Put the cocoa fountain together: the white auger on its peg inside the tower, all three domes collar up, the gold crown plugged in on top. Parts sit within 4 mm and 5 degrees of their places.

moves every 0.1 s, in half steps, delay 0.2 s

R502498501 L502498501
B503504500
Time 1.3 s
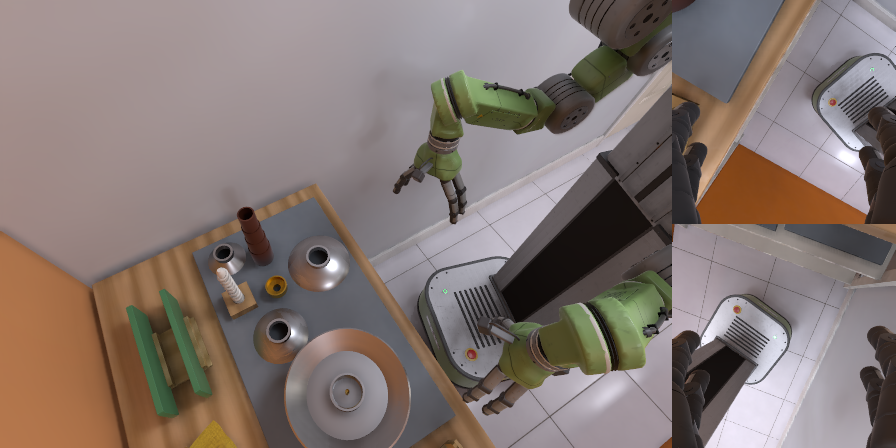C558 R549671376499599483423510563126t518426647i518574647m482574647r482426647e617635413 L566671287486599507551502586126t518574647i518426647m482426647r482574647e636644315

B509514500
R501500498 B518528500
B526540500
B532547500
B533548500
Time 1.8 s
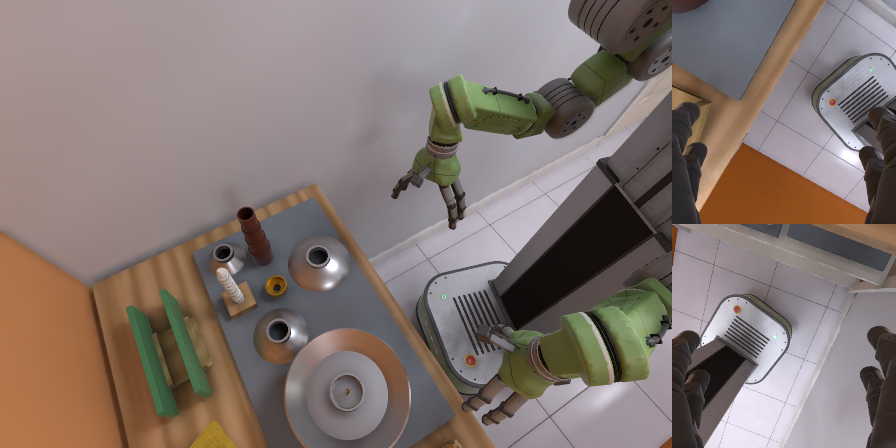C558 R547670367499598482423510563126t518426647i518574647m482574647r482426647e614635402 L563670278485599506551503586126t518574647i518426647m482426647r482574647e632644304

B530544500
B523535499
B515522499
hold
hold
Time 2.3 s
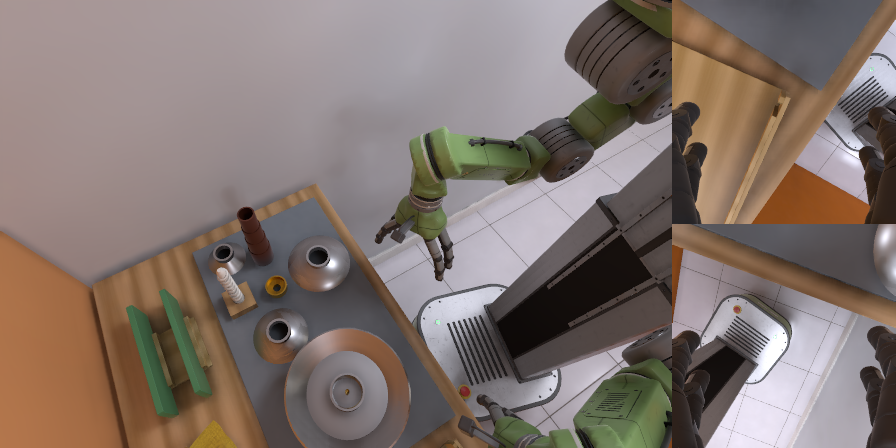C558 R537671342500599484423510563126t518426647i518574647m482574647r482426647e606635381 L553671253486599507551501586126t518574647i518426647m482426647r482574647e624644283

hold
hold
hold
L497504490
hold
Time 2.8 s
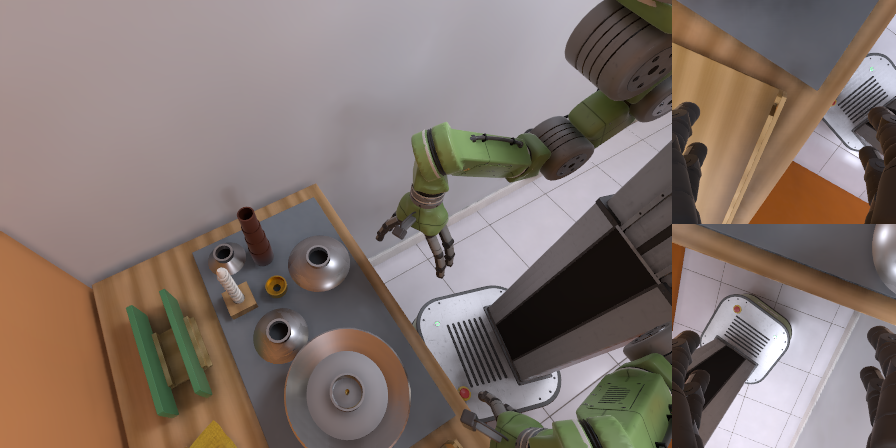C558 R538671344499599483423510563126t518426647i518574647m482574647r482426647e605635380 L554670255486599506551502586126t518574647i518426647m482426647r482574647e624644281

hold
hold
hold
R489494501t500501500i500499500m500499500r500501500
R470486494t500507500i500494500m500494500r500506500e466500488
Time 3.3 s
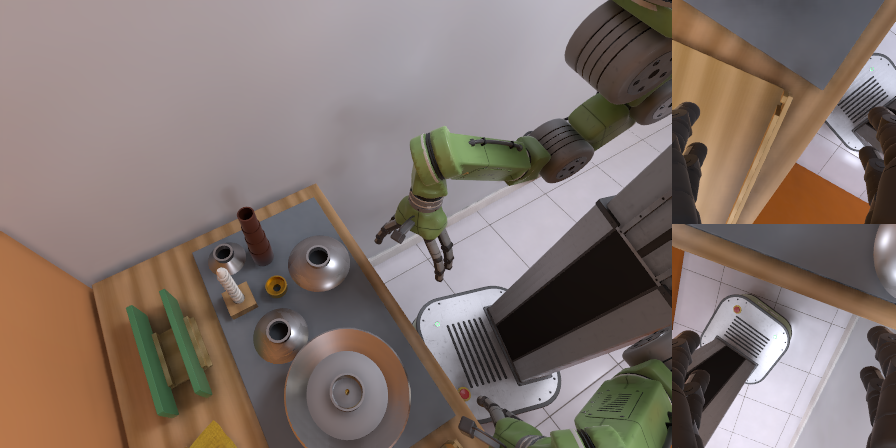C558 R537671343499599483423510563126t518426647i518574647m482574647r482426647e605635379 L554671254486599507551502586126t518574647i518426647m482426647r482574647e623644281

R443474487499502502500t500512500i500488500m500488500r500512500e442494478
R423464484499504504500t500511500i500489500m500489500r500511500e426486475
R411452482497508508500t500509499i500489499m500489499r500511499e422478473
R407448483496514511500t500506500i500489500m500489500r500511500e424482476
R406446484495518515500t500505500i500489500m500489500r500511500
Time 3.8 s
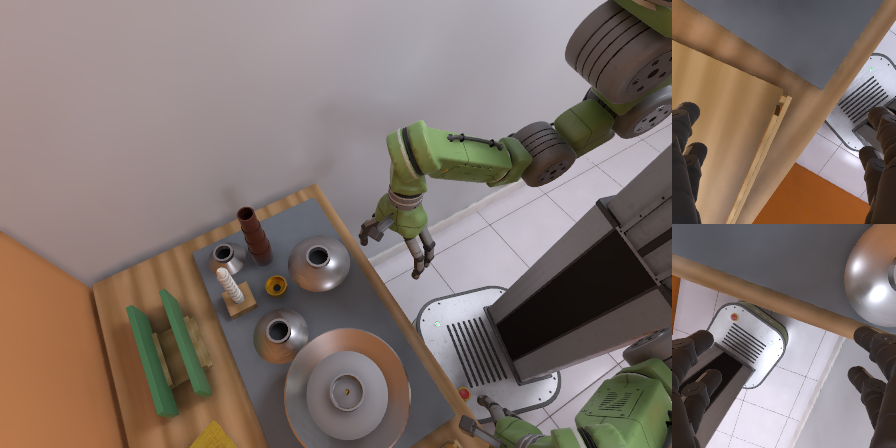C558 R524665340498598483424510564108t518438647i518562647m482562647r482438647e595633376 L554671254486599507551502586126t518574647i518426647m482426647r482574647e623644281

R408444485492520516500t500505500i500488500m500488500r500512500
R408444485492522518500t500507500i500489500m500489500r500511500
R406446484493524521500t500508500i500489500m500489500r500511500
R406450484492524523500t500508500i500495500m500495500r500505500
R404452484492526523500t500509500i500495500m500495500r500505500
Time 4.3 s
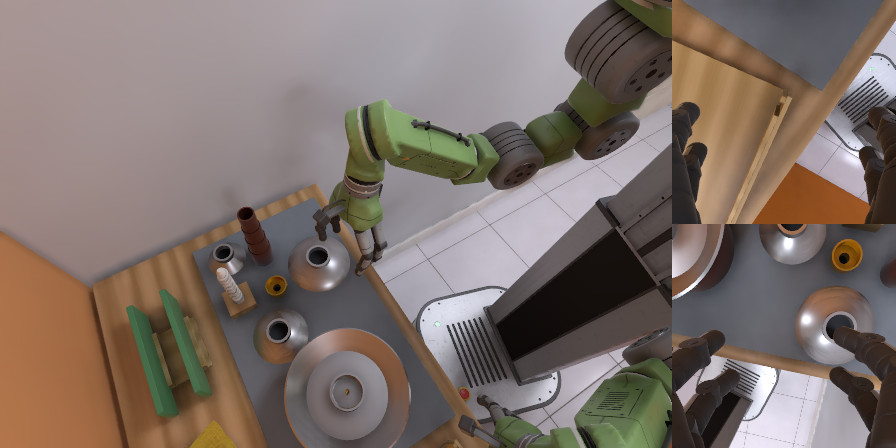C558 R497650336481596479436504577079t518449647i518544647m482544647r482456647e573627369 L554671254486599507551502586126t518574647i518426647m482426647r482574647e624644281

R404456484490526522500t500509500
R404458484490524522500t500501500i500492499m500492499r500508499
R402466483493524521500t500515498i500473494m500473494r500527494
R400472482493524521500t500501500i500498500m500498500r500502500e444490479
R399482480493522519500t500502500i500507501m500507501r500493501
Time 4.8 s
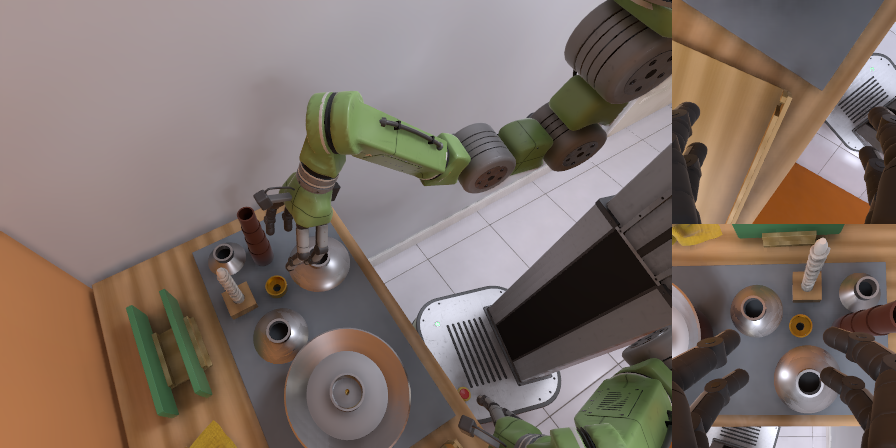C558 R474640332463590478452501588063t518458647i518537646m482537646r482463646e561624365 L554671254486599507551502586126t518574647i518426647m482426647r482574647e624644281

R396492481493520519500
R399502480494516517500
R408514483495512513500
R432518487i500501500m500501500r500499500
R458516492
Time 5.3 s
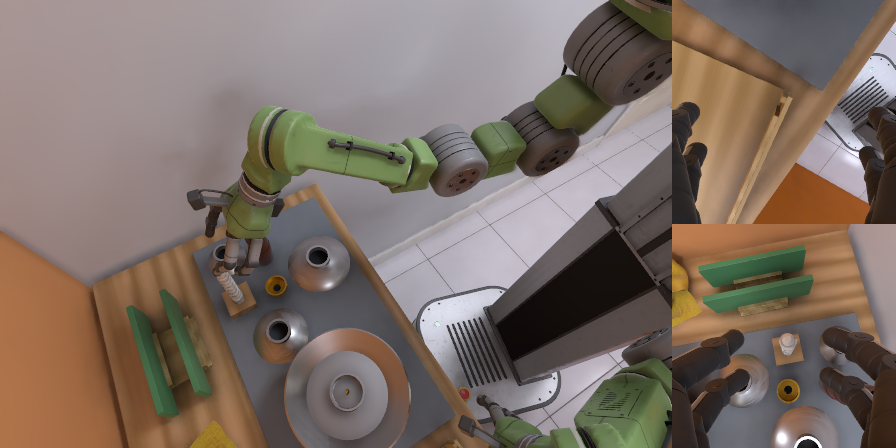C558 R447638326449584482467501594061t518462647i518539647m482539647r482461647e547619360 L553671254486599507551502586126t518574647i518426647m482426647r482574647e624644281

R482508498
R496502501
hold
hold
hold
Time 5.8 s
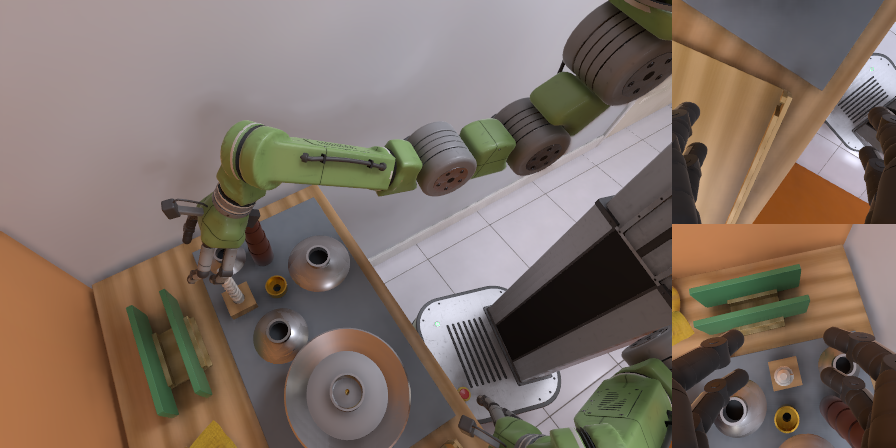C558 R439640325446582482469500595061t518461647i518539647m482539647r482461647e541616359 L554671254486599507551502586126t518574647i518426647m482426647r482574647e624644281

hold
R504510501t500506500i500494500m500494500r500506500
R504522499t500511500i500489500m500489500r500511500
R506540500t500504499i500494499m500494499r500506499
R504552501t500511498i500483497m500483497r500517497
R504562501t500503500i500497500m500497500r500503500
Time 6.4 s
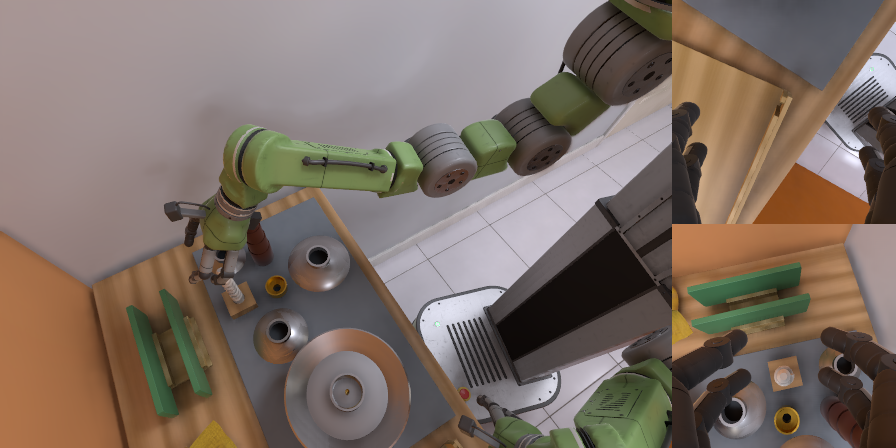C558 R439643325446582482469500595052t518466647i518535647m482535647r482465647e542618359 L554671254486599507551502586126t518574647i518426647m482426647r482574647e624644281

R502558501t500504500i500495500m500495500r500505500
R504548501t500510498i500487497m500487497r500513497
R504532501t500503501i500496501m500496501r500503501
R504516501t500507501i500497501m500497501r500503501
Rt500501502i500499502m500505502r500496502
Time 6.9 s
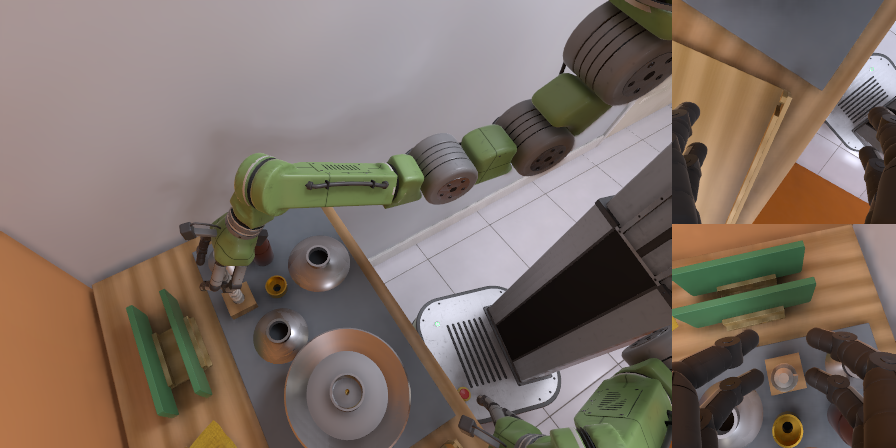C558 R439658325446582482469500595026t518478645i518520645m482520645r482480645e545625359 L554671254486599507551502586126t518574647i518426647m482426647r482574647e624644281

Rt500504501
Rt500505498i500491498m500491498r500509498
Rt500514494i500480492m500477492r500522492
Rt500501500i500500501m500496500r500504500
Rt500502500i500497500m500495499r500505499
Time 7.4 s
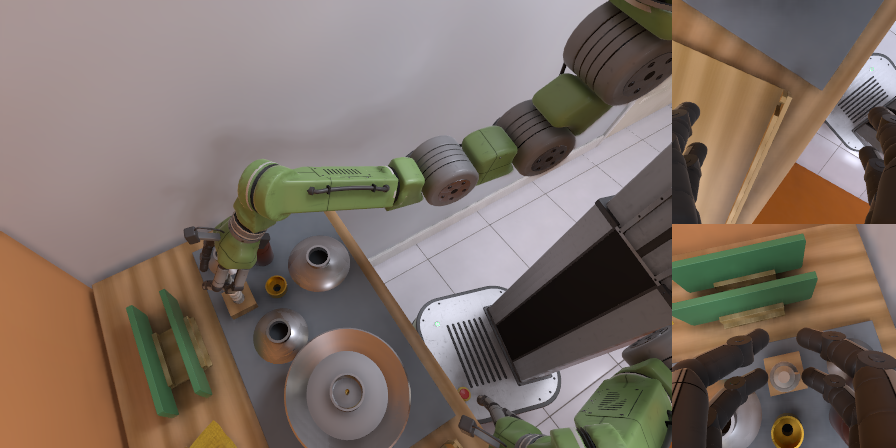C558 R440659325446582482469500595019t518482647i518517646m482521646r482479646e545626360 L554671254486599507551502586126t518574647i518426647m482426647r482574647e624644281

Rt500493503i500510504m500500501r500501501
hold
Rm500498500
Ri500503501m500497500
Rr500503500
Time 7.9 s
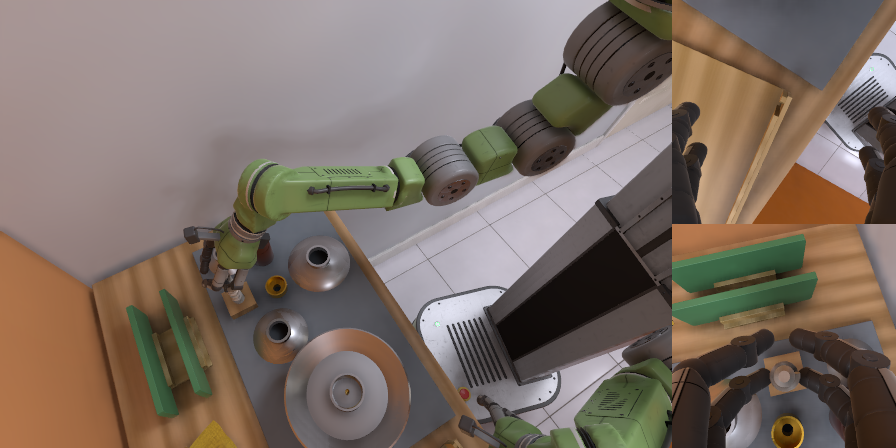C558 R440659325446582482469500595013t518484646i518514646m482519647r482482647e545625360 L554671254486599507551502586126t518574647i518426647m482426647r482574647e624644281

hold
Rm500497499
Rm500496499r500503499
Rr500504499
hold
Rm500496499
Rm500495498r500504498
hold
R502492501
R502480501r500505498
R504460499m500495499
R507442498
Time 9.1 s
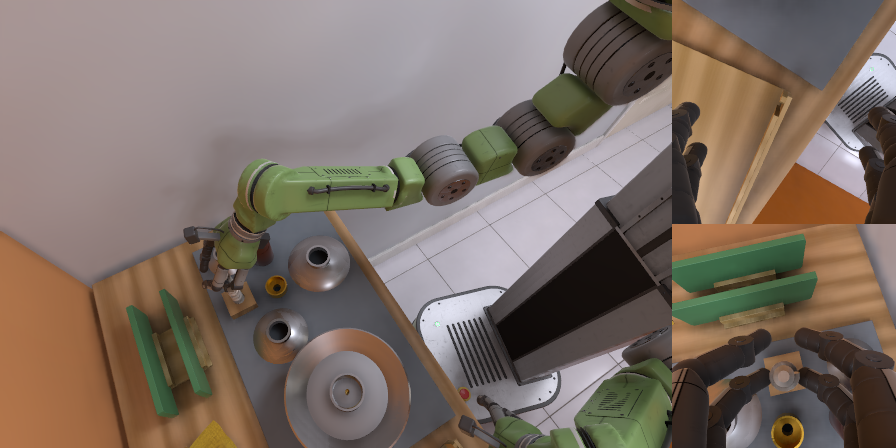C558 R440659325446582482469500595017t518483646i518516647m482518647r482482647e545625360 L554671254486599507551502586126t518574647i518426647m482426647r482574647e624644281

R519428488
R540424469500496500500m500494498r500506498
R561428451500492500500
R571432440500486500500
R578440434500482500500
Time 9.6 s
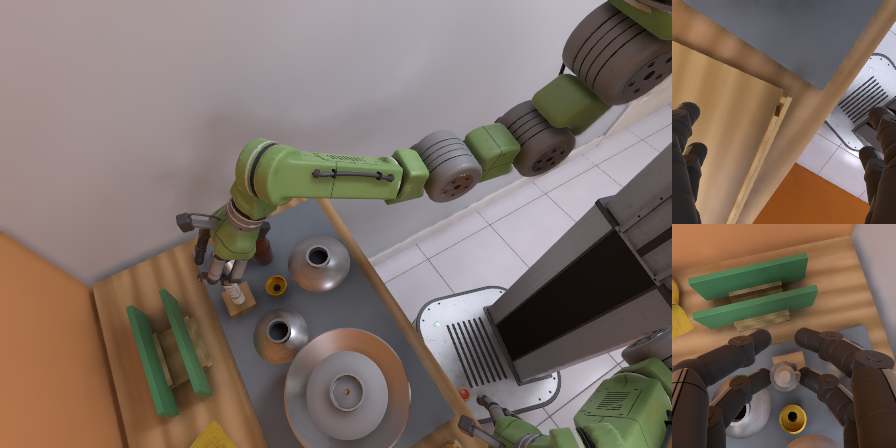C558 R445643321446582481467500594017t518483646i518516647m482518647r482482647e547620357 L553671254486599507551502586126t518574647i518426647m482426647r482574647e624644281

R583448431500478500500m500493498
R586454430500476500500
R586460430501474498500r500507499
R586466428501474498500
R502498501500500500500r500507498
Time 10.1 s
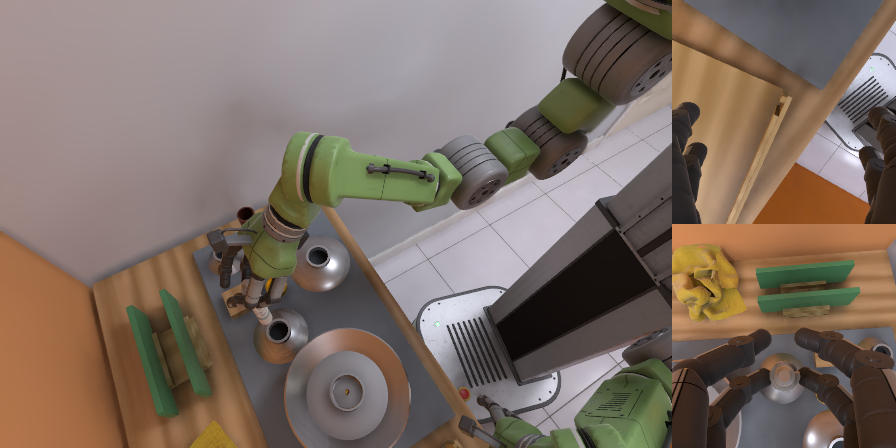C558 R463630305449582473453500588017t518483646i518516647m482518647r482482647e554619353 L554671254486599507551502586126t518574647i518426647m482426647r482574647e624644281

R468512531
Rm500493497r500508497
hold
Rm500492497
hold
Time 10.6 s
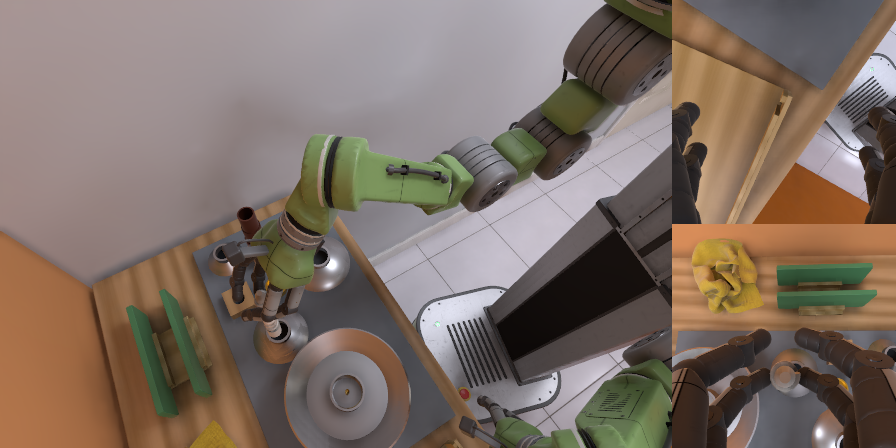C558 R467629301450582471449500586018t518483646i518516647m482518647r482483647e556618352 L553671254486599507551502586126t518574647i518426647m482426647r482574647e623644281

hold
hold
Rr500508497
hold
Rm500491497
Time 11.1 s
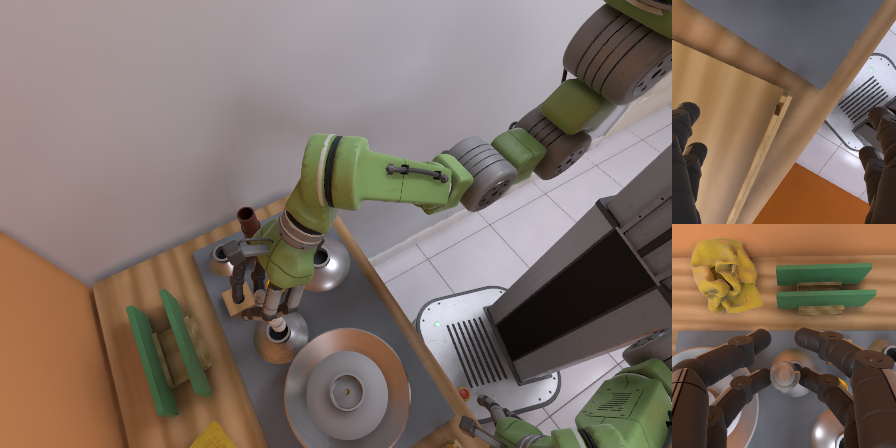C558 R467628301450582471449500586018t518483646i518516647m482518647r482483647e556618352 L554671254486599507551502586126t518574647i518426647m482426647r482574647e624644281

hold
hold
R510490497 L493496495499500502500
R516484491 L484496492496500505500
R533482473500496500500m500490497 L473494486494500511500e486510493
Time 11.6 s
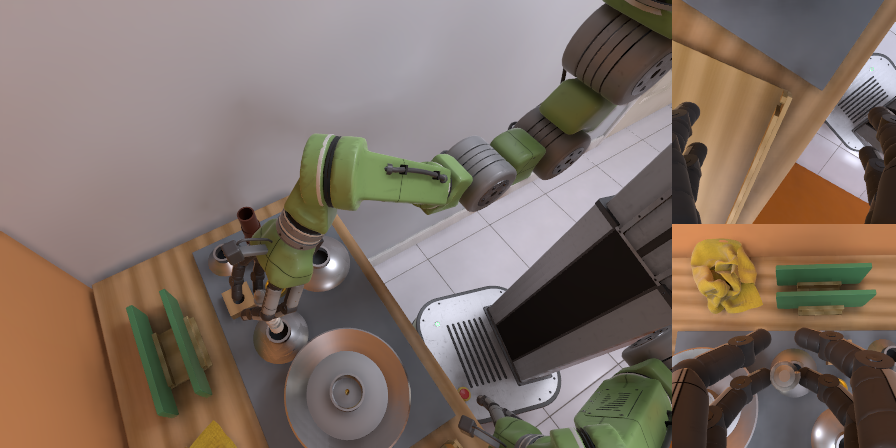C558 R467628301450582471449500586018t518483646i518516647m482518647r482483647e556618352 L554671254486599507551502586126t518574647i518426647m482426647r482574647e624644281

R550486458500490500500r500509497 L467494484493500514500
R570490444500484500500 L464492481492500516500
R579496436500480500500 L466492482492500516500
R582502433500476500500 L472492484494500513500
R580504434500476500500m500490497 L477494488495500509500
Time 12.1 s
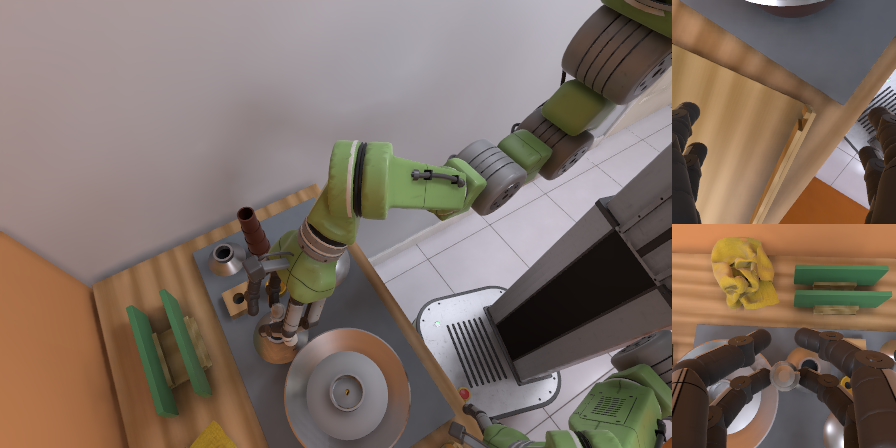C558 R477625293452582468444499583018t518483646i518516647m482517647r482483647e560617349 L546670250477597502550510586126t518574647i518426647m482426647r482574647e620647279

R573504441500478500500 L487496495
R564506450500484500500
R546504465499490497500e515508486
R531502479e508506490
R513500492r500510497e504502495
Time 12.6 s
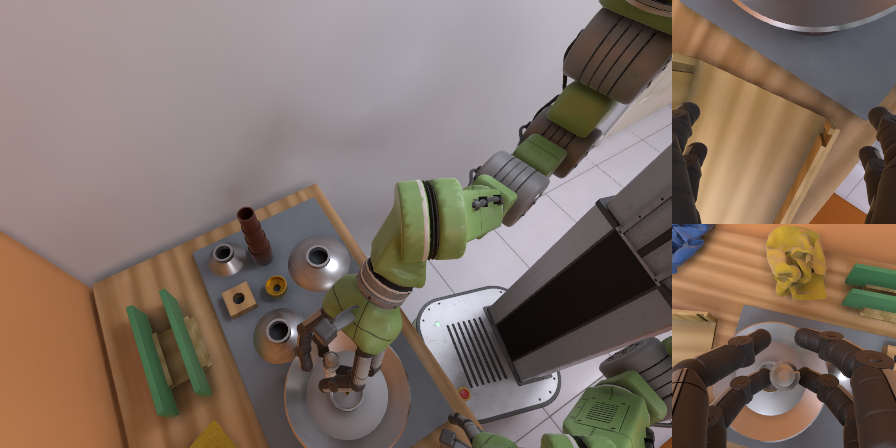C558 R497627276458582460429499571018t518483646i518516647m482517647r482483647e569620345 L541669247471596499549516585126t518574647i518426647m482426647r482574647e617650278

R504498499500500500500m500489497e503498499
R501498503e500500500
Rm500489496e500500500
Rr500510496
hold
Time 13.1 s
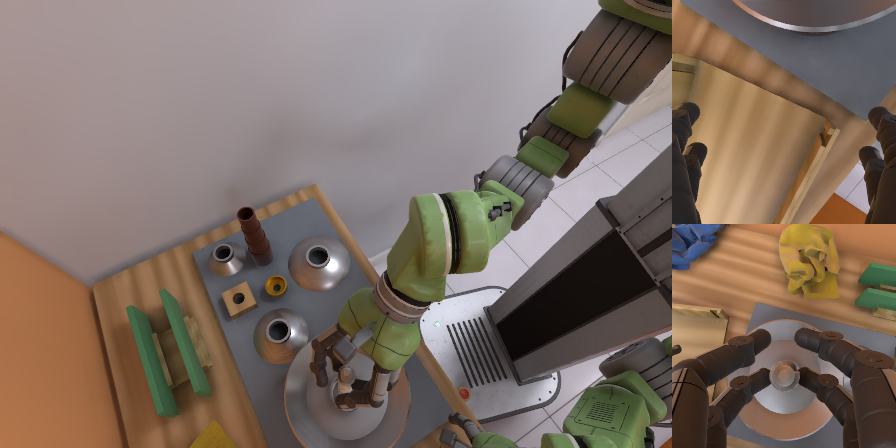C558 R499627273459582459429499570018t518483646i518516647m482517647r482482647e569620344 L541669247471596499549516585126t518574647i518426647m482426647r482574647e617650278

R502498505r500511496
L503496503
hold
L503498503
Rr500512496
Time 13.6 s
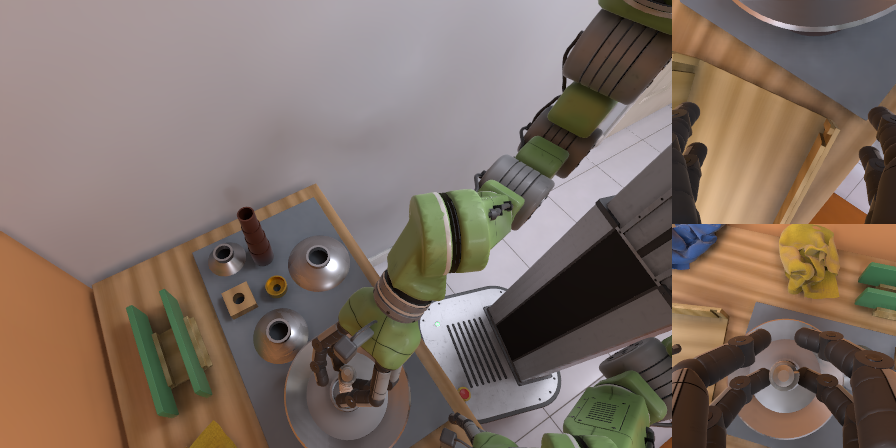C558 R499627274459582459429499570018t518483646i518516647m482517647r482482647e569620344 L541668247471596499549516585126t518574647i518426647m482426647r482574647e617650278

hold
R503500503
R505506504
R504516506
R504524506
R503524503r500513496
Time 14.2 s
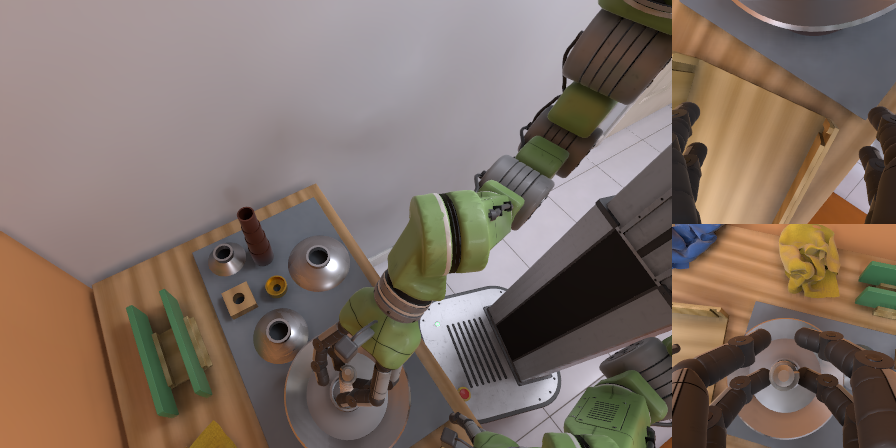C558 R500629274459582459429499570018t518483646i518516647m482517647r482482647e570621345 L541669247471596499549516585126t518574647i518426647m482426647r482574647e617650278

R501522503
R501524503
R501526503
R503524503m500489495
R504520501
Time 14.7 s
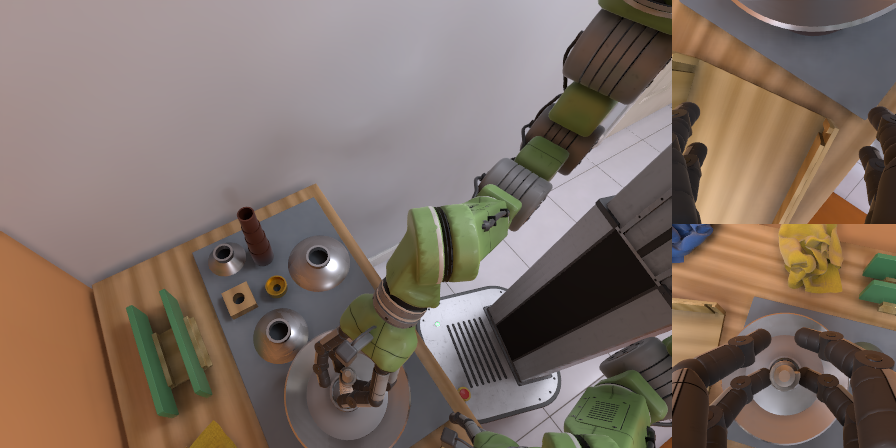C558 R500635274459582459429500570018t518483646i518516647m482517647r482483647e571624346 L541669247471596499549516585126t518574647i518426647m482426647r482574647e617650278

R504514501
Rr500513495
hold
hold
Rt500494500i500507500m500495497r500505496
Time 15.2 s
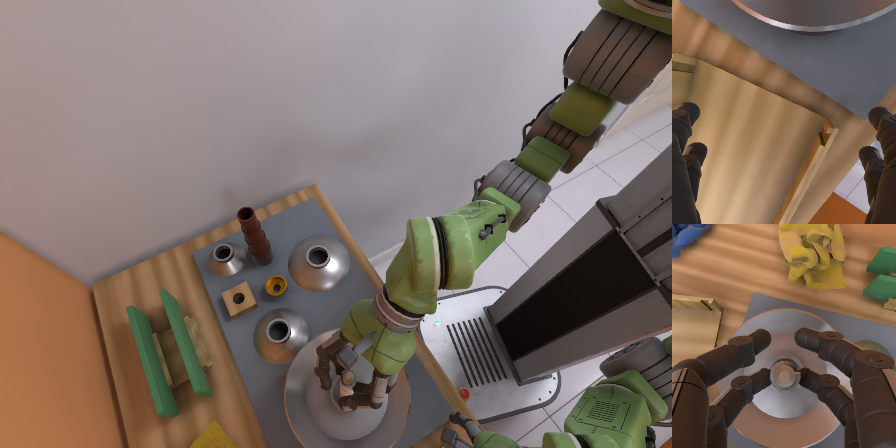C558 R500639274459582459429500570018t518483646i518516647m482518646r482483647e572627347 L541669247471596499549516585126t518574647i518426647m482426647r482574647e617650278

Rt500489500i500512500m500501497r500499497
Rm500503497r500496497
Rm500504498r500495498
Rm500505500r500494500
Rm500507502r500493502
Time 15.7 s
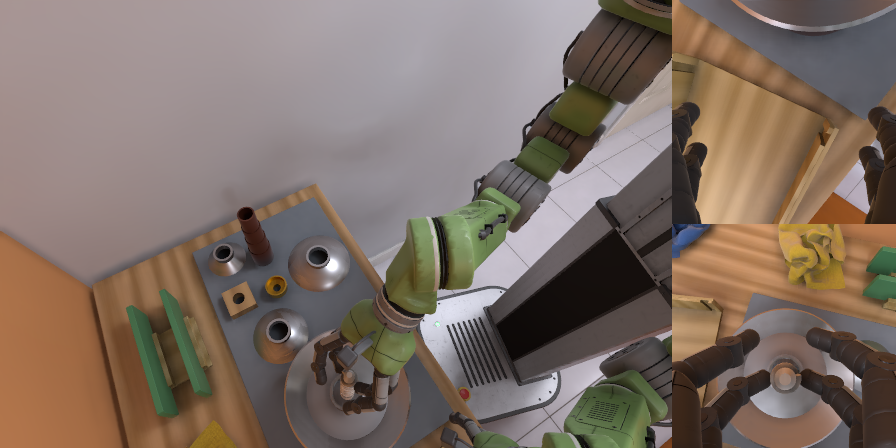C558 R500639274459582459429500570038t518473646i518527647m482520644r482481644e572627347 L541669247471596499549516585126t518574647i518426647m482426647r482574647e617650278

R501498503m500506503r500494503
hold
Rr500497501
hold
hold
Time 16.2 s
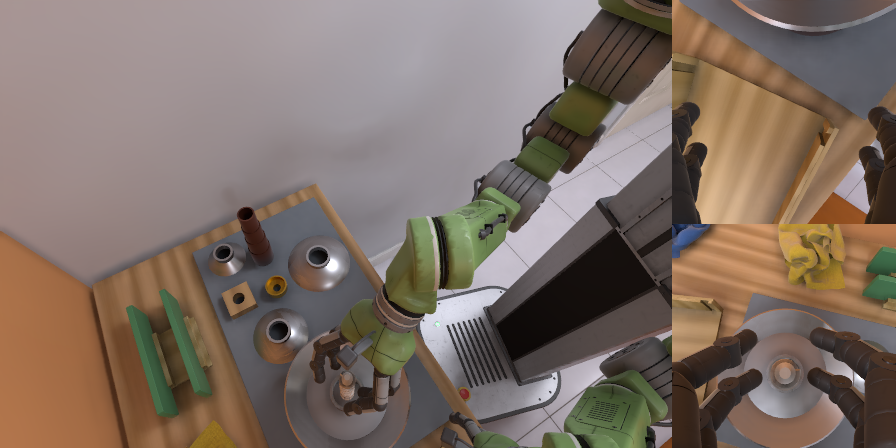C558 R500639274459582459429500570040t518472646i518528647m482528646r482473646e572627347 L541669247471596499549516585126t518574647i518426647m482426647r482574647e617650278

hold
hold
R504490506t500496500i500503500m500503500r500497500
R507480511
R517472529t500497500m500503500
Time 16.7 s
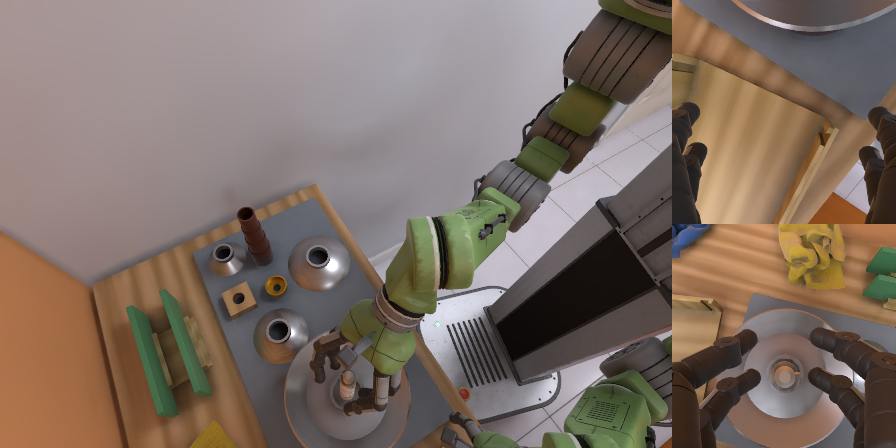C558 R500638274459582459429499570041t518471646i518529647m482528646r482471646e572627347 L541669247471596499549516585126t518574647i518426647m482426647r482574647e617650278

R525470551
R516470577500506500500e515506535
R496474598500512500500e510504539
R470482604501518498500e500502538
R451492599501520498500e491498533
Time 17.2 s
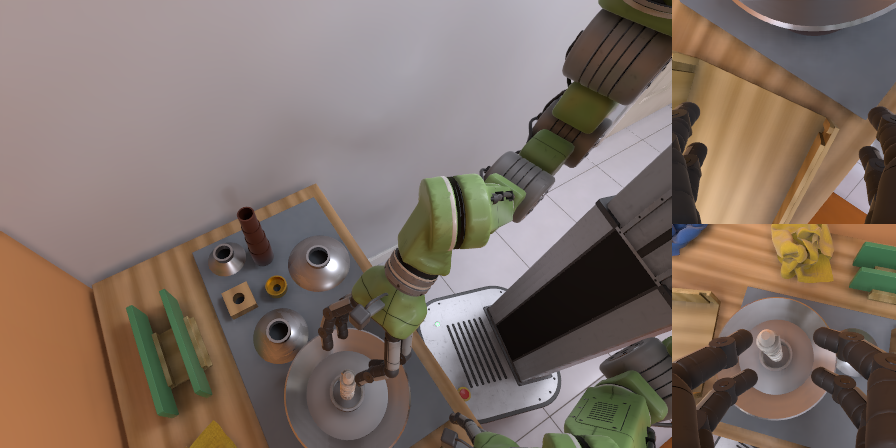C558 R503631288457581461431499573047t518468646i518531647m482531646r482469646e575627354 L541668247471596499549516585126t518574647i518426647m482426647r482574647e617650278

R438502595501524498500e483498526
R433506589501526498500e478498522
R430506586503528499500e475498517
R430508581502528501500e471498516
R428512581502528501500e468498514
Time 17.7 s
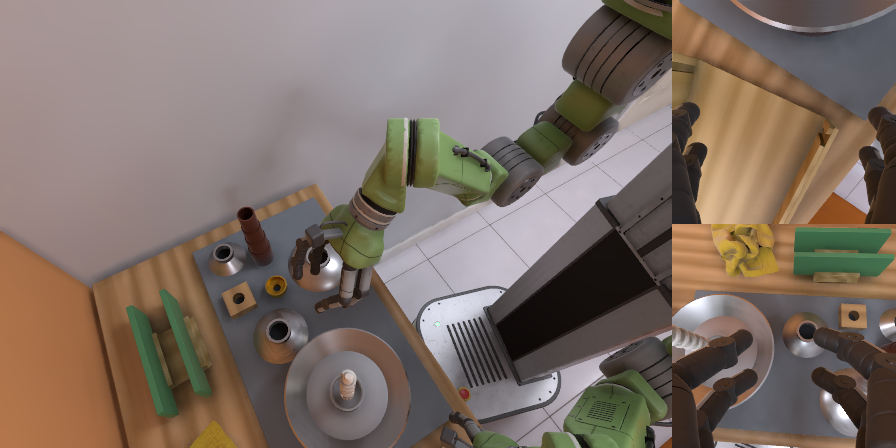C558 R489631310453582469446501584047t518468646i518531647m482531646r482469646e572627360 L541669247471596499549516585126t518574647i518426647m482426647r482574647e617650278

R426514580500528500500e466498514
R426514578500526500500e461496514
R426516578502526501500e459498513
R426516580502526501500
R426518580500524500500
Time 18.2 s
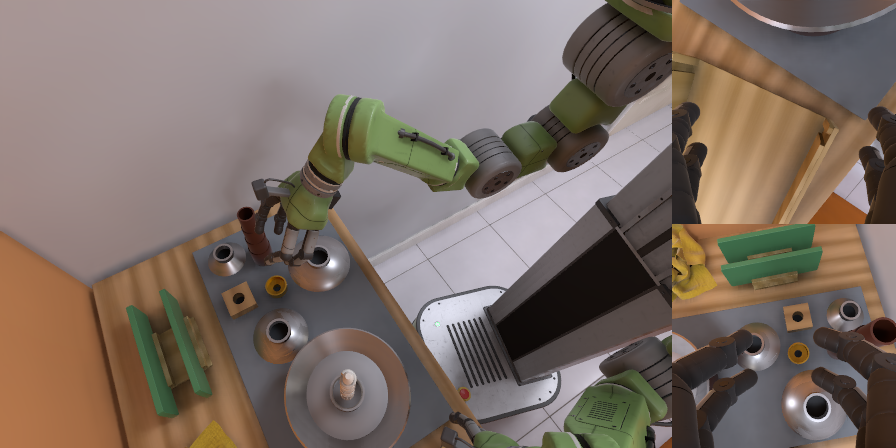C558 R468635333447583482469501595047t518468646i518531647m482531646r482469646e562626364 L541668247471596499549516585126t518574647i518426647m482426647r482574647e617650278

R433518578499518502500
R441518573501514503500
R457514557
R474508538
R490502518
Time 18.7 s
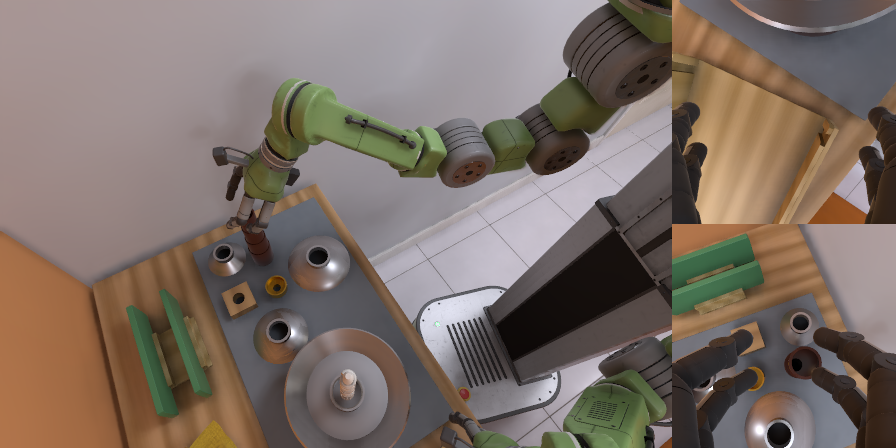C558 R452640350446583491483500599047t518468646i518531647m482531646r482469646e554624369 L541668247471596499549516585126t518574647i518426647m482426647r482574647e617650278

hold
R502498501500502500500
hold
hold
hold
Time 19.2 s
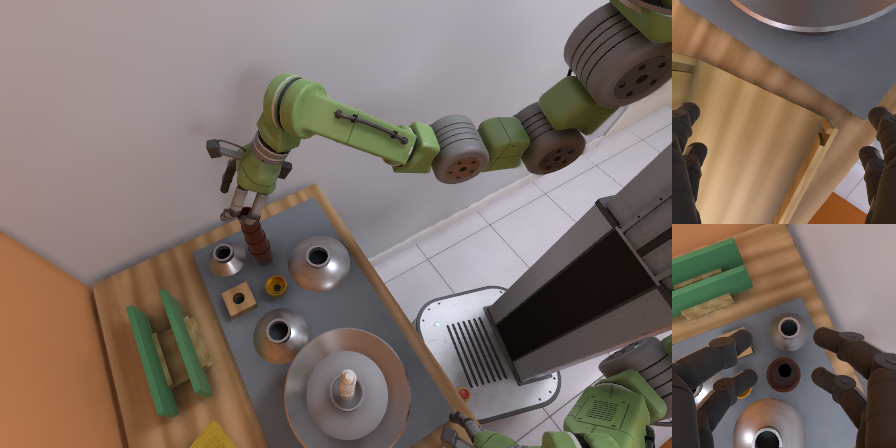C558 R449641354445583491484500599047t518468646i518531647m482531646r482469646e552624370 L541668247471596499549516585126t518574647i518426647m482426647r482574647e617650278

hold
R504500499
R503500497
hold
R503498499
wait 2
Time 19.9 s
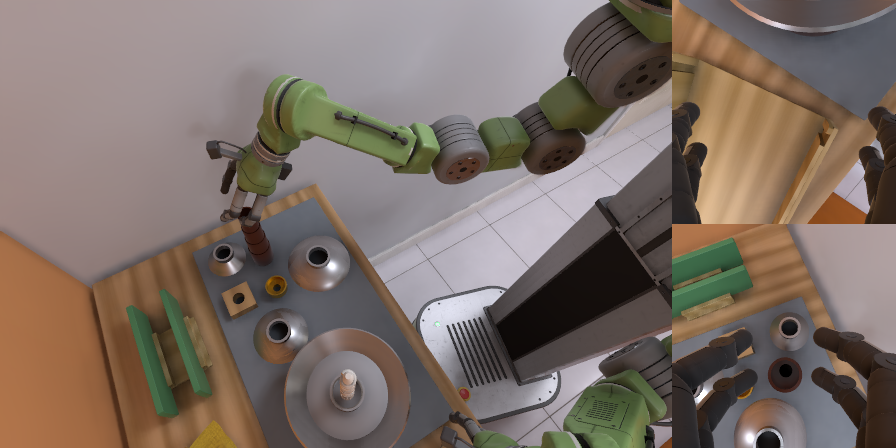C558 R449641353445583491484500599047t518468646i518531647m482531646r482469646e552624370 L541668247471596499549516585126t518574647i518426647m482426647r482574647e617650278

R502506501
R501518503
R503534503
R504544501t500502500i500497500m500497500r500502500
R502540501t500508500i500491500m500492500r500508500
R502528501t500506500i500495499m500495500r500505500
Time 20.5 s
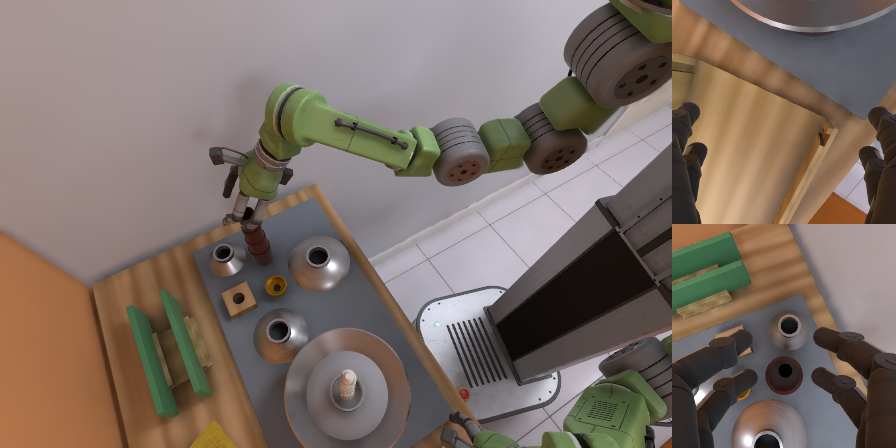C558 R449646354445583491484500599047t518468646i518531647m482531646r482469646e553625370 L541668247471596499549516585126t518574647i518426647m482426647r482574647e617650278

R502512501t500506499i500490498m500491498r500509498
Rt500501500i500498500m500499500r500501500
Rt500504500i500496500m500496500r500504500
Ri500498501m500501501r500498501
Rt500504500
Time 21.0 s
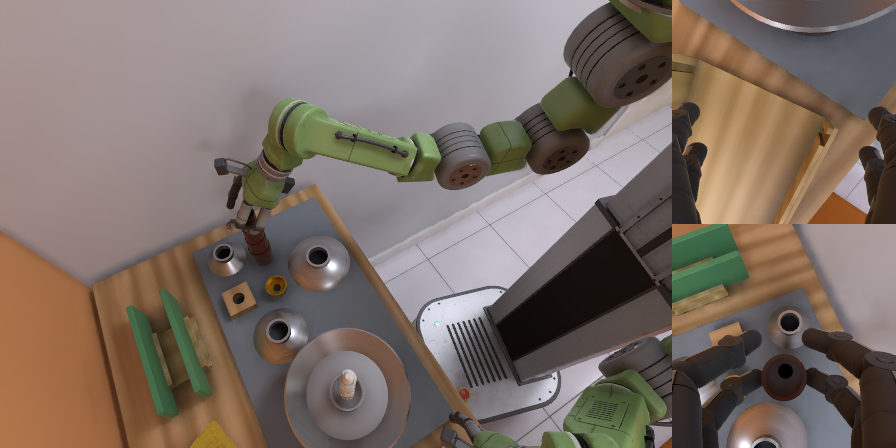C558 R449651353445583491484500599031t518476646i518522646m482524646r482475646e554629371 L541668247471596499549516585126t518574647i518426647m482426647r482574647e617650278

Rt500505498i500490497m500489497r500510497
Rt500515495i500477491m500475491r500525492
Rt500521491i500469485m500466485r500534485
Rt500516493i500478489m500469486r500532486
Rt500489505i500517507m500498501r500503501
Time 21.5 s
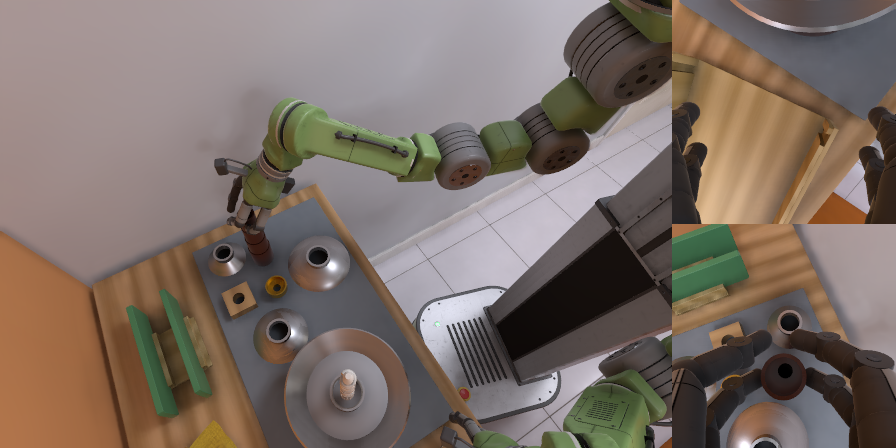C558 R449651353445583491484500599004t518488643i518507642m482522646r482477646e554629371 L541668247471596499549516585126t518574647i518426647m482426647r482574647e617650278

Rt500488505i500519507
Rt500489504r500504501
Rt500496501i500508502m500495499
R502496501r500506499
R503490499m500494498
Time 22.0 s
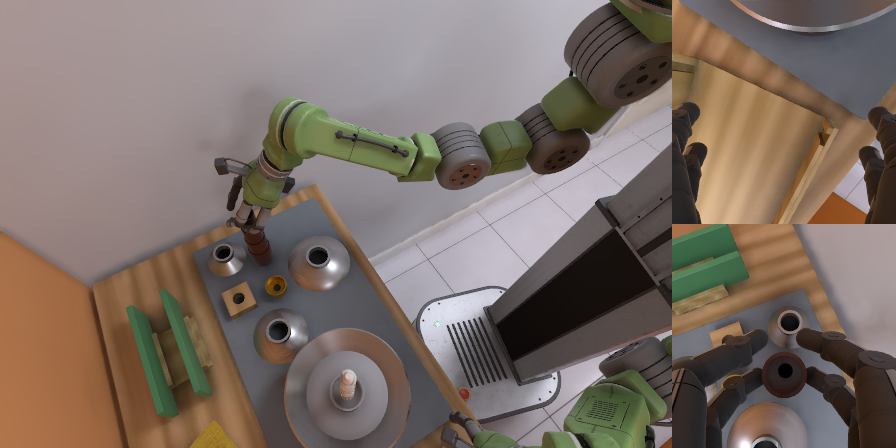C558 R450651353445583491484500599023t518480647i518519646m482524648r482477648e554629371 L541668247471596499549516585126t518574647i518426647m482426647r482574647e617650278

R507476492m500493498r500507498
R512460483m500492498r500508498
R520442473
R528430463500498500500m500491498r500509497
R536422451500492500500
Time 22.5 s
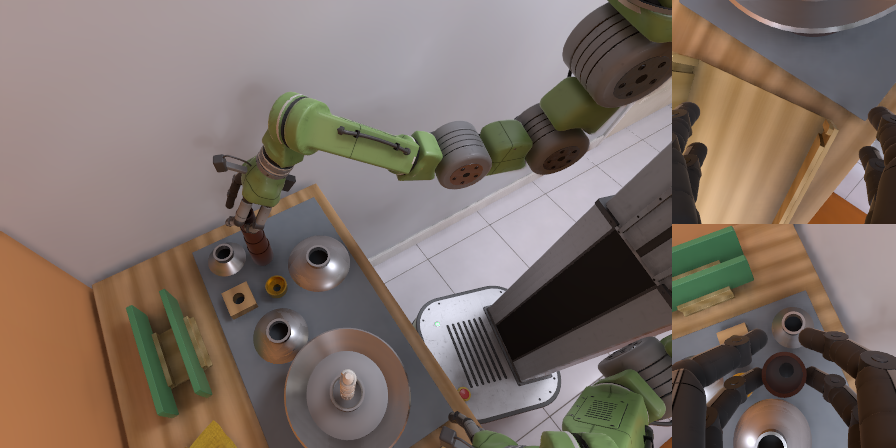C558 R451646351445583491484500599024t518480646i518520646m482523647r482477648e554627370 L541669247471596499549516585126t518574647i518426647m482426647r482574647e617650278

R539420442500486500500m500490497r500510497
R543420437500484500500r500510497
R544422435500482500500m500489496
R546424435500480500500m500488496r500511496
R546426433500478500500
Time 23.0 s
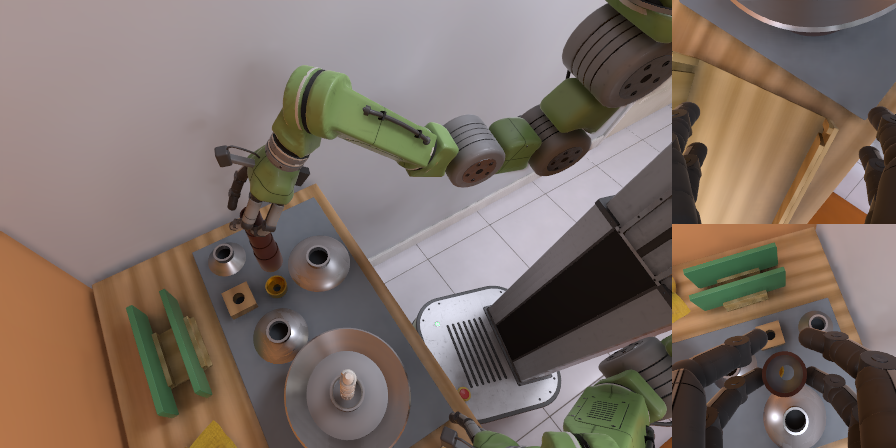C558 R461625335446583485473500596024t518480646i518520646m482523647r482477647e555617364 L541668247471596499549516585126t518574647i518426647m482426647r482574647e617650278

R547428432498478499500m500488496r500512496
R548430430499478497500m500487496
R548432430501476498500r500513496e497458472
R548432430500476500500m500486496
R548436428500476500500r500514495
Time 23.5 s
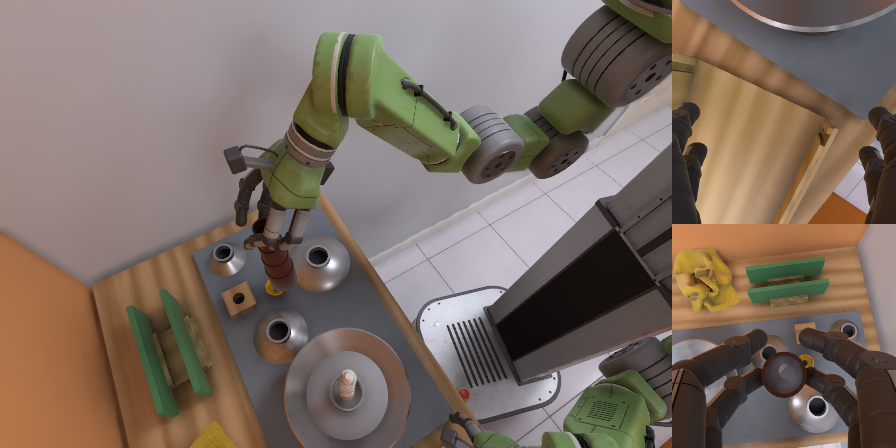C558 R472607317450583475455500589024t518480646i518520646m482523647r482477647e556606357 L541668247471596499549516585126t518574647i518426647m482426647r482574647e617650278

R551438427498478499500
R553440425498478499500m500485495r500515495
R554444423500478500500r500515495
R555450422500480500500m500484495
R555456420498482499500m500483495r500516495e507466460
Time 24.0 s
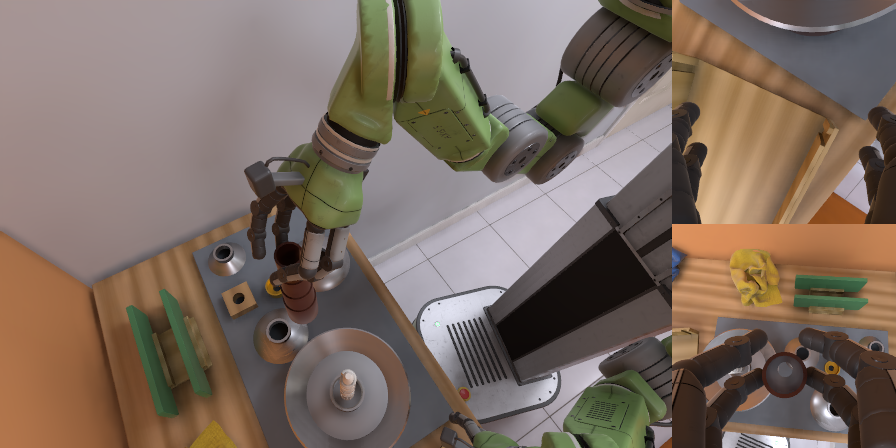C558 R484593300455583467440500580024t518480646i518520646m482523647r482478647e558597351 L541669247471596499549516585126t518574647i518426647m482426647r482574647e617650278

R554464423498484499500m500483494
R550472428500486500500
R541482442m500482494r500517494
R532488456r500518494
R522494474m500481494
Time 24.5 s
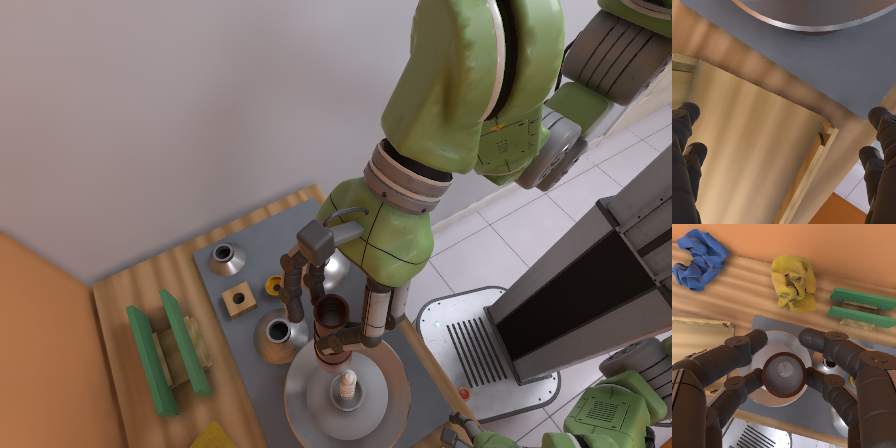C558 R497584278461583461429499571024t518480646i518520646m482522647r482478647e562587339 L541669247471596499549516585126t518574647i518426647m482426647r482574647e617650278

R513498487
R507498498m500481493r500519494
Rm500480493
Rr500520493
hold
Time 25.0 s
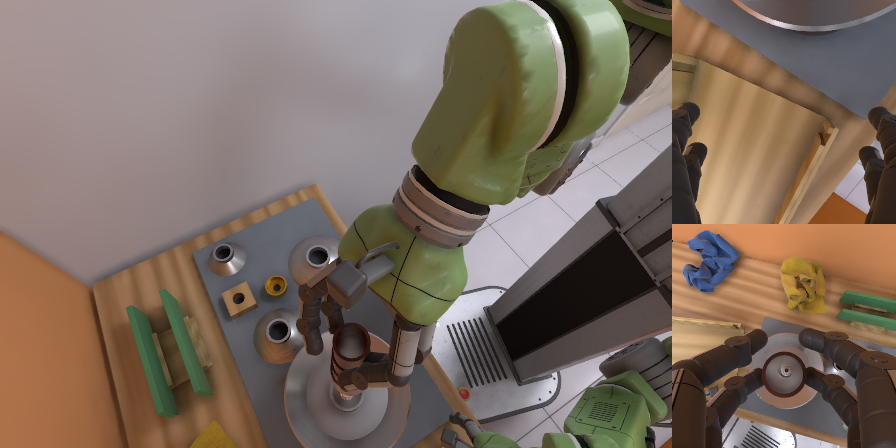C558 R500584274461583461429500571024t518480646i518520646m482522647r482478647e563586337 L541669247471596499549516585126t518574647i518426647m482426647r482574647e617650278

Rm500479492r500521493
hold
hold
Rm500478492r500522492
hold
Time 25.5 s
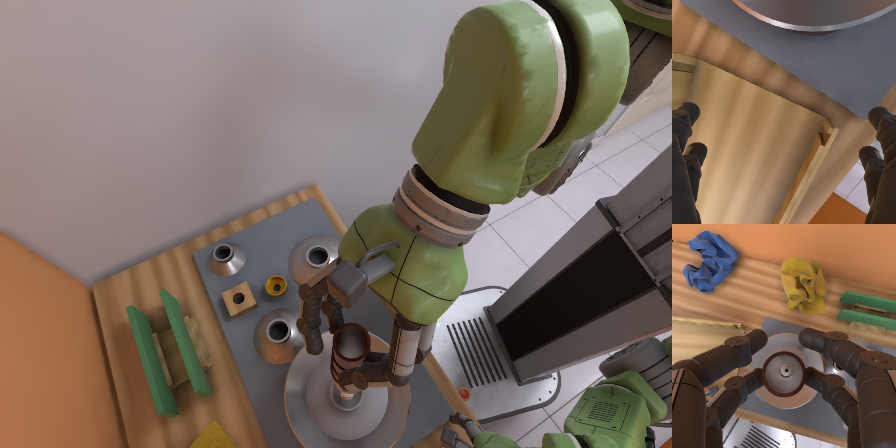C558 R500584274461583461429500571024t518480646i518520646m482522647r482478647e563586337 L541669247471596499549516585126t518574647i518426647m482426647r482574647e617650278

Rm500478491
R502500505m500477491r500523491
R503504503
R503512503m500477491r500524491
R503520503m500476491
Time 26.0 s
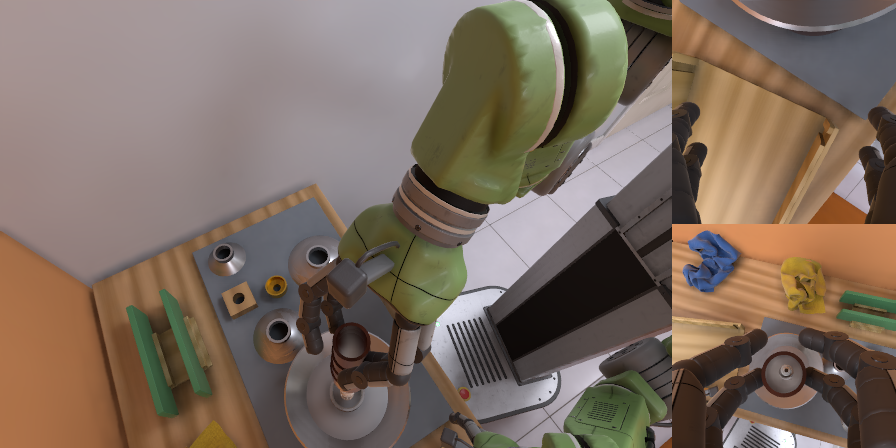C558 R500584274461583461429500571024t518480646i518520646m482522647r482478647e563587337 L541669247471596499549516585126t518574647i518426647m482426647r482574647e617650278

R502532505
R502542505r500525490
R501556503m500475490e502552505 Le498498499
R501568503e504562506 Le498496499
R501582503r500526490
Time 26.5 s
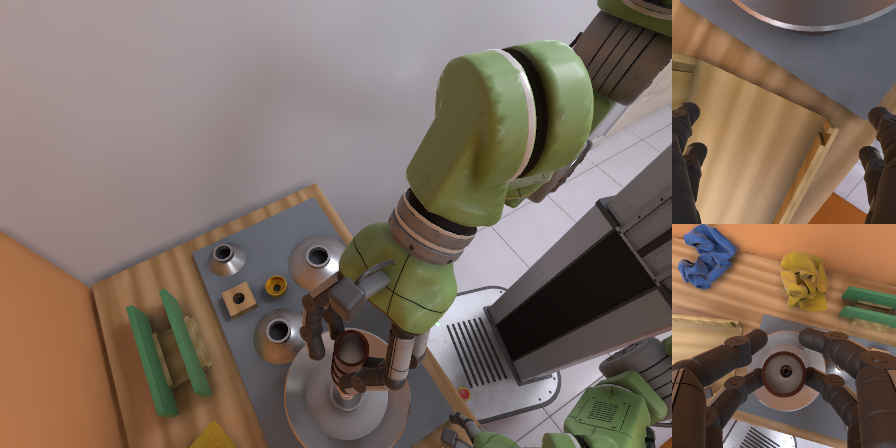C558 R500592274461583461429500571024t518480646i518520646m482522647r482478647e564592338 L541669247471596499549516585126t518574647i518426647m482426647r482574647e617650278

R503590503
R503594503m500474489r500526489
R503592503r500527489
R503580503
R502568505m500473489
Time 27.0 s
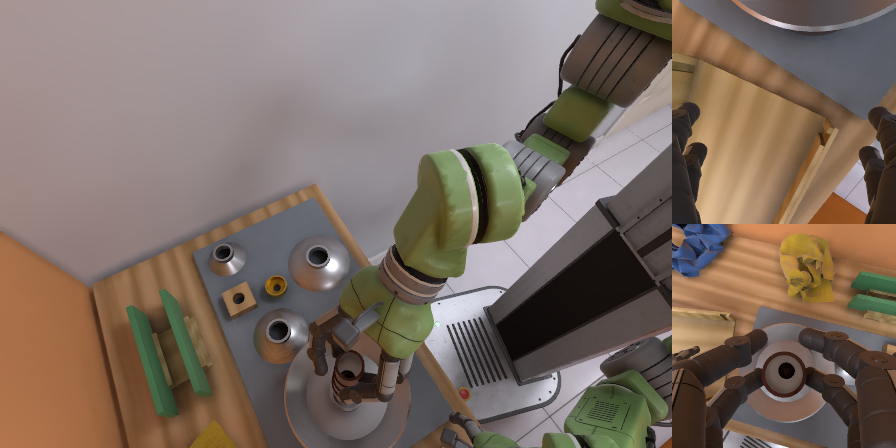C558 R500614274461583461429500571024t518480646i518520646m482522647r482478647e567609341 L541669247471596499549516585126t518574647i518426647m482426647r482574647e617650278

R503552503
R501538504r500528488
R503524503
R503516503m500472488
R503506503r500529488
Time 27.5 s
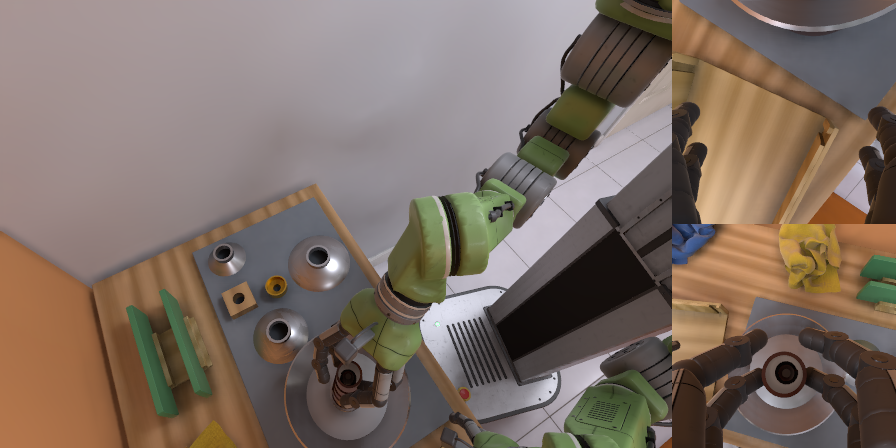C558 R500629274461583461429500571024t518480646i518520646m482522647r482478647e570619344 L541669247471596499549516585126t518574647i518426647m482426647r482574647e617650278

hold
Rm500471488r500529487
hold
Rm500471487r500530487
Rm500470487
hold
Rr500530486
hold
Rm500469486r500531486
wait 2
Rt500496500i500505500m500472487r500527487
Rt500490500i500510500m500479489r500521489
Rt500485500i500515500m500486491r500514491
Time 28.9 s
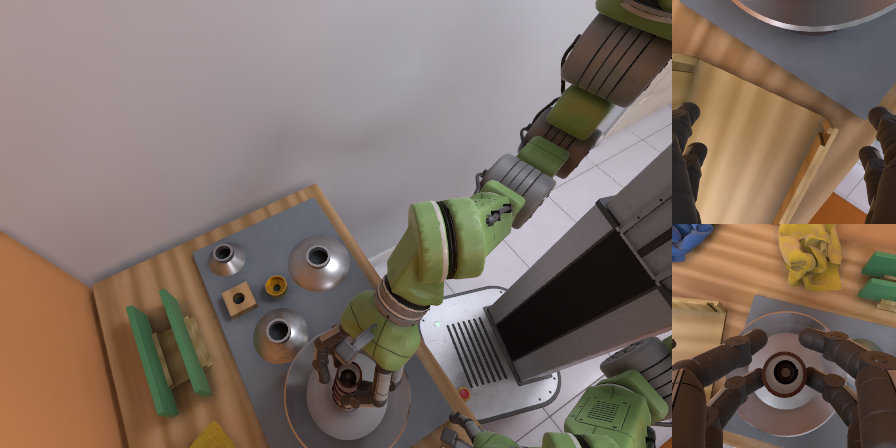C558 R500631274461583461429500571025t518480646i518520646m482522647r482478647e570621345 L541669247471596499549516585126t518574647i518426647m482426647r482574647e617650278

Rt500488500i500513500m500489492r500511492
R502496505m500491494r500509494
Rm500493496r500507496
Rt500499500m500495498r500504498
Rm500498500r500502500
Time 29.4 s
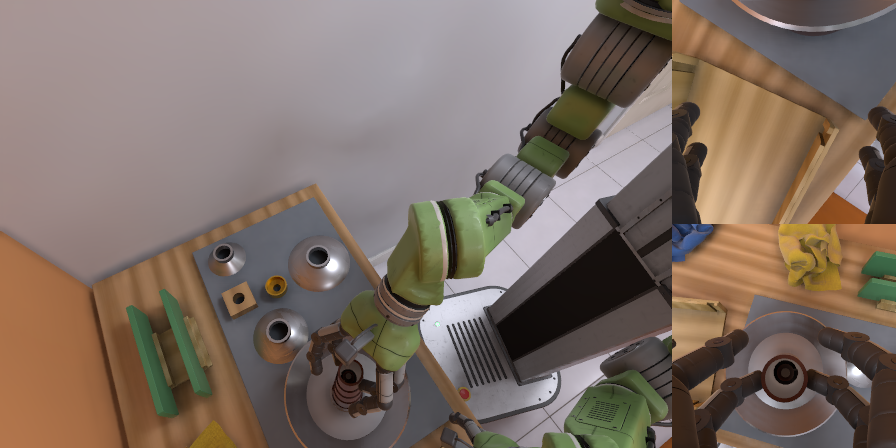C558 R500631274461583461429500571054t518465647i518535646m482523643r482477643e570621345 L541669247471596499549516585126t518574647i518426647m482426647r482574647e617650278

Rm500500501r500500501
Rm500502501r500498501
Rm500504502r500496502
Rm500507502r500491502
Rm500510502r500490502
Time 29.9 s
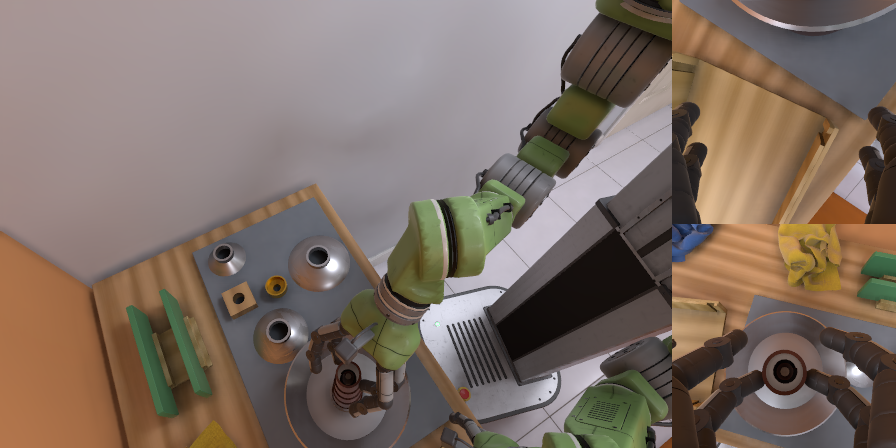C558 R501631275461583461429500571056t518464647i518536646m482524644r482476644e570621345 L541669247471596499549516585126t518574647i518426647m482426647r482574647e617650278

Rr500492501
Rm500506501r500495501
hold
hold
R503490503t500496500i500504500m500504500r500496500
R507480509t500494500i500506500m500506500r500494500
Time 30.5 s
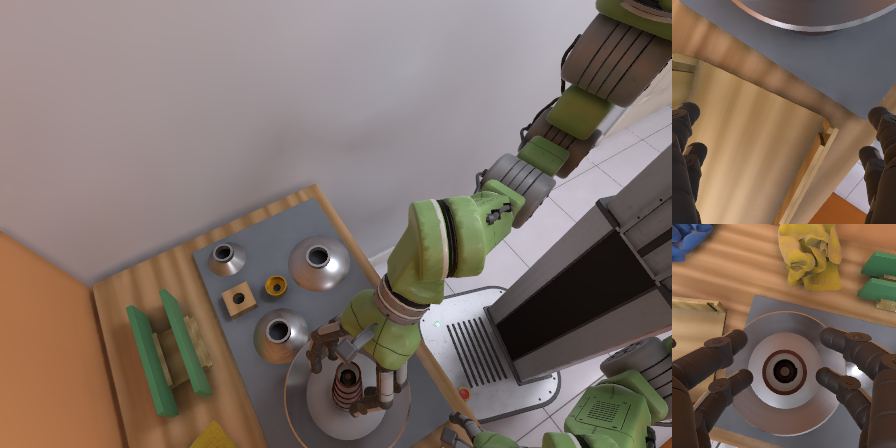C558 R501631275461583461429500571056t518464647i518536646m482535647r482465646e570621345 L541669247471596499549516585126t518574647i518426647m482426647r482574647e617650278

R520476528
R531482551
R531498576497504501500
R522516596496510505500
R507538602495514507500
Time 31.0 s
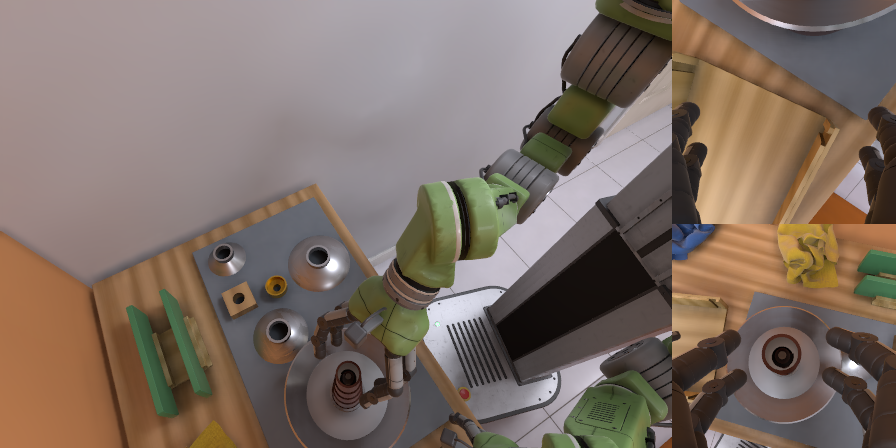C558 R504627279461583461429500571066t518459647i518541646m482541647r482459646e573620348 L541669247471596499549516585126t518574647i518426647m482426647r482574647e617650278

R494552597497518508500
R481564591497520509500
R475568584494522511500
R473572579494524511500
R471572577494524511500
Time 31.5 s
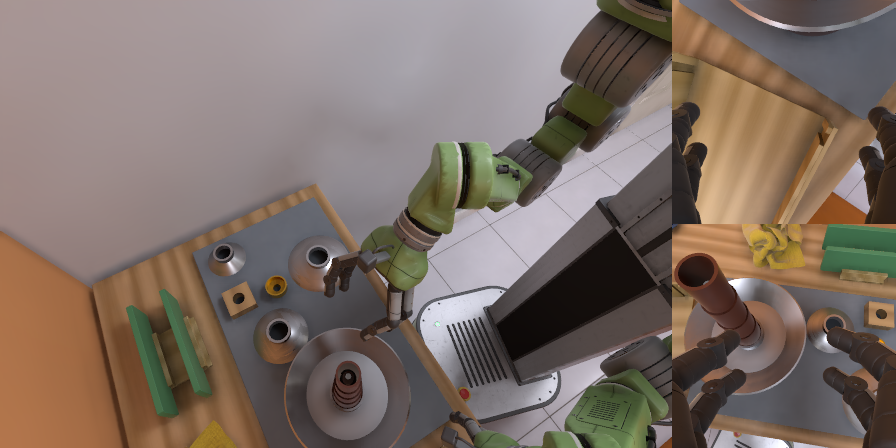C558 R503639305449578463440499580067t518459646i518542646m482541647r482459646e587636367 L541668247471596499549516585126t518574647i518426647m482426647r482574647e617650278

R470572574494524513500
R469572576494526513500
R468572574495524513500
R468572574496524511500
R468574574494522511500
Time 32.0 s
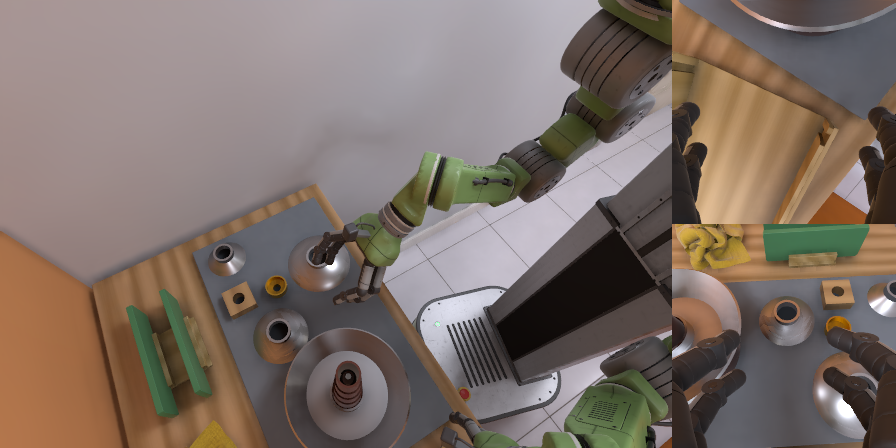C558 R496655323437571470457499590067t518459646i518542646m482541647r482459646e596645375 L541668247471596499549516585126t518574647i518426647m482426647r482574647e617650278

R470572574494520511500
R473568573497516509500
R476560570497512508500
R483546555499508504500
R491528537
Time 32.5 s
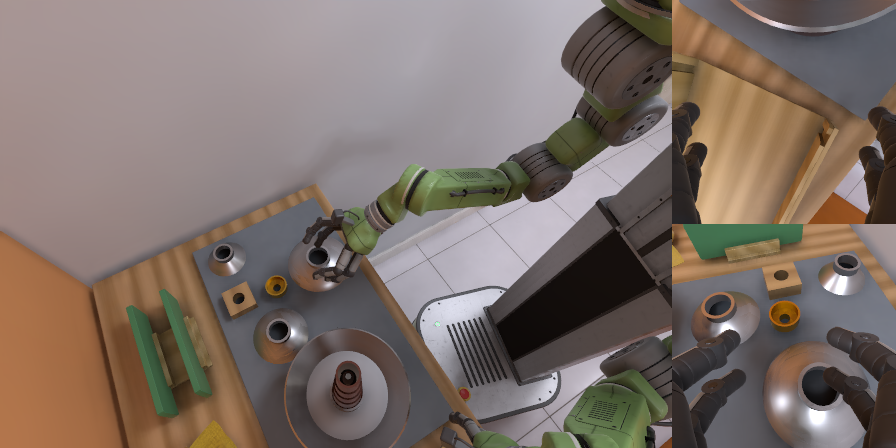C558 R486675343426564480474500597067t518459646i518542646m482541647r482459646e605652379 L541668247471596499549516585126t518574647i518426647m482426647r482574647e617650278

R498512518
hold
hold
hold
hold
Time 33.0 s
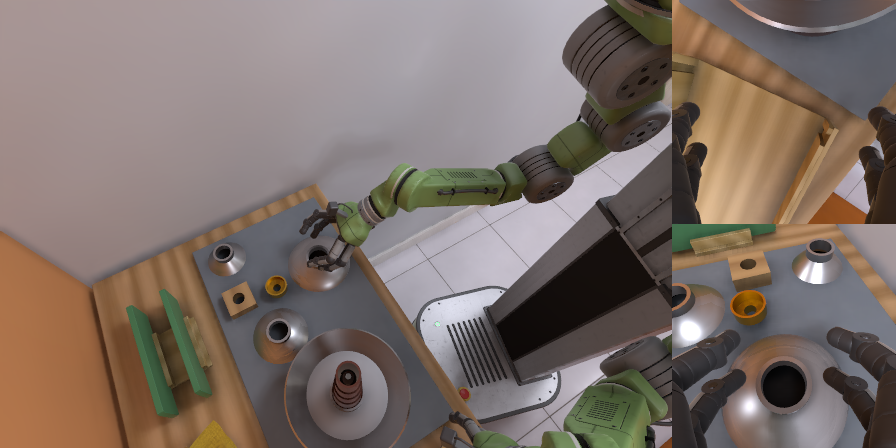C558 R484680350424563482476500597067t518459646i518542646m482541647r482459646e606653379 L541669247471596499549516585126t518574647i518426647m482426647r482574647e617650278

hold
R501500498
hold
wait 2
R502504501e502486501
R502512501e504488501
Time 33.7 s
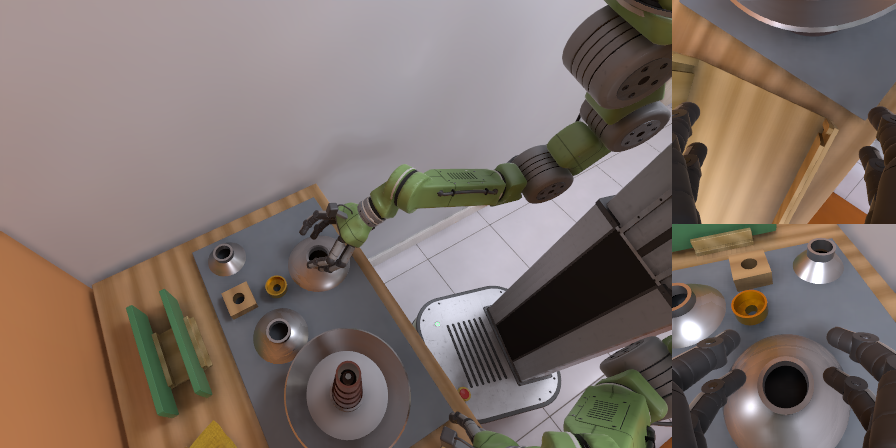C558 R484680350425563482477500597067t518459646i518542646m482541647r482459646e606653379 L541669247471596499549516585126t518574647i518426647m482426647r482574647e617650278

R502524501e504498501
R502534501t500503500i500497500m500497500r500503500
R500528500t500509500i500492500m500492500r500508500
R502520501t500501500i500498500m500498500r500502500
Rt500507499i500489499m500489499r500511499
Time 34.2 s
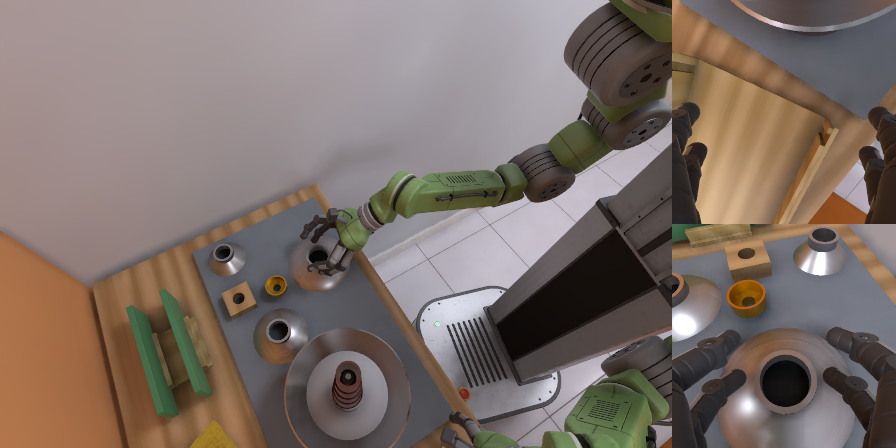C558 R484686350425563482477500597065t518460647i518541646m482540647r482460646e606652379 L541668247471596499549516585126t518574647i518426647m482426647r482574647e617649278

R502500501t500502500i500498500m500498500r500502500
Rt500505500i500495500m500495500r500505500
Rt500504500i500497500m500501500r500499500
Rt500508499i500487498m500487498r500513498
Rt500516496i500476493m500474493r500526493
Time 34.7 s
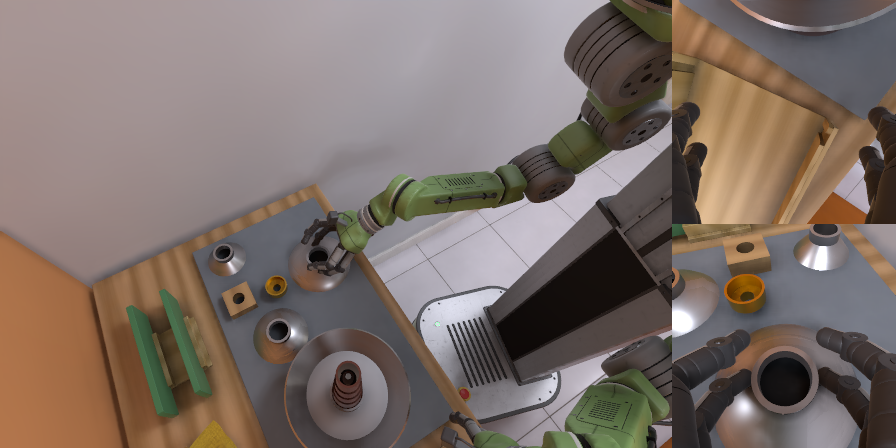C558 R484687350424563482477500597050t518467646i518533646m482535647r482466646e606653379 L541668247471596499549516585126t518574647i518426647m482426647r482574647e617649278

Rt500520493i500469489m500465488r500535488
Rt500495501i500508502m500496500r500503500
R501500503t500488504r500503501
R502488501m500496501r500504501
R502468501m500494500r500506500
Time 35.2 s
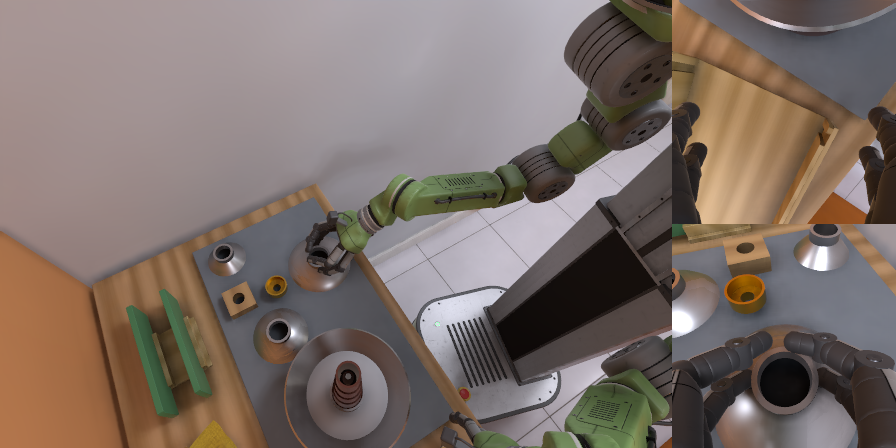C558 R484687350424563482477500597018t518480644i518514642m482533646r482467646e606653379 L541668247471596499549516585126t518574647i518426647m482426647r482574647e617649278

R501434496m500493500
R503410492r500507499
R506392483499494502500m500492499r500508499
R508390475500488500500m500491499r500509499
R509392467500486500500m500491498r500510498
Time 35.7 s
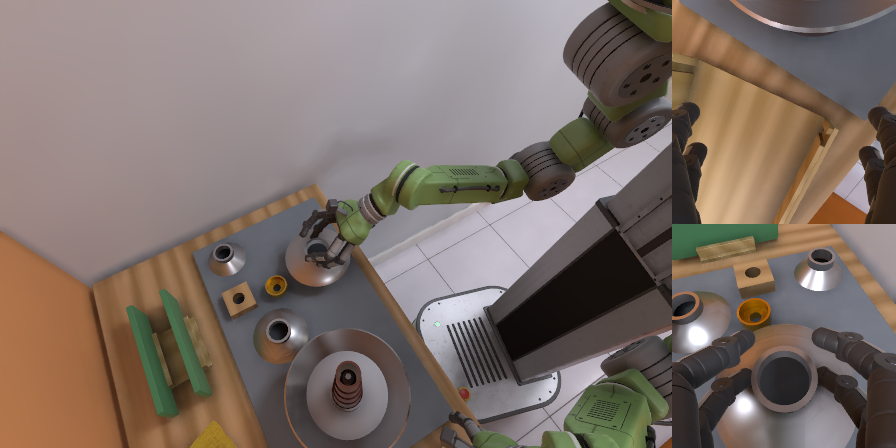C558 R484674349424563481476500597044t518470647i518530646m482534648r482466647e605651379 L541668247471596499549516585126t518574647i518426647m482426647r482574647e617649278

R510394459500484500500m500490498
R511398451500482500500r500511498
R513402445500480500500m500489498
R515408438500480500500m500488497r500512497
R517412432500480500500
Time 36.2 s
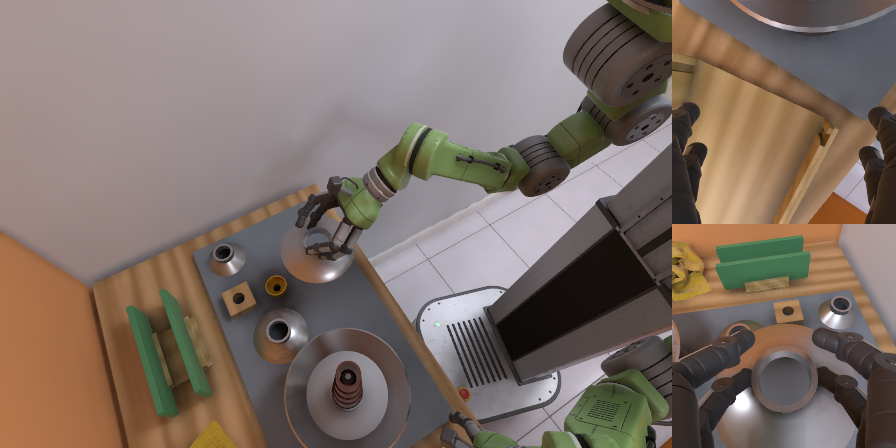C558 R487647338427563471463500593044t518470647i518530646m482533647r482467647e598644377 L541669247471596499549516585126t518574647i518426647m482426647r482574647e617649278

R520418424498478499500m500487497r500513497e453470475 Le500498500
R521422421498478499500m500487497r500514497
R521428416500478500500m500486497e453474465 Le500498500
R522436412500478500500r500515497e452476460 Le500498500
R522442406500480500500m500485496r500515496e460472457
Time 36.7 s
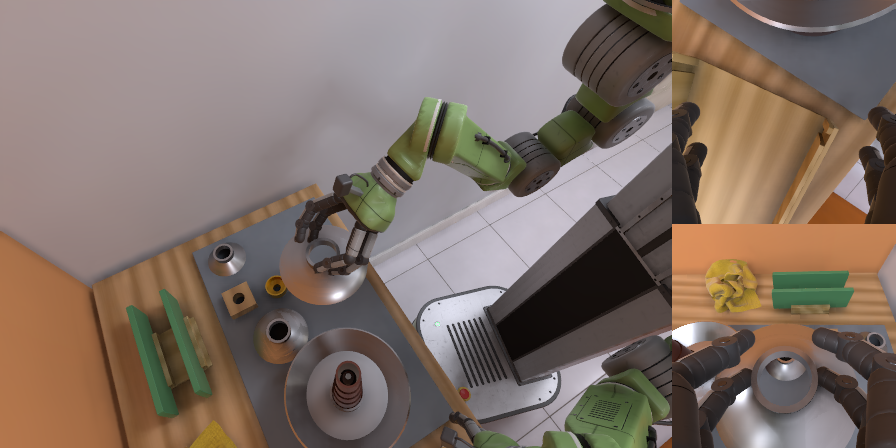C558 R491626319434563459447500585044t518470647i518530646m482533647r482467647e588636371 L541668247471596499549516585126t518574647i518426647m482426647r482574647e617649278

R523450402498480499500r500516496e466468457
R524460398498482499500m500484496e471470454
R525474397500484500500r500517496
R525488397499486502500m500483496
R524502407497490501500r500518496
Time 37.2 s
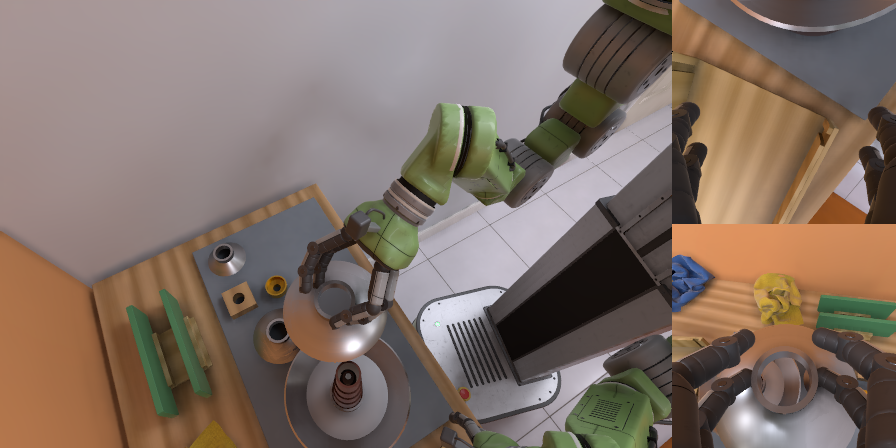C558 R496614293442563448434500575044t518470647i518530646m482533647r482467647e578628360 L541669247471596499549516585126t518574647i518426647m482426647r482574647e618648278

R518510430498494499500m500482496
R512512458m500481496r500519496
R506508483
Rm500480495r500520495
R503498503
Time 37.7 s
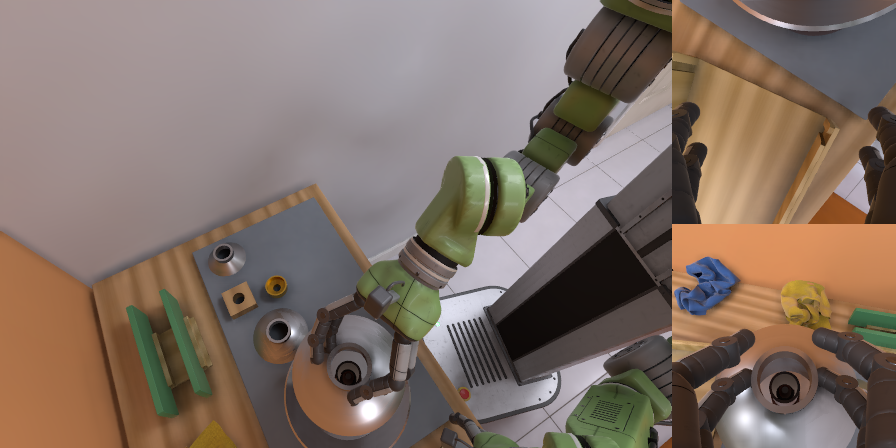C558 R501615274445563445429500571044t518470647i518530646m482533647r482467647e576626351 L541669247471596499549516585126t518574647i518426647m482426647r482574647e618648278

Rm500479495r500521495
Rr500522495
R501500503m500478495
R501512503r500523494
R501528504m500477495
R501550504
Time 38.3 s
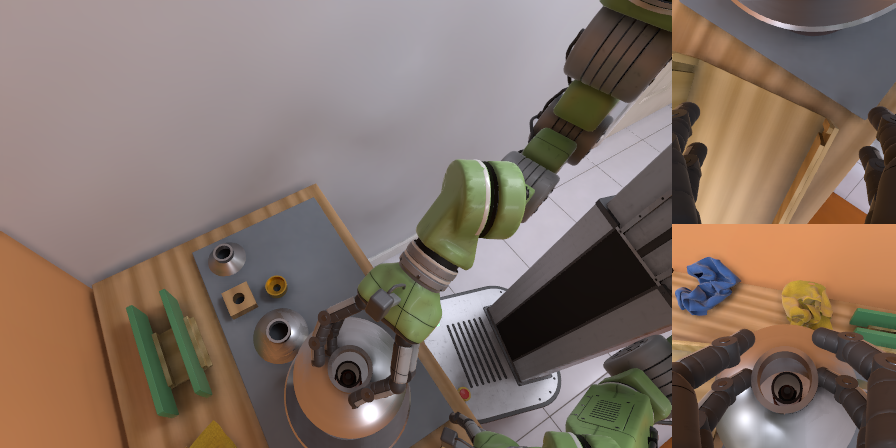C558 R501616274445563445429500570044t518470647i518530646m482533647r482467647e576626351 L541669247471596499549516585126t518574647i518426647m482426647r482574647e618648278

R501566504m500476494r500524494
R501580503
R501588503r500525494
R501580503m500475493r500525493
R504566501501500503500r500526493
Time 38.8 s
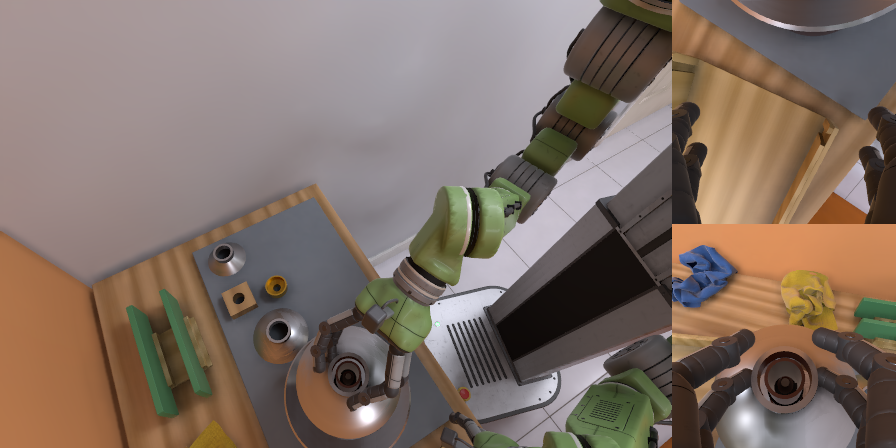C558 R500629274445563445429500570044t518470647i518530646m482533647r482467647e580633355 L541669247471596499549516585126t518574647i518426647m482426647r482574647e618648278

R507542498507500509500m500474493
R510526495514500515500
R508514496513500513500m500473492r500527492
R504508499
R498504506r500528492
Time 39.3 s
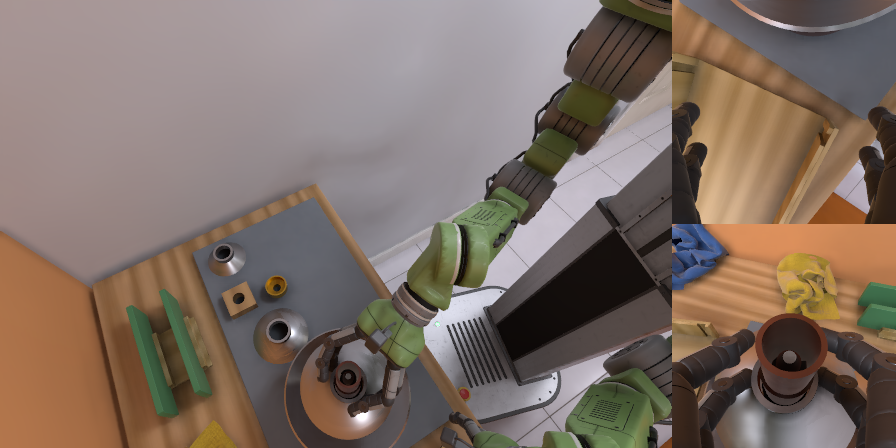C558 R501645274441562449429491570044t518470647i518530646m482533647r482467647e584640357 L541669247471596499549516585126t518574647i518426647m482426647r482574647e618648278

R495504507498500499500m500472492
R497504508495500496500
R498502506492500493500m500471491r500529491
R501504504491500490500
R501506503491500490500r500530491
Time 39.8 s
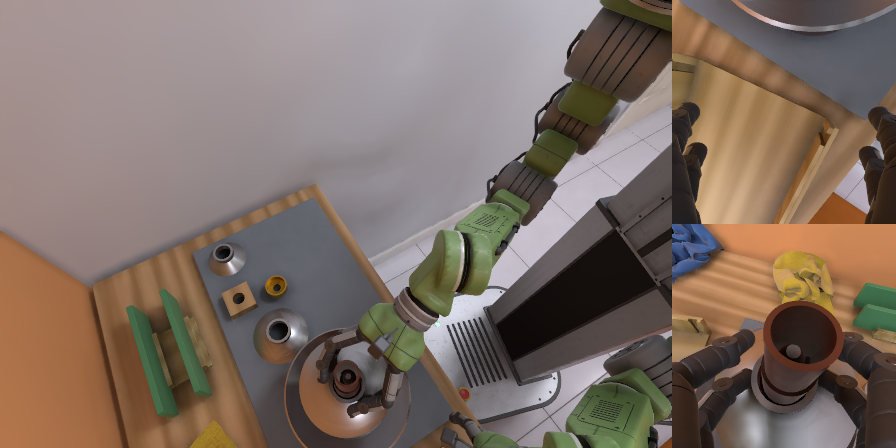C558 R500646274442562448429492570044t518470647i518530646m482533647r482467647e584640358 L541669247471596499549516585126t518574647i518426647m482426647r482574647e618648278

R501504503494500494500m500470491
R501500503497500497500m500470490r500531490
Rm500469490
hold
Rr500532490
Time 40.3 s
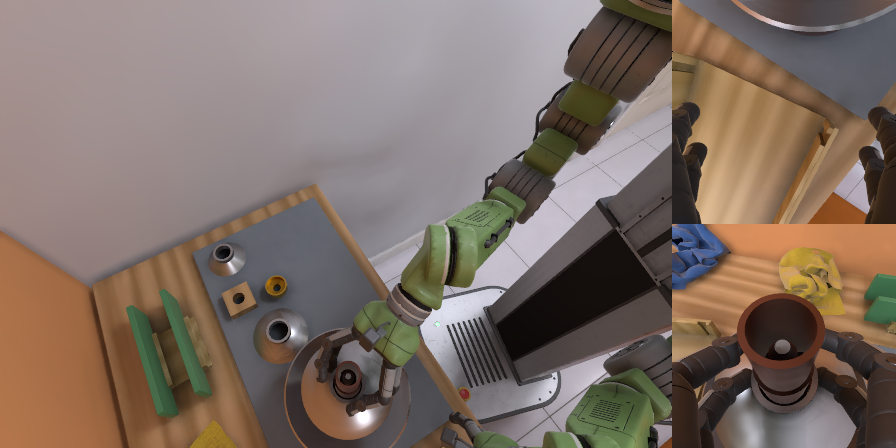C558 R500647274445563445429500570044t518470647i518530646m482533647r482468647e584640359 L541669247471596499549516585126t518574647i518426647m482426647r482574647e618648278

Rm500468489r500532489
hold
R503498503r500533489
Rm500467489
hold
Rr500534488
Rm500466488
R501502503r500535488
R501510503
R501522503m500465487r500535487
R501534503r500536487
R503536503
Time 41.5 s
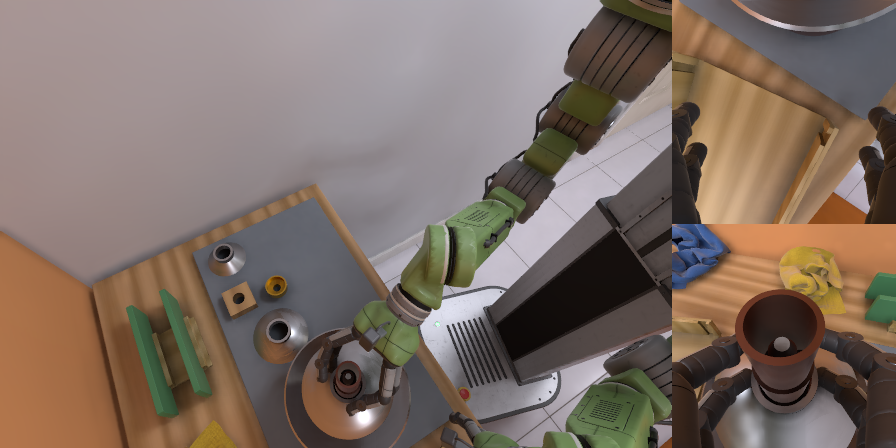C558 R500648275445563445429500570044t518470647i518530646m482532647r482468647e584641359 L541669247471596499549516585126t518574647i518426647m482426647r482574647e618648278

R503530503m500464487
R502518501t500494500i500506500m500470489r500531489
R502510501t500488500i500512500m500476492r500525491
Rt500486500i500514500m500481494r500520493
Rm500483494r500518494
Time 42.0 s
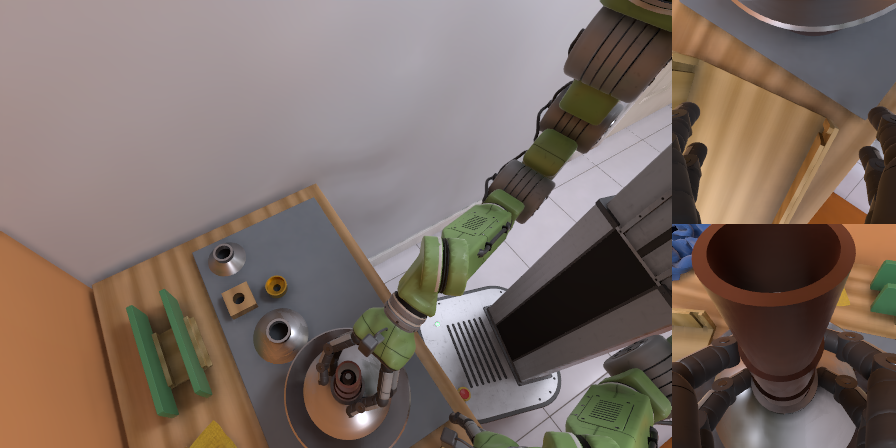C558 R500657275445563445429500570049t518467647i518532646m482532647r482467647e586643361 L541669247471596499549516585126t518574647i518426647m482426647r482574647e618648278

Rm500485495r500515495
Rm500487496r500513496
Rm500489497r500511497
Rm500491498r500509498
Rm500493499r500507499
Rm500495500r500504500
Rm500497500r500502500
Rm500499500r500501500
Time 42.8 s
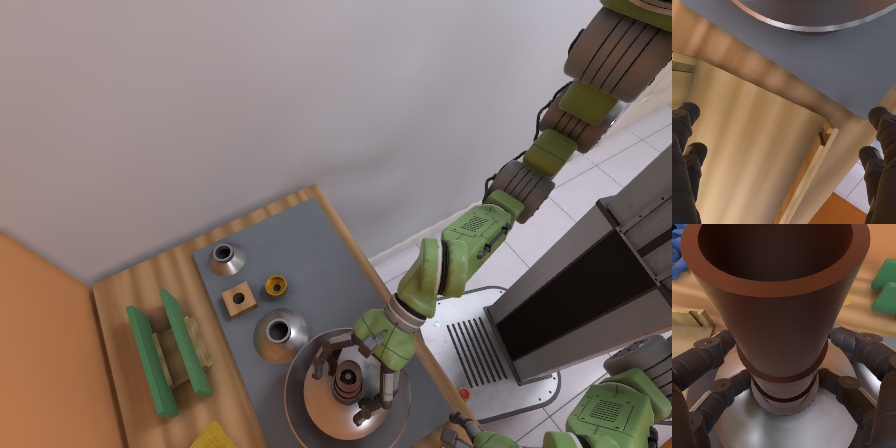C558 R500657274445563445429500570073t518455647i518544646m482534646r482466646e586643361 L541669247471596499549516585126t518574647i518426647m482426647r482574647e618648278

Rm500502500r500499500
Rm500504501r500497501
Rm500505501r500495501
Rm500507501r500493501
Rm500507500r500492500
R501500503m500506500
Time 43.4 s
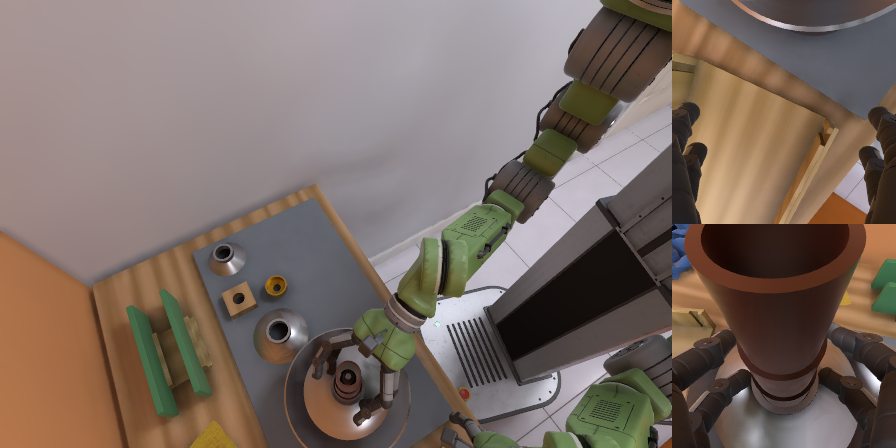C558 R500657274445563445429500570073t518455647i518544646m482537646r482463646e586643361 L541669247471596499549516585126t518574647i518426647m482426647r482574647e618648278

Rr500496500
hold
hold
R505488504
R509478510
R522470527e514502513
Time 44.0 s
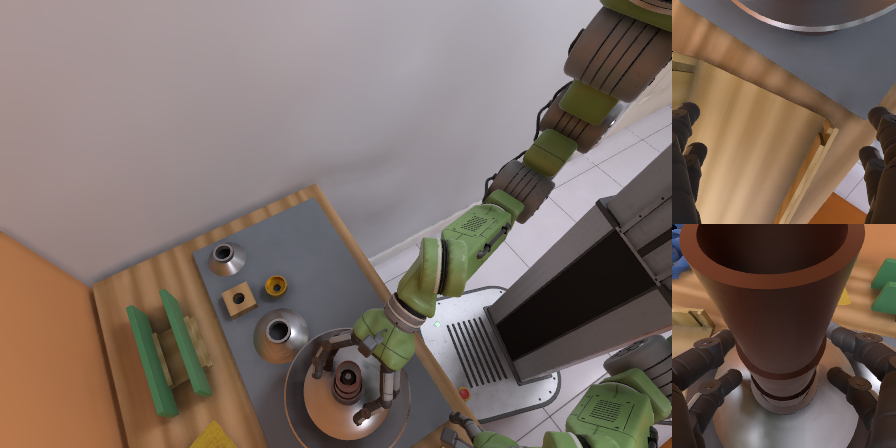C558 R500657275445563445429500570073t518455647i518544646m482545647r482455647e586643361 L541669247471596499549516585126t518574647i518426647m482426647r482574647e618648278

R537466547e524506527
R540460569503500497500
R531456581506498496500t500503500i500497500m500497500r500503500
R503466584506498494500t500505500i500495500m500495500r500505500
R471482577509498493500
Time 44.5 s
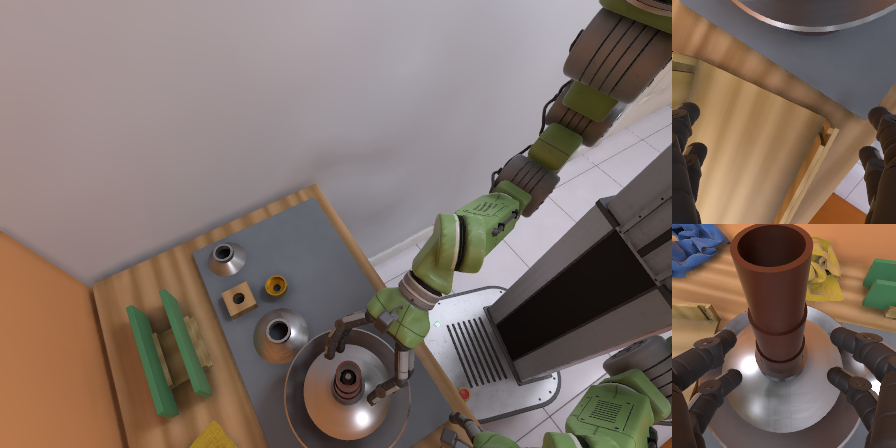C558 R507648285446564445429500570073t518455647i518544646m482545647r482455647e592643368 L541668247471596499549516585126t518574647i518426647m482426647r482574647e618649278

R436502563510498491500i500496500m500496500r500504500
R413518548510498489500t500510498i500485498m500485498r500515498
R405534535512500489500t500503500i500496500m500496500r500504500
R404544526512500489500t500499500i500502500m500501500r500499500
R409552517511498491500i500507501
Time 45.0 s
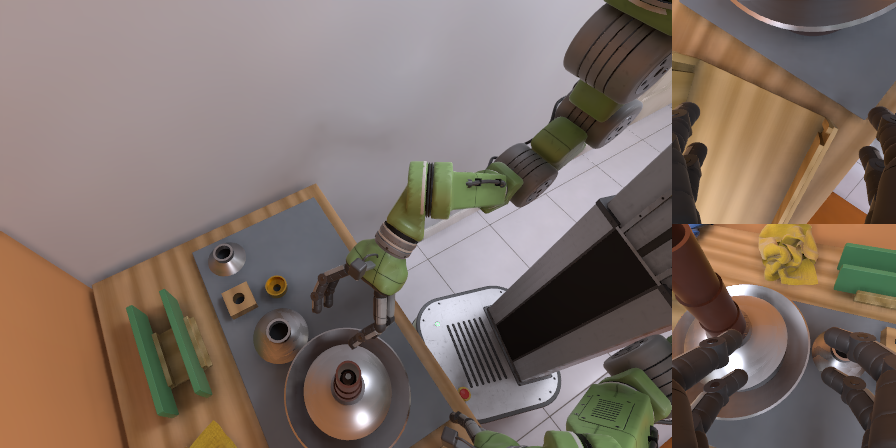C558 R497647300452571448427500569060t518462647i518537646m482538646r482462647e585639368 L541668247471596499549516585126t518574647i518426647m482426647r482574647e618649278

R413558512511498491500
R421570509511500493500m500502500r500498500
R428578505509500493500
R444584502508500494500
R460582499506500496500
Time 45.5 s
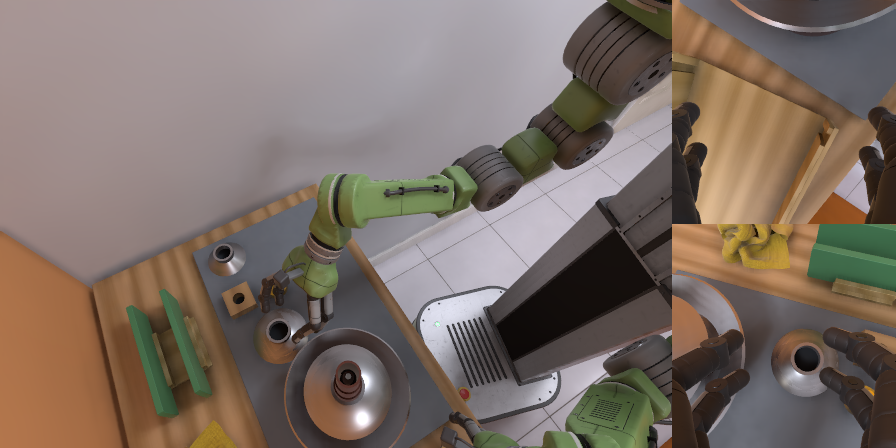C558 R472664305460580456426500568062t518461647i518539646m482538646r482462647e564634362 L541668247471596499549516585126t518574647i518426647m482426647r482574647e618649278

R479568499
R494544500
R502522501
hold
hold
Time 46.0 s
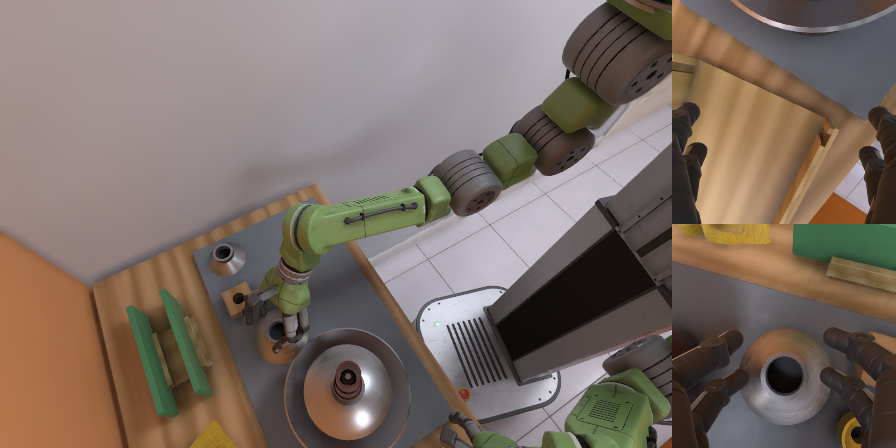C558 R464680305463583459426501567062t518461647i518539646m482538646r482462647e559635360 L541669247471596499549516585126t518574647i518426647m482426647r482574647e618649278

hold
hold
hold
R501504503
R501512503
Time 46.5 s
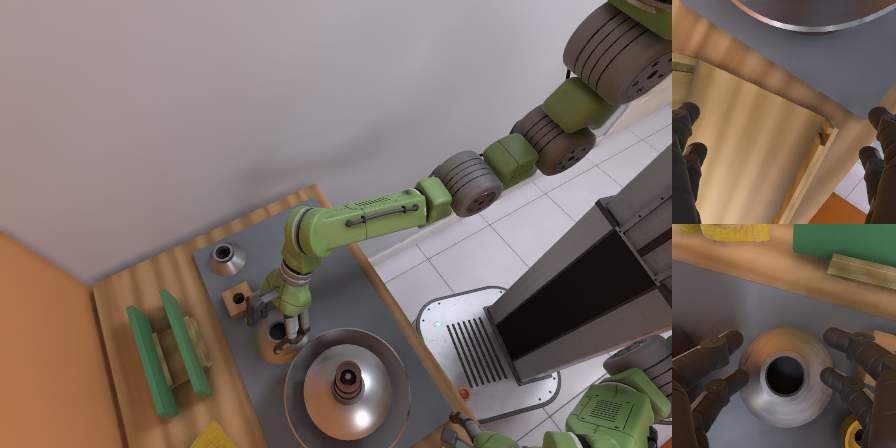C558 R464681305463583459426500567062t518461647i518539646m482538646r482462647e559636360 L541669247471596499549516585126t518574647i518426647m482426647r482574647e618649278

R501526503
R502532501t500503500i500497500m500497500r500503500
R502530501t500508500i500492500m500492500r500508500
R502518501t500502500i500497500m500497500r500503500
R502510501t500510499i500486498m500486498r500514498
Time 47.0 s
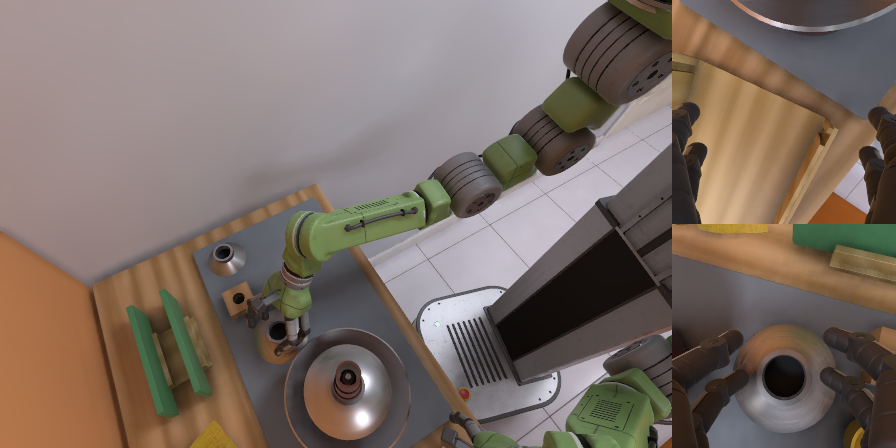C558 R464686305463583459426500567060t518462647i518538646m482538646r482463647e559637360 L541668247471596499549516585126t518574647i518426647m482426647r482574647e618649278

Rt500503500i500497500m500497500r500503500
Rt500505500i500496500m500495500r500501500
Rt500503500i500495500m500493499r500508499
Rt500512497i500482495m500480495r500521495
Rt500520493i500471489m500468489r500533489
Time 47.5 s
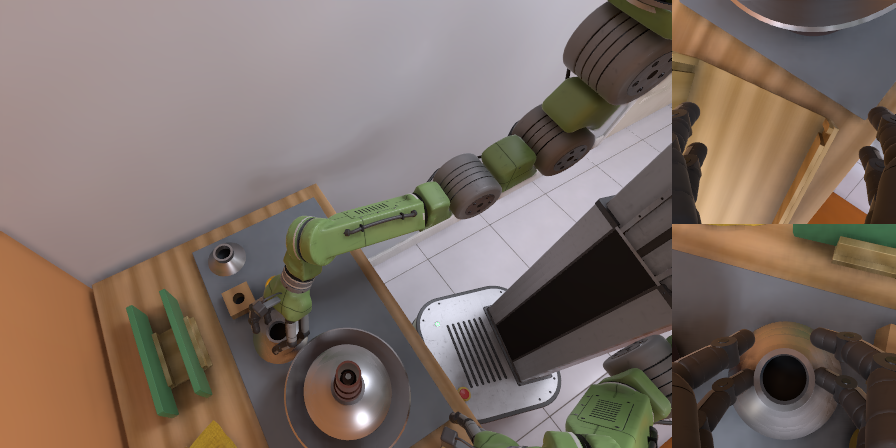C558 R464688305462583459426500567043t518470646i518529646m482532646r482467647e559638360 L541668247471596499549516585126t518574647i518426647m482426647r482574647e618649278

Ri500477491m500469489
R501498503t500491503i500514504m500497500r500503500
R501486503m500497500r500503500
R499468504m500496500r500504500
R493438508
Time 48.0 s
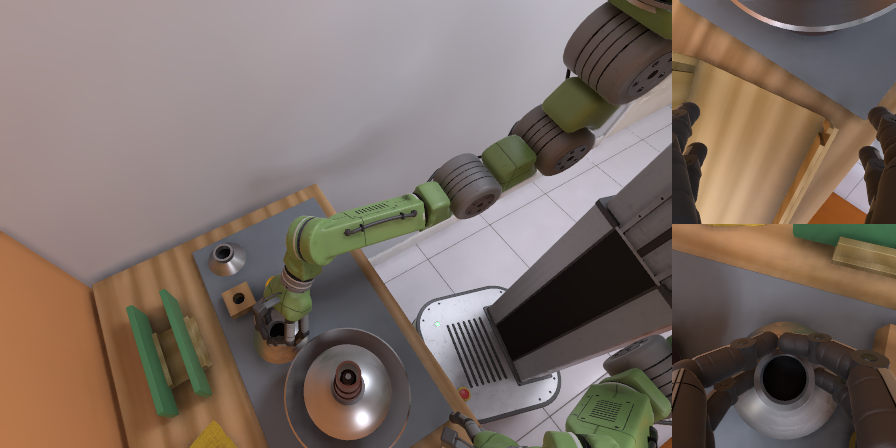C558 R464688305463583459426500567014t518482644i518512642m482531647r482469647e559638360 L541669247471596499549516585126t518574647i518426647m482426647r482574647e618649278

R490414511i500503501m500494500r500506499e485476499
R490394511m500493500r500507499e480468497
R492388510m500492499r500508499
R495386507
R501386503500502500500m500491498r500509499
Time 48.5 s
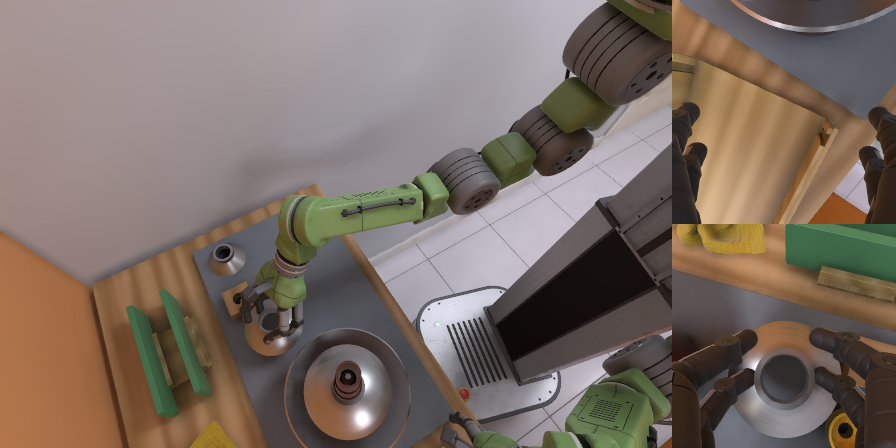C558 R462669307462583459426500567040t518472647i518528647m482531648r482469647e556631360 L541668247471596499549516585126t518574647i518426647m482426647r482574647e618648278

R510386495r500509498
R517388487m500490498r500510498
R526390479500502500500
R535396472m500489497r500511498
R547404461r500511497
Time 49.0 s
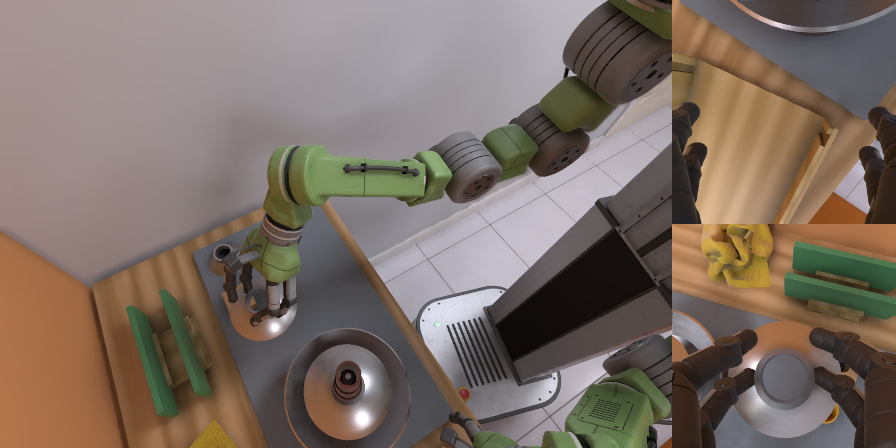C558 R463643306461583459427500568040t518472647i518528647m482531648r482469647e553621359 L541668247471596499549516585126t518574647i518426647m482426647r482574647e618648278

R559416453501502498500m500488497r500512497
R568430443m500488497
R575444437m500487497r500513497e527478465
R580460433500500500500m500486497e529490464
R583472431500502500500r500514497
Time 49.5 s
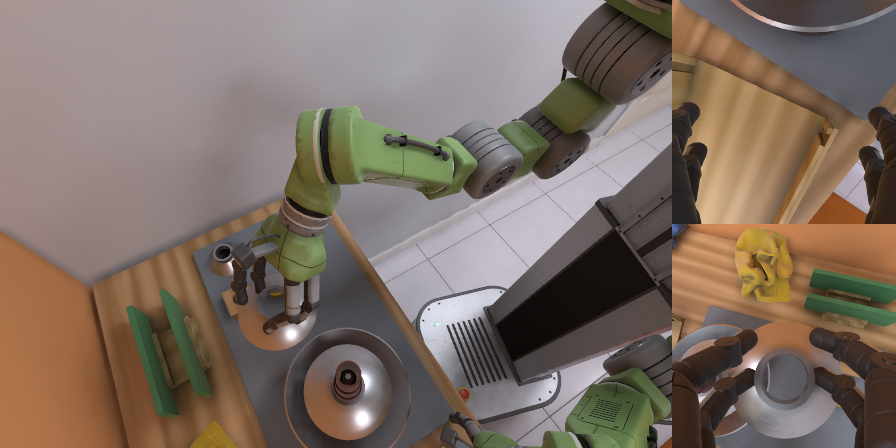C558 R475621295461583460428500570040t518472647i518528647m482531647r482469647e557610352 L541669247471596499549516585126t518574647i518426647m482426647r482574647e618648278

R582488433m500485496
R577498438r500515496
R556506454m500484496
R535508472r500516496
R517506489
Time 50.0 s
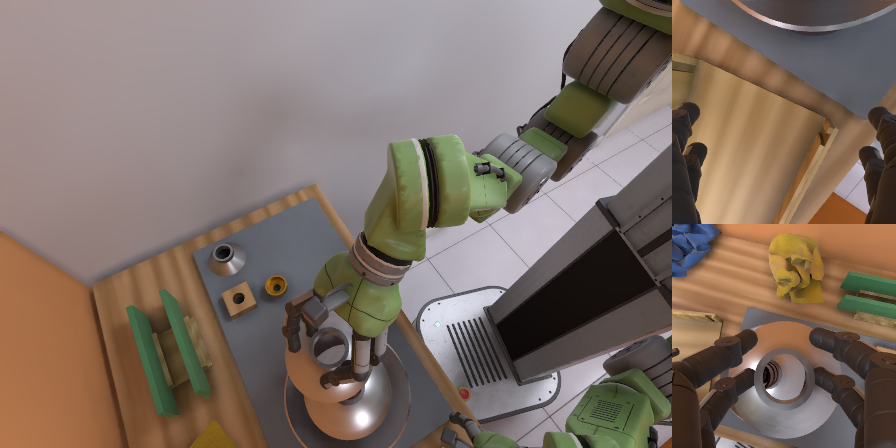C558 R495615278460583461429500571040t518472647i518528647m482531647r482469647e566609344 L541669247471596499549516585126t518574647i518426647m482426647r482574647e618649278

R507502498m500483496r500517496
Rm500483495
Rm500482495r500518495
R503500503
R503510503m500482495r500519495
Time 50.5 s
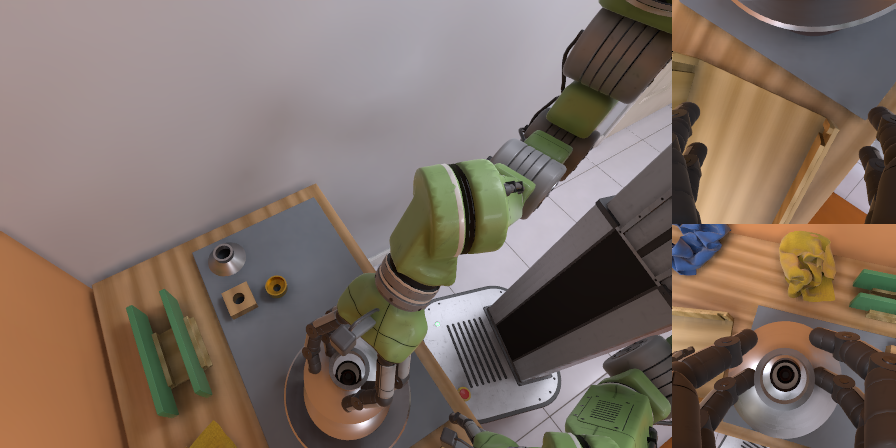C558 R500616274461583460429500570040t518472647i518528647m482531647r482469647e568610343 L541669247471596499549516585126t518574647i518426647m482426647r482574647e618649278

R501524503m500481495
R501544504
R501560504m500480494r500520494
R503562503
R504554501501500503500m500479494r500521494
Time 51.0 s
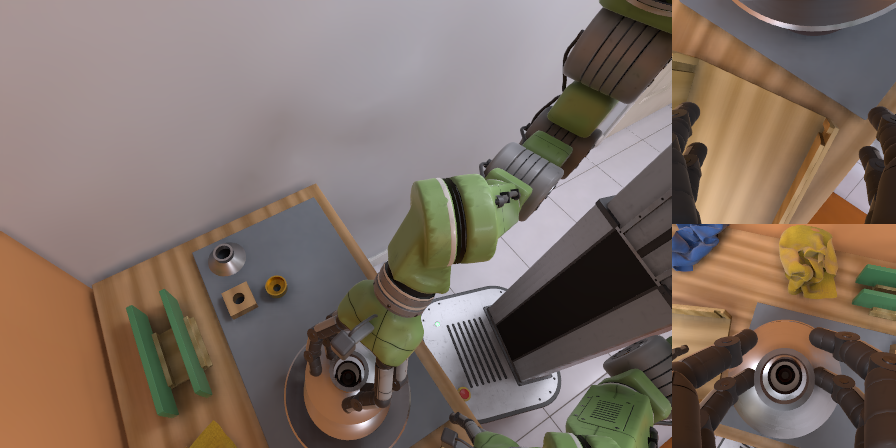C558 R500625274461583460429500570040t518472647i518528647m482530647r482469647e570615345 L541669247471596499549516585126t518574647i518426647m482426647r482574647e618649278

R507540498507500509500
R508526496514500515500r500521494
R508514496513500513500m500478494r500522494
R504508499m500478493
R499504504m500477493r500523493
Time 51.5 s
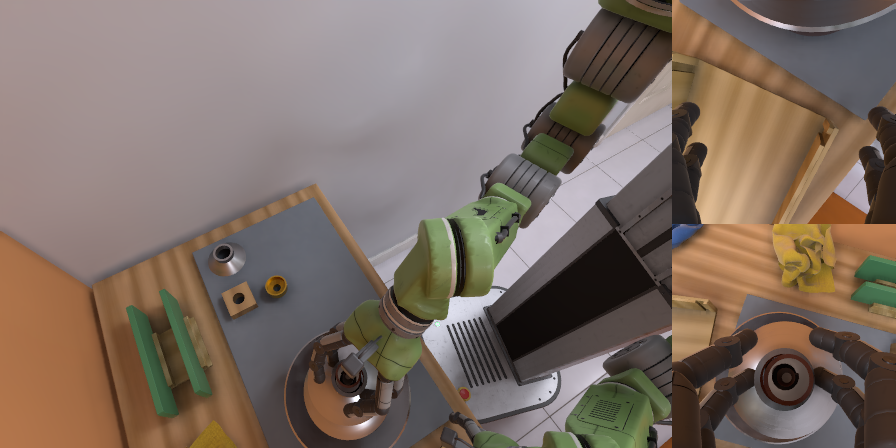C558 R500635273454582466429490570040t518472647i518528647m482530647r482470647e573621345 L541669247471596499549516585126t518574647i518426647m482426647r482574647e618649278

R495502509499500497500
R497502509496500494500
R499502508492500493500m500476493r500524493
R501506504491500490500e493508508
R501504503491500490500m500475492r500525492
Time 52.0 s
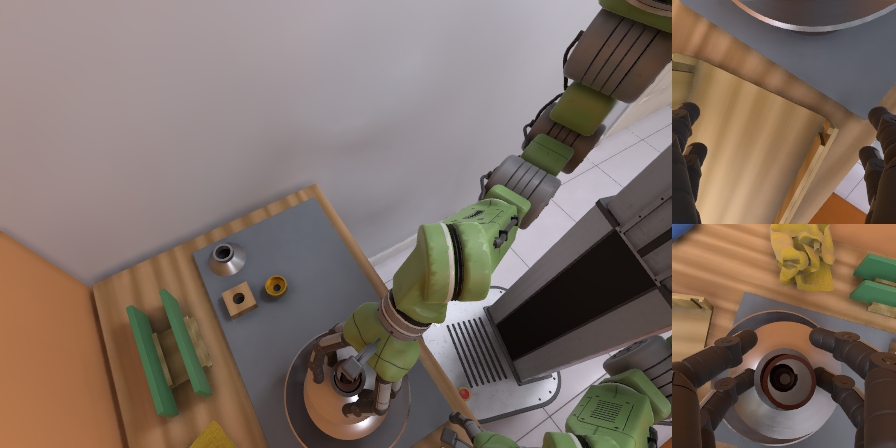C558 R500636274456583465429492570040t518472647i518528647m482530647r482470647e573621345 L541669247471596499549516585126t518574647i518426647m482426647r482574647e618649278

R501502503494500494500
hold
Rm500474492r500526492
hold
R503500503m500473492r500527492
R501506503m500473491
R501516503r500527491
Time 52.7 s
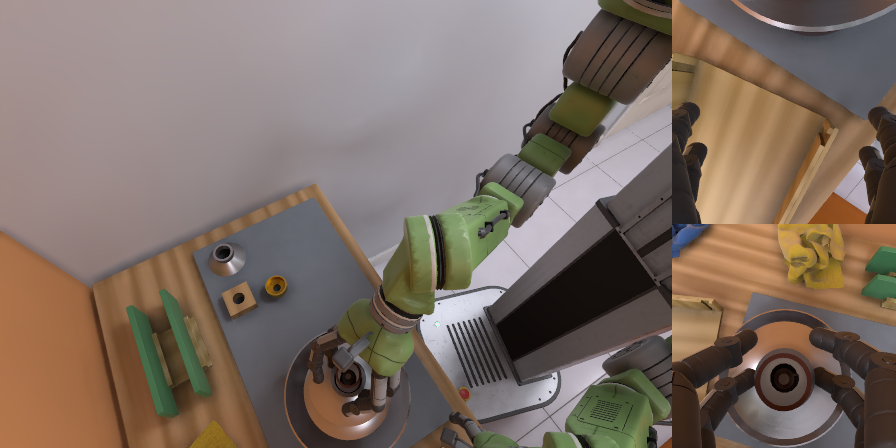C558 R500637274461583461429500570040t518472647i518528647m482530647r482470647e572623347 L541669247471596499549516585126t518574647i518426647m482426647r482574647e618649278

R501530503m500472491r500528491
R503538503
R503534503
R501522503t500497500i500503500m500474491r500526491
R502514501t500491500i500509500m500480493r500520493
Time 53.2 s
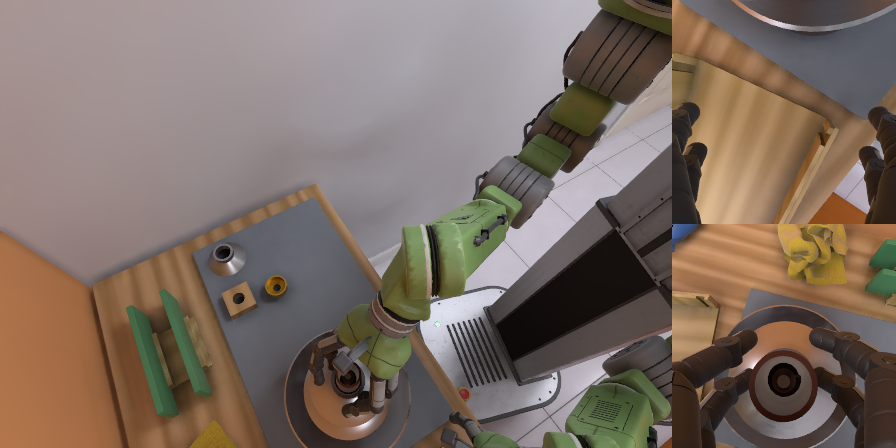C558 R500644274461583461429500570040t518472647i518528647m482530647r482470647e573626348 L541669247471596499549516585126t518574647i518426647m482426647r482574647e618649278

R503506503t500486500i500514500m500487495r500513495
R503502503t500488500i500513500m500490496r500510496
Rm500492497r500508497
Rm500494498r500506498
Rm500496499r500503499
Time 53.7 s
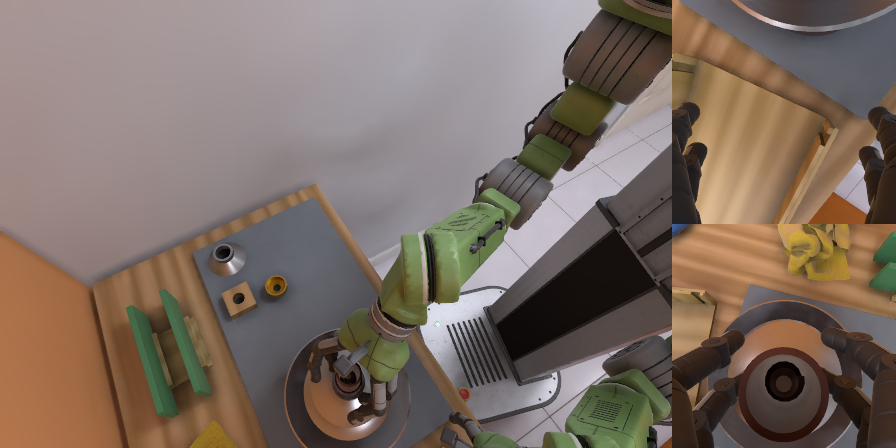C558 R500647274461583461429500570063t518460647i518539647m482531646r482469646e574627348 L541669247471596499549516585126t518574647i518426647m482426647r482574647e618649278

Rm500498499r500501499
Rm500501500r500499500
Rm500503500r500498500
Rm500504501r500496501
Rm500507501r500494501
Rm500508501r500492501
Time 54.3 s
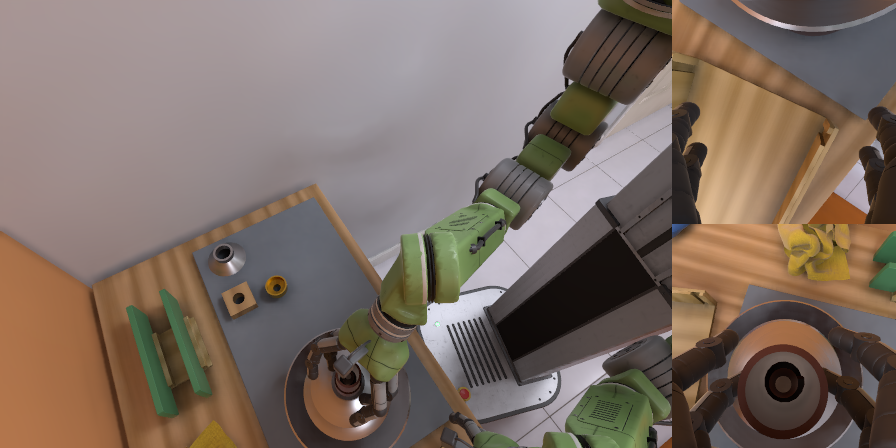C558 R500647274461583461429500570069t518457647i518543647m482533645r482467645e573627348 L541669247471596499549516585126t518574647i518426647m482426647r482574647e618649278

R501496503m500507501r500493501
R504488506
R511478512r500497500
R527470533
R541466559m500501500
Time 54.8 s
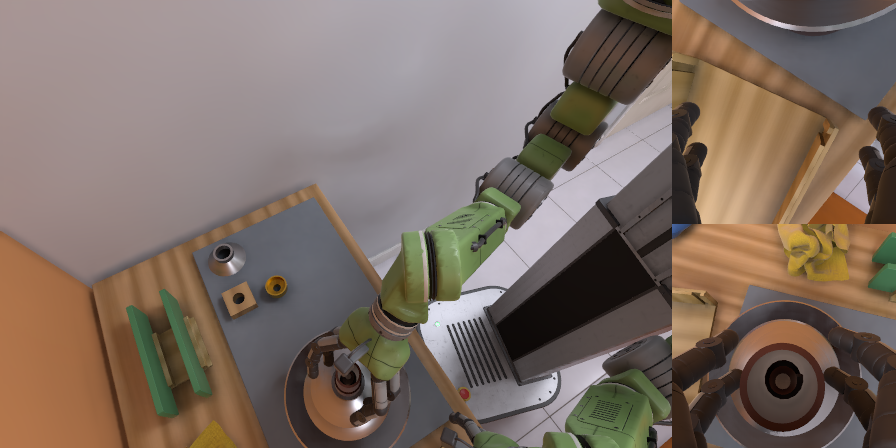C558 R500645274460583461429499570070t518457647i518543647m482542647r482458647e573627348 L541669247471596499549516585126t518574647i518426647m482426647r482574647e618649278

R540470586500504500500
R525478604500508500500t500503500i500497500m500497500r500503500
R494496608501514498500t500505500i500495500m500495500r500505500
R464516604501516498500r500505500
R440534594500518500500t500501500i500499500m500499500r500501500
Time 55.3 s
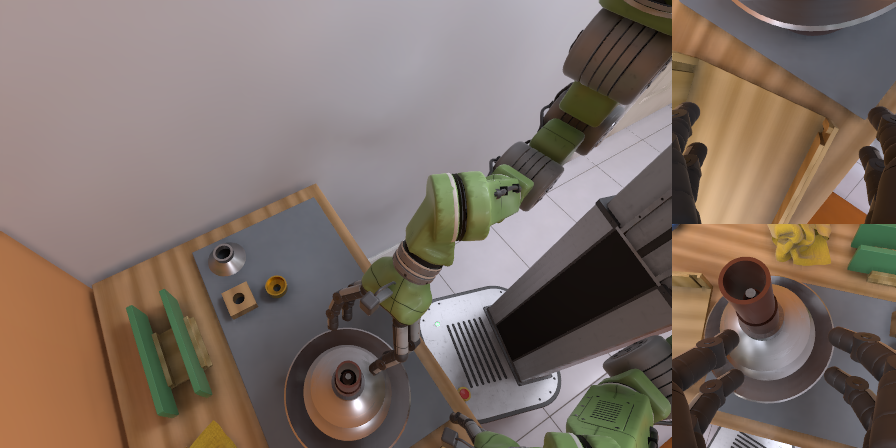C558 R507638293458582461431499573067t518458647i518542647m482541647r482458646e581628358 L541668247471596499549516585126t518574647i518426647m482426647r482574647e618649278

R428544581500520500500t500507499i500490499m500490499r500510499
R421546570500522500500t500502500i500498500m500498500r500502500
R416546564502522501500t500507499i500490499m500490499r500510499
R414548559501522503500t500498500i500502500m500503500r500498500
R413550557501524503500
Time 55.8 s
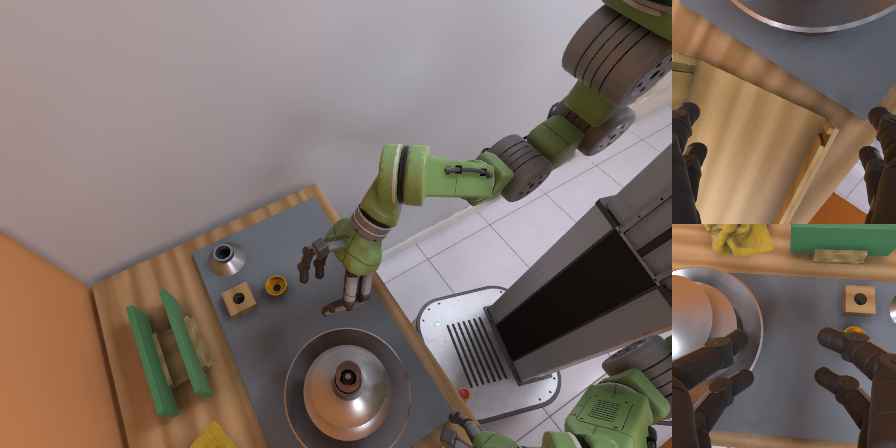C558 R490648314454583468445501583053t518465646i518534646m482534647r482466646e580631366 L541669247471596499549516585126t518574647i518426647m482426647r482574647e618649278

R412552552499524502500
R411550550499524502500
R409550549499522502500
R409550549501522504500
R410550552501522504500
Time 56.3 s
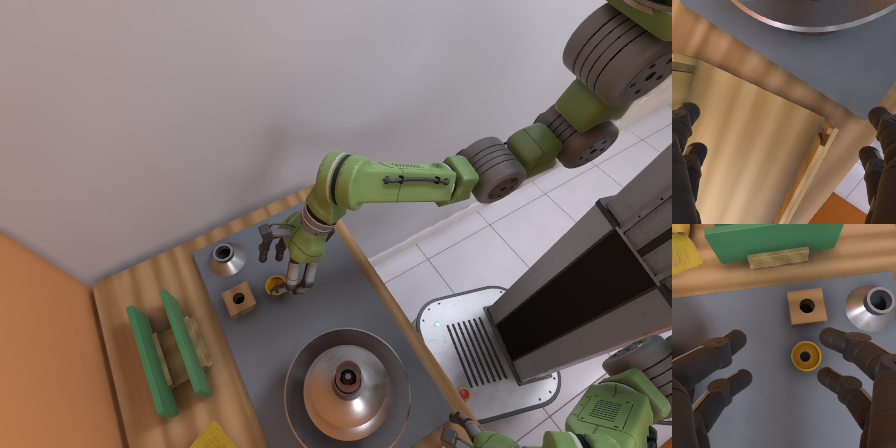C558 R464662329448583479464501593056t518464646i518536646m482536646r482464646e567633366 L541668247471596499549516585126t518574647i518426647m482426647r482574647e618649278

R410548552501520503500
R410544552499518502500
R410542553499518504500
R413540557499516504500
R421534557501510503500
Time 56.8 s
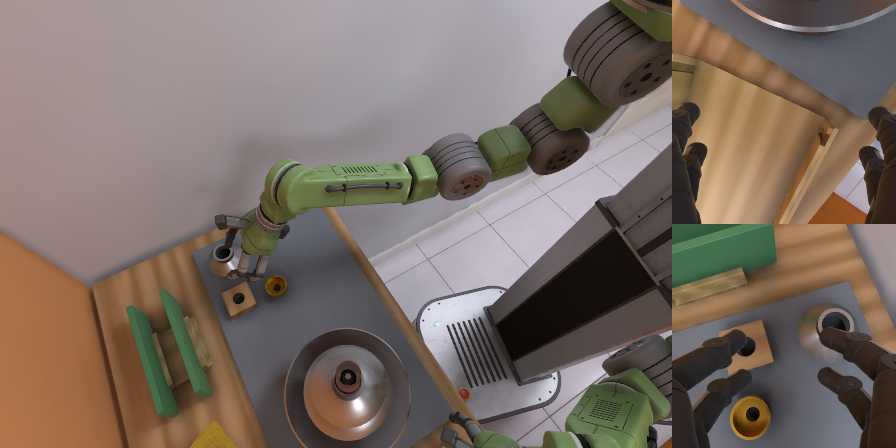C558 R443674341445583488479500598056t518463646i518536646m482536646r482464646e554631366 L541668247471596499549516585126t518574647i518426647m482426647r482574647e618649278

R443522548501506503500
R465510533
R487504514
R496498505
hold
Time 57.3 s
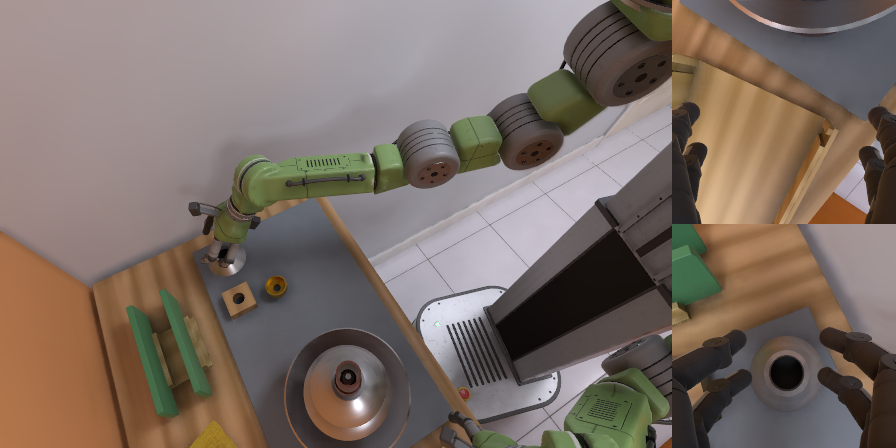C558 R427681353444582492485500599056t518463646i518536646m482536646r482464646e540625369 L541669247471596499549516585126t518574647i518426647m482426647r482574647e618649278

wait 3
R503498499
R503498499
R503498499
hold
hold
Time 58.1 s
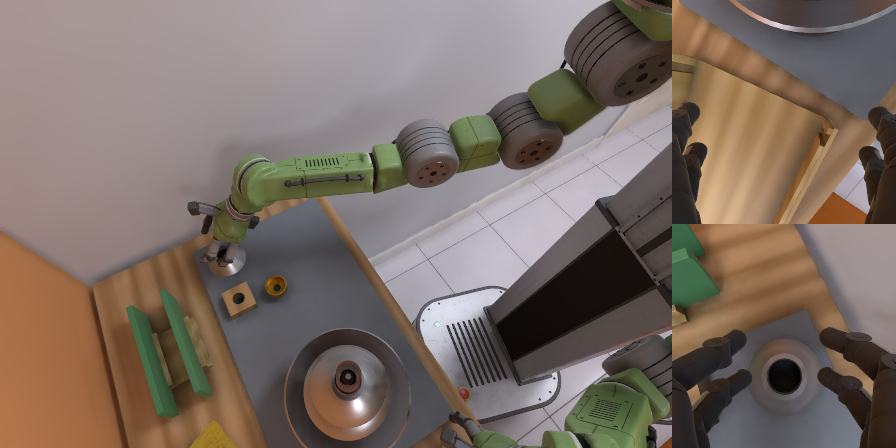C558 R427681352443582492485500599056t518463646i518536646m482536646r482464646e539625369 L541668247471596499549516585126t518574647i518426647m482426647r482574647e618649278

R502504501
R502512501
R504524501
R504532501t500502500i500497500m500497500r500502500
R502528501t500508500i500492500m500492500r500508500
R502520501t500502500i500497500m500497500r500503500
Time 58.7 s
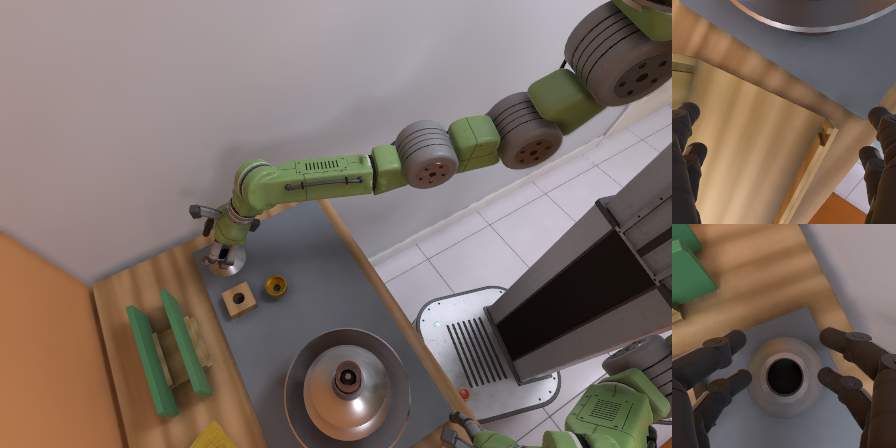C558 R427684352443582492485500599056t518463646i518536646m482536646r482464646e539625369 L541668247471596499549516585126t518574647i518426647m482426647r482574647e618649278

Rt500509499i500487498m500486498r500514498
Rt500503500i500497500m500497500r500502500
Rt500504500i500496500m500496500r500500501
Rt500502500i500498500m500495499r500504500
Rt500510497i500485496m500482495r500518495
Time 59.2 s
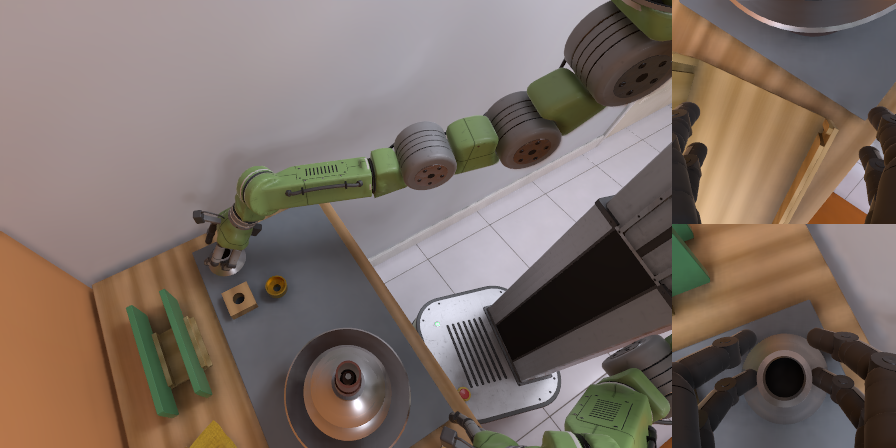C558 R427688353443582492485500599039t518472646i518526646m482530647r482470646e539626369 L541668247471596499549516585126t518574647i518426647m482426647r482574647e618649278

Rt500518494i500473490m500471489r500530489
Rt500519493i500472488m500468487r500534487
R503496499t500493503i500512504m500498501r500503501
R504484499
R508468494r500504501
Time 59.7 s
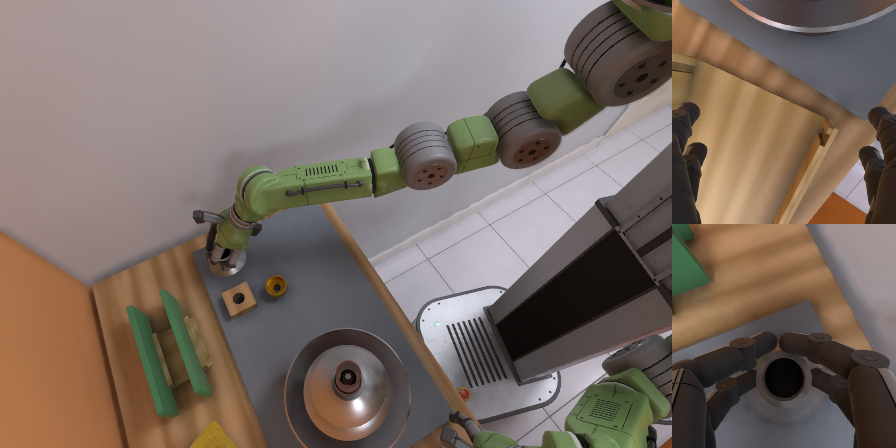C558 R427688352443582492485500599000t518488641i518503638m482528646r482471646e539626369 L541668247471596499549516585126t518574647i518426647m482426647r482574647e618649278

R521446482m500496500e517510493 Le498498499
R535428466m500495499r500506499e525510488
R546416452500494500500i500501500m500494499e531506483
R553412444500490500500r500507498
R559416440501486498500m500493499
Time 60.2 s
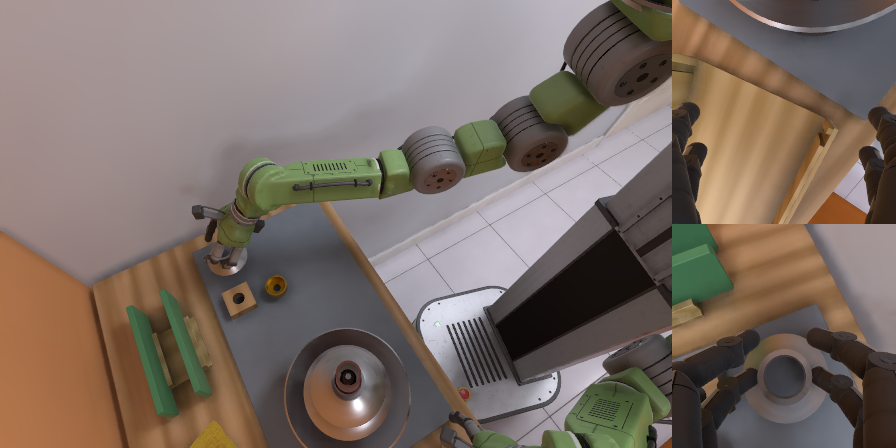C558 R431676348443582491485500599036t518474647i518526647m482529647r482471648e543628368 L541668247471596499549516585126t518574647i518426647m482426647r482574647e618648278

R557416439501484498500m500492498r500507498
R558418437501482498500r500508498
R559420438498480499500m500491498
R562422437498478499500m500491498
R563424435501478498500m500490498r500509498
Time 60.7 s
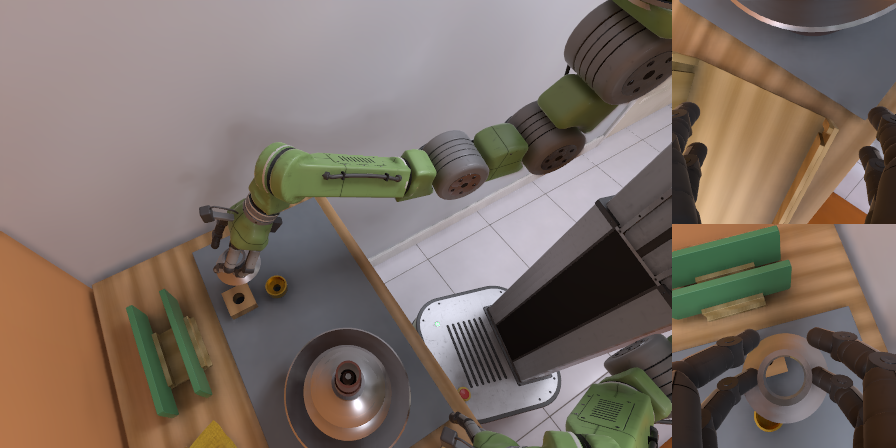C558 R447654331445582483471500596036t518474647i518526646m482529647r482471647e552626363 L541669247471596499549516585126t518574647i518426647m482426647r482574647e618648278

R563426433501478498500
R563428433501476498500m500489497r500510497
R564428431500476500500
R567432430501476498500m500488497r500511497
R569436429499476497500
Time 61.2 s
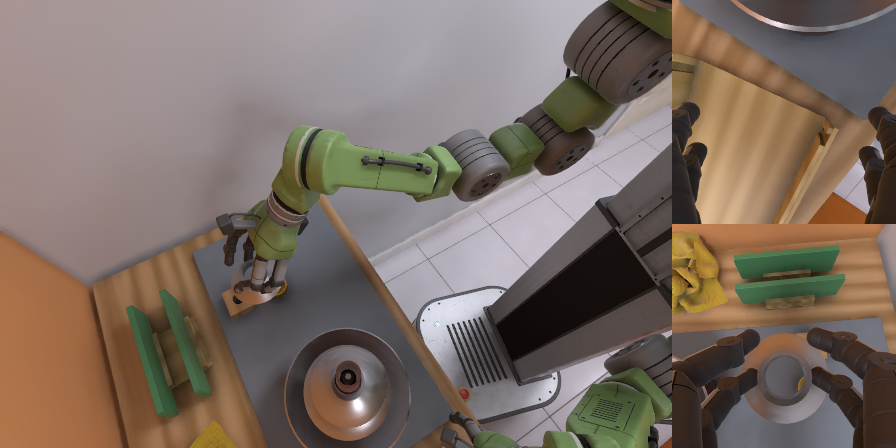C558 R463635314449582473453499588036t518474647i518526646m482528647r482471647e557620358 L541669247471596499549516585126t518574647i518426647m482426647r482574647e618648278

R569438429499478497500m500488497r500512497
R572442427500478500500r500513497
R572446426500480500500m500487497e513476469
R575454422500482500500r500514497e512482466
R575462422499484497500m500486496
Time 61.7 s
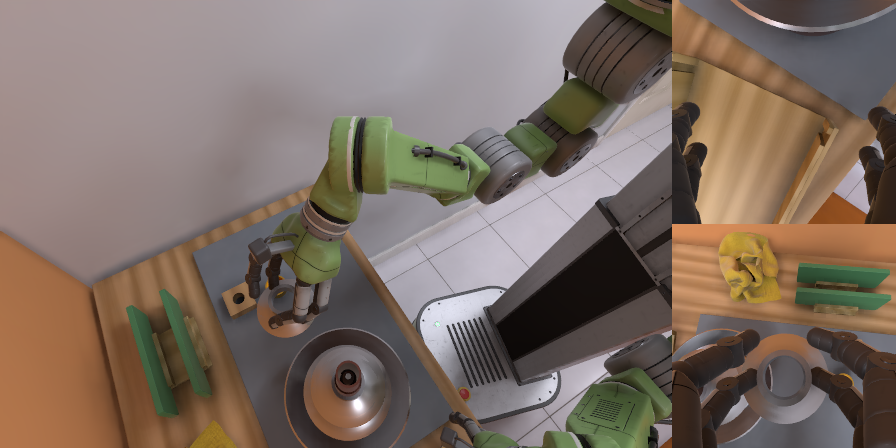C558 R478622297454582465438499578036t518474647i518526646m482528647r482471647e561615353 L541669247471596499549516585126t518574647i518426647m482426647r482574647e618648278

R575476422499486497500r500514496
R572488427500488500500r500515496
R555500445m500485496
R537504466r500516496
R517504487
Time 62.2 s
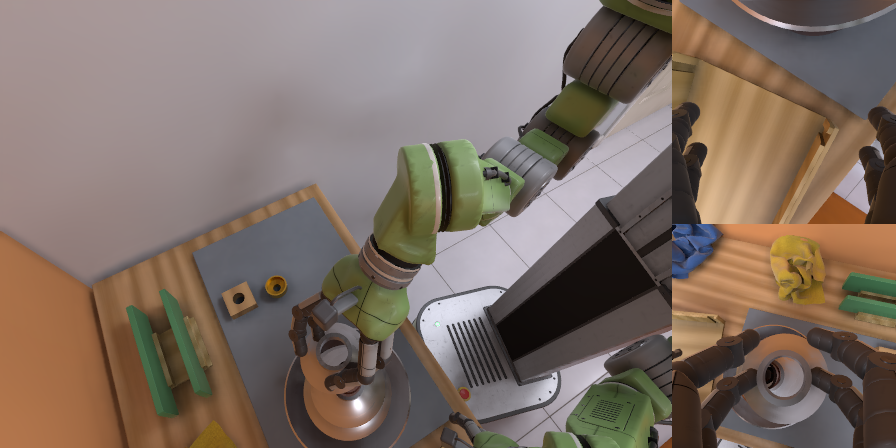C558 R498615276459582460429499570036t518474647i518526646m482528647r482471647e567611344 L541669247471596499549516585126t518574647i518426647m482426647r482574647e618648278

R507502498m500484496
Rr500517495
hold
Rm500483496r500518495
hold
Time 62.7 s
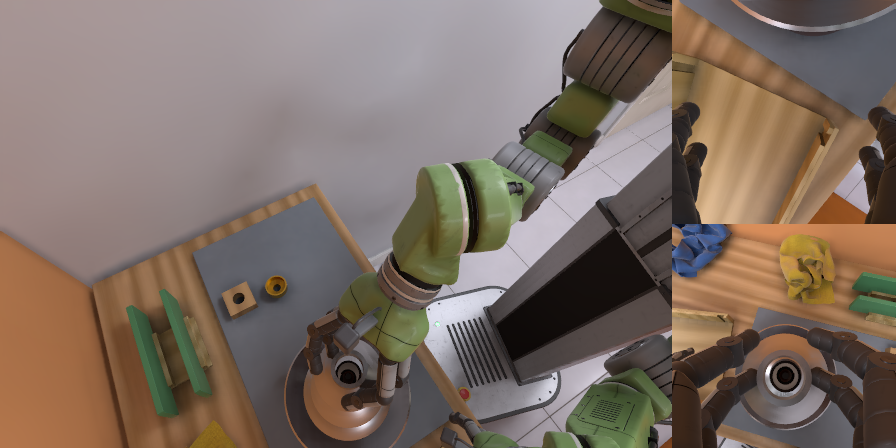C558 R500616274459582459429499570036t518474647i518526646m482528647r482472647e568612343 L541669247471596499549516585126t518574647i518426647m482426647r482574647e618648278

Rr500519495
R502496505m500482495
hold
Rm500481495r500519494
Rr500520494
hold
R501502503m500480494
R503510503r500521494
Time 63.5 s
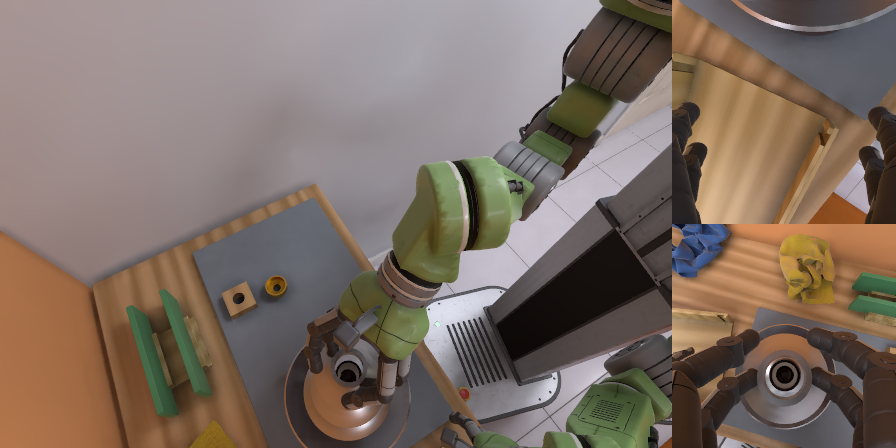C558 R500616274459582459429500570036t518474647i518526646m482528647r482472647e568611343 L541669247471596499549516585126t518574647i518426647m482426647r482574647e618648278

R503518503m500479494
R503526503
R504526501503500503500r500522494
R507524498511500512500m500478493
R508518496514500515500r500522493
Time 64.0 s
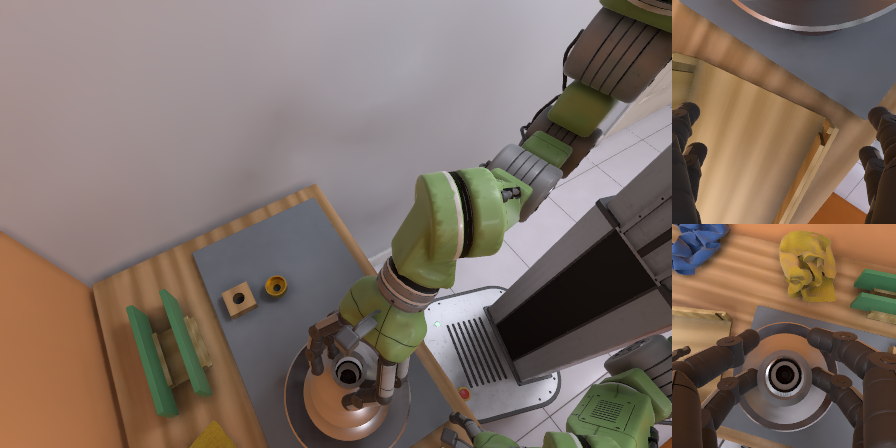C558 R500621274459582460429498570036t518474647i518526646m482528647r482472647e570615344 L541669247471596499549516585126t518574647i518426647m482426647r482574647e618648278

R507512498
R501506503m500477493r500523493
R497504508
R495504509499500497500
R497504508494500494500m500476492r500524492
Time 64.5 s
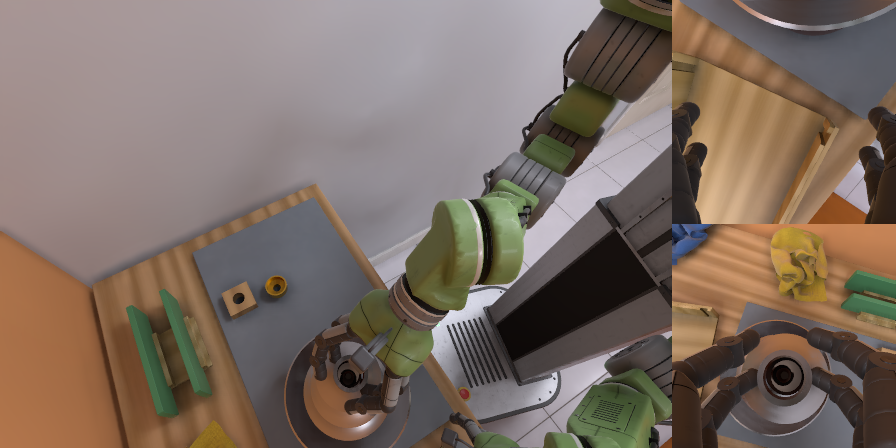C558 R500624273453581465429489570036t518474647i518526646m482528647r482472647e572617343 L541669247471596499549516585126t518574647i518426647m482426647r482574647e618648278

R501504504491500490500
R502504505489500490500
R503504503493500491500
R501502503495500496500m500475492r500525492
R501498503
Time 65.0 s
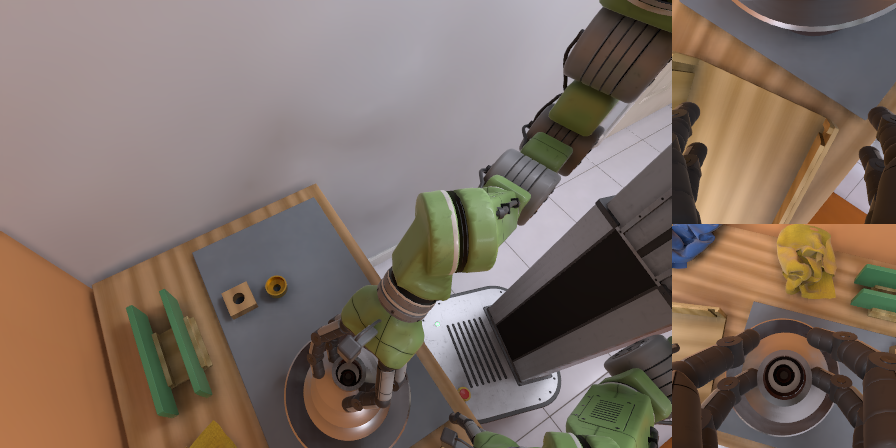C558 R500626274459582460429499570036t518474647i518526646m482528647r482472647e570618345 L541669247471596499549516585126t518574647i518426647m482426647r482574647e618648278

Rr500525491
Rm500474491
Rr500526491
R503502503
R503510503
R501524503m500473491
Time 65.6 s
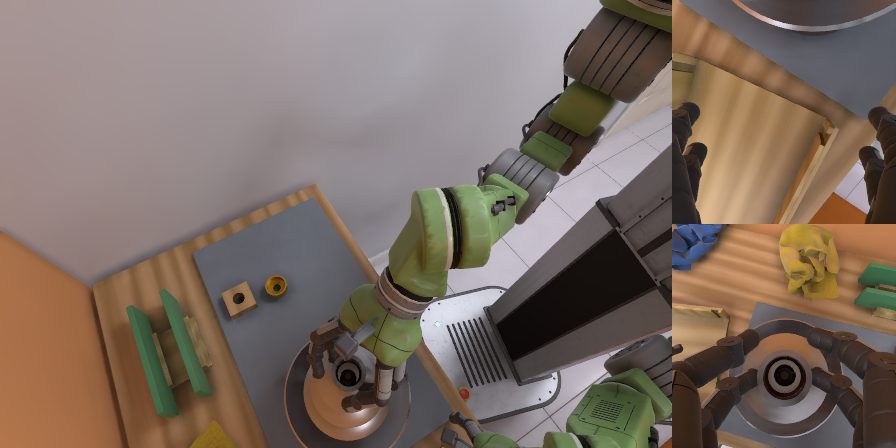C558 R500626274460582459429500570036t518474647i518526646m482528647r482472647e570618345 L541669247471596499549516585126t518574647i518426647m482426647r482574647e618648278

R502538501r500527491
R501538503r500527490
R503530503m500472490
R503518503t500494500i500506500m500478492r500521492
R501510503t500488500i500512500m500485494r500515494
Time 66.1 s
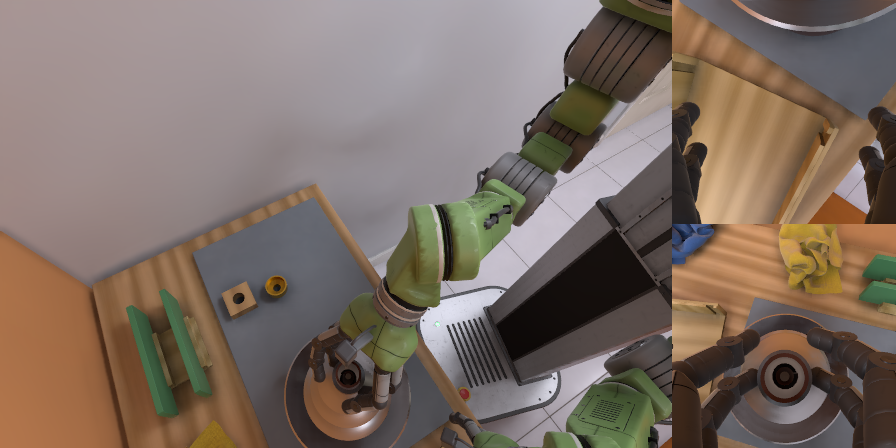C558 R500634274460582459429500570036t518474647i518526646m482528647r482472647e572622347 L541669247471596499549516585126t518574647i518426647m482426647r482574647e618648278

R501504503t500486500i500514500m500490495r500509495
Rm500493496r500507496
Rm500495497r500505497
Rm500497499r500503498
Rm500499500r500501499
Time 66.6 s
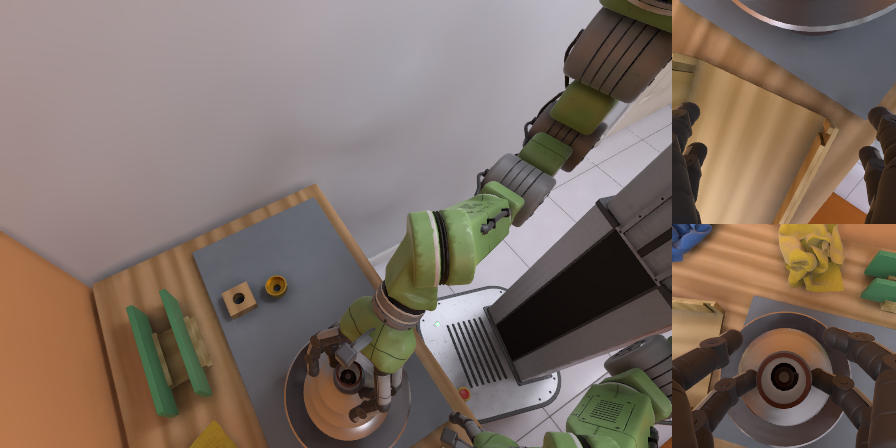C558 R500636274460582459429500570064t518460647i518540647m482529644r482471645e572623347 L541669247471596499549516585126t518574647i518426647m482426647r482574647e618648278

Rm500501500r500499500
Rm500503501r500497501
Rm500505501r500495502
Rm500508502r500492502
R503494503m500509501r500492501
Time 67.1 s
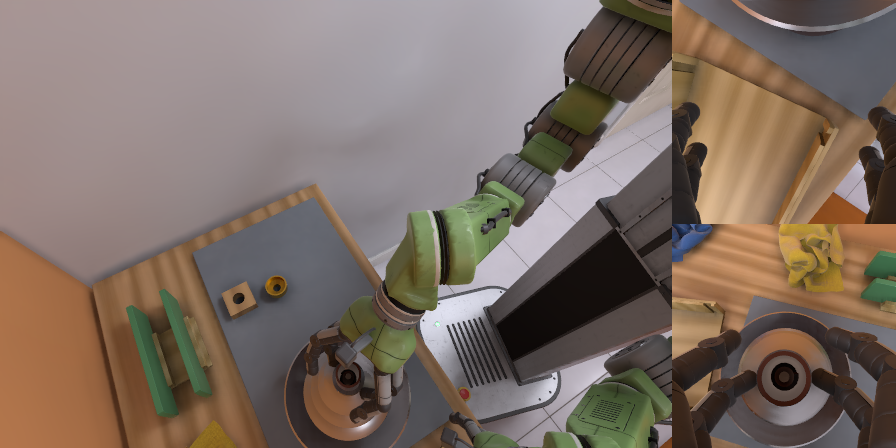C558 R500636274460582459429500570065t518459647i518540646m482531645r482468645e572623347 L541669247471596499549516585126t518574647i518426647m482426647r482574647e618648278

R506484506m500507501r500494501
R516474520r500496500
R531470540
R537472564500502500500e524508534
R529480586501506498500e520522539 Le498500499
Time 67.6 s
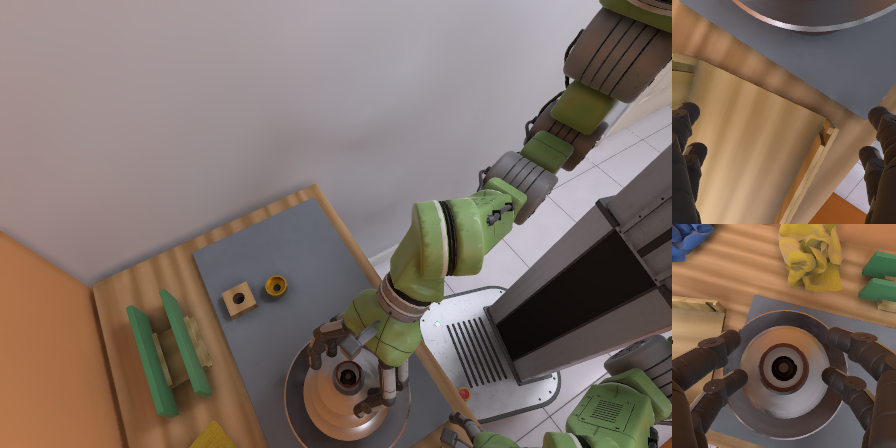C558 R502632276459582459429500570065t518459647i518540646m482540647r482460646e573622348 L541669247471596499549516585126t518574647i518426647m482426647r482574647e618648278

R507498597501510498500t500501500i500498500m500498500r500502500
R477520596501514498500t500508499i500489499m500489499r500511499
R453542587503518499500t500502500i500498500m500498500r500502500
R437556573503520499500t500507499i500491499m500491499r500509499
R430562562503520499500t500498501i500503501m500503501r500497501
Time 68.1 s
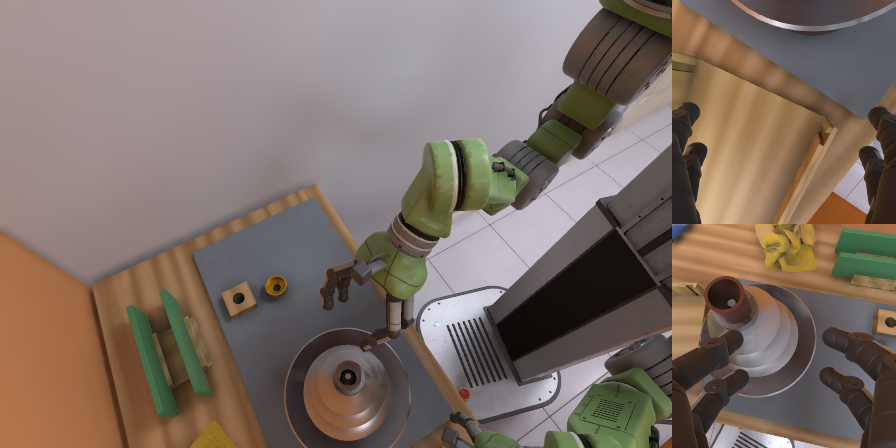C558 R502633300456582463436500577054t518464646i518534646m482534646r482465646e578628360 L541668247471596499549516585126t518574647i518426647m482426647r482574647e618648278

R430566556501520498500m500503500
R431568552500522500500
R431572548500522500500t500499500i500502500
R431572546502522501500
R431576546502520501500
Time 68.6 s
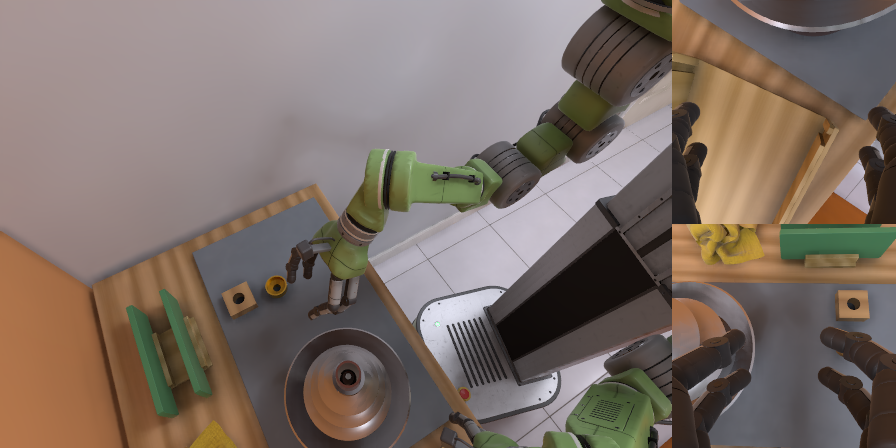C558 R485649313452583471449501586058t518462647i518537647m482537647r482463647e575633363 L541669247471596499549516585126t518574647i518426647m482426647r482574647e618648278

R436578545502520501500
R438582544500518500500
R444580544499516502500
R451580544499512502500
R462568538501508503500
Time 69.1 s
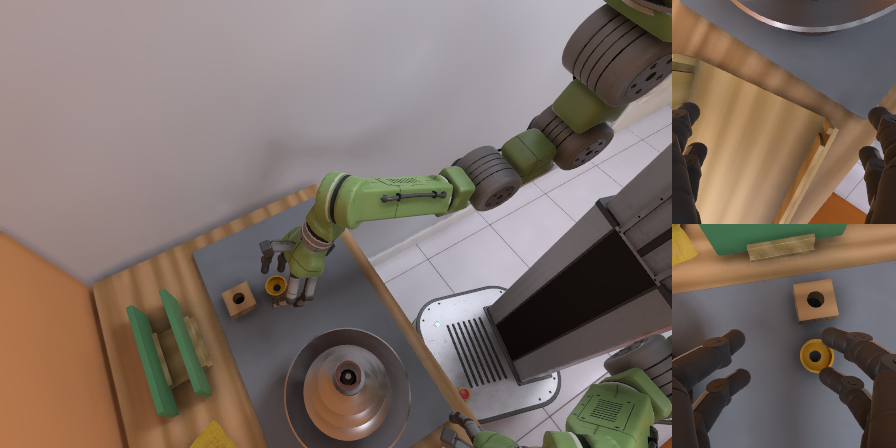C558 R466671326449584480465501594059t518462647i518537647m482538647r482463647e568638365 L541669247471596499549516585126t518574647i518426647m482426647r482574647e618648278

R476548528
R488528517
hold
R502502501500502500500
hold
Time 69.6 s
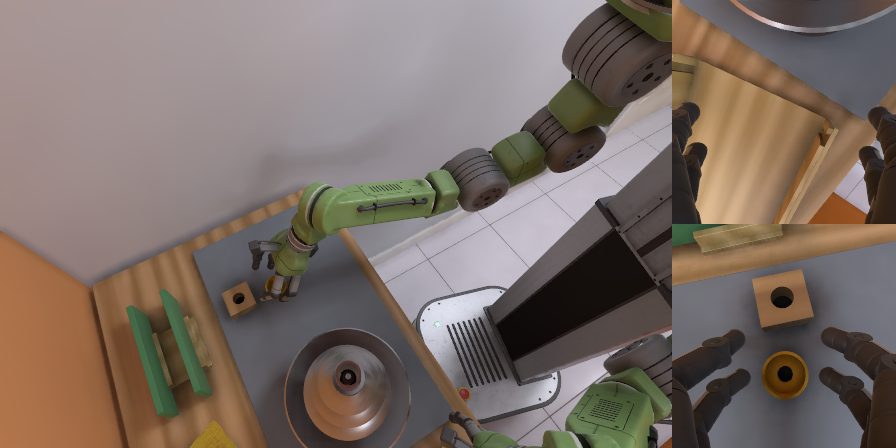C558 R460682332448584483468500595059t518462647i518537647m482538647r482463647e565641366 L541668247471596499549516585126t518574647i518426647m482426647r482574647e618648278

hold
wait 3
R503498499
hold
hold
hold
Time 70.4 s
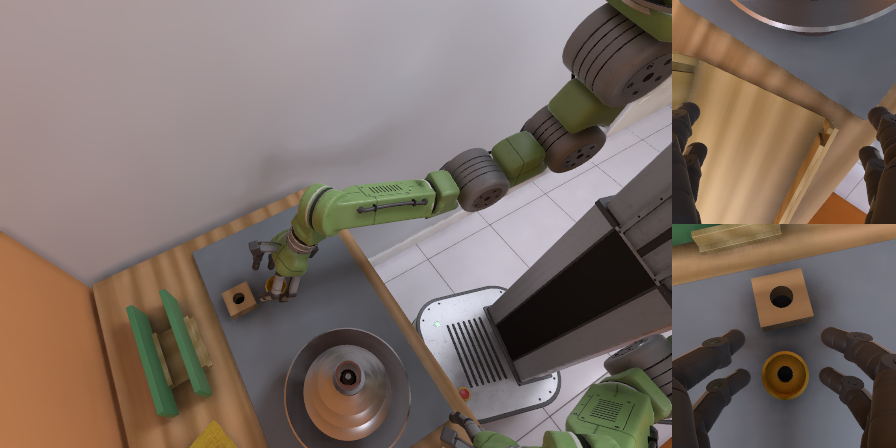C558 R460683331448584483469500595059t518462647i518537647m482538647r482463647e565641366 L541668247471596499549516585126t518574647i518426647m482426647r482574647e618648278

R501506503
R501514503
R501528503
R501534503t500503500i500497500m500497500r500503500
R502530501t500505500i500495500m500492500r500505500
R502520501t500505500i500495500m500490500
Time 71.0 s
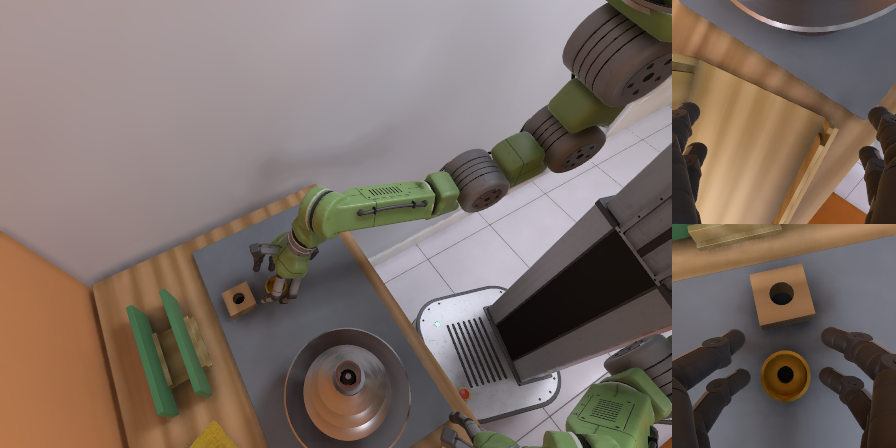C558 R460686332448584483469500595059t518462647i518537647m482538647r482463647e566641366 L541668247471596499549516585126t518574647i518426647m482426647r482574647e618648278

R502510501t500505500i500495500m500495500r500505500
Rt500505500i500495500m500495500r500505500
R502498501t500505500i500495500r500505500
Rt500506498i500491498m500491498r500509498
Rt500512496i500482494m500480494r500519494
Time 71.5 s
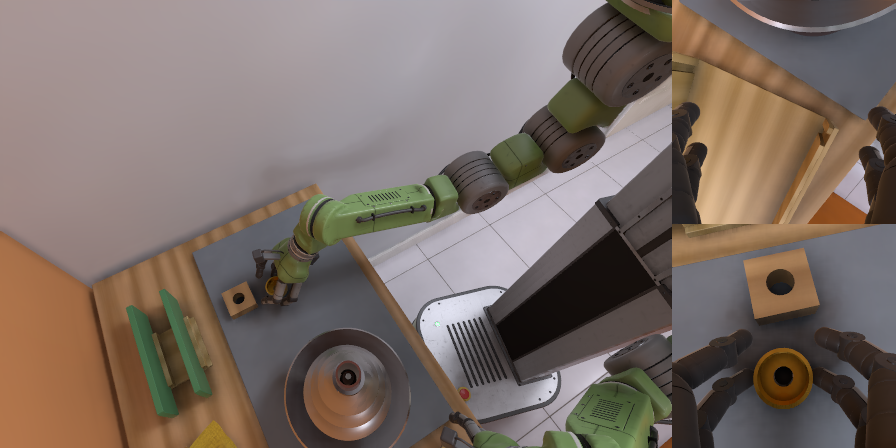C558 R460691332448584483469500595046t518469647i518531647m482530647r482468647e566643366 L541668247471596499549516585126t518574647i518426647m482426647r482574647e618648278

Rt500501500i500499500m500498500r500503500
Rt500497501i500505501r500503500
R502496501t500494502i500509503
R502486501r500504500
R505470498r500505500
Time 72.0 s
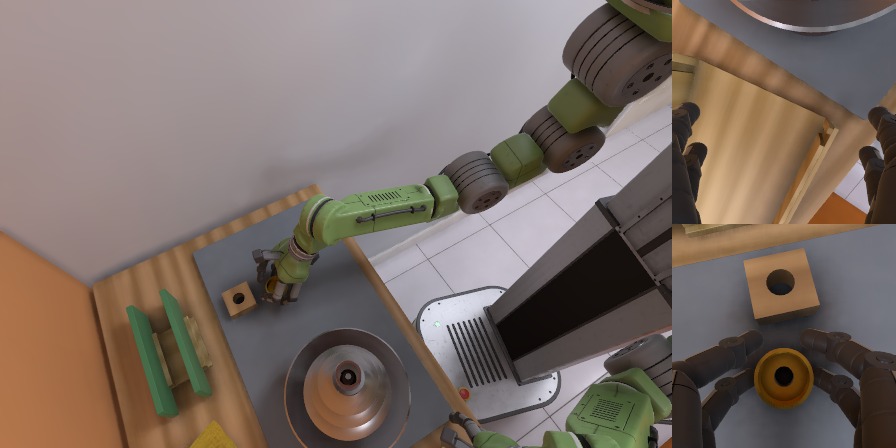C558 R460691332448584483469500595034t518474646i518525646m482529647r482470647e566643366 L541668247471596499549516585126t518574647i518426647m482426647r482574647e618648278

R513444486m500496499r500505499
R522424472500498500500r500506499
R529412459500494500500m500495499
R533410454500488500500
R537410449500484500500m500494498
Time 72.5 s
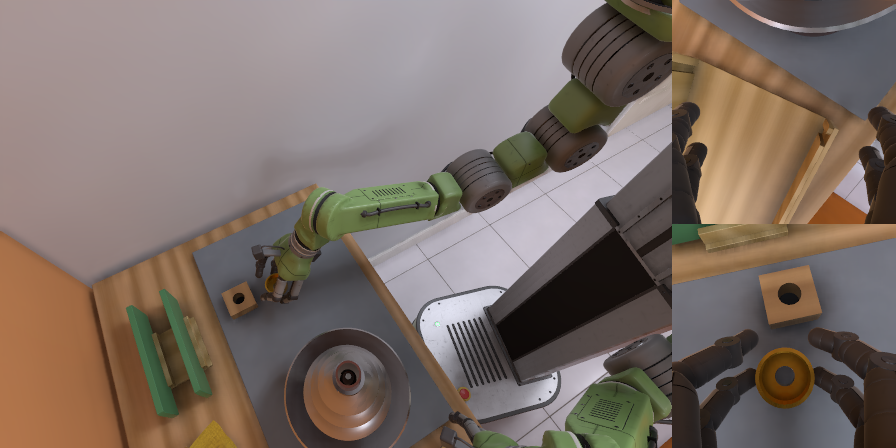C558 R462681329448584483469500595038t518473646i518527646m482530647r482471647e567640365 L541668247471596499549516585126t518574647i518426647m482426647r482574647e618648278

R539412448500484500500r500506498
R540412446501482498500m500493498
R540412444499480497500m500493499r500507498
R540414444498480499500
R540418444500480500500m500492499
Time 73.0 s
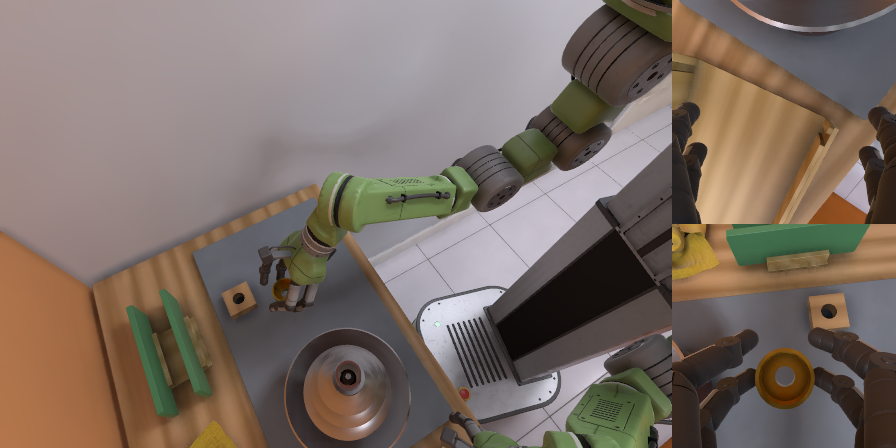C558 R471659316450583477457500590038t518473646i518527646m482530646r482471647e568633362 L541669247471596499549516585126t518574647i518426647m482426647r482574647e618648278

R544418441500478500500r500508498
R544418439501478498500
R545422437501480498500m500491498
R547426436500482500500
R551432433498482499500m500490498r500508498
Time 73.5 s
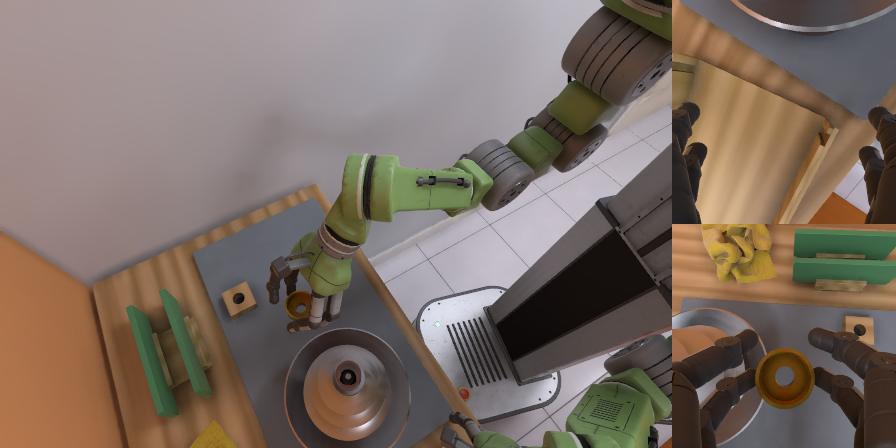C558 R481638300455584468442500581038t518473646i518527646m482530647r482471647e567624356 L541668247471596499549516585126t518574647i518426647m482426647r482574647e618648278

R551436431498484499500r500509498
R552446429500486500500m500490498
R551462431500490500500m500489498
R540480446
R526492467498498499500r500510498
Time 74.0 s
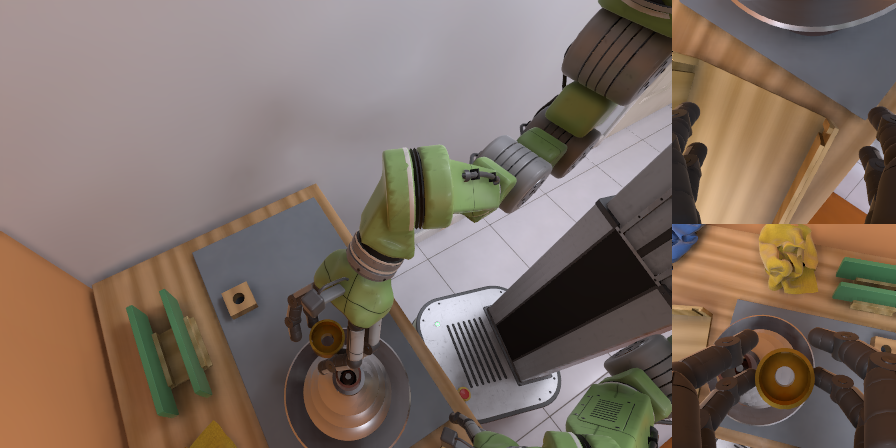C558 R494621283460584462431500572038t518473646i518527646m482529647r482471646e567613347 L541668247471596499549516585126t518574647i518426647m482426647r482574647e618648278

R513498486m500489498
hold
Rm500488497r500511498
hold
hold
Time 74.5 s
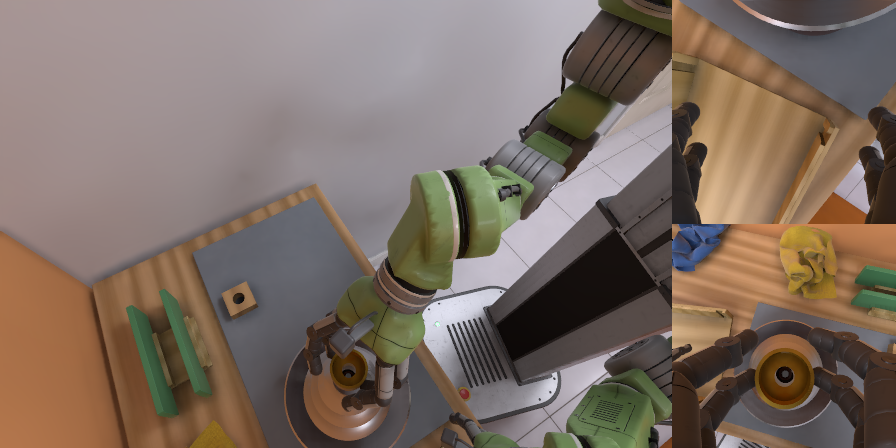C558 R500619274461584461429500570038t518473646i518527646m482529647r482471647e568611343 L541669247471596499549516585126t518574647i518426647m482426647r482574647e618648278

Rm500488497r500512498
R503498503m500487497
Rr500513498
hold
Rr500513497
hold
Rr500514496
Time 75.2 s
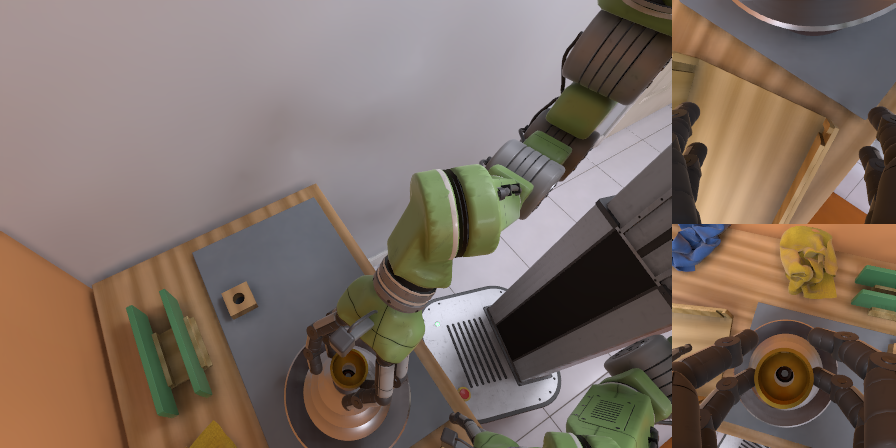C558 R500619274462583461429500570038t518473646i518527646m482529647r482471647e568611343 L541669247471596499549516585126t518574647i518426647m482426647r482574647e618648278

R503504503m500486497
R503512503r500514496
R501520503r500514496
R501522503r500514496
R501520503m500485496
R503516503r500514496
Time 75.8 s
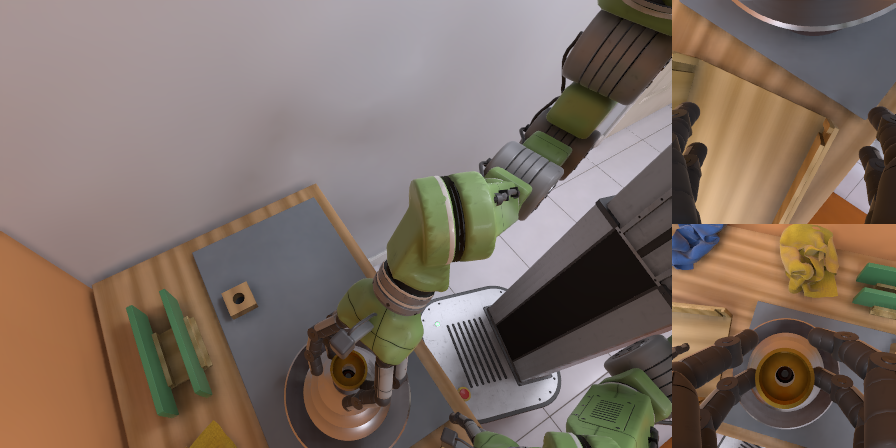C558 R500622274461583461429500570038t518473646i518527646m482529647r482472647e569613344 L541669247471596499549516585126t518574647i518426647m482426647r482574647e618648278

R503512503
Rm500484496r500515496
R501500503
hold
Rm500484495
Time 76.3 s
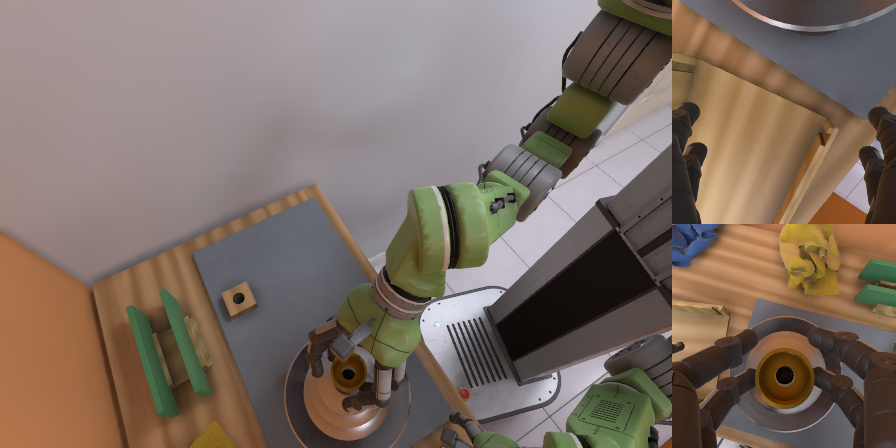C558 R500625274461583461429500570038t518473646i518527646m482529647r482471647e570615345 L541669247471596499549516585126t518574647i518426647m482426647r482574647e618648278

hold
Rt500497500i500504500m500487496r500512496
Rt500491500i500509500m500493497r500506497
Rt500486500i500514500m500501498r500499498
Ri500512500m500504499r500497499
Rt500493500m500506499r500495499
Rm500507500r500494500
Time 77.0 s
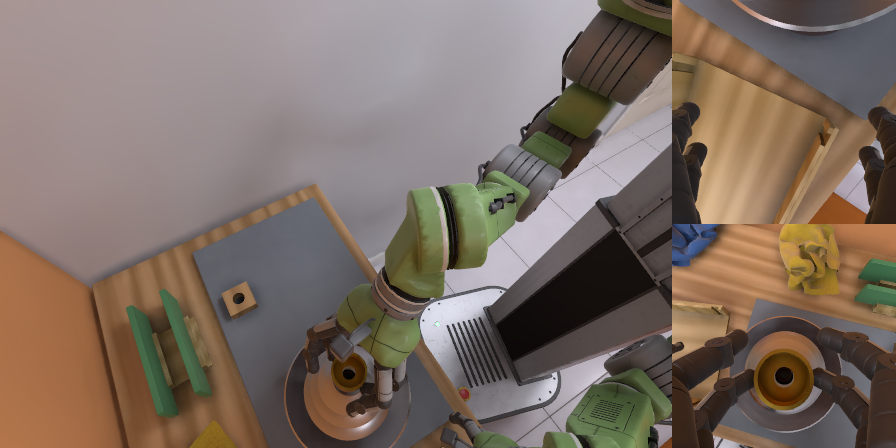C558 R500625274462584461429500570062t518461646i518538647m482530645r482469645e570615345 L541669247471596499549516585126t518574647i518426647m482426647r482574647e618648278

Rm500509501r500491501
Rm500508501r500492501
Rm500506501
Rm500503501
R503496503
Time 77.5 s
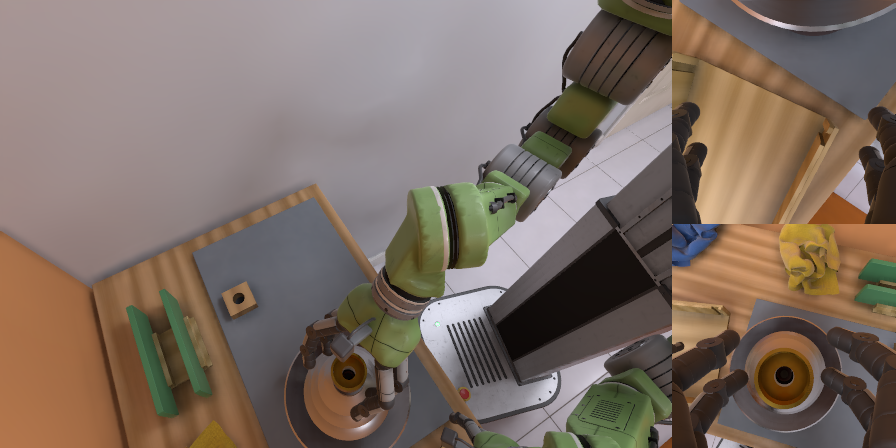C558 R500625274462583461429500570067t518458646i518542647m482541646r482459646e570615345 L541669247471596499549516585126t518574647i518426647m482426647r482574647e618648278

R503488503
R506476506
R517456519
R531442532e503488503
R545438547
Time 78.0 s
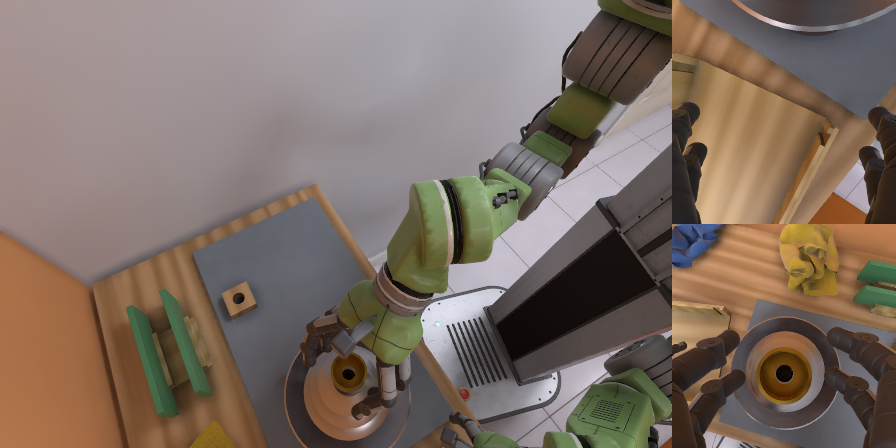C558 R501621275461583460429500570067t518458646i518542647m482542647r482458646e570613345 L541669247471596499549516585126t518574647i518426647m482426647r482574647e618648278

R556444558
R559456561
R556470559
R541484546
R528494529
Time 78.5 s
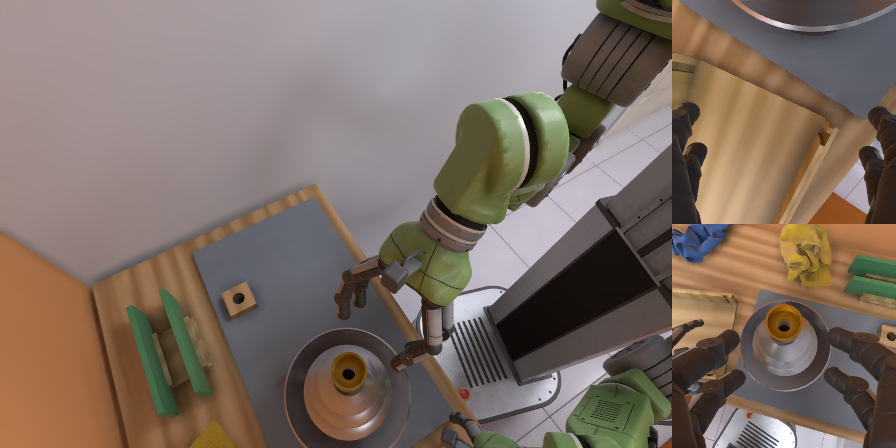C558 R512609287461583460429500570067t518458646i518542647m482542647r482458646e574612349 L541668247471596499549516585126t518574647i518426647m482426647r482574647e618649278

R514500513
hold
hold
hold
hold
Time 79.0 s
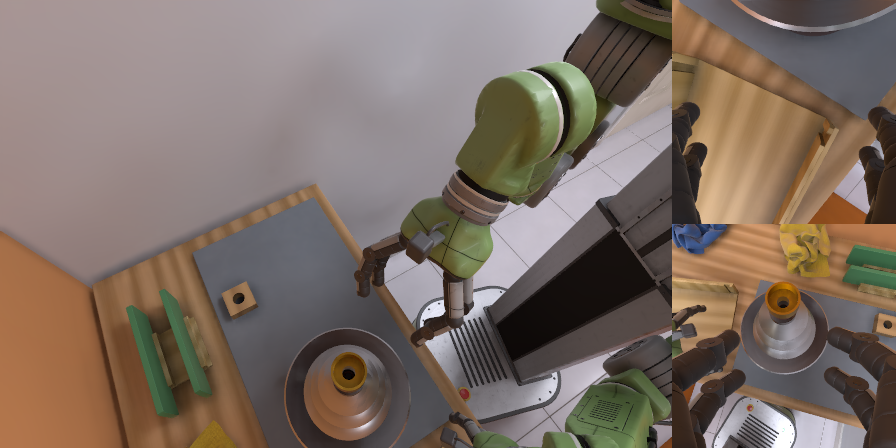C558 R517608292461583461429500570067t518458646i518542647m482542647r482458646e576615351 L541669247471596499549516585126t518574647i518426647m482426647r482574647e618649278

hold
hold
hold
hold
hold
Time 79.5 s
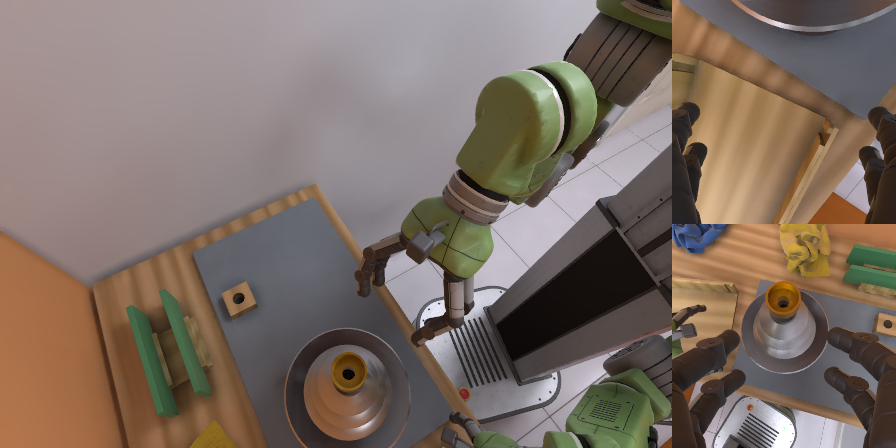C558 R517608292461583461429500570067t518458646i518542646m482542647r482458646e576615351 L541669247471596499549516585126t518574647i518426647m482426647r482574647e618649278

hold
hold
hold
hold
hold
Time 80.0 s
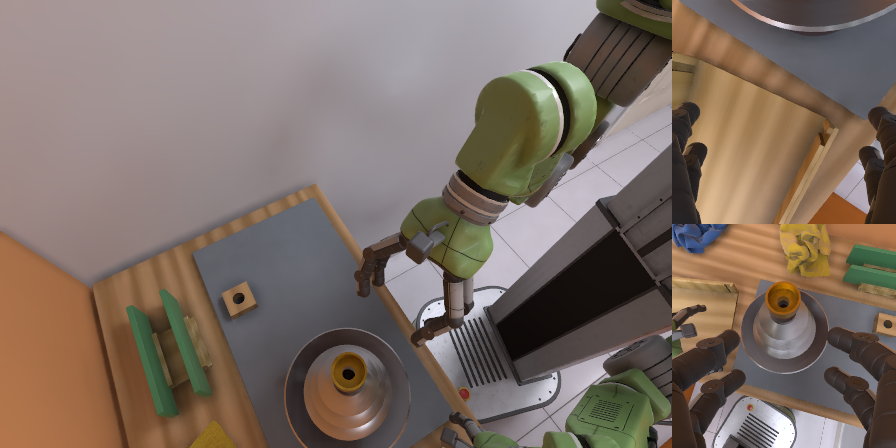C558 R517608292462583461429500570067t518458646i518542647m482542647r482458646e576615351 L541669247471596499549516585126t518574647i518426647m482426647r482574647e618649278

done
